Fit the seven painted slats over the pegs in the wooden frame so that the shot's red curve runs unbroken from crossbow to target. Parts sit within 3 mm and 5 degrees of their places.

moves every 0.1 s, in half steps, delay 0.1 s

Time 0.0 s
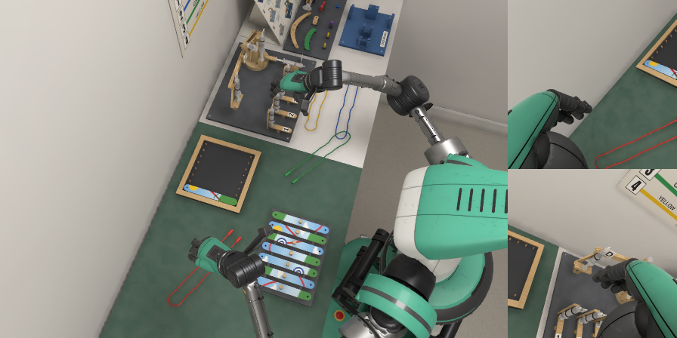C565 R529757426500600501418500557096t515488623i521606624m504606625r487607622l472604602e617755431 L480764312499600500582500442096t515512623i521394624m504394625r488393622l472396602e525768235

hold
B500501505
B500503519
L499500498 B501506537
B501508552
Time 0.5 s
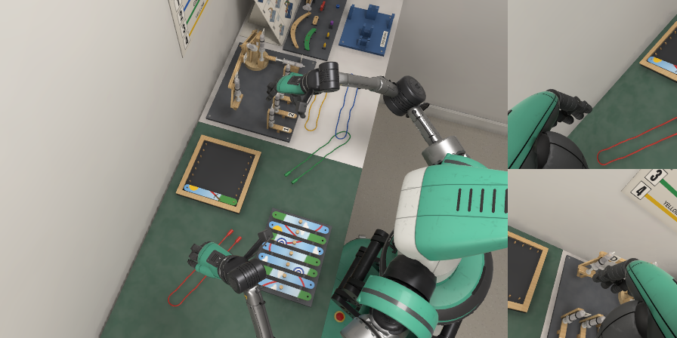C565 R525757423500600500416500554096t515488623i521606624m504606625r487607622l472604602e614755431 L480764306499600500584500445096t515512623i521394624m504394625r488393622l472396602e526768233

B501510562
B501510566
B501510563
B500509554
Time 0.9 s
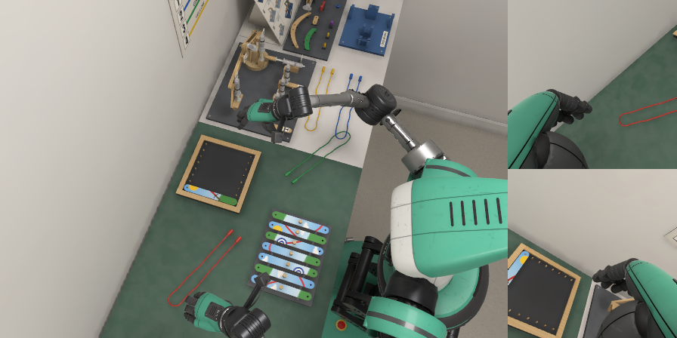C565 R504757398500600501408500539096t515488623i521606624m504606625r487607622l472604602e592755423 L480764276500600500592500461096t515512623i521394624m504394625r488393622l472396602e538768213

B500507540
B501503522
hold
hold
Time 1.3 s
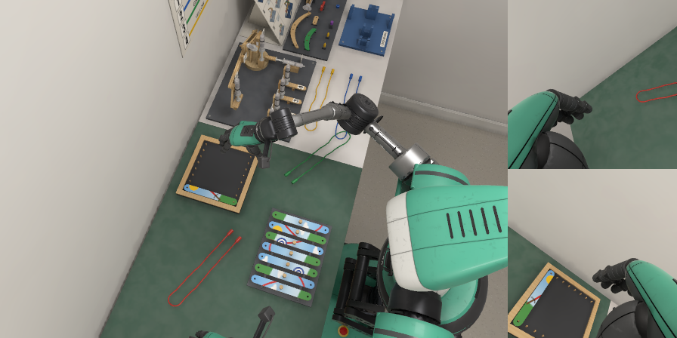C565 R495757383500600501405500530096t515488623i521606624m504606625r487607622l472604602e578755415 L483764259499600500595501470096t515512623i521394624m504394625r487393622l472396602e549768201

R502500504
hold
hold
hold
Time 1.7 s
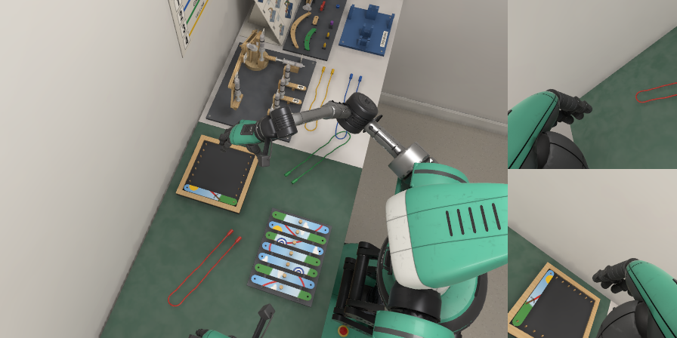C565 R495757384500600501405500530096t515488623i521606624m504606625r487607622l472604602e577755416 L483764260499600500595500470096t515512623i521394624m504394625r488393622l472396602e549768201

hold
hold
R502488500e506484502 L502490500e496500504
R504470498500500502500e516458502 L504472498500500502500e492494510
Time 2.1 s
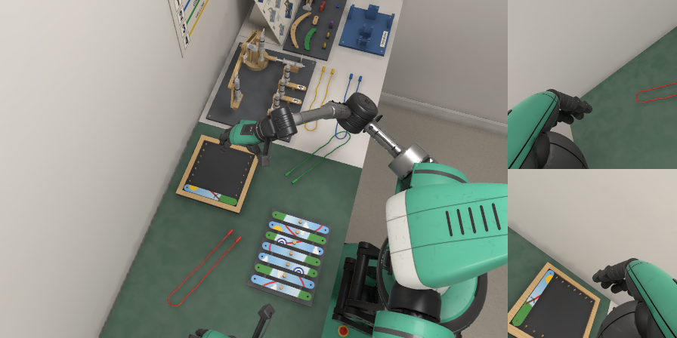C565 R495757384500600501405500530096t515488623i521606624m504606625r487607622l472604602e577755416 L483764260500600500595500470096t515512623i521394624m504394625r488393622l472396602e549768201

R506452498e520440497 L504454498e489486518
R506446500e520432493 L504446500e491476520
R502452500e516436492 L502454500e493472520
R498466500e516444494 L498466502e498474516
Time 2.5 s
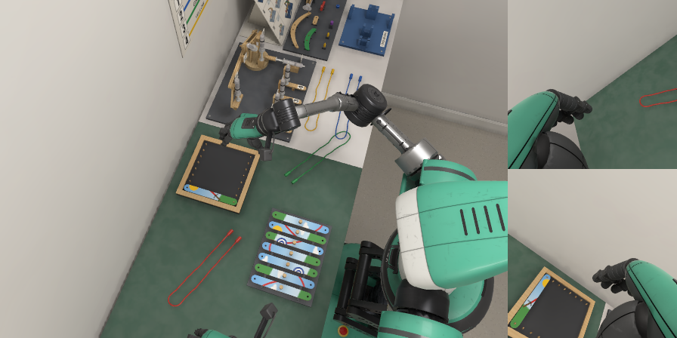C565 R496747384499600501405499530096t515488623i521606624m504606625r487607622l472604602e581744415 L483754260498600500595502470096t515512623i521394624m504394625r488393622l472396602e547765204

R494486500500500498500e512460496 L496484502500500498500e500486512
R494500502 L496498502e498500510
Le496506506
hold
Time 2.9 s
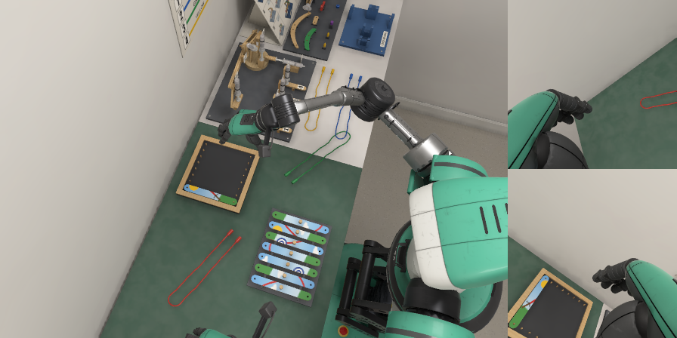C565 R495745384501600501404500530096t515488623i521606624m504606625r487607622l472604602e583735414 L483752260499600500595501470096t515512623i521394624m504394625r488393622l472396602e547762207

hold
hold
Rm500499500
Ri498500500m500485500r500492501l500499501
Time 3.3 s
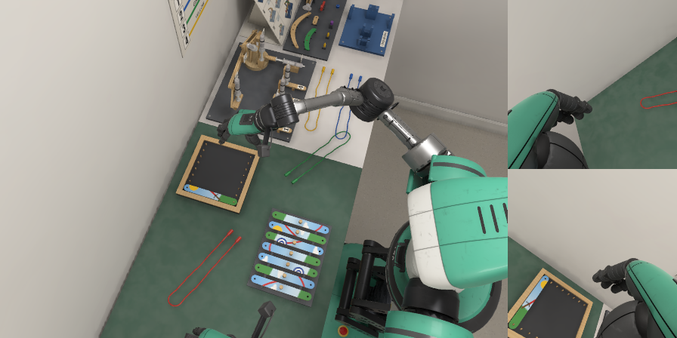C565 R495745384500600501405500530096t515488623i521606624m504606625r487607622l472604602e583736414 L483752260499600500595501470096t515512623i521394624m504394625r488393622l472396602e546763207

Ri496500500m500453485r500462496l502480507
R500500500i495500500m501446465r502438471l505448498
Rm502460454r502448450l507439471
Ri498500500m502484466r503476452l505461452
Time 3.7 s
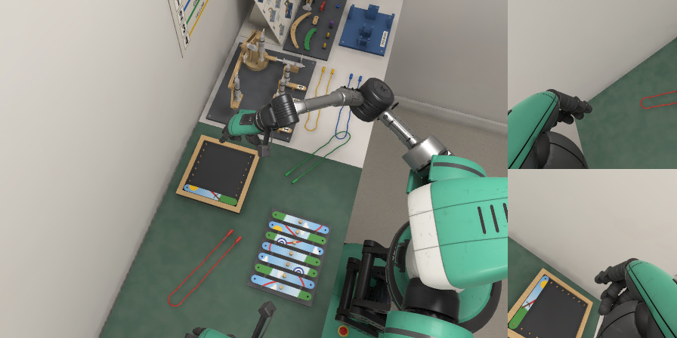C565 R495745384500600501405500530076t515488623i517605624m505552599r488551604l475563606e583736414 L483752260499600500595501470096t515512623i521394624m504394625r488393622l472396602e546763207

Rl502488465
Rm501499495l500500484
Rl500501495
Rm500500499
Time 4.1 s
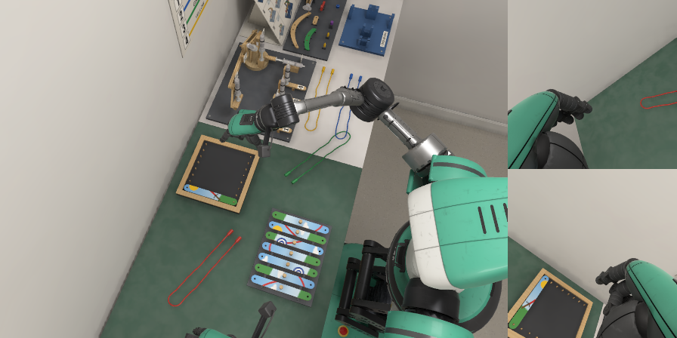C565 R495745384500600501405500530072t515488623i515605624m506544575r490540567l478538562e583736414 L483752260499600500595501470096t515512623i521394624m504394625r488393622l472396602e546763207

R500500496496500502500
R500500490492502502500
R498502484484504502500
R493502476478506505500e504500504
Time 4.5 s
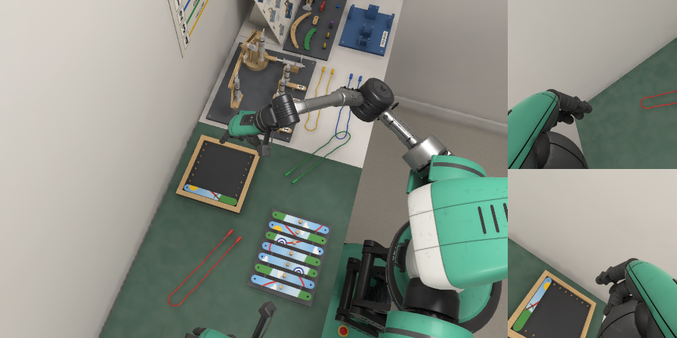C565 R495745382499600497405500531072t515488623i515606624m506544574r490540567l478539560e583736414 L483752260499600500595501470096t515512623i521394624m504394625r488393622l472396602e546763207

R493502468470508507500e504504506
R493500462464508507500e506508508
R493498456456510505500e502512506
R492494450448514504500e506510508
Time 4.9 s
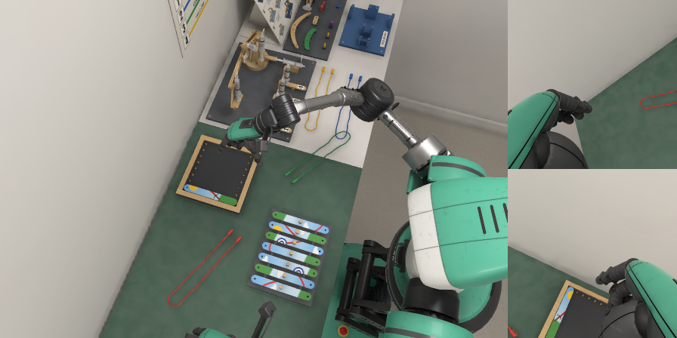C565 R493745375494597475406504535072t515488623i515606624m506544574r490540567l478539560e584738415 L483752260499600500595501470096t515512623i521394624m504394625r488393622l472396602e546763207

R494492446442516502500e504514508
R494482442434518500500e510514512
R498476442428520496500e512516514
R498468444420522490500e510518512 L500500500
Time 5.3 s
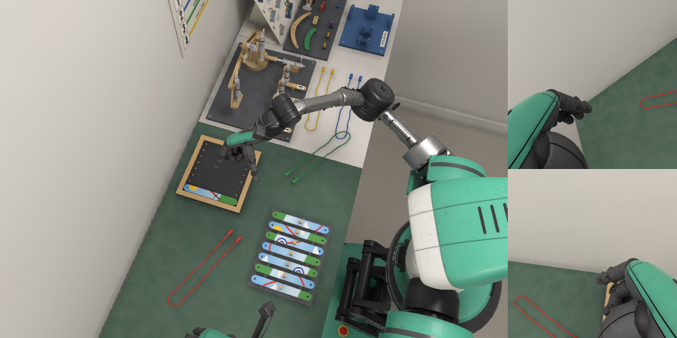C565 R491742361488577438411520541072t515488623i515606624m506544574r490540567l478539560e585740417 L483752260499600500595501470096t515512623i521394624m504394625r488393622l472396602e546762207

R500456448414524487500e510518512
R503448454407524481500e512520514
R503444462403526473500e512524514
R501436474397524465500e514524514
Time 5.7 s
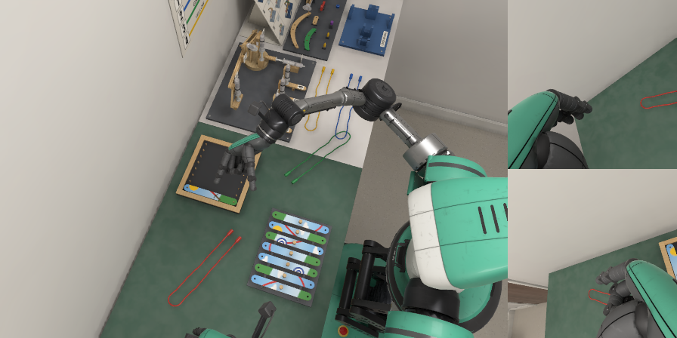C565 R491732349480529406422554533072t515488623i515606624m506544574r490540567l478539560e587743419 L483752260499600500595501470096t515512623i521394624m504394625r488393622l472396602e546763207

R502430488393522459500e516522513
R500432504388520451500e516522514
R499434518384518446500e516524513
R493440534382514440500e518524513
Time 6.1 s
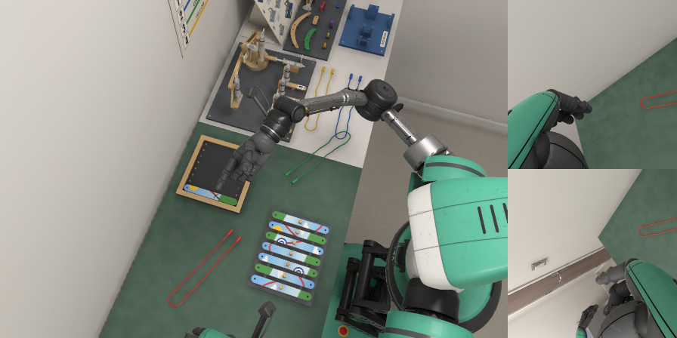C565 R490715348463465414448584488072t515488623i515606624m506544574r490540567l478539560e590748422 L483752260499600500595501470096t515512623i521394624m504394625r488393622l472396602e546763207

R491446546380510436500
R488458554378506434500
R487474544376500432500
R484492514374492428500
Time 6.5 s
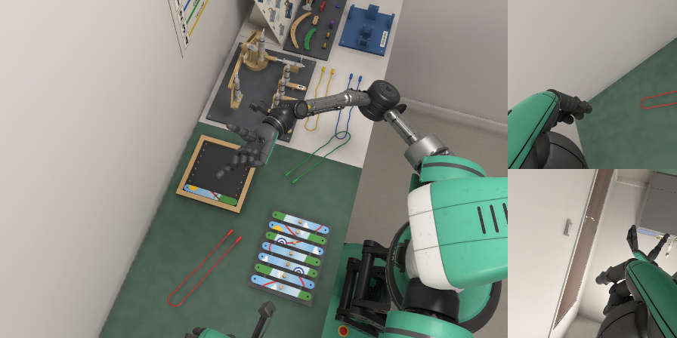C565 R487704359432435465482561423072t515488623i515606624m506544574r490540567l478539560e594752425 L483752260499600500595501470096t515512623i521394624m504394625r488393622l472396602e546763207

R483516475376486424500
R482542447380486422500
R484566438385488419500
R490590440389494417500e480498487
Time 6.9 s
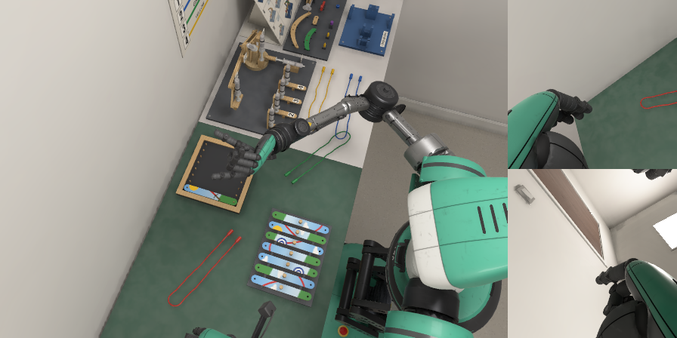C565 R482710355404471504502481402072t515488623i515606624m506544574r490540567l478539560e593753424 L483752260499600500595501470096t515512623i521394624m504394625r488393622l472396602e546763207

R498608446395500415500e480496487
R508624450403506415500e482492487
R521636453411514415500e484490488
R533640459419524416500e484488488
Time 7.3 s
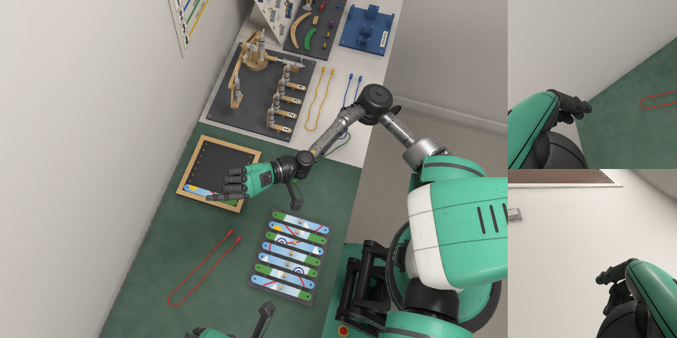C565 R482736344407535503470426439072t515488623i515606624m506544574r490540567l478539560e589752421 L483752260499600500595501470096t515512623i521394624m504394625r488393622l472396602e546763207

R547644467430530420500e484490487
R559642476440536424500e484490485
R572636486450542430500e484488485
R580628496462546435500e484488487
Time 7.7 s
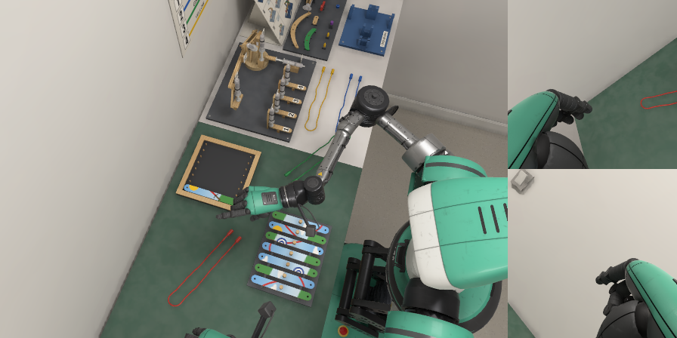C565 R494767337439579491422439488072t515488623i515606624m506544574r490540567l478539560e586751419 L483752260499600500595501470096t515512623i521394624m504394625r488393622l472396602e546762207

R586614505472548441500e486488486
R588600513482548447500e486490486
R589584519491546454500e488490488
R585572523497544460500e488490488
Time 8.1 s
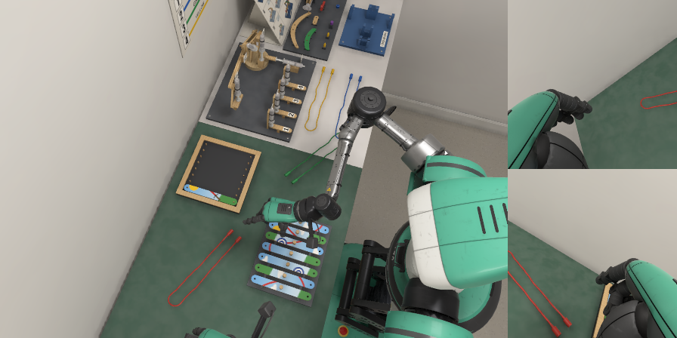C565 R513791339471595489407475527072t515488623i515606624m506544574r490540567l478539560e583749417 L483752260499600500595501470096t515512623i521394624m504394625r488393622l472396602e546763207

R579558526501540466500e490490490
R571546526505536472500e490492490
R561536526507530478500e492494492
R551526524508526484500e494494494
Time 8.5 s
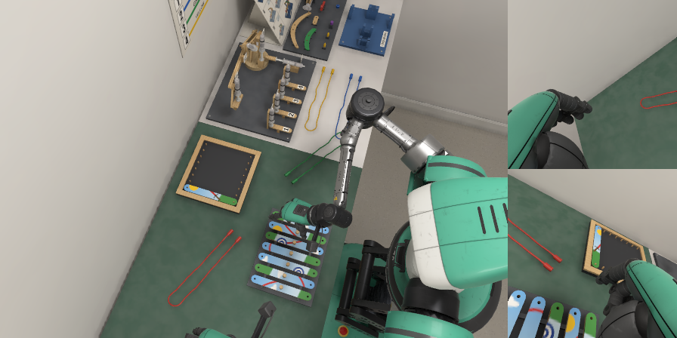C565 R530803344491599494415495552072t515488623i515606624m506544574r490540567l478539560e581748415 L483752260499600500595501470096t515512623i521394624m504394625r488393622l472396602e546763207

R543518521508520486500e494496492
R530510515506514490500e496496494
R518506509504510494500
R508504506
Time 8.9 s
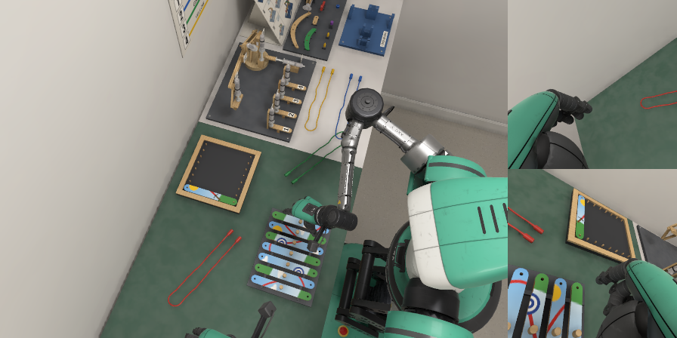C565 R539807348499600499422500563072t515488623i515606624m506544574r490540567l478539560e581747414 L483752260499600500595501470096t515512623i521394624m504394625r488393622l472396602e546763207

hold
R500498500
hold
R500498500502500500500
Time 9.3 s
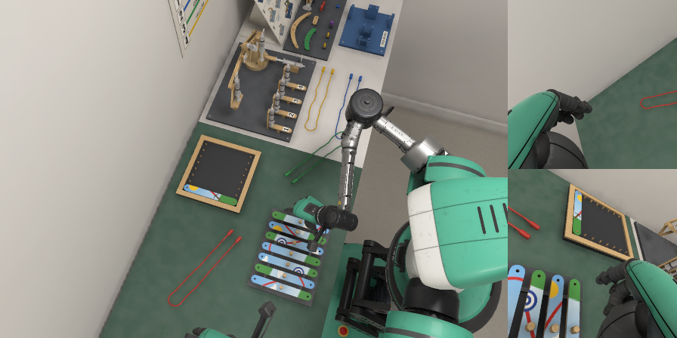C565 R539808349500600499423500564072t515488623i515606624m506544574r490540567l478539560e580747414 L483752260499600500595501470096t515512623i521394624m504394625r488393622l472396602e546763207

R500506500t500505501i500496501
R500522500t500510502i500490502
R500542500t500512501i500489501
R500564500t500512500i500487500
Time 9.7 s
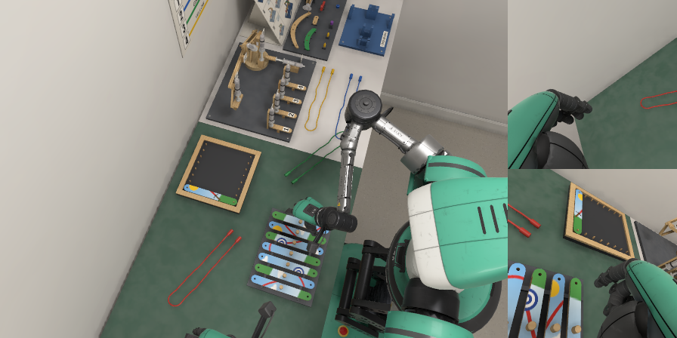C565 R539810349500600500423500564061t515495625i515598625m506544574r490540567l478539560e580748413 L483752260499600500595501470096t515512623i521394624m504394625r488393622l472396602e546763207

R500570500t500510500i500489500e492528490
R502558500t500511500i500488500
R502534500t500512500i500488500
R502514500t500511500i500488500
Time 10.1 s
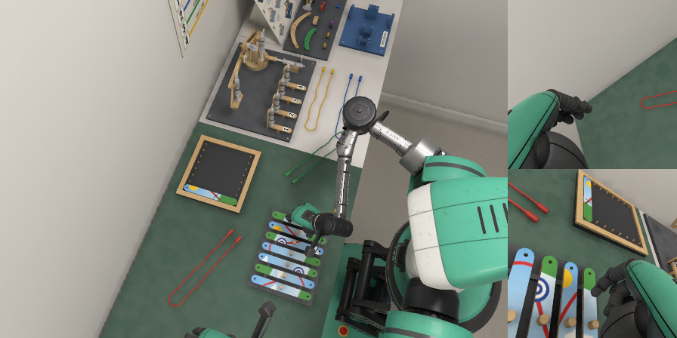C565 R539823349500600500423500564039t515509625i515582625m506544574r490540567l478539560e579753412 L483752260499600500595501470096t515512623i521394624m504394625r488393622l472396602e546763207

Rt500509500i500488500
Rt500509500i500495500
Rt500509500i500495500
Rt501508498i501488497m500500499r500500499l501500499
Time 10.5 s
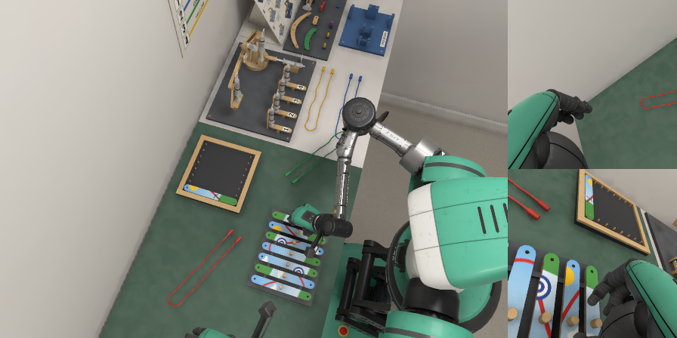C565 R539824349500600500423500564020t515522625i515570626m506544574r490540567l478539560e578754412 L483752260499600500595501470096t515512623i521394624m504394625r488393622l472396602e546763207

Rt500500499i500499500m499500500
R500504498t499503500i499497500
R498518496500498500500t499501501i499500501m500500501
R498532494500496500500t500503500i500497500
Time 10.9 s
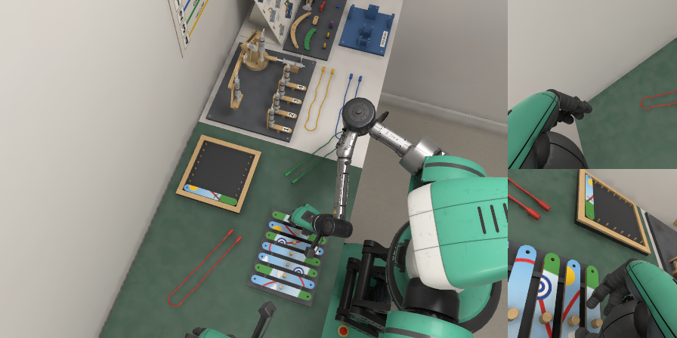C565 R539825349500600500423500564013t515527624i515565625m506544574r490540566l479539559e578754412 L483752260499600500595501470096t515512623i521394624m504394625r488393622l472396602e546763207

R500530496t500505500i500496500
R500520498i500496500
R500510500t500504500i500496500
Rt500504500i501496500
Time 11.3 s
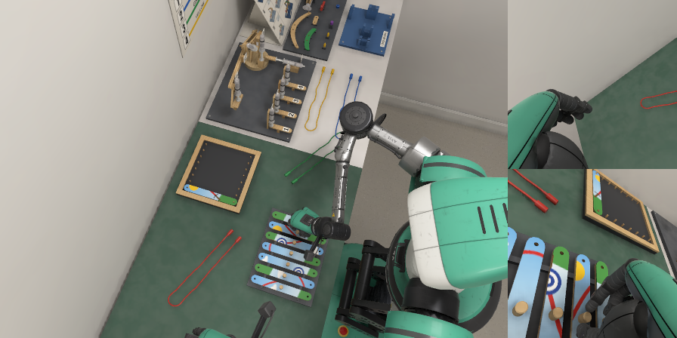C565 R539830348500600500422500563006t515531624i515561625m506544574r490540566l479539559e578757411 L483752260499600500595501470096t515512623i521394624m504394625r488393622l472396602e546763207

Rt500504500i501496500
Rt500504500i501496500
Rt500502499i500498499
Rt500504498i500496498m500500497r500501498l500500498
Rr500500497
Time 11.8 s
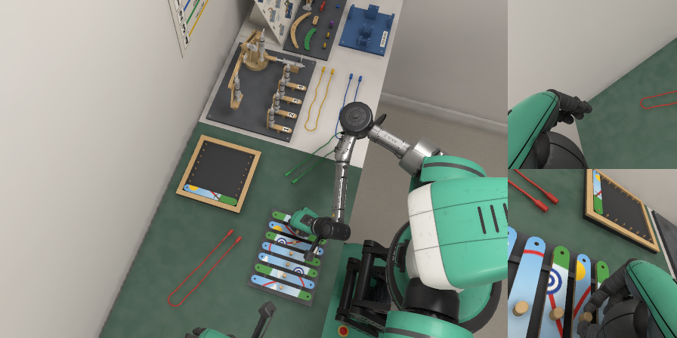C565 R539830348500600500422500563002t515534625i516558626m506544574r490540566l479539559e578758411 L483752260499600500595501470096t515512623i521394624m504394625r488393622l472396602e546763207

Rt501506499i501495499m500500497r500500497l500500497
R500494500m500500497r500500497
R500480500m500500497l500501498
R496462502t500505499m500500497
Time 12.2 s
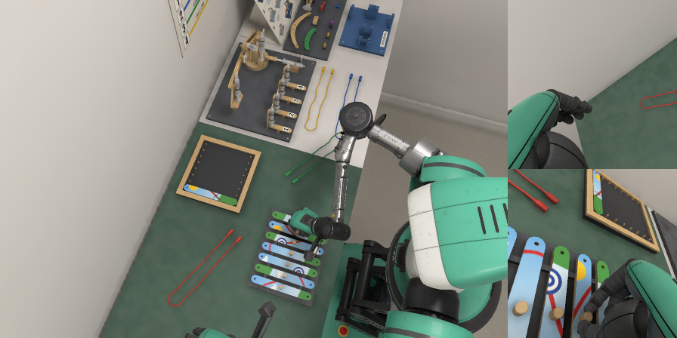C565 R539830348500600500422500563001t515535624i516558625m506544571r490540562l479539556e578758411 L483752260499600500595501470096t515512623i521394624m504394625r488393622l472396602e546763207

R478446513i500494498r499501499l500501499e508466512
R455442525e512464514
R429458540e512472512
R415478549e510484510
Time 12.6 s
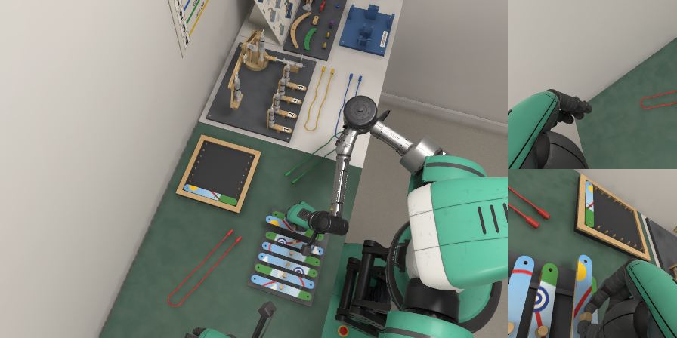C565 R534820350500600500422500563001t515534625i516557625m506544568r490541560l478540555e579752413 L483752260499600500595501470096t515512623i521394624m504394625r488393622l472396602e546763207

R408492553e506492506
R406496553500500502500e502496502
R406498553e496500496
R408498553e492502492
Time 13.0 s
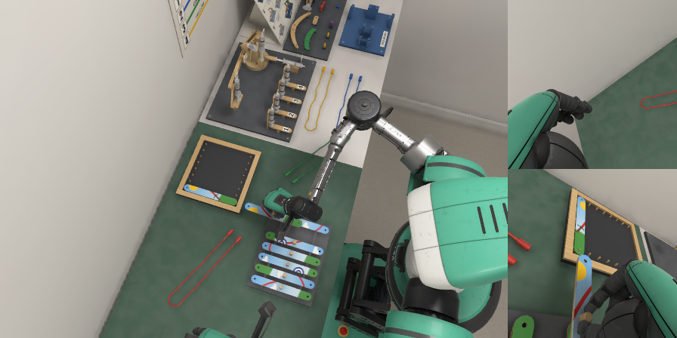C565 R516818361500600500422500563001t515534625i516557625m506544568r490541560l478541555e581750414 L483752260499600500595501470096t515512623i521394624m504394625r488393622l472396602e546763207

R408500553e488504486
R408500553e483506483
R408500551e479508477
R408500551500500504500e477510473
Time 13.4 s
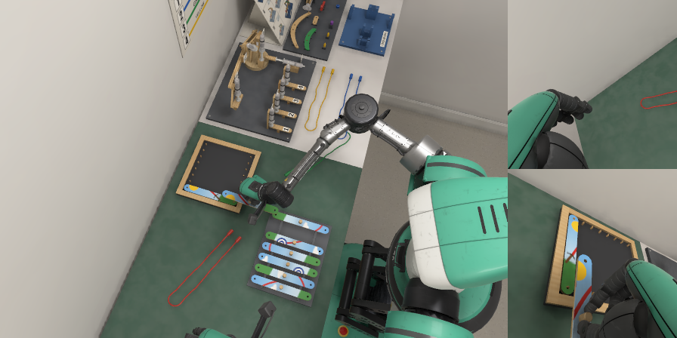C565 R496818372500600500422500563001t515534625i516557625m506544568r490541560l478541555e578750411 L483752260499600500595501470096t515512623i521394624m504394625r488393622l472396602e546763207

R406500551e473510465
R408504551e467514455
R413510549
R425516540
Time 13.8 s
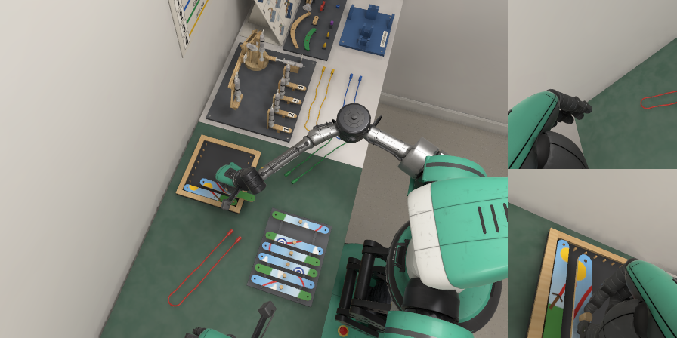C565 R477818383500600500422500563001t515534625i516557625m506544568r490541560l478541555e572753404 L483752260499600500595501470096t515512623i521394624m504394625r488393622l472396602e546763207

R453526525
R478526511
R494518502
hold
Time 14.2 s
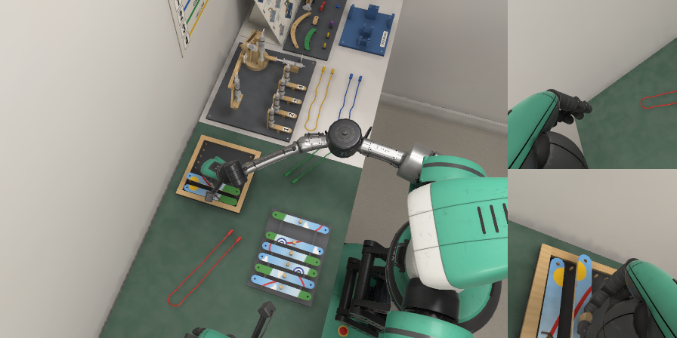C565 R466822389499600500422499563001t515534625i516557625m506544568r490541560l478541555e567757395 L483752260499600500595501470096t515512623i521394624m504394625r488393622l472396602e546763207

R500500500
hold
R500504500500498500500
R498514498498496500500
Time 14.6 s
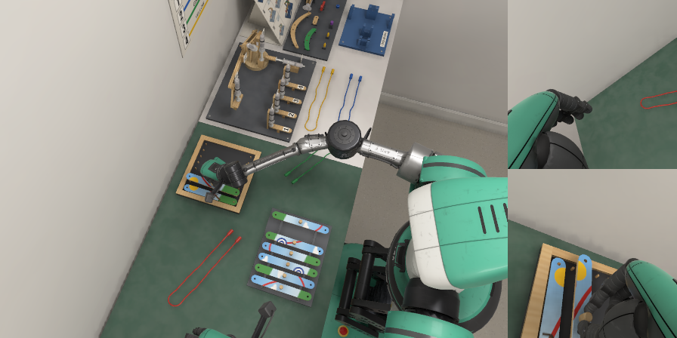C565 R466823389499600501422498563001t515534625i516557625m506544568r490541560l478541555e567758395 L483752260499600500595501470096t515512623i521394624m504394625r488393622l472396602e546763207

R496522496496494498500
R498520496
R498512498
hold
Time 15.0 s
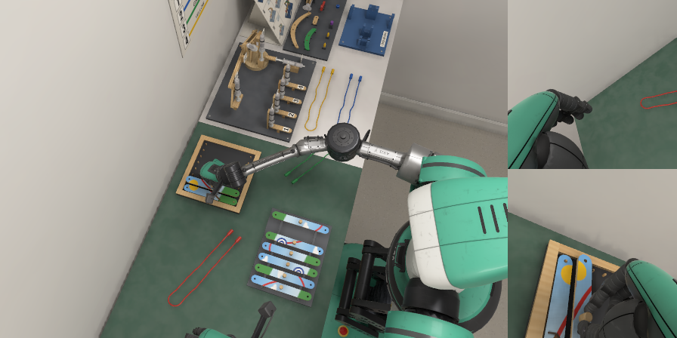C565 R465827388500600499420500561001t515534625i516557625m506544568r490541560l478541555e566760394 L483752260499600500595501470096t515512623i521394624m504394625r488393622l472396602e546763207

hold
hold
R502502500
R502506500
R502510502
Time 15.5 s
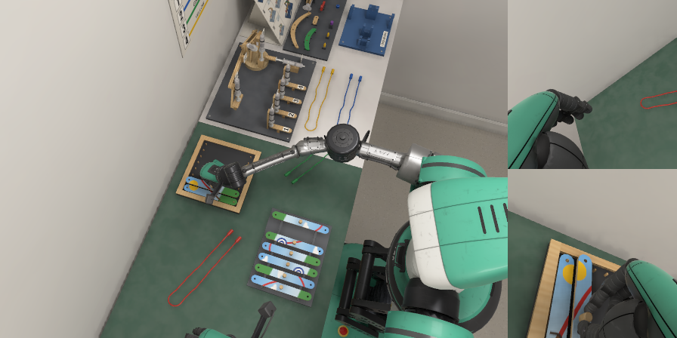C565 R465828388499600499420500561001t515534625i516557625m506544568r490541560l478541555e566761393 L483752260499600500595501470096t515512623i521394624m504394625r488393622l472396602e546763207

R500512502
R500514500
R500512498
R500508500
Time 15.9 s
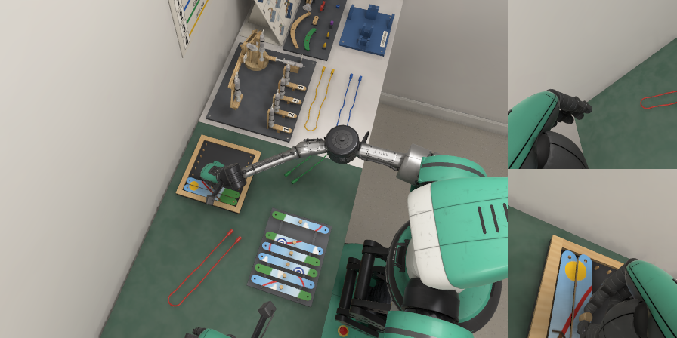C565 R465830389500600499420500561001t515534625i516557625m506544568r490541560l478541555e566762393 L483752260499600500595501470096t515512623i521394624m504394625r488393622l472396602e546763207

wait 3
R500498500t500503499i500498499
Rt500499500i500499500
Ri500501500
Rt500498500i500502500
Rt500498500i500503500
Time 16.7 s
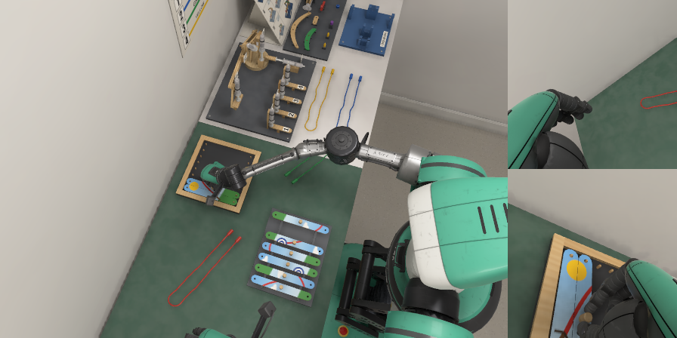C565 R465831389500600499420500561003t515533625i516558626m506544568r490541560l478541555e566763392 L483752260499600500595501470096t515512623i521394624m504394625r488393622l472396602e546763207

Rt500497500
Rt500494500i499508500m500500502r500500502l500500502
Rr500499503l501499503
Rm500500502r500499504l501498503
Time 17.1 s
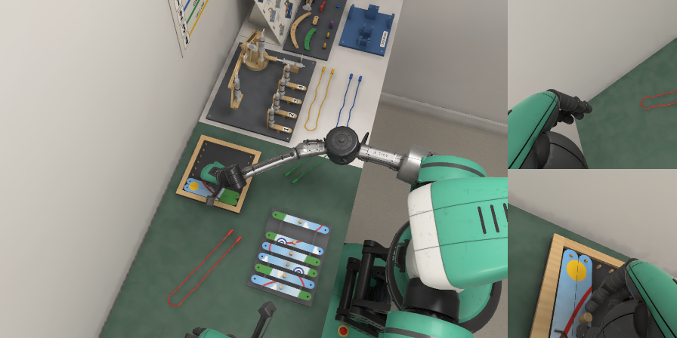C565 R465831389499600499420500561009t515529625i516562625m506544568r490541561l478541555e566762392 L483752260499600500595501470096t515512623i521394624m504394625r488393622l472396602e546763207

R502498500m500500502r500500502l501499503
R502492500m500500502r500500502l500500502
R500478500m500500502
R504460494500492500500m500500502r500500501
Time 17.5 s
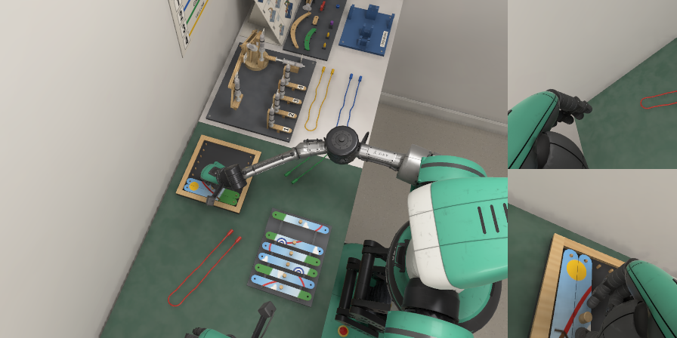C565 R465831388500600499420500561014t515526625i515567625m506544571r490540565l479539559e566762393 L483752260499600500595501470096t515512623i521394624m504394625r488393622l472396602e546763207

R517444477500474500500m500500502e519462545
R535442461500454500500e530458563
R546460447500438498500e540472565 L502498500
R550480438500428498500e540488557
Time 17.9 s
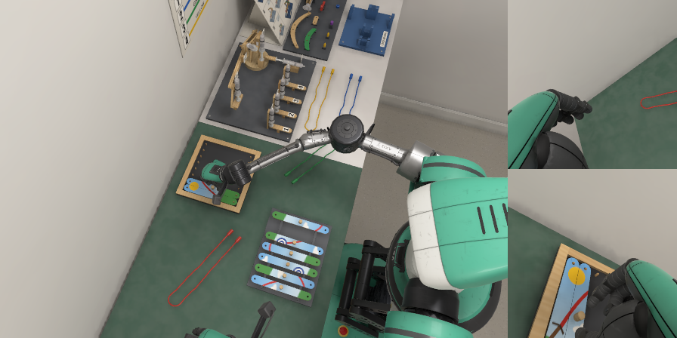C565 R468821384499600499411500546015t515526625i515567625m507544573r490540566l478539559e570756401 L483752260499600500595501470096t515512623i521394624m504394625r488393622l472396602e546763207

R550494436500426498500e535498545
R550498436498426498500e531502537
R552500436498424498500e527504529
R552502434498424500500e521510521
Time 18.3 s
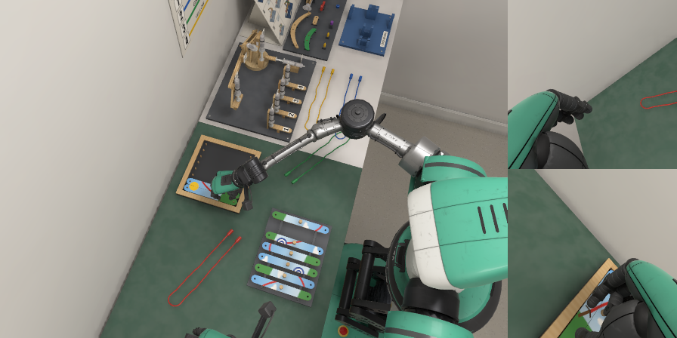C565 R479818371500600500400500497015t515526625i515567625m507544574r490540566l478539559e577754411 L483752260499600500595501470096t515512623i521394624m504394625r488393622l472396602e546763207

R552500434498426500500e514512514
R552500434498426498500
R552500434498424498500
R552502434498424498500
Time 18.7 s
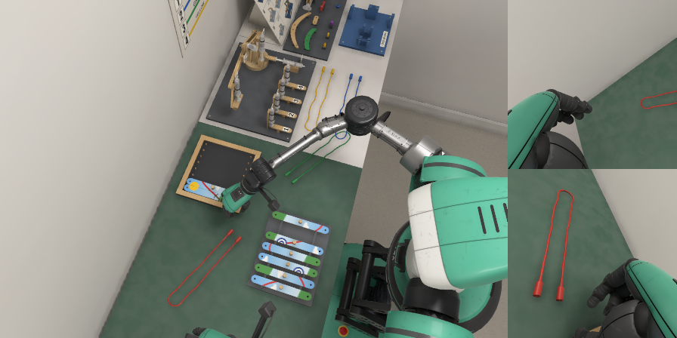C565 R490818358500600500415500447015t515526625i515567625m507544574r490540566l478539559e580756414 L483752260499600500595501470096t515512623i521394624m504394625r488393622l472396602e546763207

R552502434498426498500
R552500434498426500500e483520479
R552500434498424500500e477516473
R552500436500424498500e473516465
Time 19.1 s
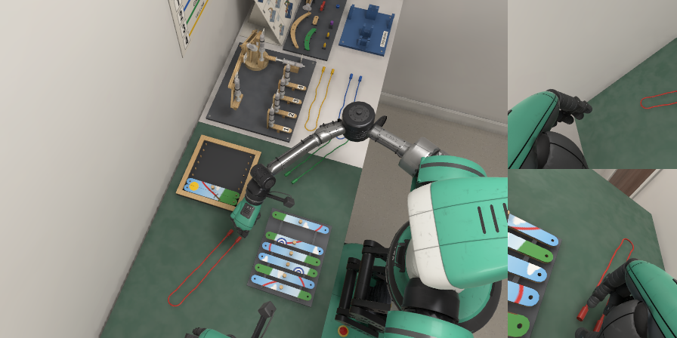C565 R500818345500600500453500412015t515526625i515567625m507544574r490540566l478539559e579761411 L483752260499600500595501470096t515512623i521394624m504394625r488393622l472396602e546763207

R552502434500426498500e469516459
R552500434498426498500e469512453
R554500434498426498500e466510449
R552498436500426500500e466506443
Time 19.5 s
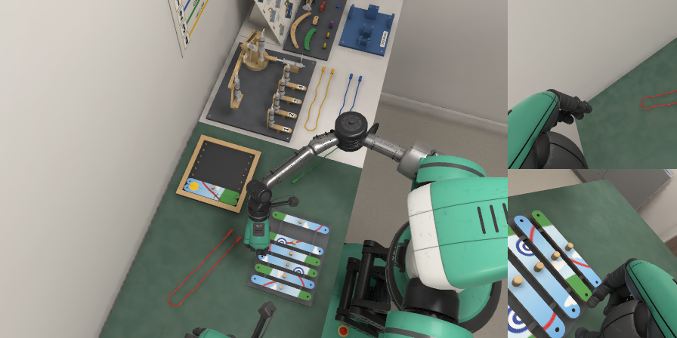C565 R511818332500600501505501400015t515526625i515567625m507544574r490540566l478539559e573764404 L483752260499600500595501470096t515512623i521394624m504394625r488393622l472396602e546763207

R552502436500426500500e466506437
R550506436500428498500e468506431
R548516440500432498500e470508429
R540524451500442500500
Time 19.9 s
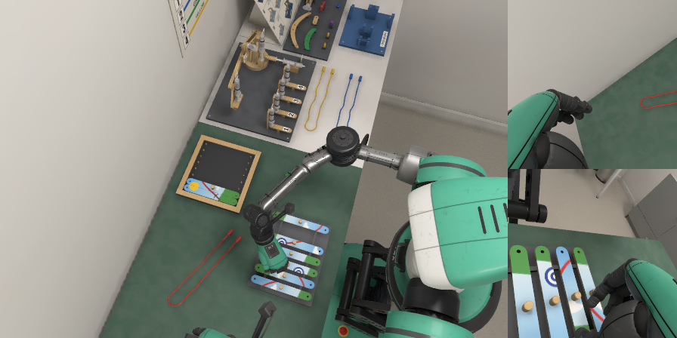C565 R521819319500600500555500416015t515526625i515567625m507544574r490540566l478539559e566765391 L483752260499600500595501470096t515512623i521394624m504394625r488393622l472396602e546763207

R525528469500464500500
R514526486500484500500
R504514496
hold
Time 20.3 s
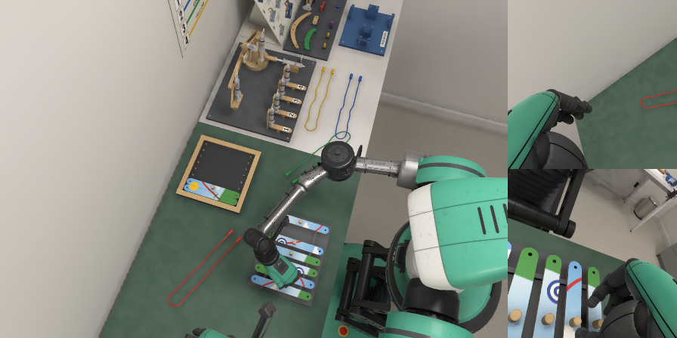C565 R527824311500600500577500436015t515526625i515567625m507544574r490540566l478539559e563768382 L483752260499600500595501470096t515512623i521394624m504394625r488393622l472396602e546763207

R500500500500500500500
hold
R500506500t500505500i500495500
R498520502t500506500
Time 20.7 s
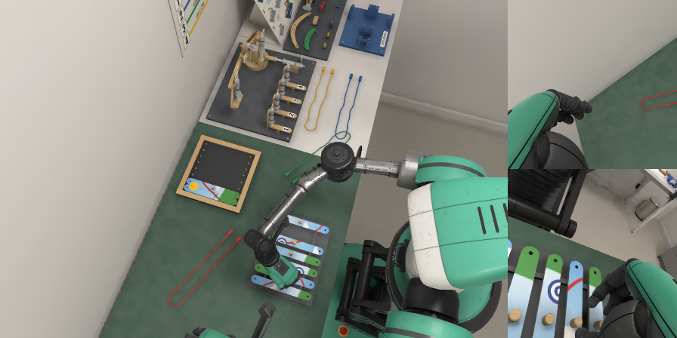C565 R527825311500600500577500436014t515526625i515567625m507544574r490540566l478539559e563768382 L483752260499600500595501470096t515512623i521394624m504394625r488393622l472396602e546763207

R498530502t500506500i500494500
R500526500t500505500i500494500
R500518500t500505500i501494500
Rt500505500i501494500
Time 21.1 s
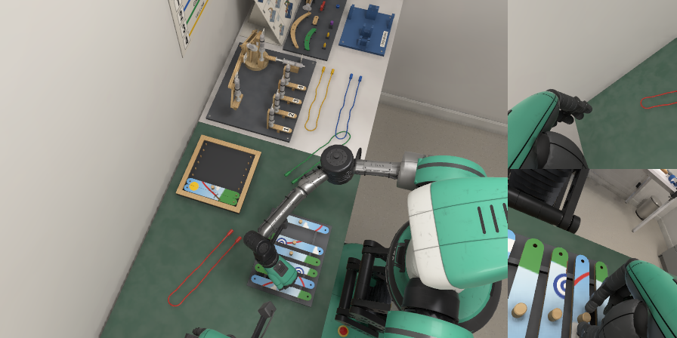C565 R527830311500600500577500436003t515533625i516560626m507544574r490540566l478539559e564770381 L483752260499600500595501470096t515512623i521394624m504394625r488393622l472396602e546763207

Rt500502500i500498500
Rt501505498i501495498m500500499r500500499l500500499
Rt501506498i501494498m500500497r500500497l500500497
Rt501508498i501492498
Ri501493498m500500497r500500497l501501497
Rm500500497r500501498
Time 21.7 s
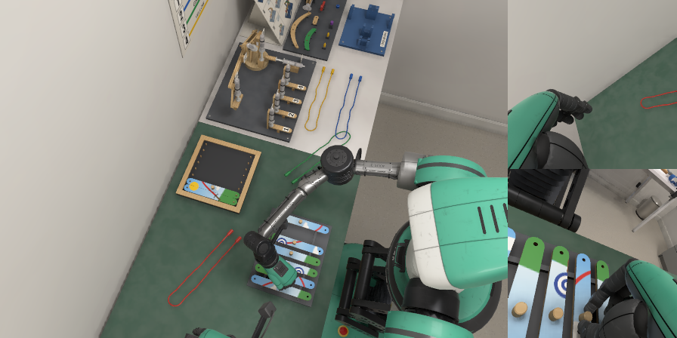C565 R527831311500600500577500436001t515535625i516557626m507544571r490540563l478539557e564771381 L483752260499600500595501470096t515512623i521394624m504394625r488393622l472396602e546763207

hold
R500494500
R500480500m500500499r500501498l500500499
R496460506500506500500e498478512
R485442522500524500500e503470534
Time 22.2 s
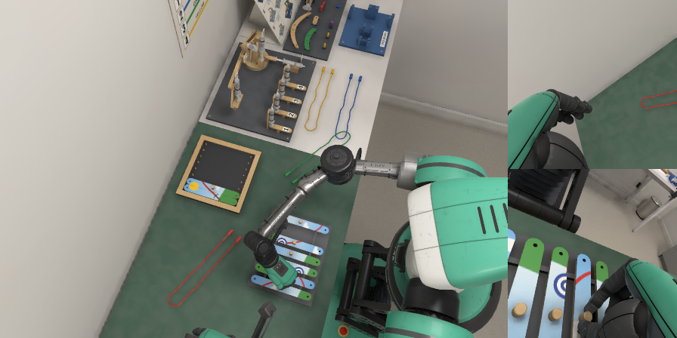C565 R527829311500600500577500436001t515535625i516557626m507544568r490541561l479540555e564770381 L483752260499600500595501470096t515512623i521394624m504394625r488393622l472396602e546763207

R469442543500544500500e512472556
R460462559500562498500e522484569
R452482568500572498500e532492573
R450492572500576500500e536494571
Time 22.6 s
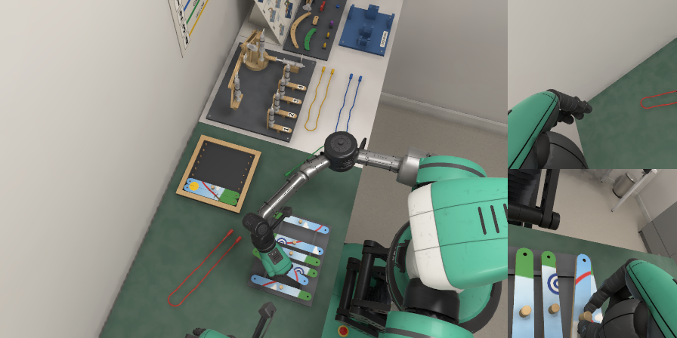C565 R521819319500600500556500417001t515535625i516557626m507544568r490542560l478540554e566765391 L483752260499600500595501470096t515512623i521394624m504394625r488393622l472396602e546763207

R450496570500576500500e538494565
R450500570500576500500e538494559
R450500570500574500500e538490553
R450500572500574500500
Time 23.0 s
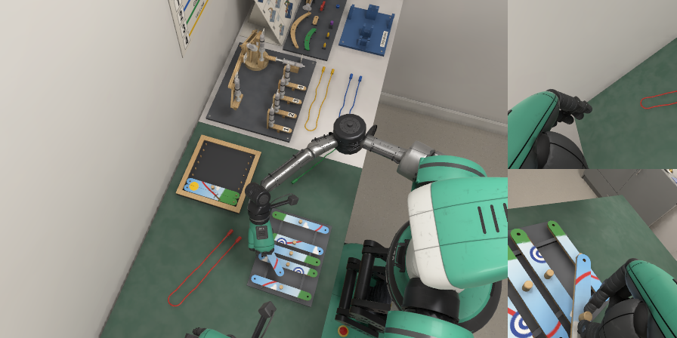C565 R511818334501600500505500400001t515535625i516557626m507544568r490542560l478540554e574764404 L483752260499600500595501470096t515512623i521394624m504394625r488393622l472396602e546763207

R450498572502576502500
R450500570502576502500
R452500570500576500500
R450500570500576500500e519474521
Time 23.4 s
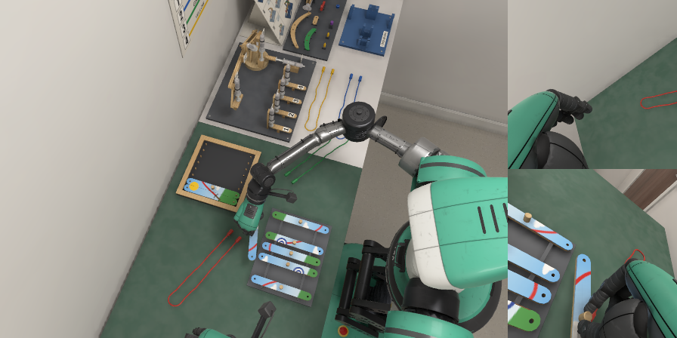C565 R501818348501600500452501412001t515535625i516557626m507544568r490542560l478540554e580761413 L483752260499600500595501470096t515512623i521394624m504394625r488393622l472396602e546763207

R450500570500576500500e510470514
R450498570502576502500
R450498572502576502500
R450498570502576502500
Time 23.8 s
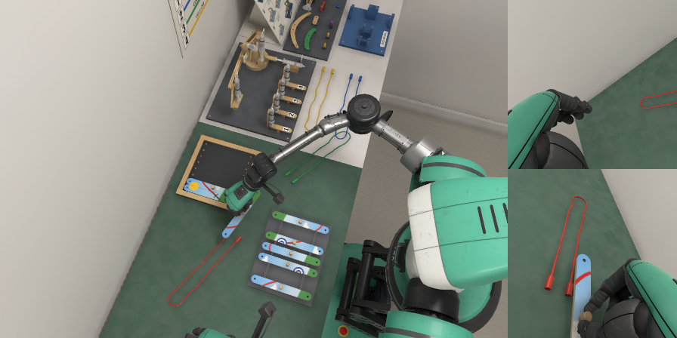C565 R490818363501600498414500450001t515535625i516557626m507544568r490542560l478540554e583756416 L483752260499600500595501470096t515512623i521394624m504394625r488393622l472396602e546763207

R450500570502576500500
R450500570502576500500
R450500570502576500500e471490469
R452502570502576502500e465494461
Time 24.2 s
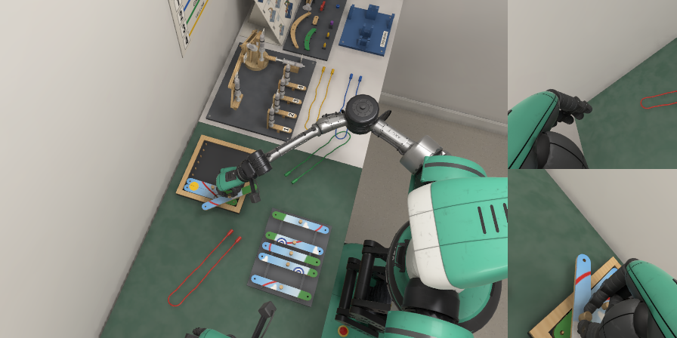C565 R480818377501600498400501501001t515535625i516557626m507544568r490542560l478540554e580755413 L483752260499600500595501470096t515512623i521394624m504394625r488393622l472396602e546763207

R452508568502574502500e458502451
R456526561502570500500
R465536549502556500500
R481540527502532500500
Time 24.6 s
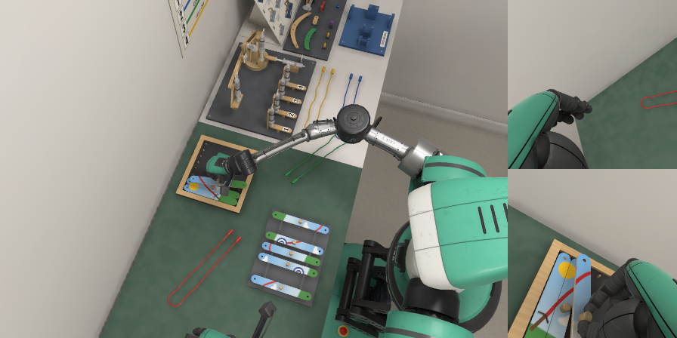C565 R470820391499600497414501551001t515535625i516557626m507544568r490542560l478540554e572755404 L483752260499600500595501470096t515512623i521394624m504394625r488393622l472396602e546763207

R494534508
hold
R502504500
R500500498502500500500
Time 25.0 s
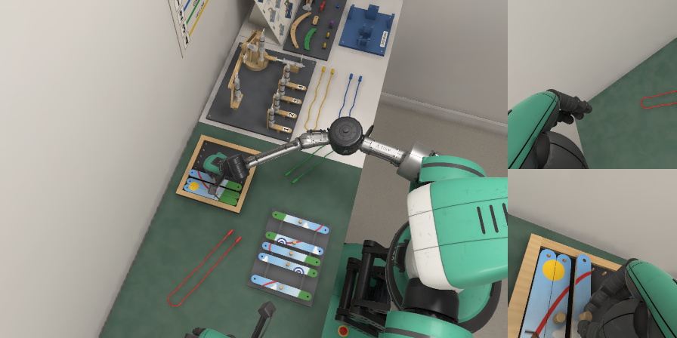C565 R467827395499600498422500563001t515535625i516557626m507544568r490542560l478540554e569759398 L483752260499600500595501470096t515512623i521394624m504394625r488393622l472396602e546763207

hold
hold
hold
R502498500
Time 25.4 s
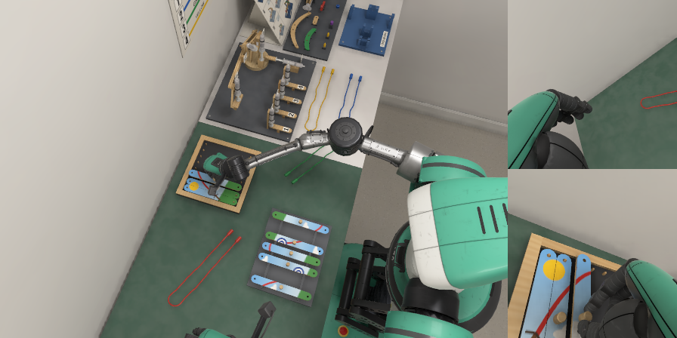C565 R467827395499600499422500563001t515535625i516557626m507544568r490542560l478540554e569759398 L483752260499600500595501470096t515512623i521394624m504394625r488393622l472396602e546763207

R502498498
hold
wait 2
R502502500498498502500
R502506500
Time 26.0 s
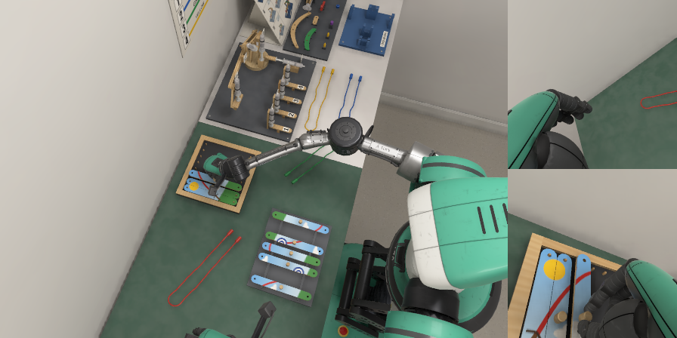C565 R467827395499600499422500563001t515535625i516557626m507544568r490542560l478540554e569759398 L483752260499600500595501470096t515512623i521394624m504394625r488393622l472396602e546763207

R502506502
R500506502
R500508502
R500510500
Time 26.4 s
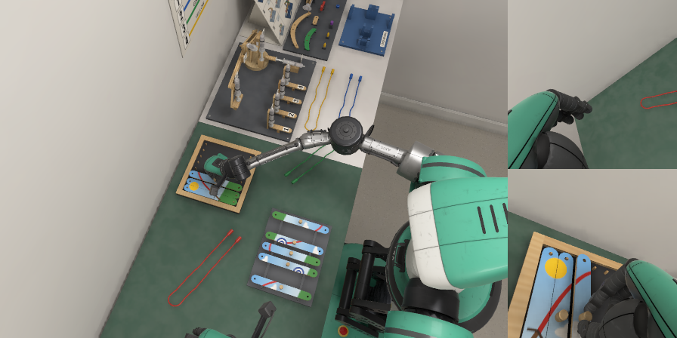C565 R468828395498600498422500562001t515535625i516557626m507544568r490542560l478540554e569760399 L483752260499600500595501470096t515512623i521394624m504394625r488393622l472396602e546763207

R500512500
R502512500
R502508500
hold
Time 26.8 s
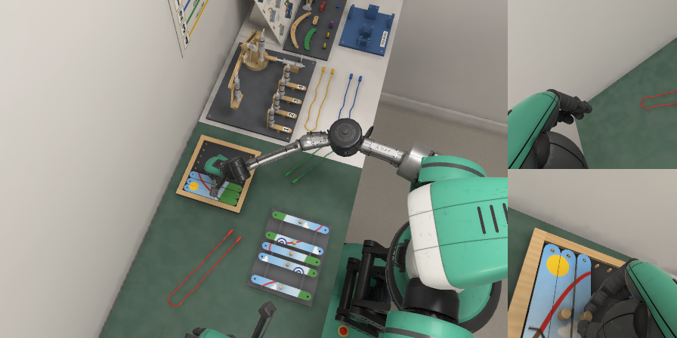C565 R468831395498600498422500562001t515535625i516557626m507544568r490542560l478540554e569761398 L483752260499600500595501470096t515512623i521394624m504394625r488393622l472396602e546763207

hold
R500500498
Rt501505499i501495499
Rt500502500i500498500
R500498500t500499500i500501500
Rt500499500
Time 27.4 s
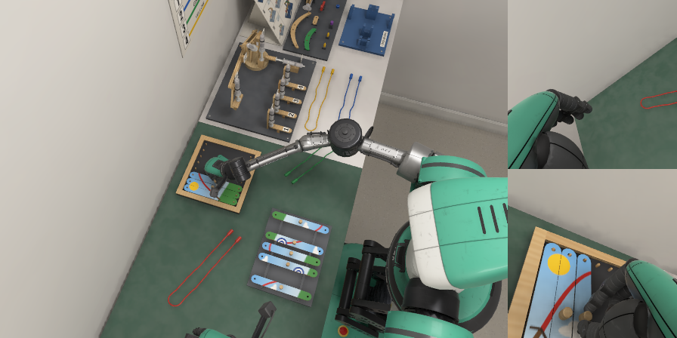C565 R468831395498600498422500562001t515535625i516558626m507544568r490542560l478540554e569761398 L483752260499600500595501470096t515512623i521394624m504394625r488393622l472396602e546763207

Rt500498499i500502499
Rt500498500i499502500
Rt500495500i499506500m500500501r500500501l500500501
Rt500493500i499508500m500499503r500500502l500500502
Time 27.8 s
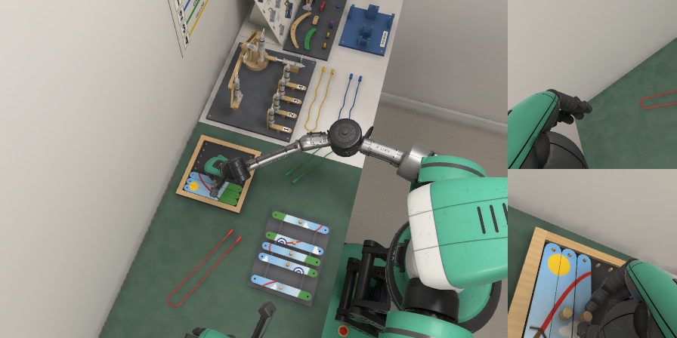C565 R468831395498600498422500562005t515532625i515561626m507544568r490542560l478540554e569761398 L483752260499600500595501470096t515512623i521394624m504394625r488393622l472396602e546763207

Rm500499504l500500502
Rr500500502
Ri500501500m500500502r500500502l500500502
R502486500m499500502r500500502
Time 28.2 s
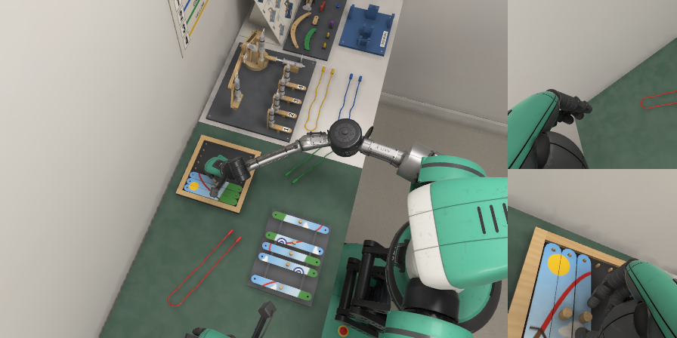C565 R468831395498600498422500562014t515526625i515568626m507543572r490541562l478540557e569761398 L483752260499600500595501470096t515512623i521394624m504394625r488393622l472396602e546763207

R502470500r500500502
R516452486
R537440465r500499501l501499501e519458535
R558448442r500499501e525456541
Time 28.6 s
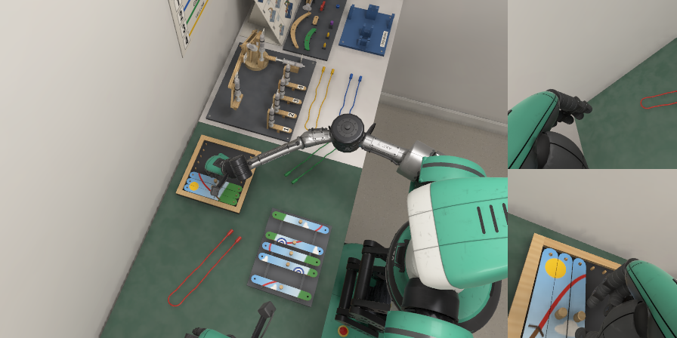C565 R470824393498600498422500562014t515526625i515568626m506543574r490541564l478540558e570759401 L483752260499600500595501470096t515512623i521394624m504394625r488393622l472396602e546763207

R574472428r500499501e525468535
R583492417l500500501e519482525
R583496417500502498500r500500501
R585502417502502496500
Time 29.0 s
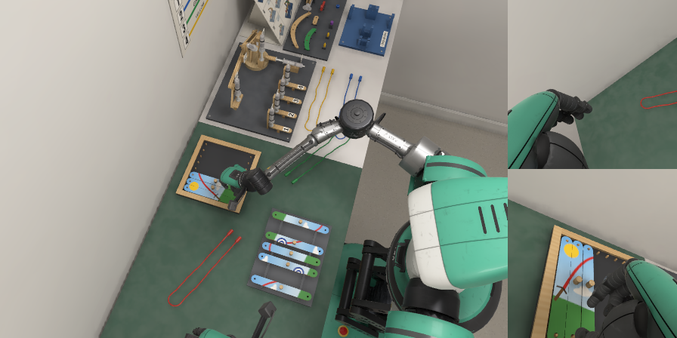C565 R485818378497600498422499562014t515526625i515568626m506543574r490540566l479539559e575752408 L483751260499600500595501470096t515512623i521394624m504394625r488393622l472396602e546762207

R583502417
R583500415e496492496
R585502415e490492488
R585502415502502496500e483496481
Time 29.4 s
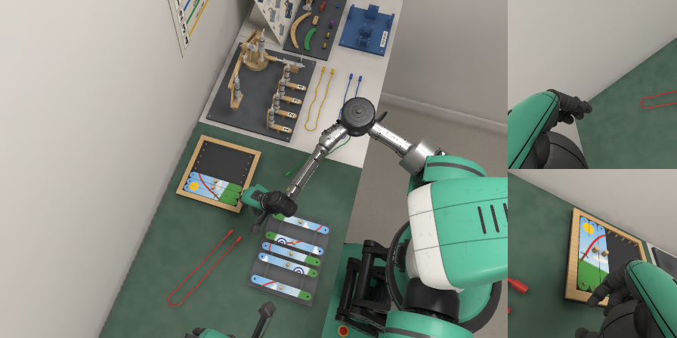C565 R502819361498600499422499563014t515526625i515568626m506543574r490540566l478539560e576751409 L483752260499600500595501470096t515512623i521394624m504394625r488393622l472396602e546763207

R583500415e479502473
R583500413e475504465
R585502415e473508459
R582512419e471514455
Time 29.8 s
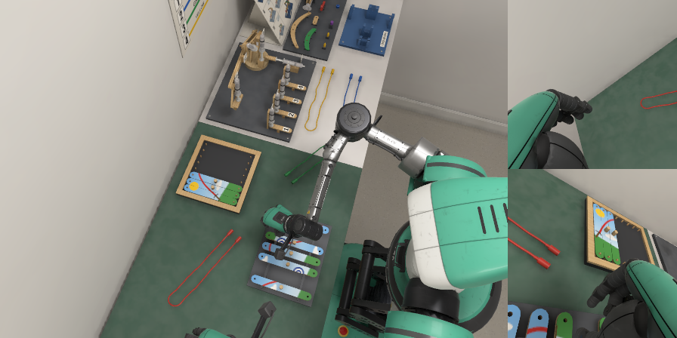C565 R519819343499600499423499564014t515526625i515568626m506543574r490540566l478539560e572750405 L483752260499600500595501470096t515512623i521394624m504394625r488393622l472396602e546762207

R576520426502502498500
R554528446
R529532469
R510524490
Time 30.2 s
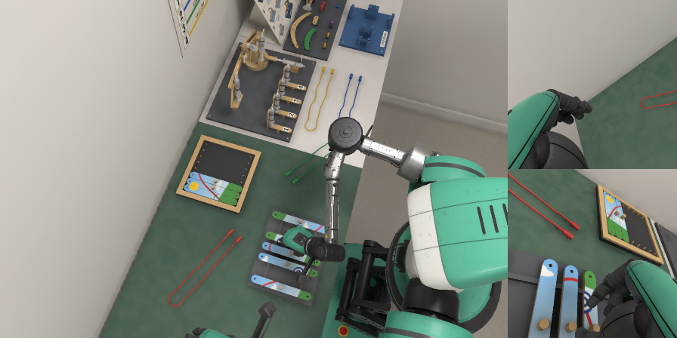C565 R532823330499600500423499564014t515526625i515568626m506543574r490540566l478539560e567754395 L483752260499600500595501470096t515512623i521394624m504394625r488393622l472396602e546763207

hold
hold
hold
R500512500500498500500t500502500i500497500
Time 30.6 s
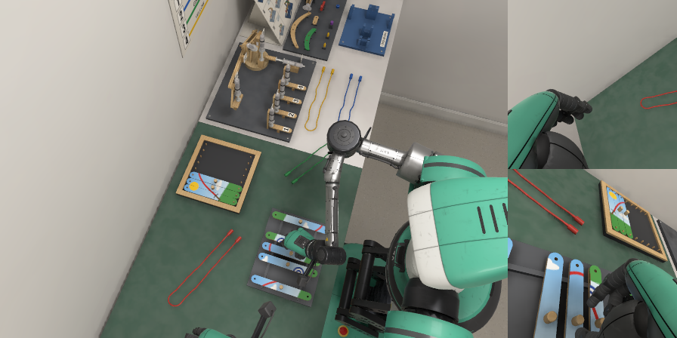C565 R533825330500600500423500564014t515526625i515568626m506543574r490540566l478539560e566756394 L483752260499600500595501470096t515512623i521394624m504394625r488393622l472396602e546763207

R500524502t500506500i500493500
R500526502500498500500t500506500
R500518500t500506500i500493500
R500508500t500505500i501493500
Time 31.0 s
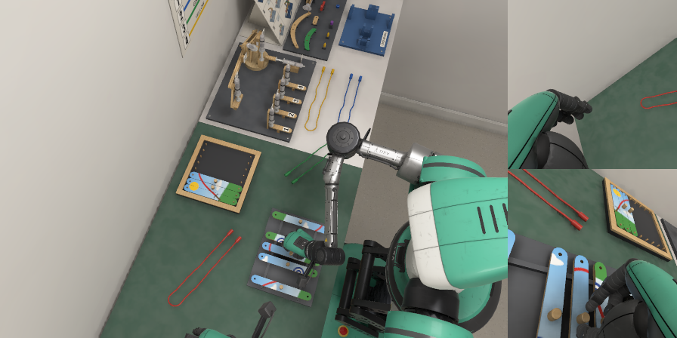C565 R533830330500600500423500563006t515531625i515562626m506543574r490540566l478539560e566758394 L483752260499600500595501470096t515512623i521394624m504394625r488393622l472396602e546763207

R500502500t500505500i501493500
hold
Rt501505498i501494497r500500499l501500499
Rt501506498i501493497m501500497r500500497l500500497
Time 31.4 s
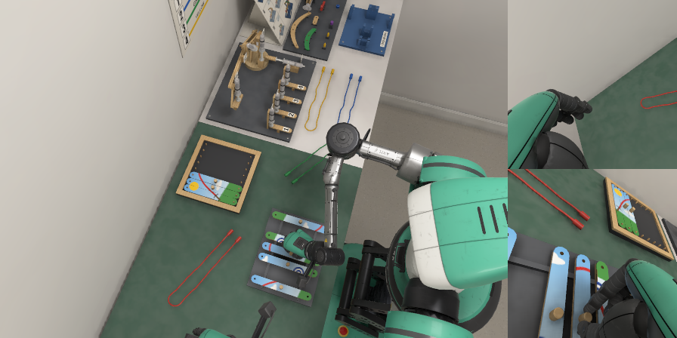C565 R533830330500600500423500563001t515534625i516558627m506543574r490540566l478539560e566759394 L483752260499600500595501470096t515512623i521394624m504394625r488393622l472396602e546763207

hold
Rm500500497r500500497l500500497
Rm500500497r500500497
R500496500
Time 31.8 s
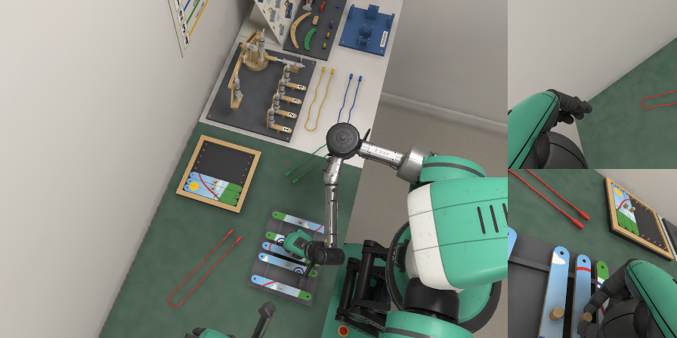C565 R533830330500600500423500563001t515534625i516557626m506543570r490540562l478540556e566759394 L483752260499600500595501470096t515512623i521394624m504394625r488393622l472396602e546763207

R500484500m500500498r500501498l500501498
R498466504e502478506
R485448518e509464520
R469440537
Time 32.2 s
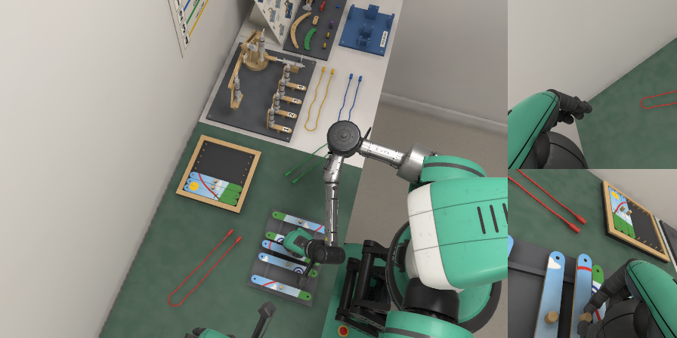C565 R532826330500600500423500563001t515534625i516557626m506543568r490541560l478540554e566757394 L483752260499600500595501470096t515512623i521394624m504394625r488393622l472396602e546763207

R448454560
R432476576498500500500
R427492582498498500500e531486547
R427496584e529488539
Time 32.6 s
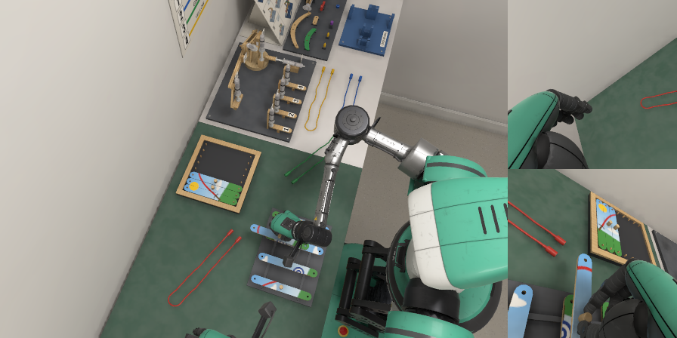C565 R521818343500600500423500563001t515534625i516557626m506543568r490541560l478541554e571751403 L483752260499600500595501470096t515512623i521394624m504394625r488393622l472396602e546763207

R427498584e525494531
R427498584500500502500e521498525
R427500584e517500519
R427500584e512502514
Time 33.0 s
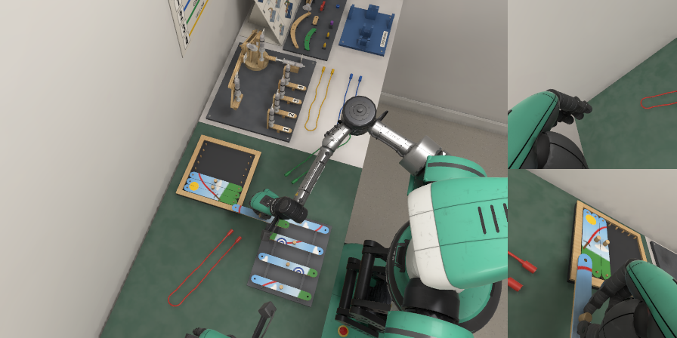C565 R506818361500600500422500562001t515534625i516557626m506543568r490541560l478541554e576749410 L483752260499600500595501470096t515512623i521394624m504394625r488393622l472396602e546763207

R427498584e508504508
R426500582498498502500e502506504
R426500580e498508498
R427502582e492510490
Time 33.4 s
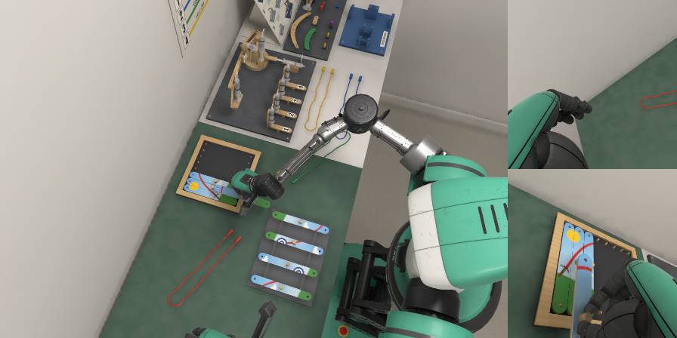C565 R490818378500600499421501562001t515534625i516557626m506543568r490541560l478541554e578750411 L483752260499600500595501470096t515512623i521394624m504394625r488393622l472396602e546762207

R426500580e485510482
R428508578500500504500e479516477
R434522570
R446538560
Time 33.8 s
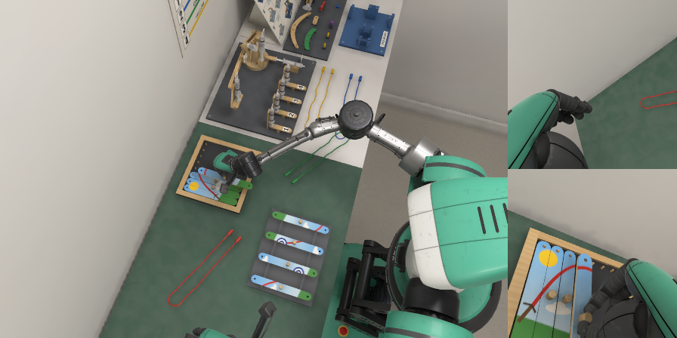C565 R475819395499600499421500562001t515534625i516557626m506543568r490541560l478541554e575752408 L483752260499600500595501470096t515512623i521394624m504394625r488393622l472396602e546763207

R467544535
R488538512
R500522498
hold
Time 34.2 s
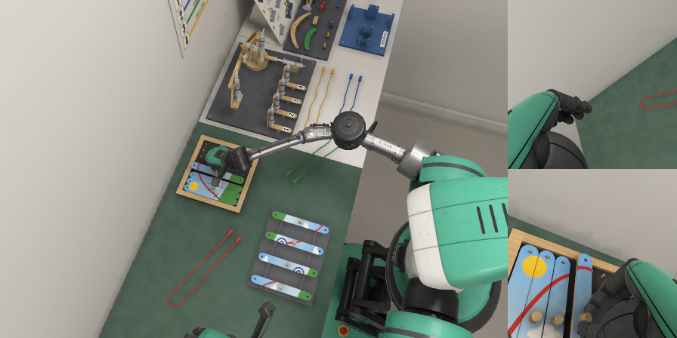C565 R469827402498600499421500562001t515534625i516557626m506543568r490541560l478541554e571758403 L483752260499600500595501470096t515512623i521394624m504394625r488393622l472396602e546763207

R500502498
hold
hold
R500502498500500496500
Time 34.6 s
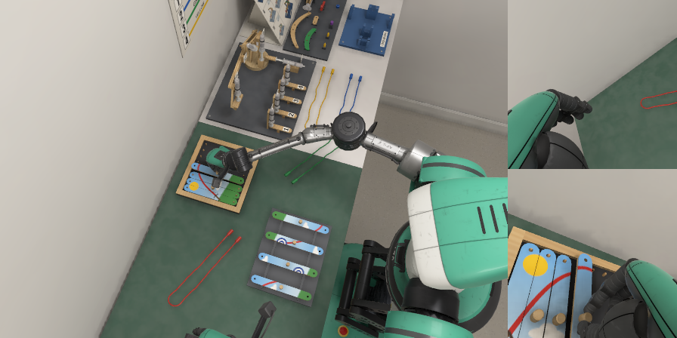C565 R469827402498600499421499562001t515534625i516557626m506543568r490541560l478541554e571759402 L483752260499600500595501470096t515512623i521394624m504394625r488393622l472396602e546763207

R498504498498498492500
R498506498
R500506500500500496500
R500508498
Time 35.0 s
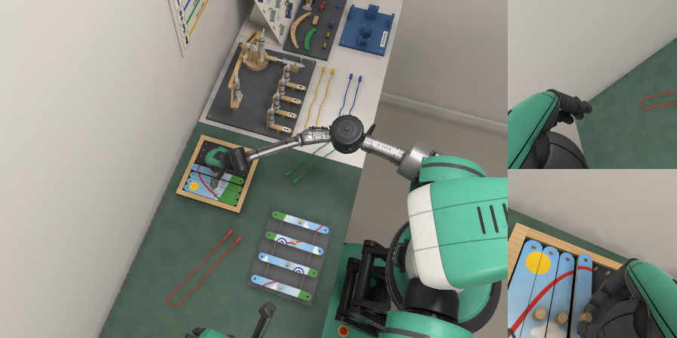C565 R469829401502600498421503561001t515534625i516557626m506543568r490541560l478541554e570760400 L483752260499600500595501470096t515512623i521394624m504394625r488393622l472396602e546763207

R500510498
R502512500
R502512502
R500508500
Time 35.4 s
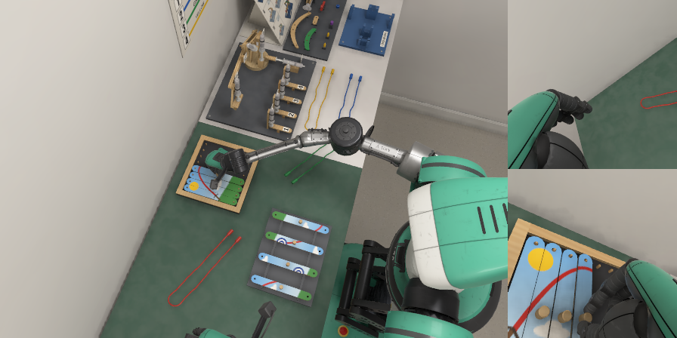C565 R469831401503600498421503561001t515534625i516557626m506543568r490541560l478541554e569761399 L483752260499600500595501470096t515512623i521394624m504394625r488393622l472396602e546763207

R500504500
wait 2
R500502500t501505499i501497499
Rt500502500i500499500
Rt500499500i500501500
Rt500499500i500501500
Rt500498500i500502500
Rt500498500i499503500
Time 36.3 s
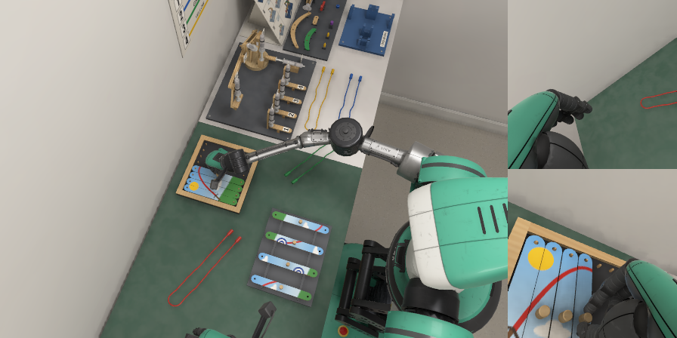C565 R469831401502600498421503561003t515532625i516557626m506543568r490541560l478541554e569761399 L483752260499600500595501470096t515512623i521394624m504394625r488393622l472396602e546763207

Rt500495500i499508500m500500501r500500501l500500501
R500500500t500494500i498513500m500500502r500500502l500499502
Rt500496499i499513500m500500504l501498503
Ri499511500m500499503r500500502l501499503
R500488500m500500502r500500502
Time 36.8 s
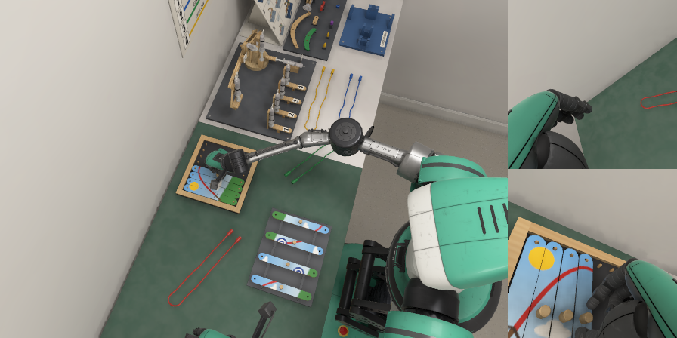C565 R469831401502600498421503561014t515526625i515567625m506543570r490541562l478539556e569761399 L483752260499600500595501470096t515512623i521394624m504394625r488393622l472396602e546763207

R502472500m500500502l500500502
R514454494500484500500i500498500r500500502e519470533
R531446481500462500500i500495500e540462561
R547452473500442500500l500500501e556466574
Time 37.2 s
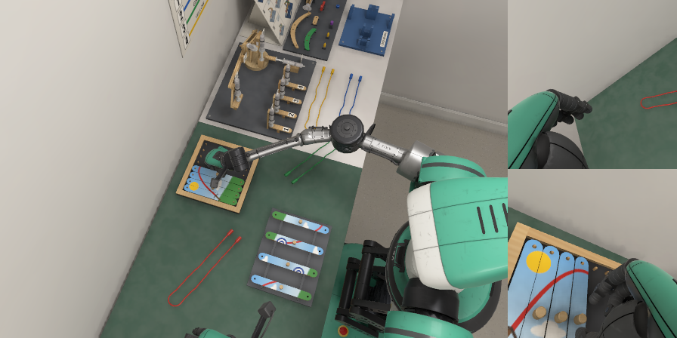C565 R470827401503600499419503558017t515526624i515573625m507543573r490541564l479539559e571759402 L483752260499600500595501470096t515512623i521394624m504394625r488393622l472396602e546763207

R557472466500432500500i500497500m500501501r500499501e560482570
R559486464498428500500e560494560
R559496464498426500500e556502550
R559500464498424500500e549506540
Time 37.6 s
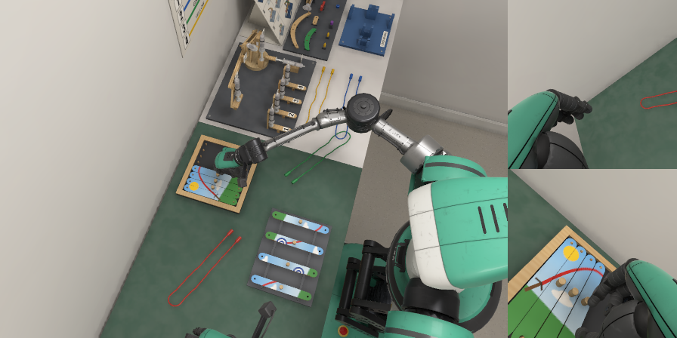C565 R481819394502600500402502517015t515526624i515568625m507544574r490540566l479539560e583754416 L483751260499600500595501470096t515512623i521394624m504394625r488393622l472396602e546763207

R561502462498424498500e545510533
R561500462498426498500e537512525
R561500462498426500500e531516519
R561500464496426500500e522518513
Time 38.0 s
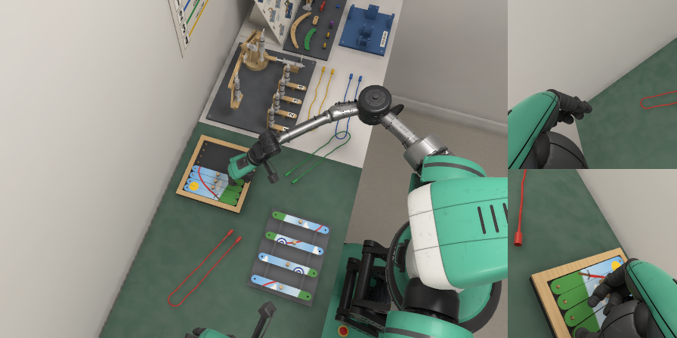C565 R493819387502600501406502465015t515526624i515568625m507544574r490540566l479539560e592755423 L483752260499600500595501470096t515512623i521394624m504394625r488393622l472396602e546763207

R561500464496426498500
R561500462498426498500
R559500462498424500500
R559500462498424500500
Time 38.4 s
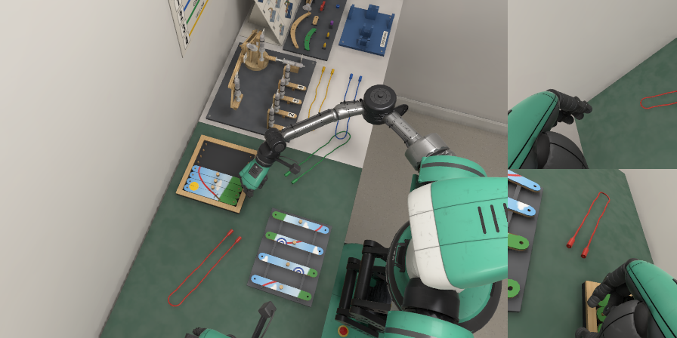C565 R505819379501600502436502423015t515526624i515568625m507544574r490540566l479539560e596759425 L483752260499600500595501470096t515512623i521394624m504394625r488393622l472396602e546763207

R559500462498426498500e490508492
R561500462498426498500e484504490
R561500462498426498500e482504489
R561502462498426498500e480508487
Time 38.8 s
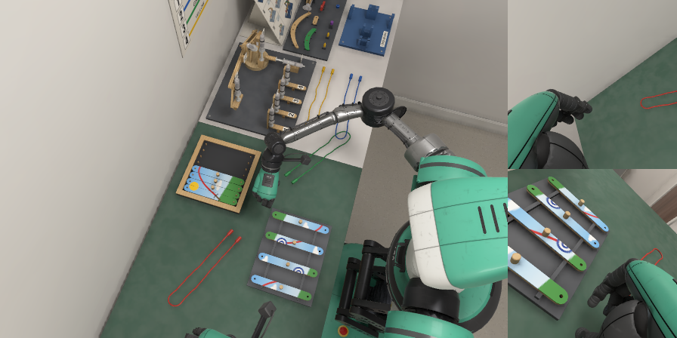C565 R517819372499600501484501401015t515526624i515568625m507544574r490540566l479539560e595761424 L483752260499600500595501470096t515512623i521394624m504394625r488393622l472396602e546763207

R559500462498426498500e475506483
R559502462498426498500e473506481
R561502462500426498500e471504479
R559510464500428498500e471506479
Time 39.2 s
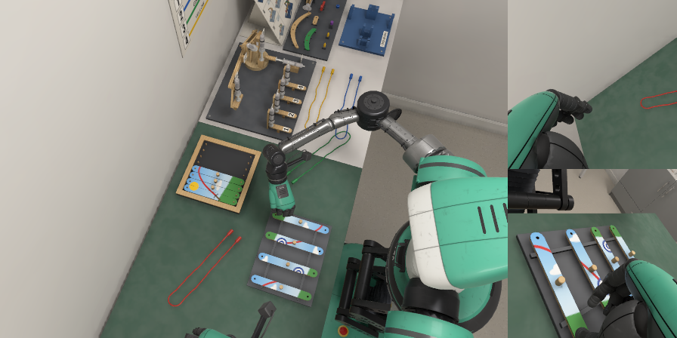C565 R529819364499600500535501406015t515526624i515568625m507544574r490540566l479539560e591762422 L483752260499600500595501470096t515512623i521394624m504394625r488393622l472396602e546762207

R555518466500432498500e471508477
R541526475500448498500
R524528485500470498500
R510524494500488498500
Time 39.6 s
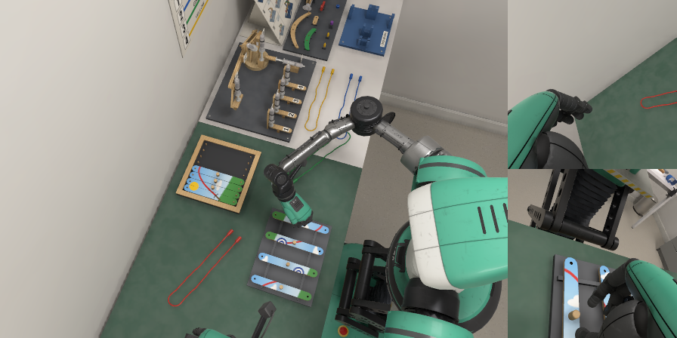C565 R540823358499600500573501432015t515526624i515568625m507544574r490540566l479539560e586763418 L483752260499600500595501470096t515512623i521394624m504394625r488393622l472396602e546763207

hold
hold
hold
R502510500t500503500i500497500
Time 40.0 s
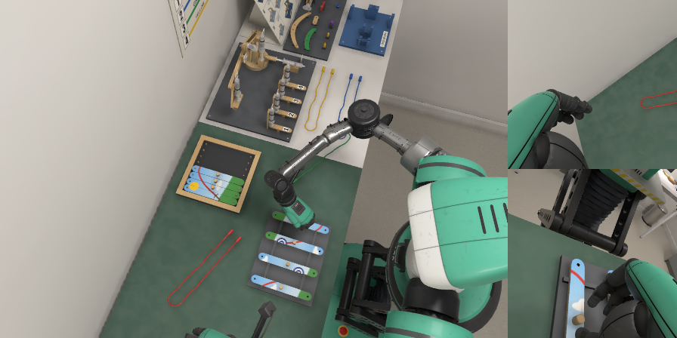C565 R541826357500600500577500436015t515526624i515568625m507544574r490540566l479539560e585765417 L483752260499600500595501470096t515512623i521394624m504394625r488393622l472396602e546763207

R502522500t500504500i500496500
R502524500t500504500i500496500
R500518498t500504500i500496500
Rt500503500i500496500
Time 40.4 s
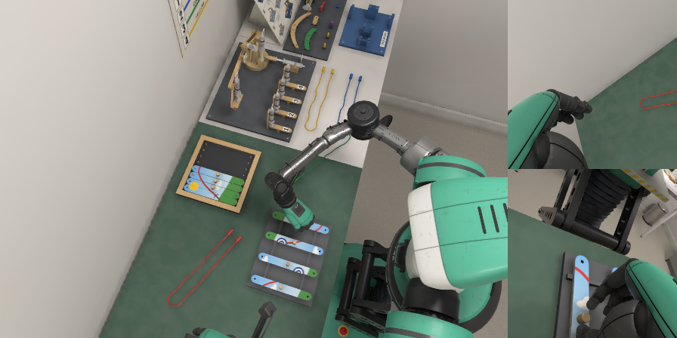C565 R542830357500600500577500436009t515530624i515564625m507544574r490540566l479539560e585767416 L483752260499600500595501470096t515512623i521394624m504394625r488393622l472396602e546763207

R500502500t500503500i500496500
Rt500504500i501496500
Ri501496500
Rt500504500i501496500
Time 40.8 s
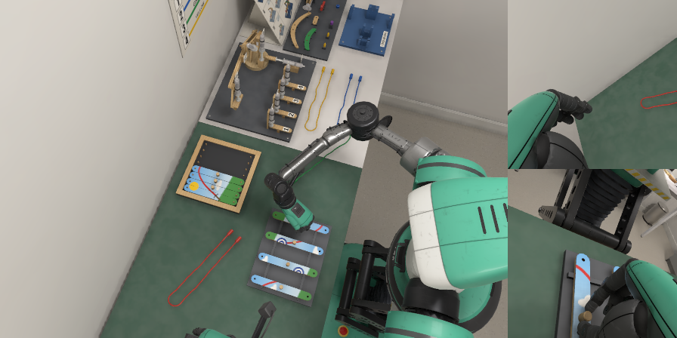C565 R542830357500600500577500436003t515534624i516560625m507544574r490540566l479539560e585767416 L483752260499600500595501470096t515512623i521394624m504394625r488393622l472396602e546763207

Rt500501500i500499500
Rt500504498i500496498m500500498r500500498l500500498
Rm500500497r500500497l501500497
R500498500t501506499i501494499m500500497
R500482500m500500497r500500497l501501498
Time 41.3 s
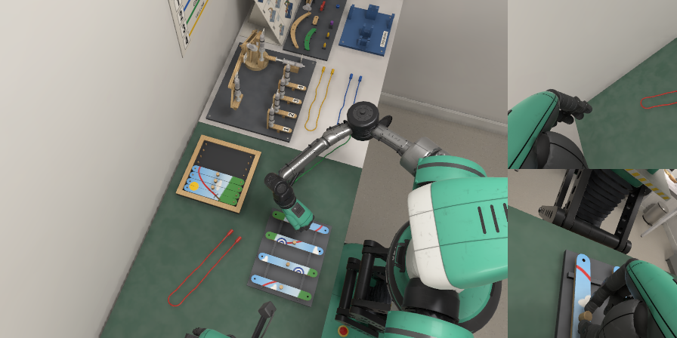C565 R542830357500600500577500436001t515535624i516558625m507544572r491540563l479539557e585767416 L483752260499600500595501470096t515512623i521394624m504394625r488393622l472396602e546763207

R498464502500502500500m500500497l500501498
R486448512500520500500m500500497r499501498
R471444523500540500500e517472519
R455456533500558500500e521478521
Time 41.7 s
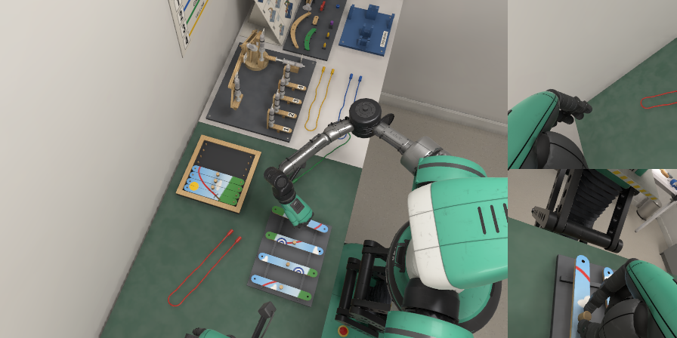C565 R540823358500600500571500429001t515535625i516558626m507544569r490541561l479540555e586765418 L483752260499600500595501470096t515512623i521394624m504394625r488393622l472396602e546763207

R445476540500570500500e525488521
R443492542500574500500e529496521
R441496542500576500500e529496519
R441498542500576500500e527496517
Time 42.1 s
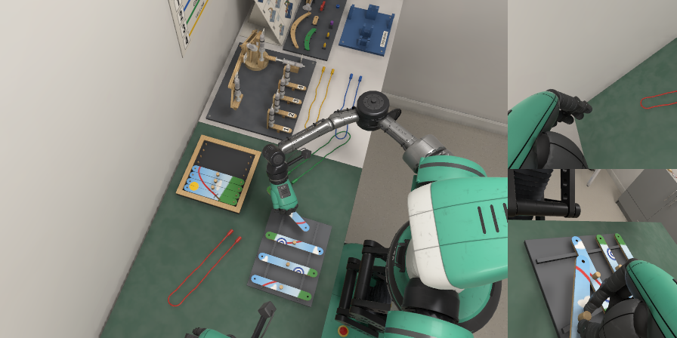C565 R528818366501600500529500404001t515535625i516558626m507544568r490541561l479540555e591762422 L483752260499600500595501470096t515512623i521394624m504394625r488393622l472396602e546763207

R441500544500576500500e527496517
R443500544500574502500e522496515
R443500542500574502500e522492513
R441500544500576502500e518490511
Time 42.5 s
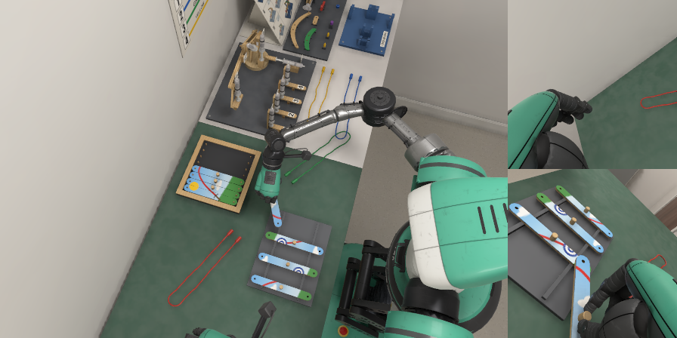C565 R516818375501600499475500403001t515535625i516558626m507544568r490541561l479540555e596761425 L483752260499600500595501470096t515512623i521394624m504394625r488393622l472396602e546763207

R441502544502576502500e512488508
R443502544502576502500e506488506
R441498542502576502500e500482502
R441500542500576502500e494482498
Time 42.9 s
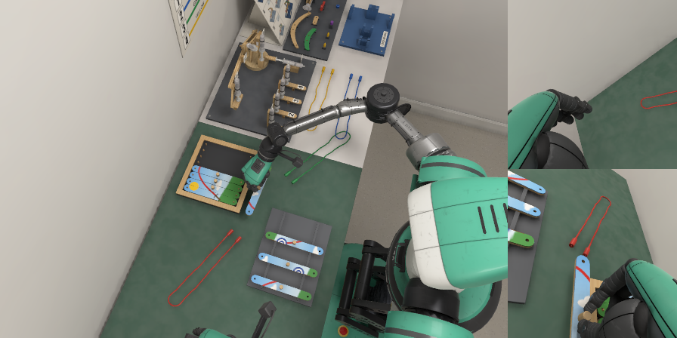C565 R504818384501600499429500430001t515535625i516558626m507544568r490541561l479540555e598758427 L483752260499600500595501470096t515512623i521394624m504394625r488393622l472396602e546763207

R441498540500576502500
R441500542502576502500
R441500542502576502500
R441500540502576502500
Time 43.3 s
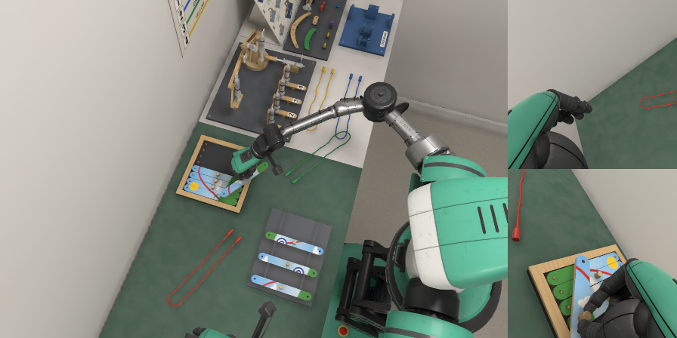C565 R492818393500600498403500477001t515535625i516558626m507544568r490541561l479540555e595755425 L483752260499600500595501470096t515512623i521394624m504394625r488393622l472396602e546763207

R441500540502576502500
R441502542504576500500e447492458
R443508542504576500500e438498448
R445520538504572502500e436508438
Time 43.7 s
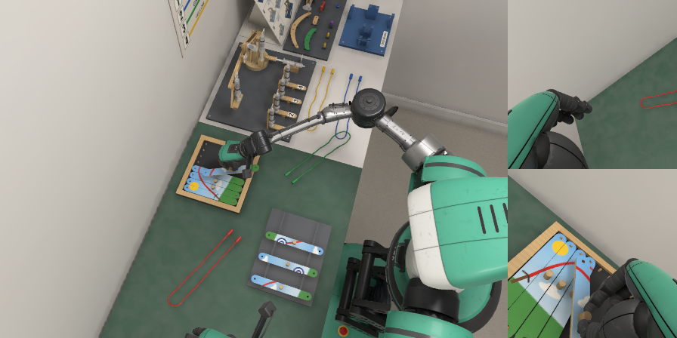C565 R480818402500600498405500530001t515535625i516558626m507544568r490541561l479540555e586754419 L483752260499600500595501470096t515512623i521394624m504394625r488393622l472396602e546763207

R453534531502562502500
R471540519502538500500
R488538508504516500500
R498524500
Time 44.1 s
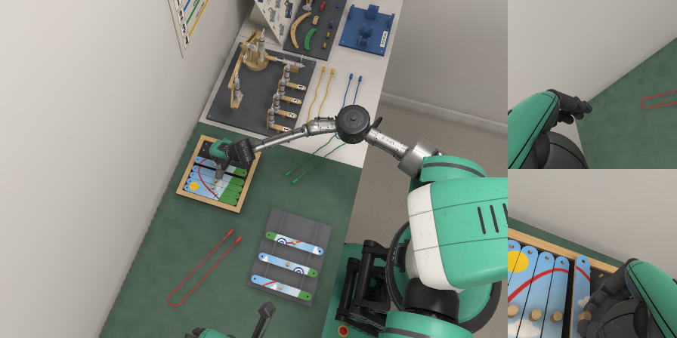C565 R472825408499600499422500562001t515535625i516558626m507544568r490541561l479540555e574757407 L483752260499600500595501470096t515512623i521394624m504394625r488393622l472396602e546763207

hold
R502502498
R502500500500500500500
hold
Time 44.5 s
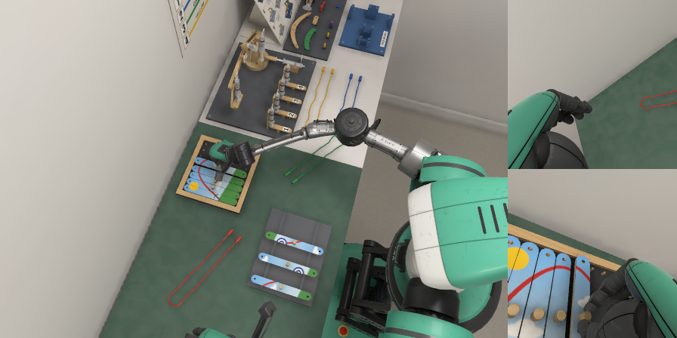C565 R472827408499600500422499563001t515535625i516558626m507544568r490541561l479540555e574759406 L483752260499600500595501470096t515512623i521394624m504394625r488393622l472396602e546763207

R502502500500498504500
R502506500500494508500
R502506500
R502506500
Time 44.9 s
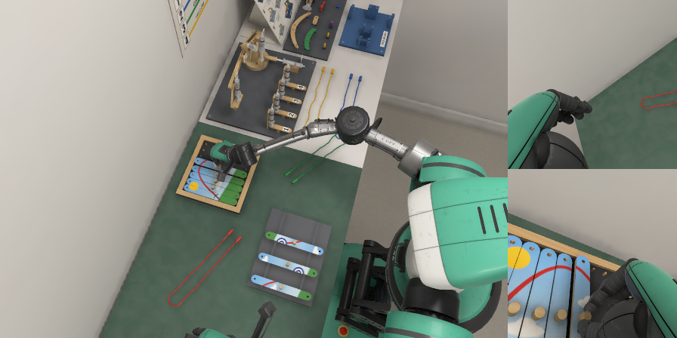C565 R472828408495600500421496561001t515535625i516558626m507544568r490541561l479540555e575759407 L483752260499600500595501470096t515512623i521394624m504394625r488393622l472396602e546763207

R500508498
R500510500
R500512500
R500512500
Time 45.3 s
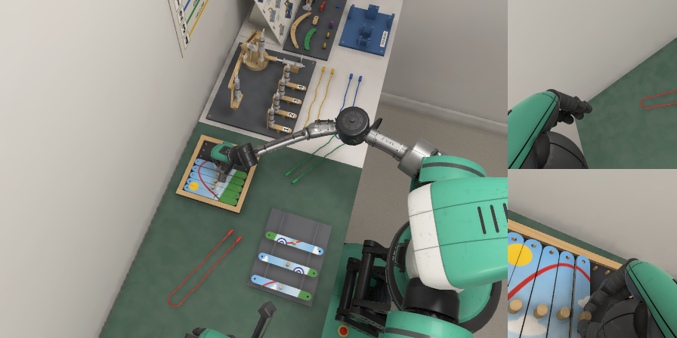C565 R472830408495600500421496561001t515535625i516558626m507544568r490541561l479540555e575760407 L483752260499600500595501470096t515512623i521394624m504394625r488393622l472396602e546763207

R500508500
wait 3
Rt500502499i500497499
R502500500t501500500i500501500
Rt500499500
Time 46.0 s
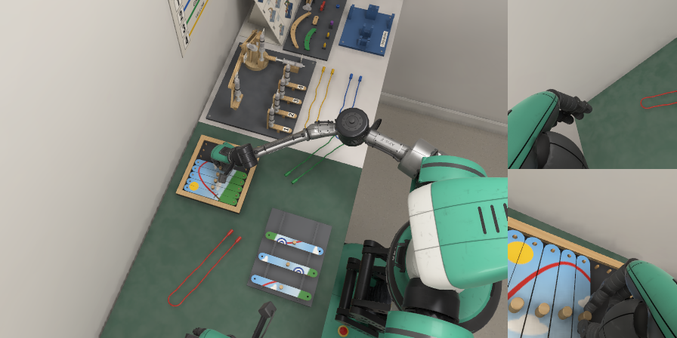C565 R472831407495600500421496561001t515535625i516558626m507544568r490541561l479540555e575761407 L483752260499600500595501470096t515512623i521394624m504394625r488393622l472396602e546763207

Rt500498500i500502500
Rt500498500i500502500
Rt500497500i500503500
Rt500491500i499508500m500500502r500500502l500500502
Rt500490500l500499502
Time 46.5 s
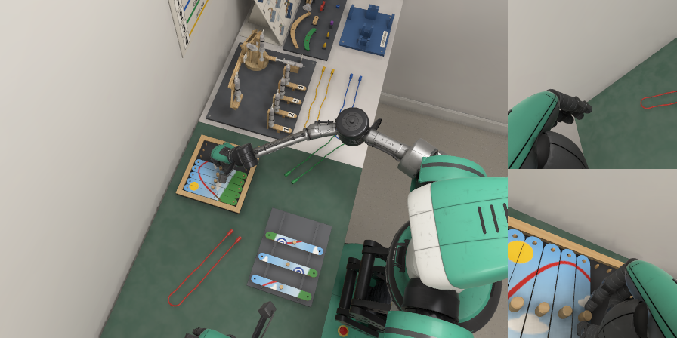C565 R472831407495600500421496561006t516532625i516562626m507544568r490541561l479540555e575761407 L483752260499600500595501470096t515512623i521394624m504394625r488393622l472396602e546763207

Rt499491499i499504499m500500502r500500503l500499503
Rt499494499m500500502l500500502
R500486500t500499500m500500502r500500502
R500470500t500503500m499500502r500500502l501500501
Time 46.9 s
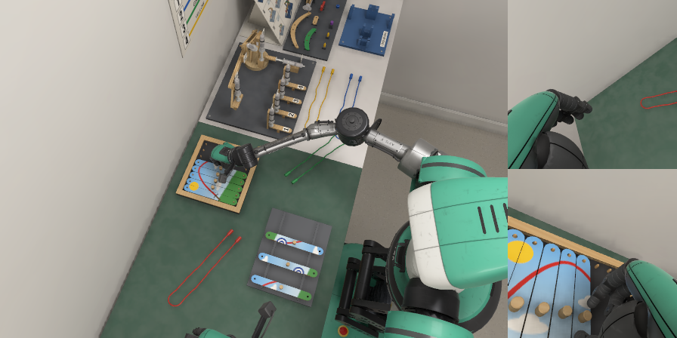C565 R472831407495600500421496561019t515522624i515567625m507544571r490541564l478539558e575761407 L483752260499600500595501470096t515512623i521394624m504394625r488393622l472396602e546763207

R509450482m499500502
R525440453t500503500e513460520
R538450425m500500502
R547472407500502498500
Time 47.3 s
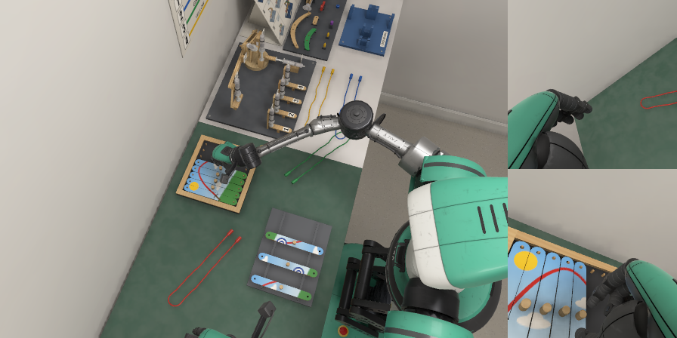C565 R475821401495600500421496561015t515526624i515568625m506544573r490541566l479539559e577756410 L483752260499600500595501470096t515512623i521394624m504394625r488393622l472396602e546763207

R551492396
R553496392500502498500e492488492
R553500392e488490486
R553500392500502496500e481494479
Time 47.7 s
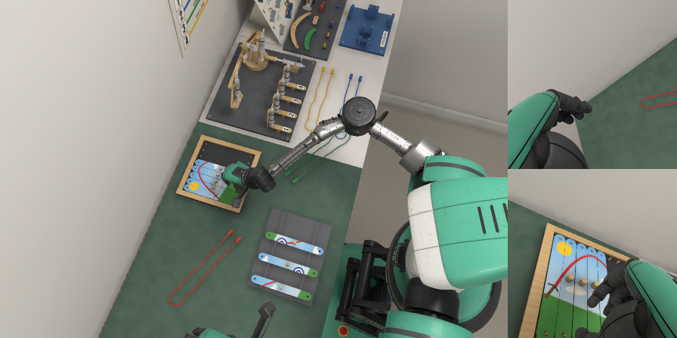C565 R485819380495600500421496562015t515526624i515568625m506544574r490541566l479539559e577752411 L483752260499600500595501470096t515512623i521394624m504394625r488393622l472396602e546763207

R553500392e479498475
R555500392e473498465
R553500392500500498500
R553500394500500496500
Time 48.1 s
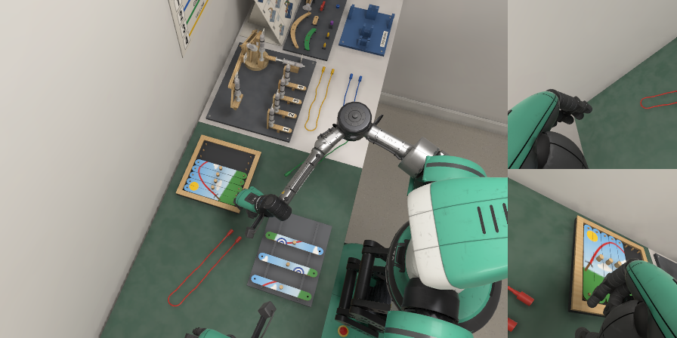C565 R496819358496600500422497562015t515526624i515568625m506544574r490541566l479539559e573751406 L483752260499600500595501470096t515512623i521394624m504394625r488393622l472396602e546763207

R553500394500502496500
R553500394e466504441
R553500392e468502437
R553500394500500498500e470506431
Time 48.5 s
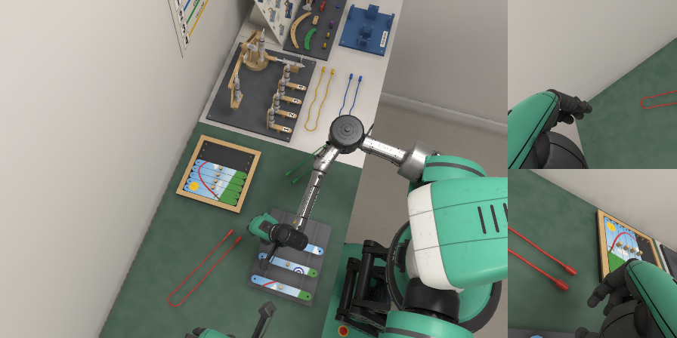C565 R507819337498600500423498563015t515526624i515568625m506544574r490541566l479539559e567752396 L483752260499600500595501470096t515512623i521394624m504394625r488393622l472396602e546763207

R555500394e472510427
R553502394500502498500e476514421
R551508398e482526421
R547516407500500498500e490552426
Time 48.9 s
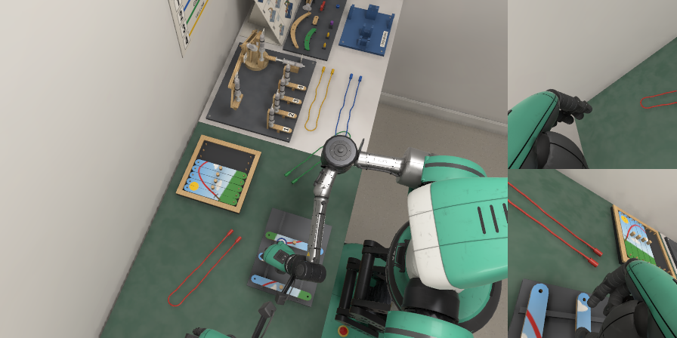C565 R518819315499600500423499564015t515526624i515568625m506544574r490541566l479539559e561754381 L483752260499600500595501470096t515512623i521394624m504394625r488393622l472396602e546763207

R536528433500500498500e498568448
R519532465e505564472
R506524488e506540490
hold
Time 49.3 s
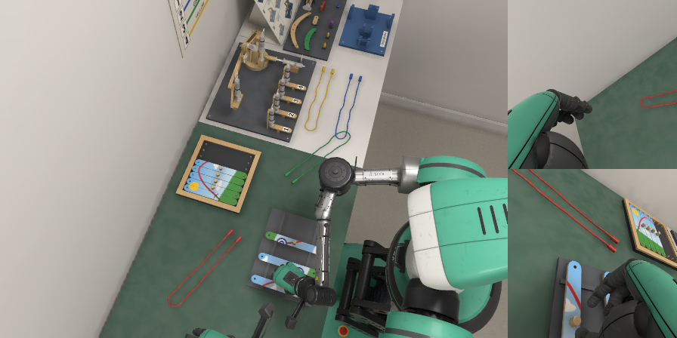C565 R524825303500600500423500564015t515526624i515568625m506544574r490541566l479539559e560766369 L483752260499600500595501470096t515512623i521394624m504394625r488393622l472396602e546763207

R500502500
hold
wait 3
R500500502
hold
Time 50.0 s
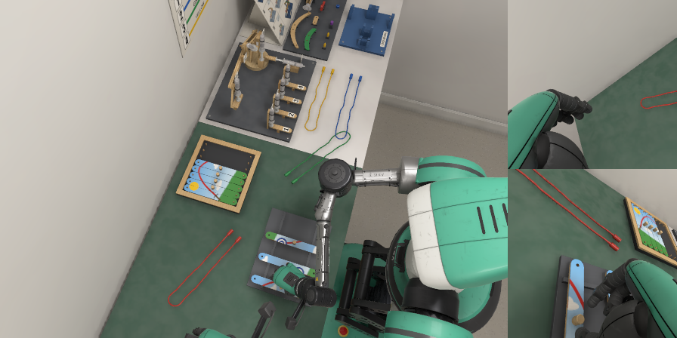C565 R524825303500600500423500564015t515526624i515568625m506544574r490541566l479539559e561768369 L483752260499600500595501470096t515512623i521394624m504394625r488393622l472396602e546763207

hold
R500512500e506518502
R500524502500498498500t500504500i500496500e510534504
R500526502e510536504
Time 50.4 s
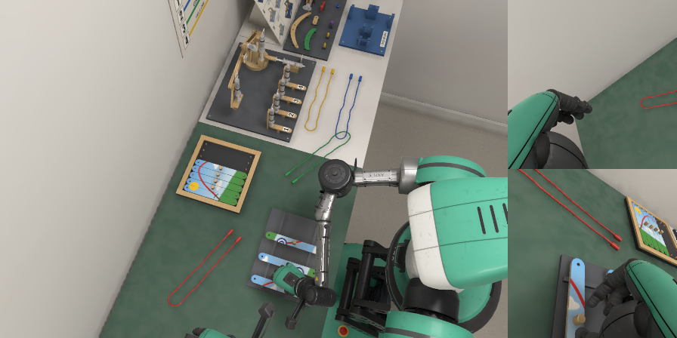C565 R524827303500600500423500564014t515526624i515568625m506544574r490541566l479539559e561769369 L483752260499600500595501470096t515512623i521394624m504394625r488393622l472396602e546763207

R500518500i500496500e508528502
R500508500t500503500i500496500
R500502500t500503500i500496500
Rt500503500i501496500
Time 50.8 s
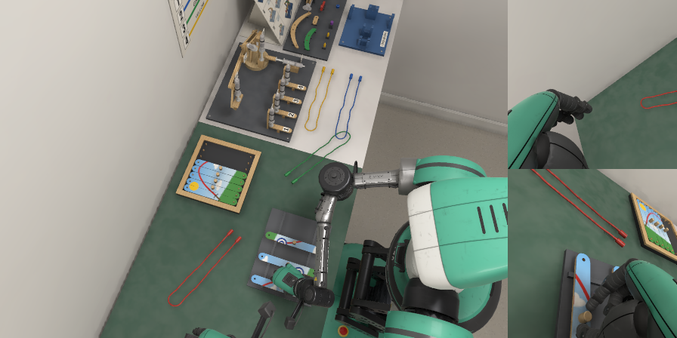C565 R524830303501600500423500563007t515531624i515562625m506544574r490541566l479539559e563775369 L483752260499600500595501470096t515512623i521394624m504394625r488393622l472396602e546763207

Rt500503500i501496500
Rt499503500i500496500
Rt500503500i500496500
Rt500501500i500499500
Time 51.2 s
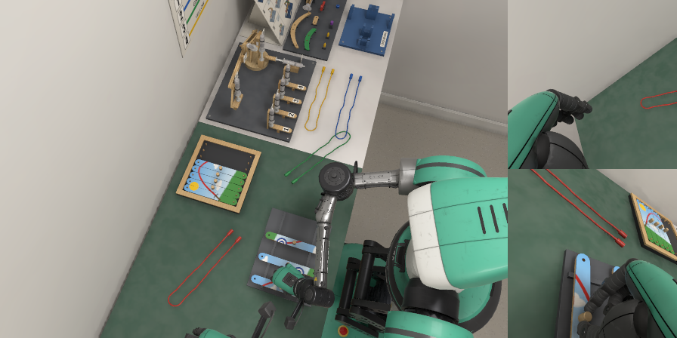C565 R524830303501600500423500563002t515534624i516558626m506544574r490541566l479539559e563775369 L483752260499600500595501470096t515512623i521394624m504394625r488393622l472396602e546763207

Rt501504499i501496498m500500498r500500499l500500499
R500498500m500500497r500500497l500500497
R500484500t501506499i501494499m500500497
R498464504t500505499m500500497r500500497l501500497
R491446524m500500497r500501497l500501498
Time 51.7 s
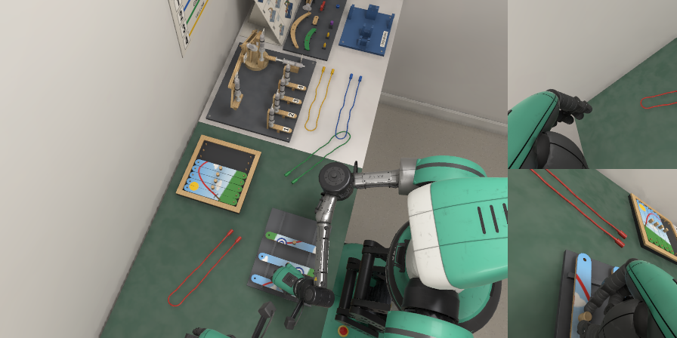C565 R524829303501600500423500563001t515534624i516558625m506544572r490541563l479539557e563774369 L483752260499600500595501470096t515512623i521394624m504394625r488393622l472396602e546763207

R479440549m500500497e495456546
R466456575e500446568
R457478593e510458580
R453494603500500500500e521478583
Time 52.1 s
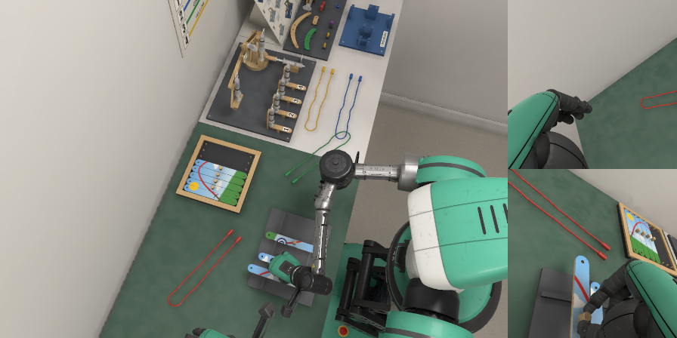C565 R520819312500600500423500563001t515534624i516557626m506544568r490541560l478540555e562766377 L483752260499600500595501470096t515512623i521394624m504394625r488393622l472396602e546763207

R453498605e526486579
R453498603e530488573
R453498603e532490567
R453498603e532490561
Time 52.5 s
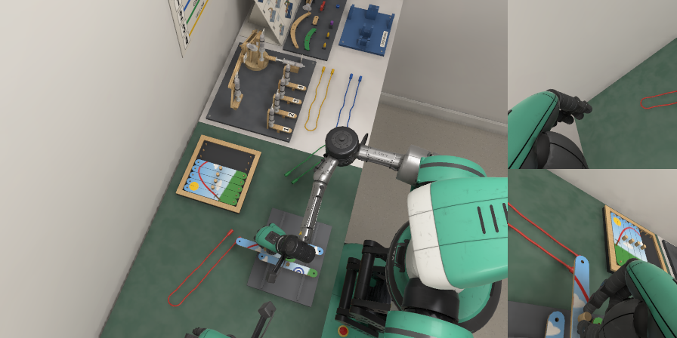C565 R510818333500600500422500563001t515534624i516557626m506544568r490541560l478540555e567763394 L483752260499600500595501470096t515512623i521394624m504394625r488393622l472396602e546763207

R453500603e534500555
R453500603
R453500603498500500500
R453500603
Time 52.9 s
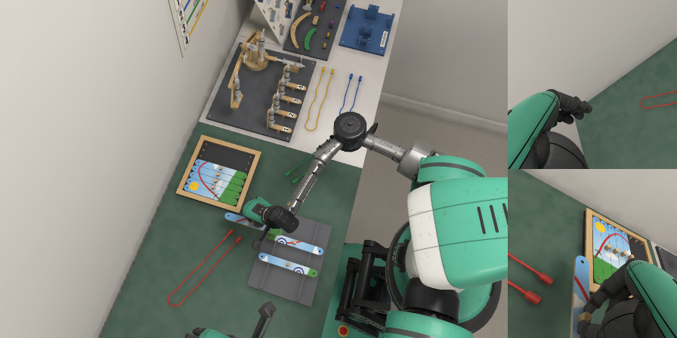C565 R500818355500600500422500563001t515534624i516557626m506544568r490541560l478540555e573762405 L483752260499600500595501470096t515512623i521394624m504394625r488393622l472396602e546763207

R453498603500500502500
R453498603
R453500603e517492519
R455500603e512492514
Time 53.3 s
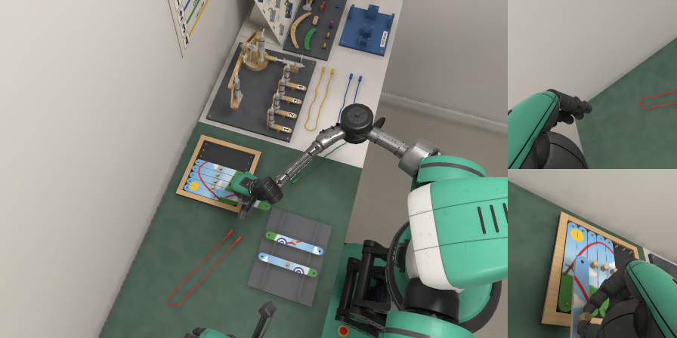C565 R490818376500600500422500563001t515534624i516557626m506544568r490541560l478540555e579762411 L483752260499600500595501470096t515512623i521394624m504394625r488393622l472396602e546763207

R455498603e508496508
R453500601e502500500
R455508599500498502500e494502494
R457522591
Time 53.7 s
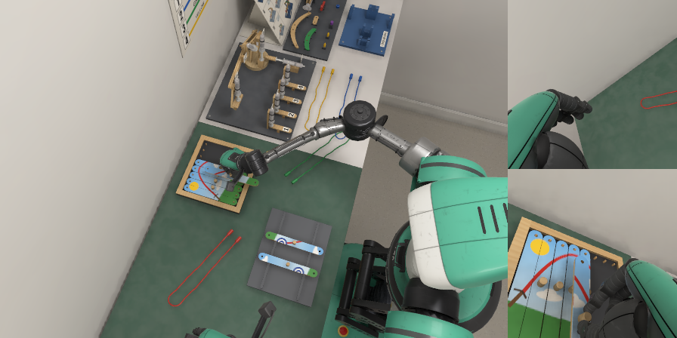C565 R481818398500600500422500563001t515534624i516557626m506544568r490541560l478540555e580761413 L483752260499600500595501470096t515512623i521394624m504394625r488393622l472396602e546763207

R464536575
R479542545
R492536514
R500522498
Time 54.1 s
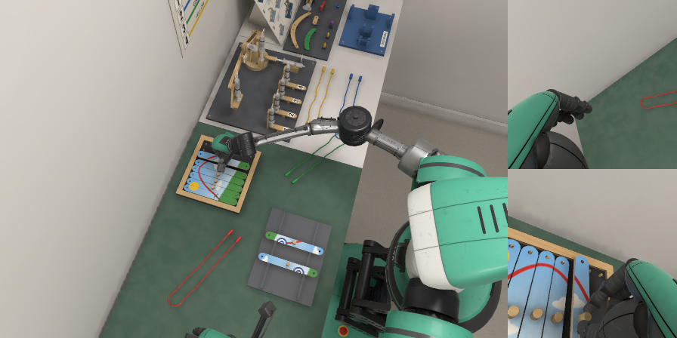C565 R474824414500600500422500562001t515534624i516557626m506544568r490541560l478540555e577764409 L483752260499600500595501470096t515512623i521394624m504394625r488393622l472396602e546763207

hold
hold
R500500500
hold
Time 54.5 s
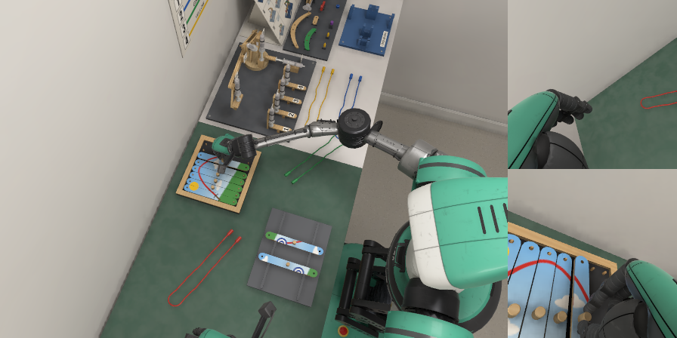C565 R474827414499600500422499562001t515534624i516557626m506544568r490541560l478540555e577765409 L483752260499600500595501470096t515512623i521394624m504394625r488393622l472396602e546763207

hold
R500502500502500506500
R502502500502500510500
R502504502
R500504502
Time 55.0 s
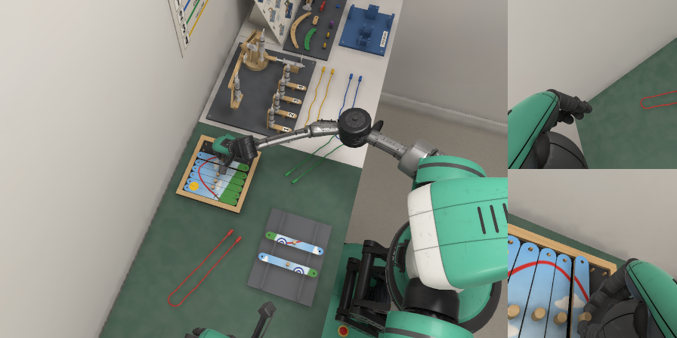C565 R473828414496600501422496562001t515534624i516557626m506544568r490541560l478540555e578766410 L483752260499600500595501470096t515512623i521394624m504394625r488393622l472396602e546763207

R500508500
R500510498
R500512500
R502512500
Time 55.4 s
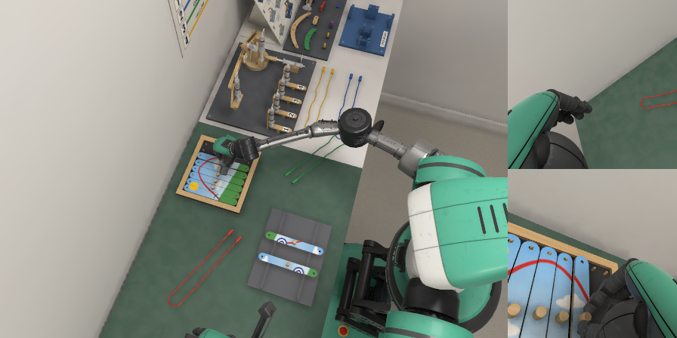C565 R473829414495600501422495562001t515534624i516557626m506544568r490541560l478540555e578766410 L483752260499600500595501470096t515512623i521394624m504394625r488393622l472396602e546763207

R502508500
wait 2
R500502500t500502499i500497499
Rt500499500i500499500
Ri500501500
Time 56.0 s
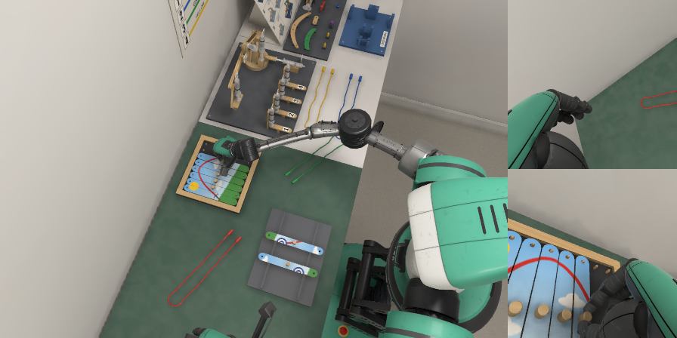C565 R473831414495600501422495562002t515534624i516558626m506544568r490541560l478540555e578767409 L483752260499600500595501470096t515512623i521394624m504394625r488393622l472396602e546763207

Rt500499500i500502500
Rt500498500i500503500
R500500500t500496500i500503500
Rt500490500i499509499m500500502r500500502l500500502
Rt500489500r500499503l501499503
Rt500490500m500500502r500499504
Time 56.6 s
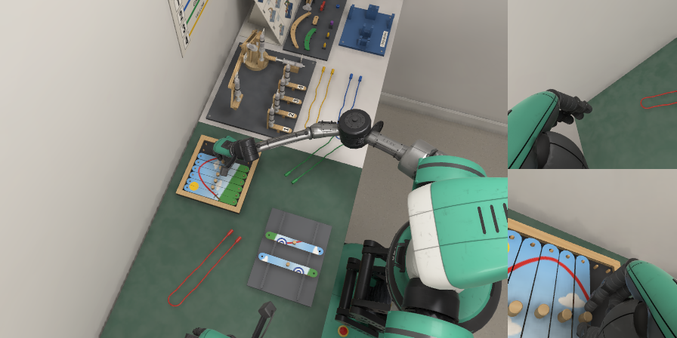C565 R473831414495600501422495562008t515530624i516562626m506544569r490541561l478540555e578767409 L483752260499600500595501470096t515512623i521394624m504394625r488393622l472396602e546763207

Rt500493500i499501500m500500502r500499503l501499502
R502488500m500500502r500500502l500500502
R502472500m500500502
R510452488502486500500t500503500m500500502r500500501
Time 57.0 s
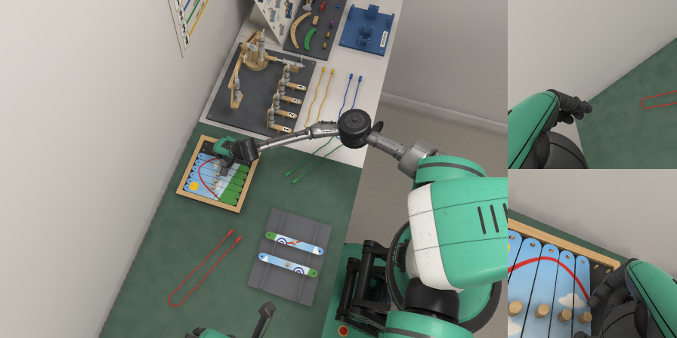C565 R474830414495600501422496562020t515521624i515568625m506544571r490540565l479539559e578767410 L483752260499600500595501470096t515512623i521394624m504394625r488393622l472396602e546763207

R525442469500464500500t500506500m500500502e537470545
R541452453500444500500m500500502e552472554
R548472446500432498500
R550488440498426498500
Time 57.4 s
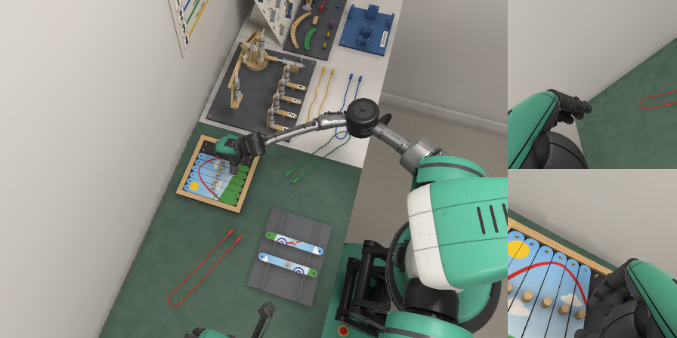C565 R478821409495600501410495544016t515525624i515568625m506544574r490540566l479539559e585762417 L483752260499600500595501470096t515512623i521394624m504394625r488393622l472396602e546763207

R550496438498424498500
R552500438498424498500
R552500436498424498500
R552498436498426498500e520502511
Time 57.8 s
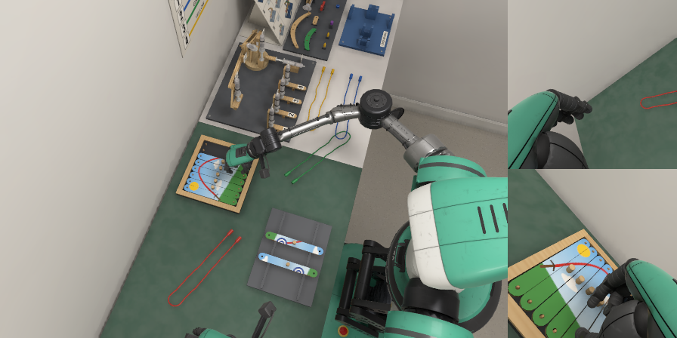C565 R489819396496600499400496492015t515526624i515567625m506544574r490540566l479539559e594762424 L483752260499600500595501470096t515512623i521394624m504394625r488393622l472396602e546763207

R552500438500426498500e510504506
R550500438500424498500e504508500
R550500436498424498500e494514494
R550498434498424498500e490514490
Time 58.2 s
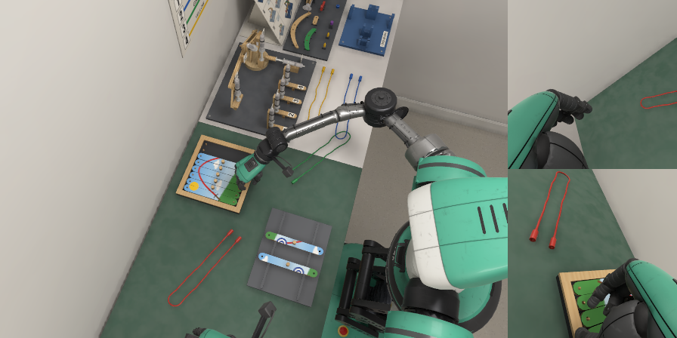C565 R499819383498600498418497443015t515526624i515567625m506544574r490540566l479539559e597763426 L483752260499600500595501470096t515512623i521394624m504394625r488393622l472396602e546763207

R552500436500426498500e484514488
R552500436500426498500e478512485
R552500436500424498500e471514479
R552500434498424498500e467510475
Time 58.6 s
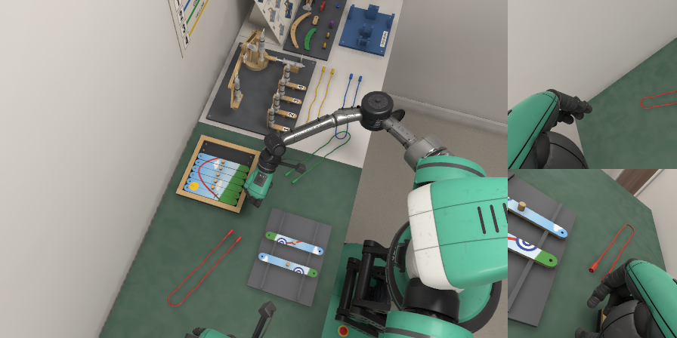C565 R510819370499600498457498410015t515526624i515567625m506544574r490540566l479539559e595765424 L483752260499600500595501470096t515512623i521394624m504394625r488393622l472396602e546763207

R552500436500426500500e465506473
R550500436500426500500e461506469
R550498436500424500500e457506465
R552500436500424498500e457506461
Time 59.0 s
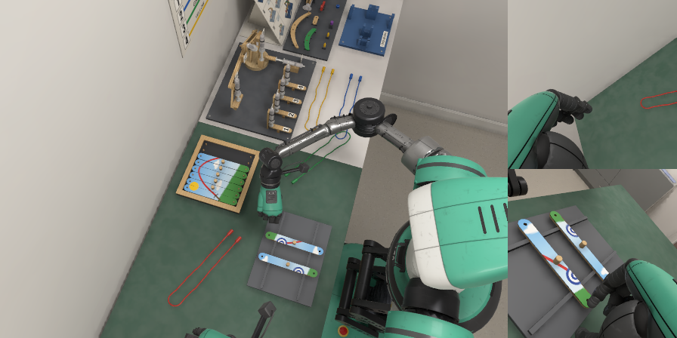C565 R520819357500600499509499400015t515526624i515567625m506544574r490540566l479539559e588767419 L483752260499600500595501470096t515512623i521394624m504394625r488393622l472396602e546762207

R552502436502426500500e457504457
R550510438502430500500e459506455
R548518442500432500500e461508455
R535526457500450498500
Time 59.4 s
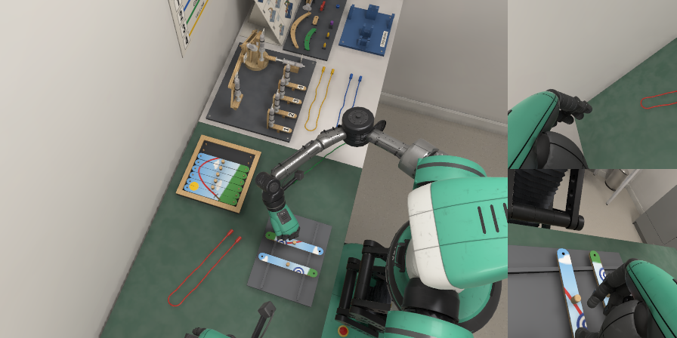C565 R531820345500600500558500419015t515526624i515567625m506544574r490540566l479539559e580768410 L483752260499600500595501470096t515512623i521394624m504394625r488393622l472396602e546762207

R519530475500472500500
R508524492500490500500
hold
R500500500500500500500
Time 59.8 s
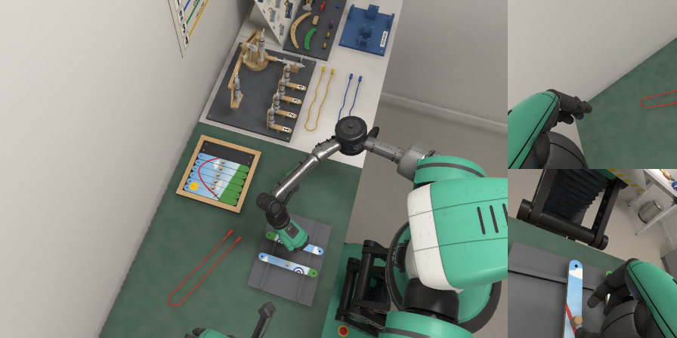C565 R536825338500600500577500436015t515526624i515567625m506544574r490540566l479539559e576770405 L483752260499600500595501470096t515512623i521394624m504394625r488393622l472396602e546763207

hold
hold
hold
R500512500t500502500i500496500
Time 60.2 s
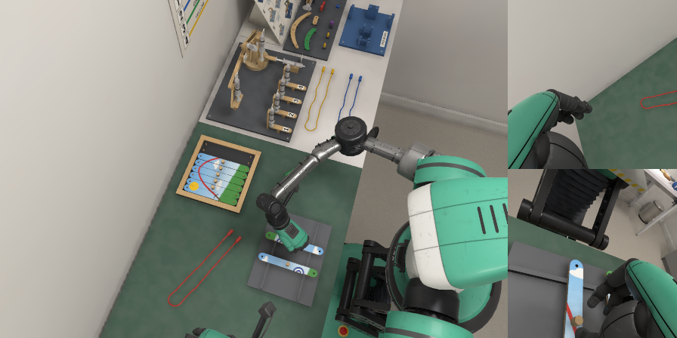C565 R536825338500600500577500436015t515526624i515567625m506544574r490540566l479539559e576771405 L483752260499600500595501470096t515512623i521394624m504394625r488393622l472396602e546763207

R500526502500498500500t500503500i500495500
R500528502t500503500i501495500
R500518500t500503500i501495500
R500508498t500503500i501495500
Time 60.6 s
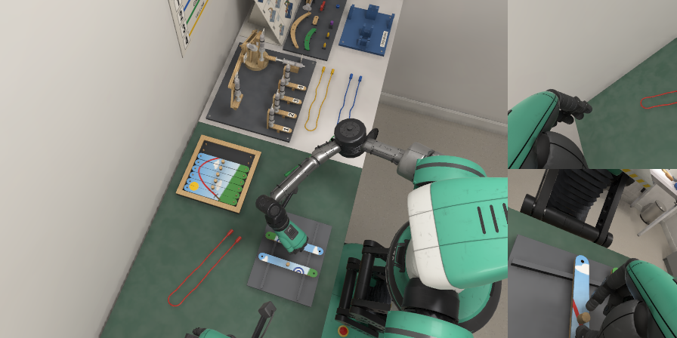C565 R536830339500600500577500436009t515529624i516562625m506544574r490540566l479539559e576772404 L483752260499600500595501470096t515512623i521394624m504394625r488393622l472396602e546763207

R502502500t500503500i500495500
Rt500503500i500495500
Rt499503500i500495500
R500500500t500504500
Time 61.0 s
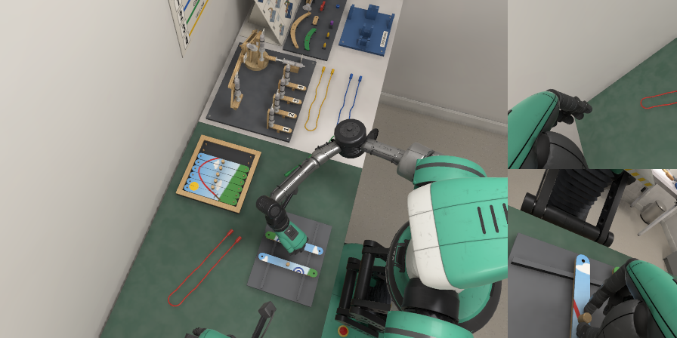C565 R536830339500600500577500436003t515532624i516557626m506544574r490540566l479539559e576773404 L483752260499600500595501470096t515512623i521394624m504394625r488393622l472396602e546763207

Rt500502499i501496498
Rt501504499i501494498m500500497r500500497l500500498
Rt501506499i501493498
R500496500m500500497r500500497l501500497
R500482500m500500497r500500497
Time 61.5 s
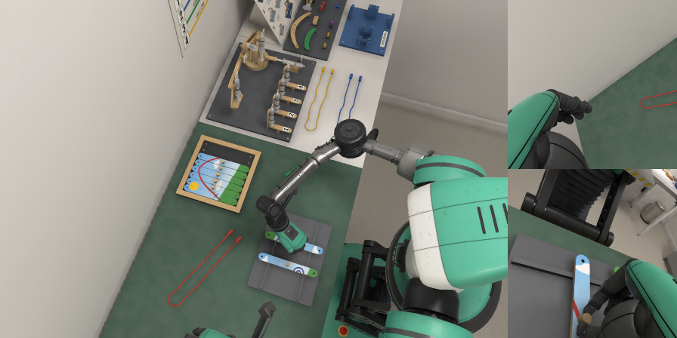C565 R536830339500600500577500436002t515532624i516555626m506544572r490540563l478539558e576773404 L483752260499600500595501470096t515512623i521394624m504394625r488393622l472396602e546763207

R498466502500504500500m500500497l501501498
R487448518500520500500
R475440535500538500500m500500498r500501499l500501499e519470535
R462454553500558498500e531474543
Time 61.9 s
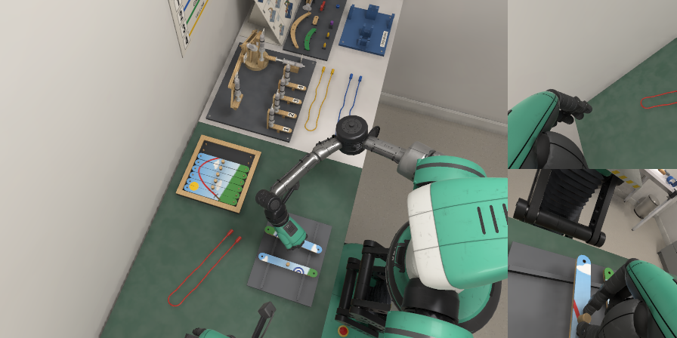C565 R534823341500600500571500429002t515533625i516555626m506544568r490540561l479540555e576771406 L483752260499600500595501470096t515512623i521394624m504394625r488393622l472396602e546763207

R454474563500570498500e539486545
R450492570500574500500e543494545
R450498570500574500500e545496543
R450500570500576500500e543496537
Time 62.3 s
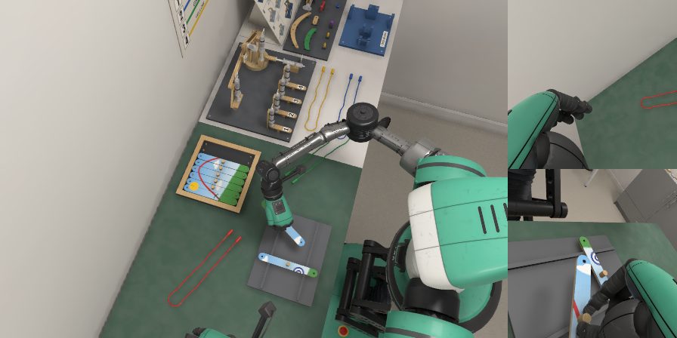C565 R524818354501600500529500404002t515533625i516555626m506544567r490541560l479541555e584767415 L483752260499600500595501470096t515512623i521394624m504394625r488393622l472396602e546763207

R450500570500576500500e541494533
R450500570500576500500e539492529
R450500570500574502500e535492525
R448500568500574502500e531490521
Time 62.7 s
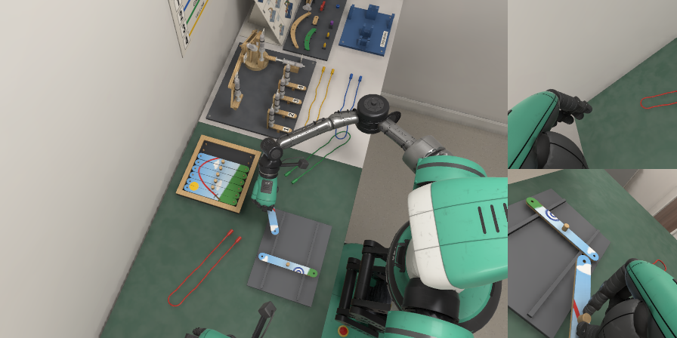C565 R514818368502600499475499403002t515533625i516555626m506544567r490541560l479541555e592766422 L483752260499600500595501470096t515512623i521394624m504394625r488393622l472396602e546763207

R450500568502576500500
R450500568502576500500
R450500570502576502500
R448500568500576502500
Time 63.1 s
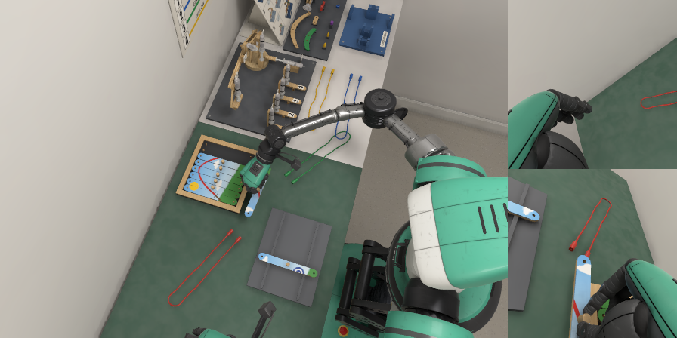C565 R503818383501600498429500430002t515533625i516555626m506544567r490541560l479541555e597764425 L483752260499600500595501470096t515512623i521394624m504394625r488393622l472396602e546763207

R450500568500576502500
R450500568502574502500e490482498
R448498568502574502500
R448498568502576500500
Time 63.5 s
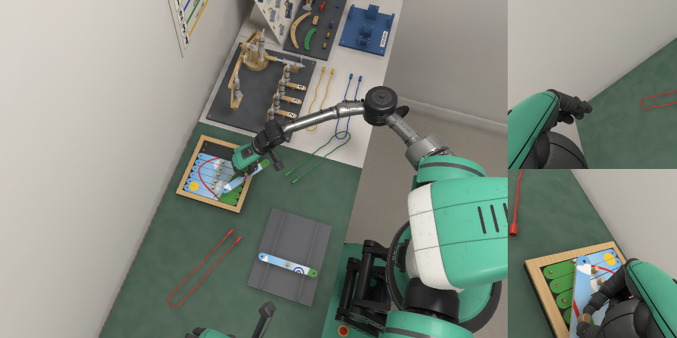C565 R493818397500600498403499476002t515533625i516555626m506544567r490541560l479541555e597761426 L483752260499600500595501470096t515512623i521394624m504394625r488393622l472396602e546763207

R448500568502576500500
R450502568504576500500
R450506566504576502500
R452520562504572502500e443502454
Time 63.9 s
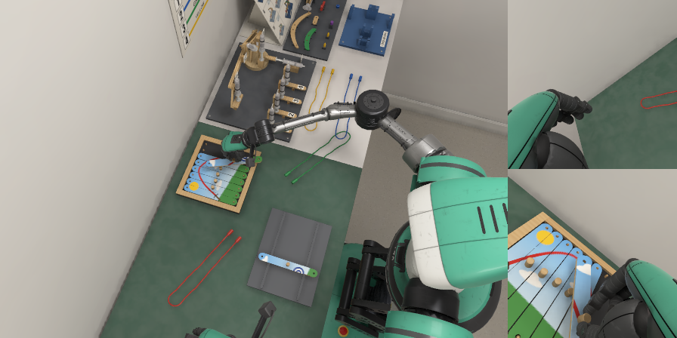C565 R482818411499600498405500530002t515533625i516555626m506544567r490541560l479541555e590760422 L483752260499600500595501470096t515512623i521394624m504394625r488393622l472396602e546763207

R460534553502562500500
R475540533502538500500
R490538512504516500500
R498524502
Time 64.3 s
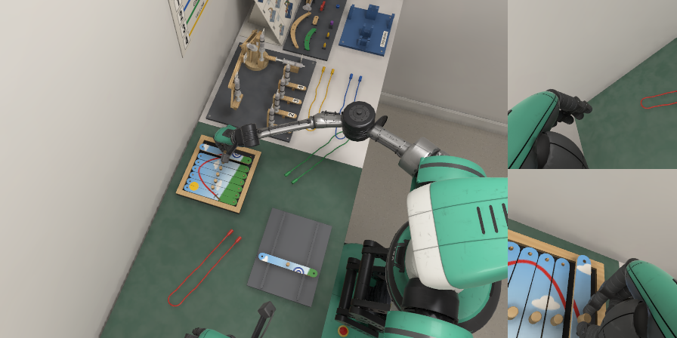C565 R475825421498600498421500562002t515533625i516555626m506544567r490541560l479541555e580762413 L483752260499600500595501470096t515512623i521394624m504394625r488393622l472396602e546763207

hold
R502500498
hold
hold
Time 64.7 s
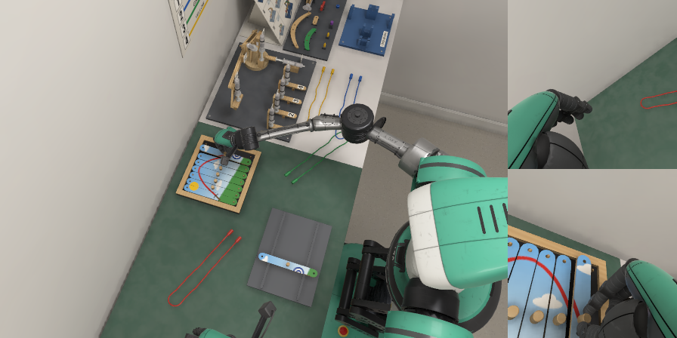C565 R475827420498600500422499562002t515533625i516555626m506544567r490541560l479541555e579763412 L483752260499600500595501470096t515512623i521394624m504394625r488393622l472396602e546763207

R500502502498498498500
R500506502496496498500
R500506502496498498500
R500506500
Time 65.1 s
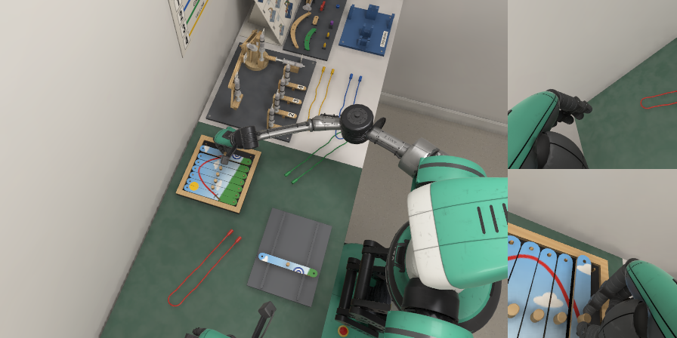C565 R475828421499600498421500561002t515533625i516555626m506544567r490541560l479541555e579764411 L483752260499600500595501470096t515512623i521394624m504394625r488393622l472396602e546763207

R500508500
R500510498
R500512500
R500512500
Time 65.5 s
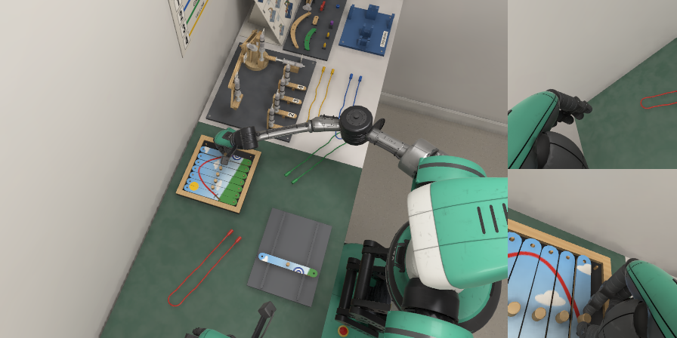C565 R475830421499600497421501561002t515533625i516555626m506544567r490541560l479541555e579765411 L483752260499600500595501470096t515512623i521394624m504394625r488393622l472396602e546763207

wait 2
Rt501505499i501496499
Rt500502500i500499500
R500500500t500499500i500501500
Rt500498500
Rt500498500i500502500
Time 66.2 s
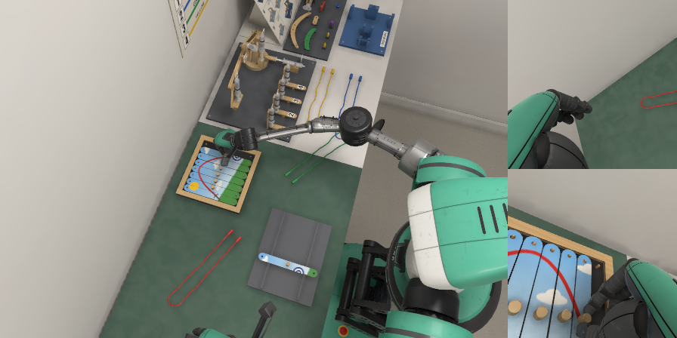C565 R475831421499600497421501561004t515531625i516556626m506544567r490541560l479541555e579765410 L483752260499600500595501470096t515512623i521394624m504394625r488393622l472396602e546763207

Rt500498500
Rt500495500i499508500m500500501r500500501l500500501
Rt500493500i499514499m500500502r500500502l500499502
Rt500496499i499514498m500501503l500498503
R502498500t500500499i499506499m500501503r500500502
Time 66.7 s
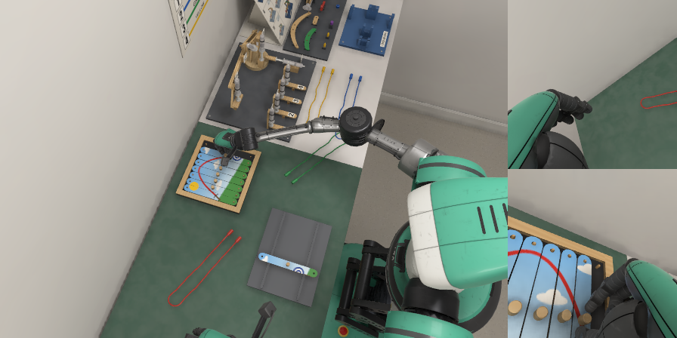C565 R475831421499600497421501561013t515526625i516563626m507544568r490541561l479540556e578765410 L483752260499600500595501470096t515512623i521394624m504394625r488393622l472396602e546763207

R502486500i500499500m500500502r500500502l500500502
R502468498t500501500i500497501m500500502
R511450478m500500502r500500502l501500501
R525442453
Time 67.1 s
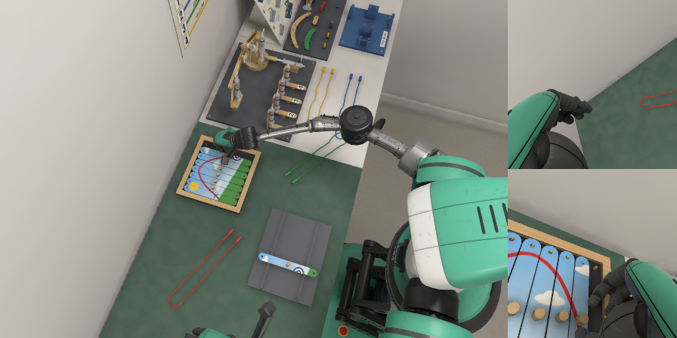C565 R475828421499600497421501561016t515526624i515569625m507544571r490541564l478539559e579764411 L483752260499600500595501470096t515512623i521394624m504394625r488393622l472396602e546763207

R540454429i500499500m500500502l500500501e525472529
R549474410r500499501e523478523
R555490402500502498500m500499501
R557498400
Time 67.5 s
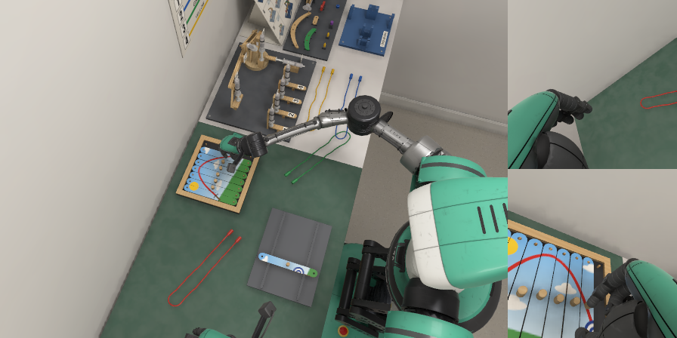C565 R482819407498600498421500561015t515526624i515568625m507544574r490541565l478539560e584759417 L483752260499600500595501470096t515512623i521394624m504394625r488393622l472396602e546763207

R557500398
R557502398500500498500
R555500398502502498500e488498490
R555500398e482498485
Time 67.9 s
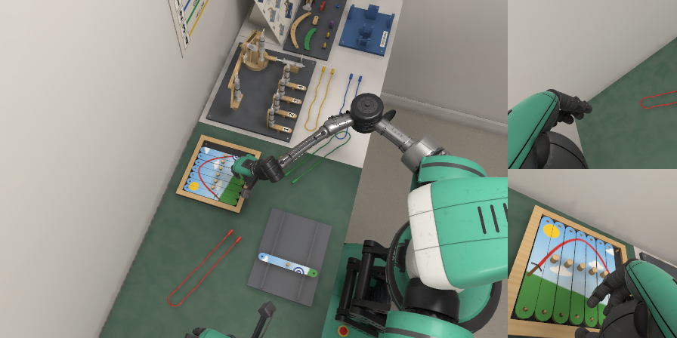C565 R494819387499600498421500562015t515526624i515567625m507543574r490540566l478539560e586759418 L483752260499600500595501470096t515512623i521394624m504394625r488393622l472396602e546763207

R555500396e477498481
R557502396
R557500398
R555500398500502498500
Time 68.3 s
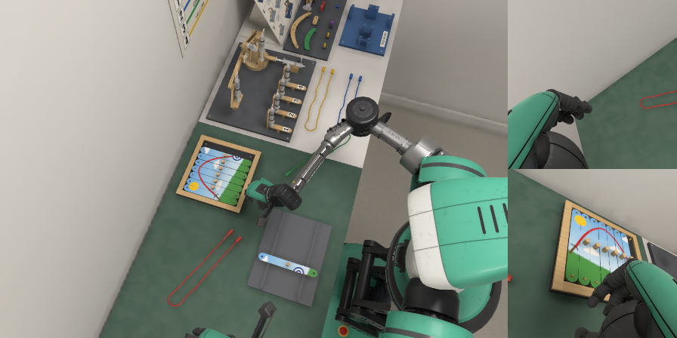C565 R505819366499600499422500563015t515526624i515567625m507543574r490540566l478539560e581759414 L483752260499600500595501470096t515512623i521394624m504394625r488393622l472396602e546763207

R555500398
R555500398e458506445
R557500398502500498500
R555502400
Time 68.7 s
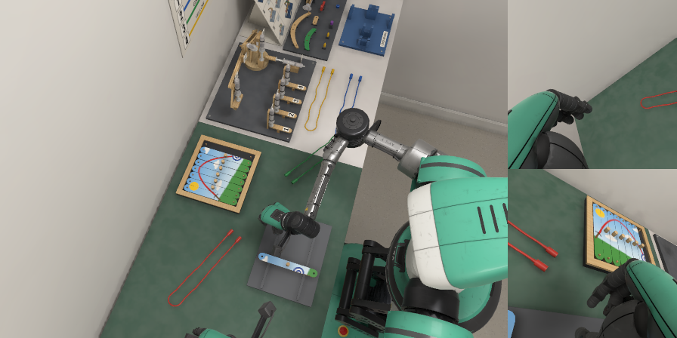C565 R517819345499600499423500563015t515526624i515567625m507543574r490540566l478539560e574762405 L483752260499600500595501470096t515512623i521394624m504394625r488393622l472396602e546763207

R553510404e462512429
R547518412500502500500e464498429
R534526439e476500447
R517530469e489508470
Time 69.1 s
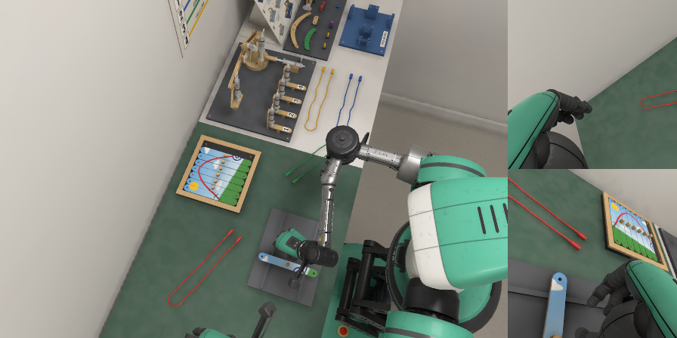C565 R528821325500600500423500564015t515526624i515567625m507543574r490540566l478539560e566763391 L483752260499600500595501470096t515512623i521394624m504394625r488393622l472396602e546763207

R506522490
R502510500
hold
hold
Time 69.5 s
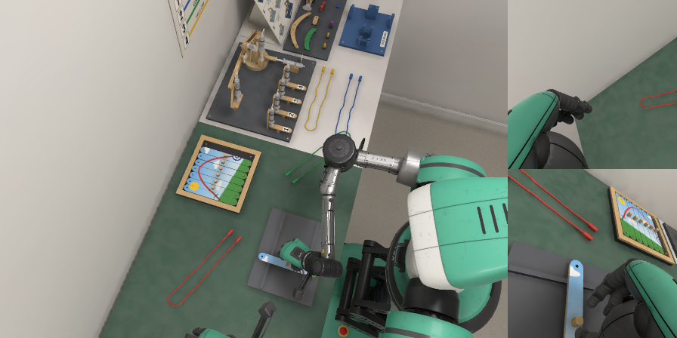C565 R530825321500600500423500564014t515526624i515567625m507543574r490540566l478539560e564764387 L483752260499600500595501470096t515512623i521394624m504394625r488393622l472396602e546763207

R500512498t500501500i500498500
R500524498500498500500t500505500i500495500
R500526500i500495500
R502518500t500504500i500495500
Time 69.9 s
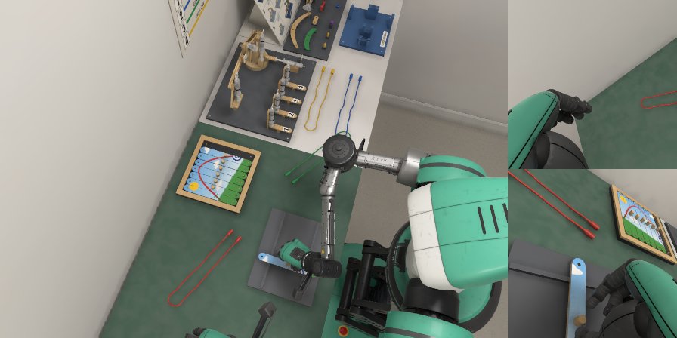C565 R530828321500600500423500564012t515527624i515566626m507543574r490540566l478539560e564766387 L483752260499600500595501470096t515512623i521394624m504394625r488393622l472396602e546763207

R502510500t500504500i501495500
Rt500504500i501495500
Rt500504500i501494500
Rt499504500i500494500
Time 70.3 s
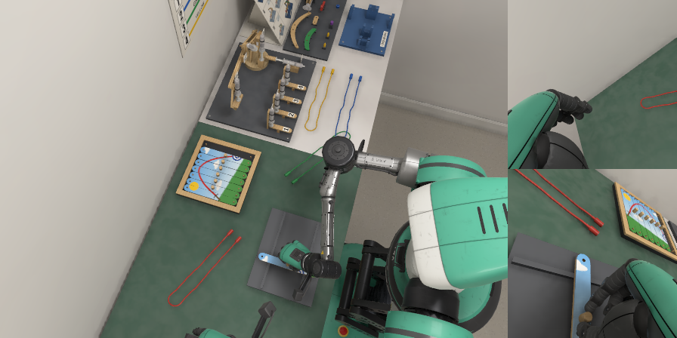C565 R530830321500600500423500564003t515533624i516559626m507543574r490540566l478539560e565767387 L483752260499600500595501470096t515512623i521394624m504394625r488393622l472396602e546763207

Rt500502499i500497499
Rt501505498i501495497m500500498r500501498l501500498
Rt501505498m500500497r500500497
Rt501507498i501494498m500500497l501500497
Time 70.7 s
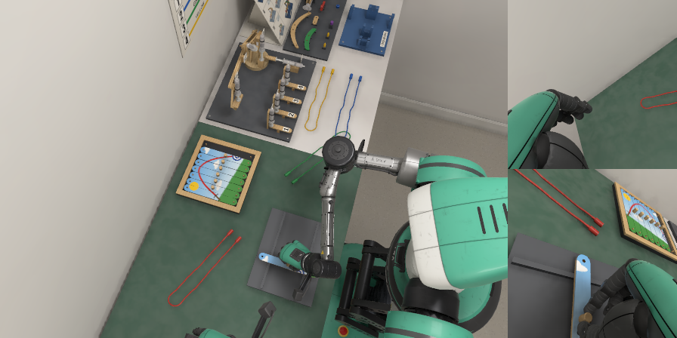C565 R530830321500600500423500564002t515534624i516557626m507543574r490540565l479539559e565767387 L483752260499600500595501470096t515512623i521394624m504394625r488393622l472396602e546763207

R500496500m500500497r500500497
R500482500t500506499m500500497l500500498
R498466504
R489448522m500500498r499501498l500501498
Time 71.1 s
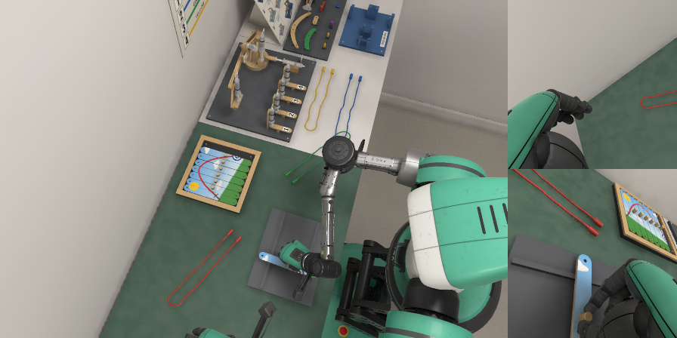C565 R530829321500600500423500564001t515534624i516557625m507544569r491540562l479539556e565767387 L483752260499600500595501470096t515512623i521394624m504394625r488393622l472396602e546763207

R479440545e511462540
R466454571e522462557
R457476589e532472567
R451494600
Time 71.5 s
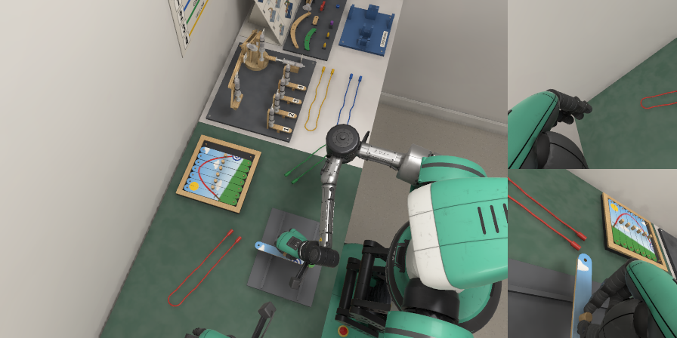C565 R526819329500600500423500563001t515534624i516557625m507544568r490541560l479540554e567760395 L483752260499600500595501470096t515512623i521394624m504394625r488393622l472396602e546763207

R449498600500498500500
R451500600
R451498600
R451498600e539488545
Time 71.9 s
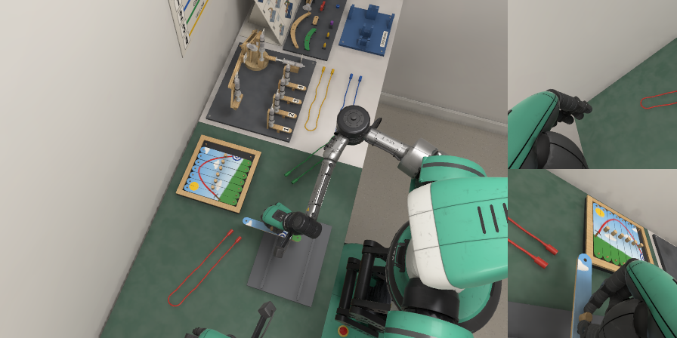C565 R515818350500600500422500563001t515534624i516557625m507544568r490541560l479540554e575758408 L483752260499600500595501470096t515512623i521394624m504394625r488393622l472396602e546763207

R451498600e535488537
R451500600e533492533
R451500598498498502500e529496527
R453500597e527496523
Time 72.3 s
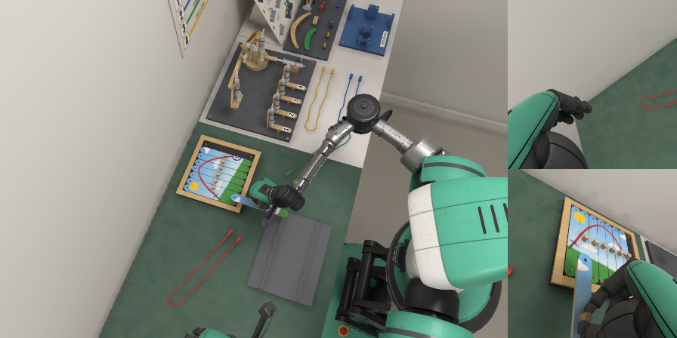C565 R505818370500600500422500563001t515534624i516557625m507544568r490541560l479540554e583756416 L483752260499600500595501470096t515512623i521394624m504394625r488393622l472396602e546763207

R453498599
R453498599
R451500598
R451500598
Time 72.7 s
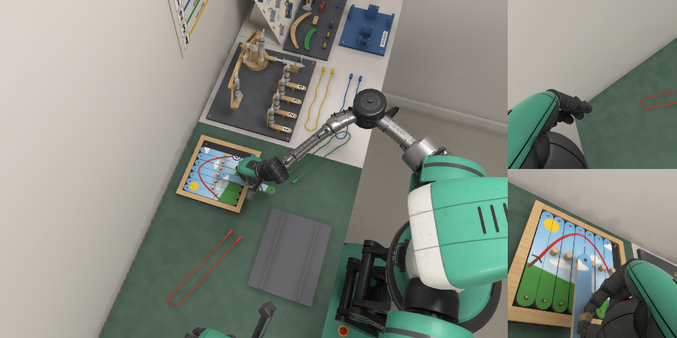C565 R495818391500600499421501562001t515534624i516557625m507544568r490541560l479540554e587756420 L483752260499600500595501470096t515512623i521394624m504394625r488393622l472396602e546763207

R451500598500498502500
R451500598e490500492
R453506595e482502485
R457520585
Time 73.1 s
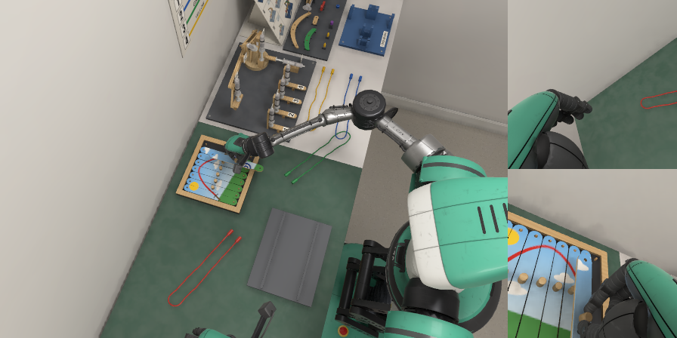C565 R485818412500600499421501561001t515534624i516557625m507544568r490541560l479540554e586756419 L483752260499600500595501470096t515512623i521394624m504394625r488393622l472396602e546763207

R464534571
R479542541500500502500
R490536514
R498522498
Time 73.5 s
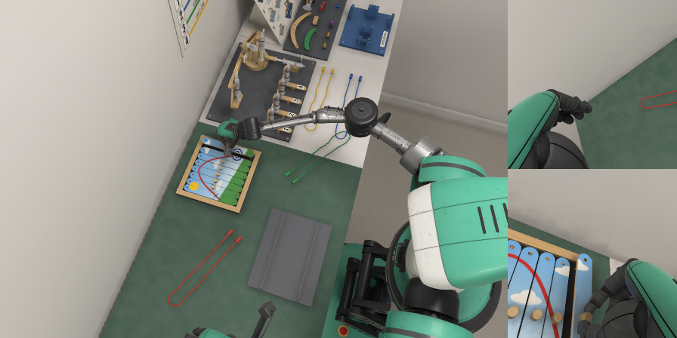C565 R478824427499600498421501561001t515534624i516557625m507544568r490541560l479540554e581760414 L483752260499600500595501470096t515512623i521394624m504394625r488393622l472396602e546763207

R500508496
hold
hold
hold
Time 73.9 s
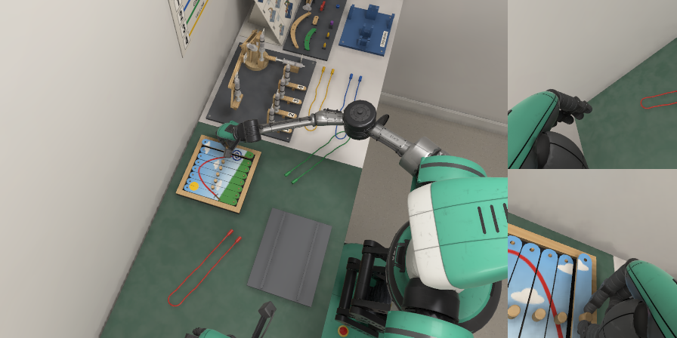C565 R477827426499600499421500561001t515534624i516557625m507544568r490541560l479540554e581762414 L483752260499600500595501470096t515512623i521394624m504394625r488393622l472396602e546763207

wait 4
R500502500498500498500
R502506500
R502508500498502498500
R500506500
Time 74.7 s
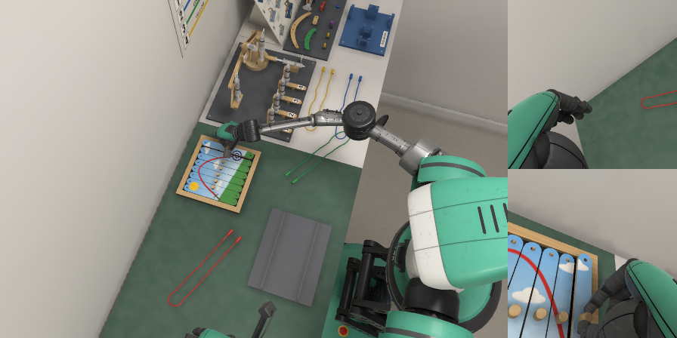C565 R477828426500600498421501561001t515534624i516557625m507544568r490541560l479540554e581762413 L483752260499600500595501470096t515512623i521394624m504394625r488393622l472396602e546763207

R500506500
R500510500
R500512500
R500512500
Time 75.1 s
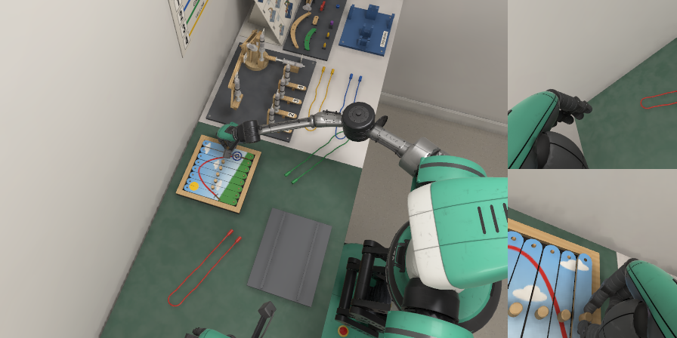C565 R477830427500600497421502562001t515534624i516557625m507544568r490541560l479540554e580763413 L483752260499600500595501470096t515512623i521394624m504394625r488393622l472396602e546763207

R500508500
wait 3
Rt500503499i500497499
R500500500t501500500i500501500
Rt500499500
Rt500498500i500502500
Rt500498500i500502500
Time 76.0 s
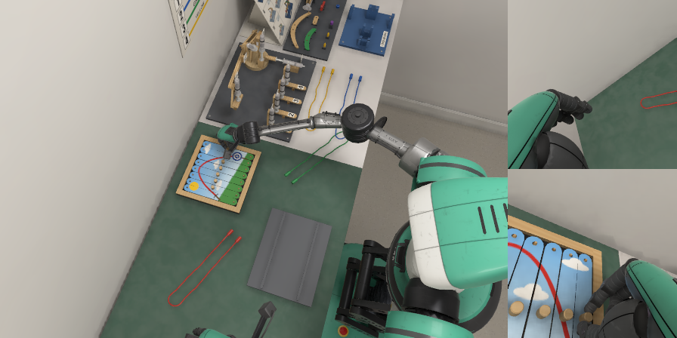C565 R477831427500600497421502562003t515533625i516558625m507544568r490541560l479540554e580764412 L483752260499600500595501470096t515512623i521394624m504394625r488393622l472396602e546763207

Rt500497500i499503500
Rt500494500i499510500m500500502r500500502l500500502
Ri499511500m500499503
R502498500i499511500m500499504r500500502l500500503
R502486500i499507500r500500502
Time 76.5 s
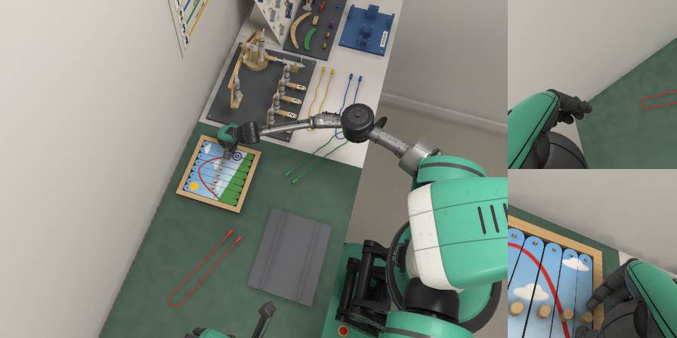C565 R477831426500600497421502562012t515527625i515566625m507543569r490541561l478540556e580764412 L483752260499600500595501470096t515512623i521394624m504394625r488393622l472396602e546763207

R500468500t500498500m499500502r500500502l500500502
R502438496t500493500i500504500m499500502r500500502
R508412488t500488500i500508500m500501502r500500502e513456520
R521408465t500484500i500512500l501499501
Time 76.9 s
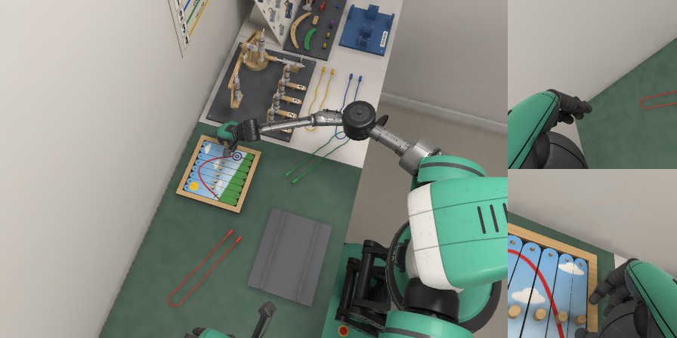C565 R477825426500600497421502562019t515524625i515573625m506543573r490541564l478540558e581761414 L483752260499600500595501470096t515512623i521394624m504394625r488393622l472396602e546763207

R536424437t500483500i500515500r500500501
R549454416
R555478406
R557494400r500500501e520488515
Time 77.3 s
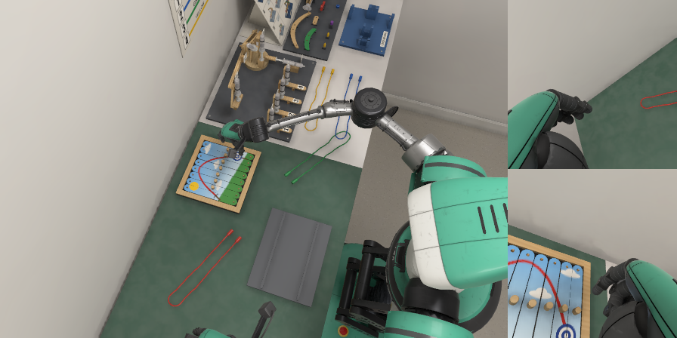C565 R484809415499600498421501562046t515505625i515589625m507544574r490541565l479539559e587753420 L483752260499600500595501470096t515512623i521394624m504394625r488393622l472396602e546763207

R557498400
R557500404
R555502406
R544502427
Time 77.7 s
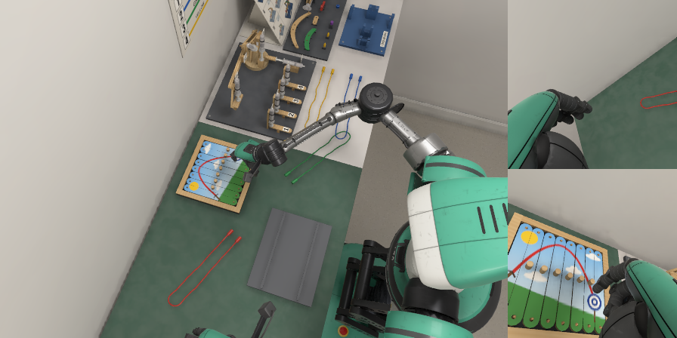C565 R496808395499600498421501562049t515503625i515591625m507544574r490541566l479539559e590752422 L483752260499600500595501470096t515512623i521394624m504394625r488393622l472396602e546763207

R528502449
R515502474
hold
hold
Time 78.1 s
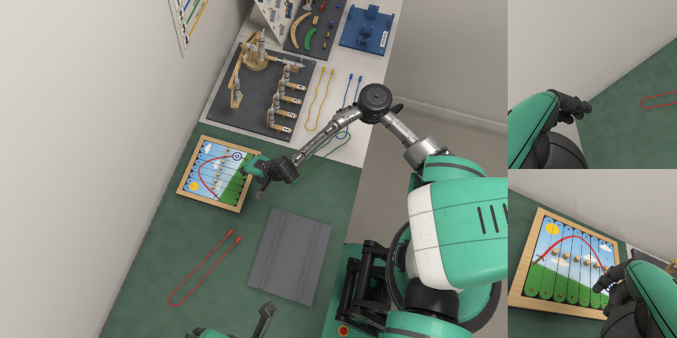C565 R502809384499600497421501562049t515503625i515591625m507544574r490541566l479539559e590752422 L483752260499600500595501470096t515512623i521394624m504394625r488393622l472396602e546763207

hold
hold
hold
hold
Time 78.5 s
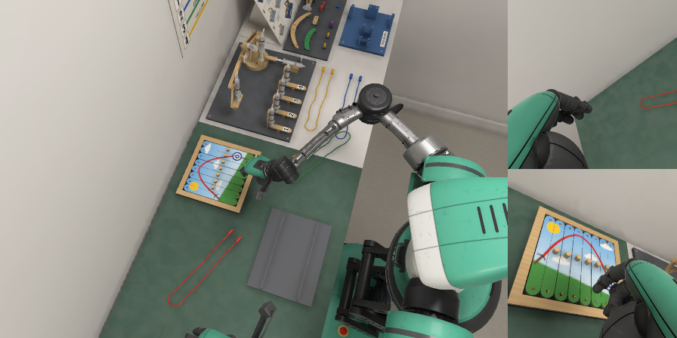C565 R503809383500600497421502562049t515503625i515591625m507544574r490541566l479539559e589752422 L483752260499600500595501470096t515512623i521394624m504394625r488393622l472396602e546763207

hold
hold
hold
hold
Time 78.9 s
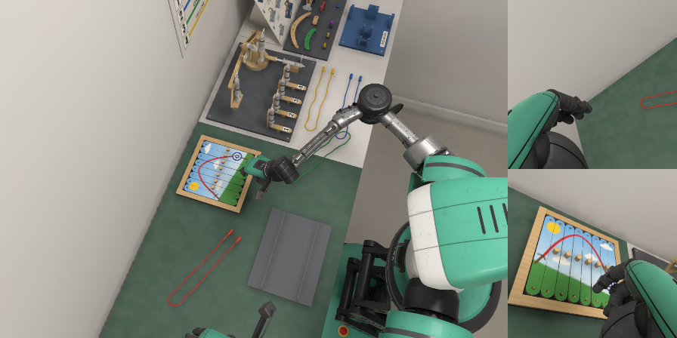C565 R502809383500600497421502562049t515503625i515591625m507544574r490541566l479539559e589752422 L483752260499600500595501470096t515512623i521394624m504394625r488393622l472396602e546763207

done
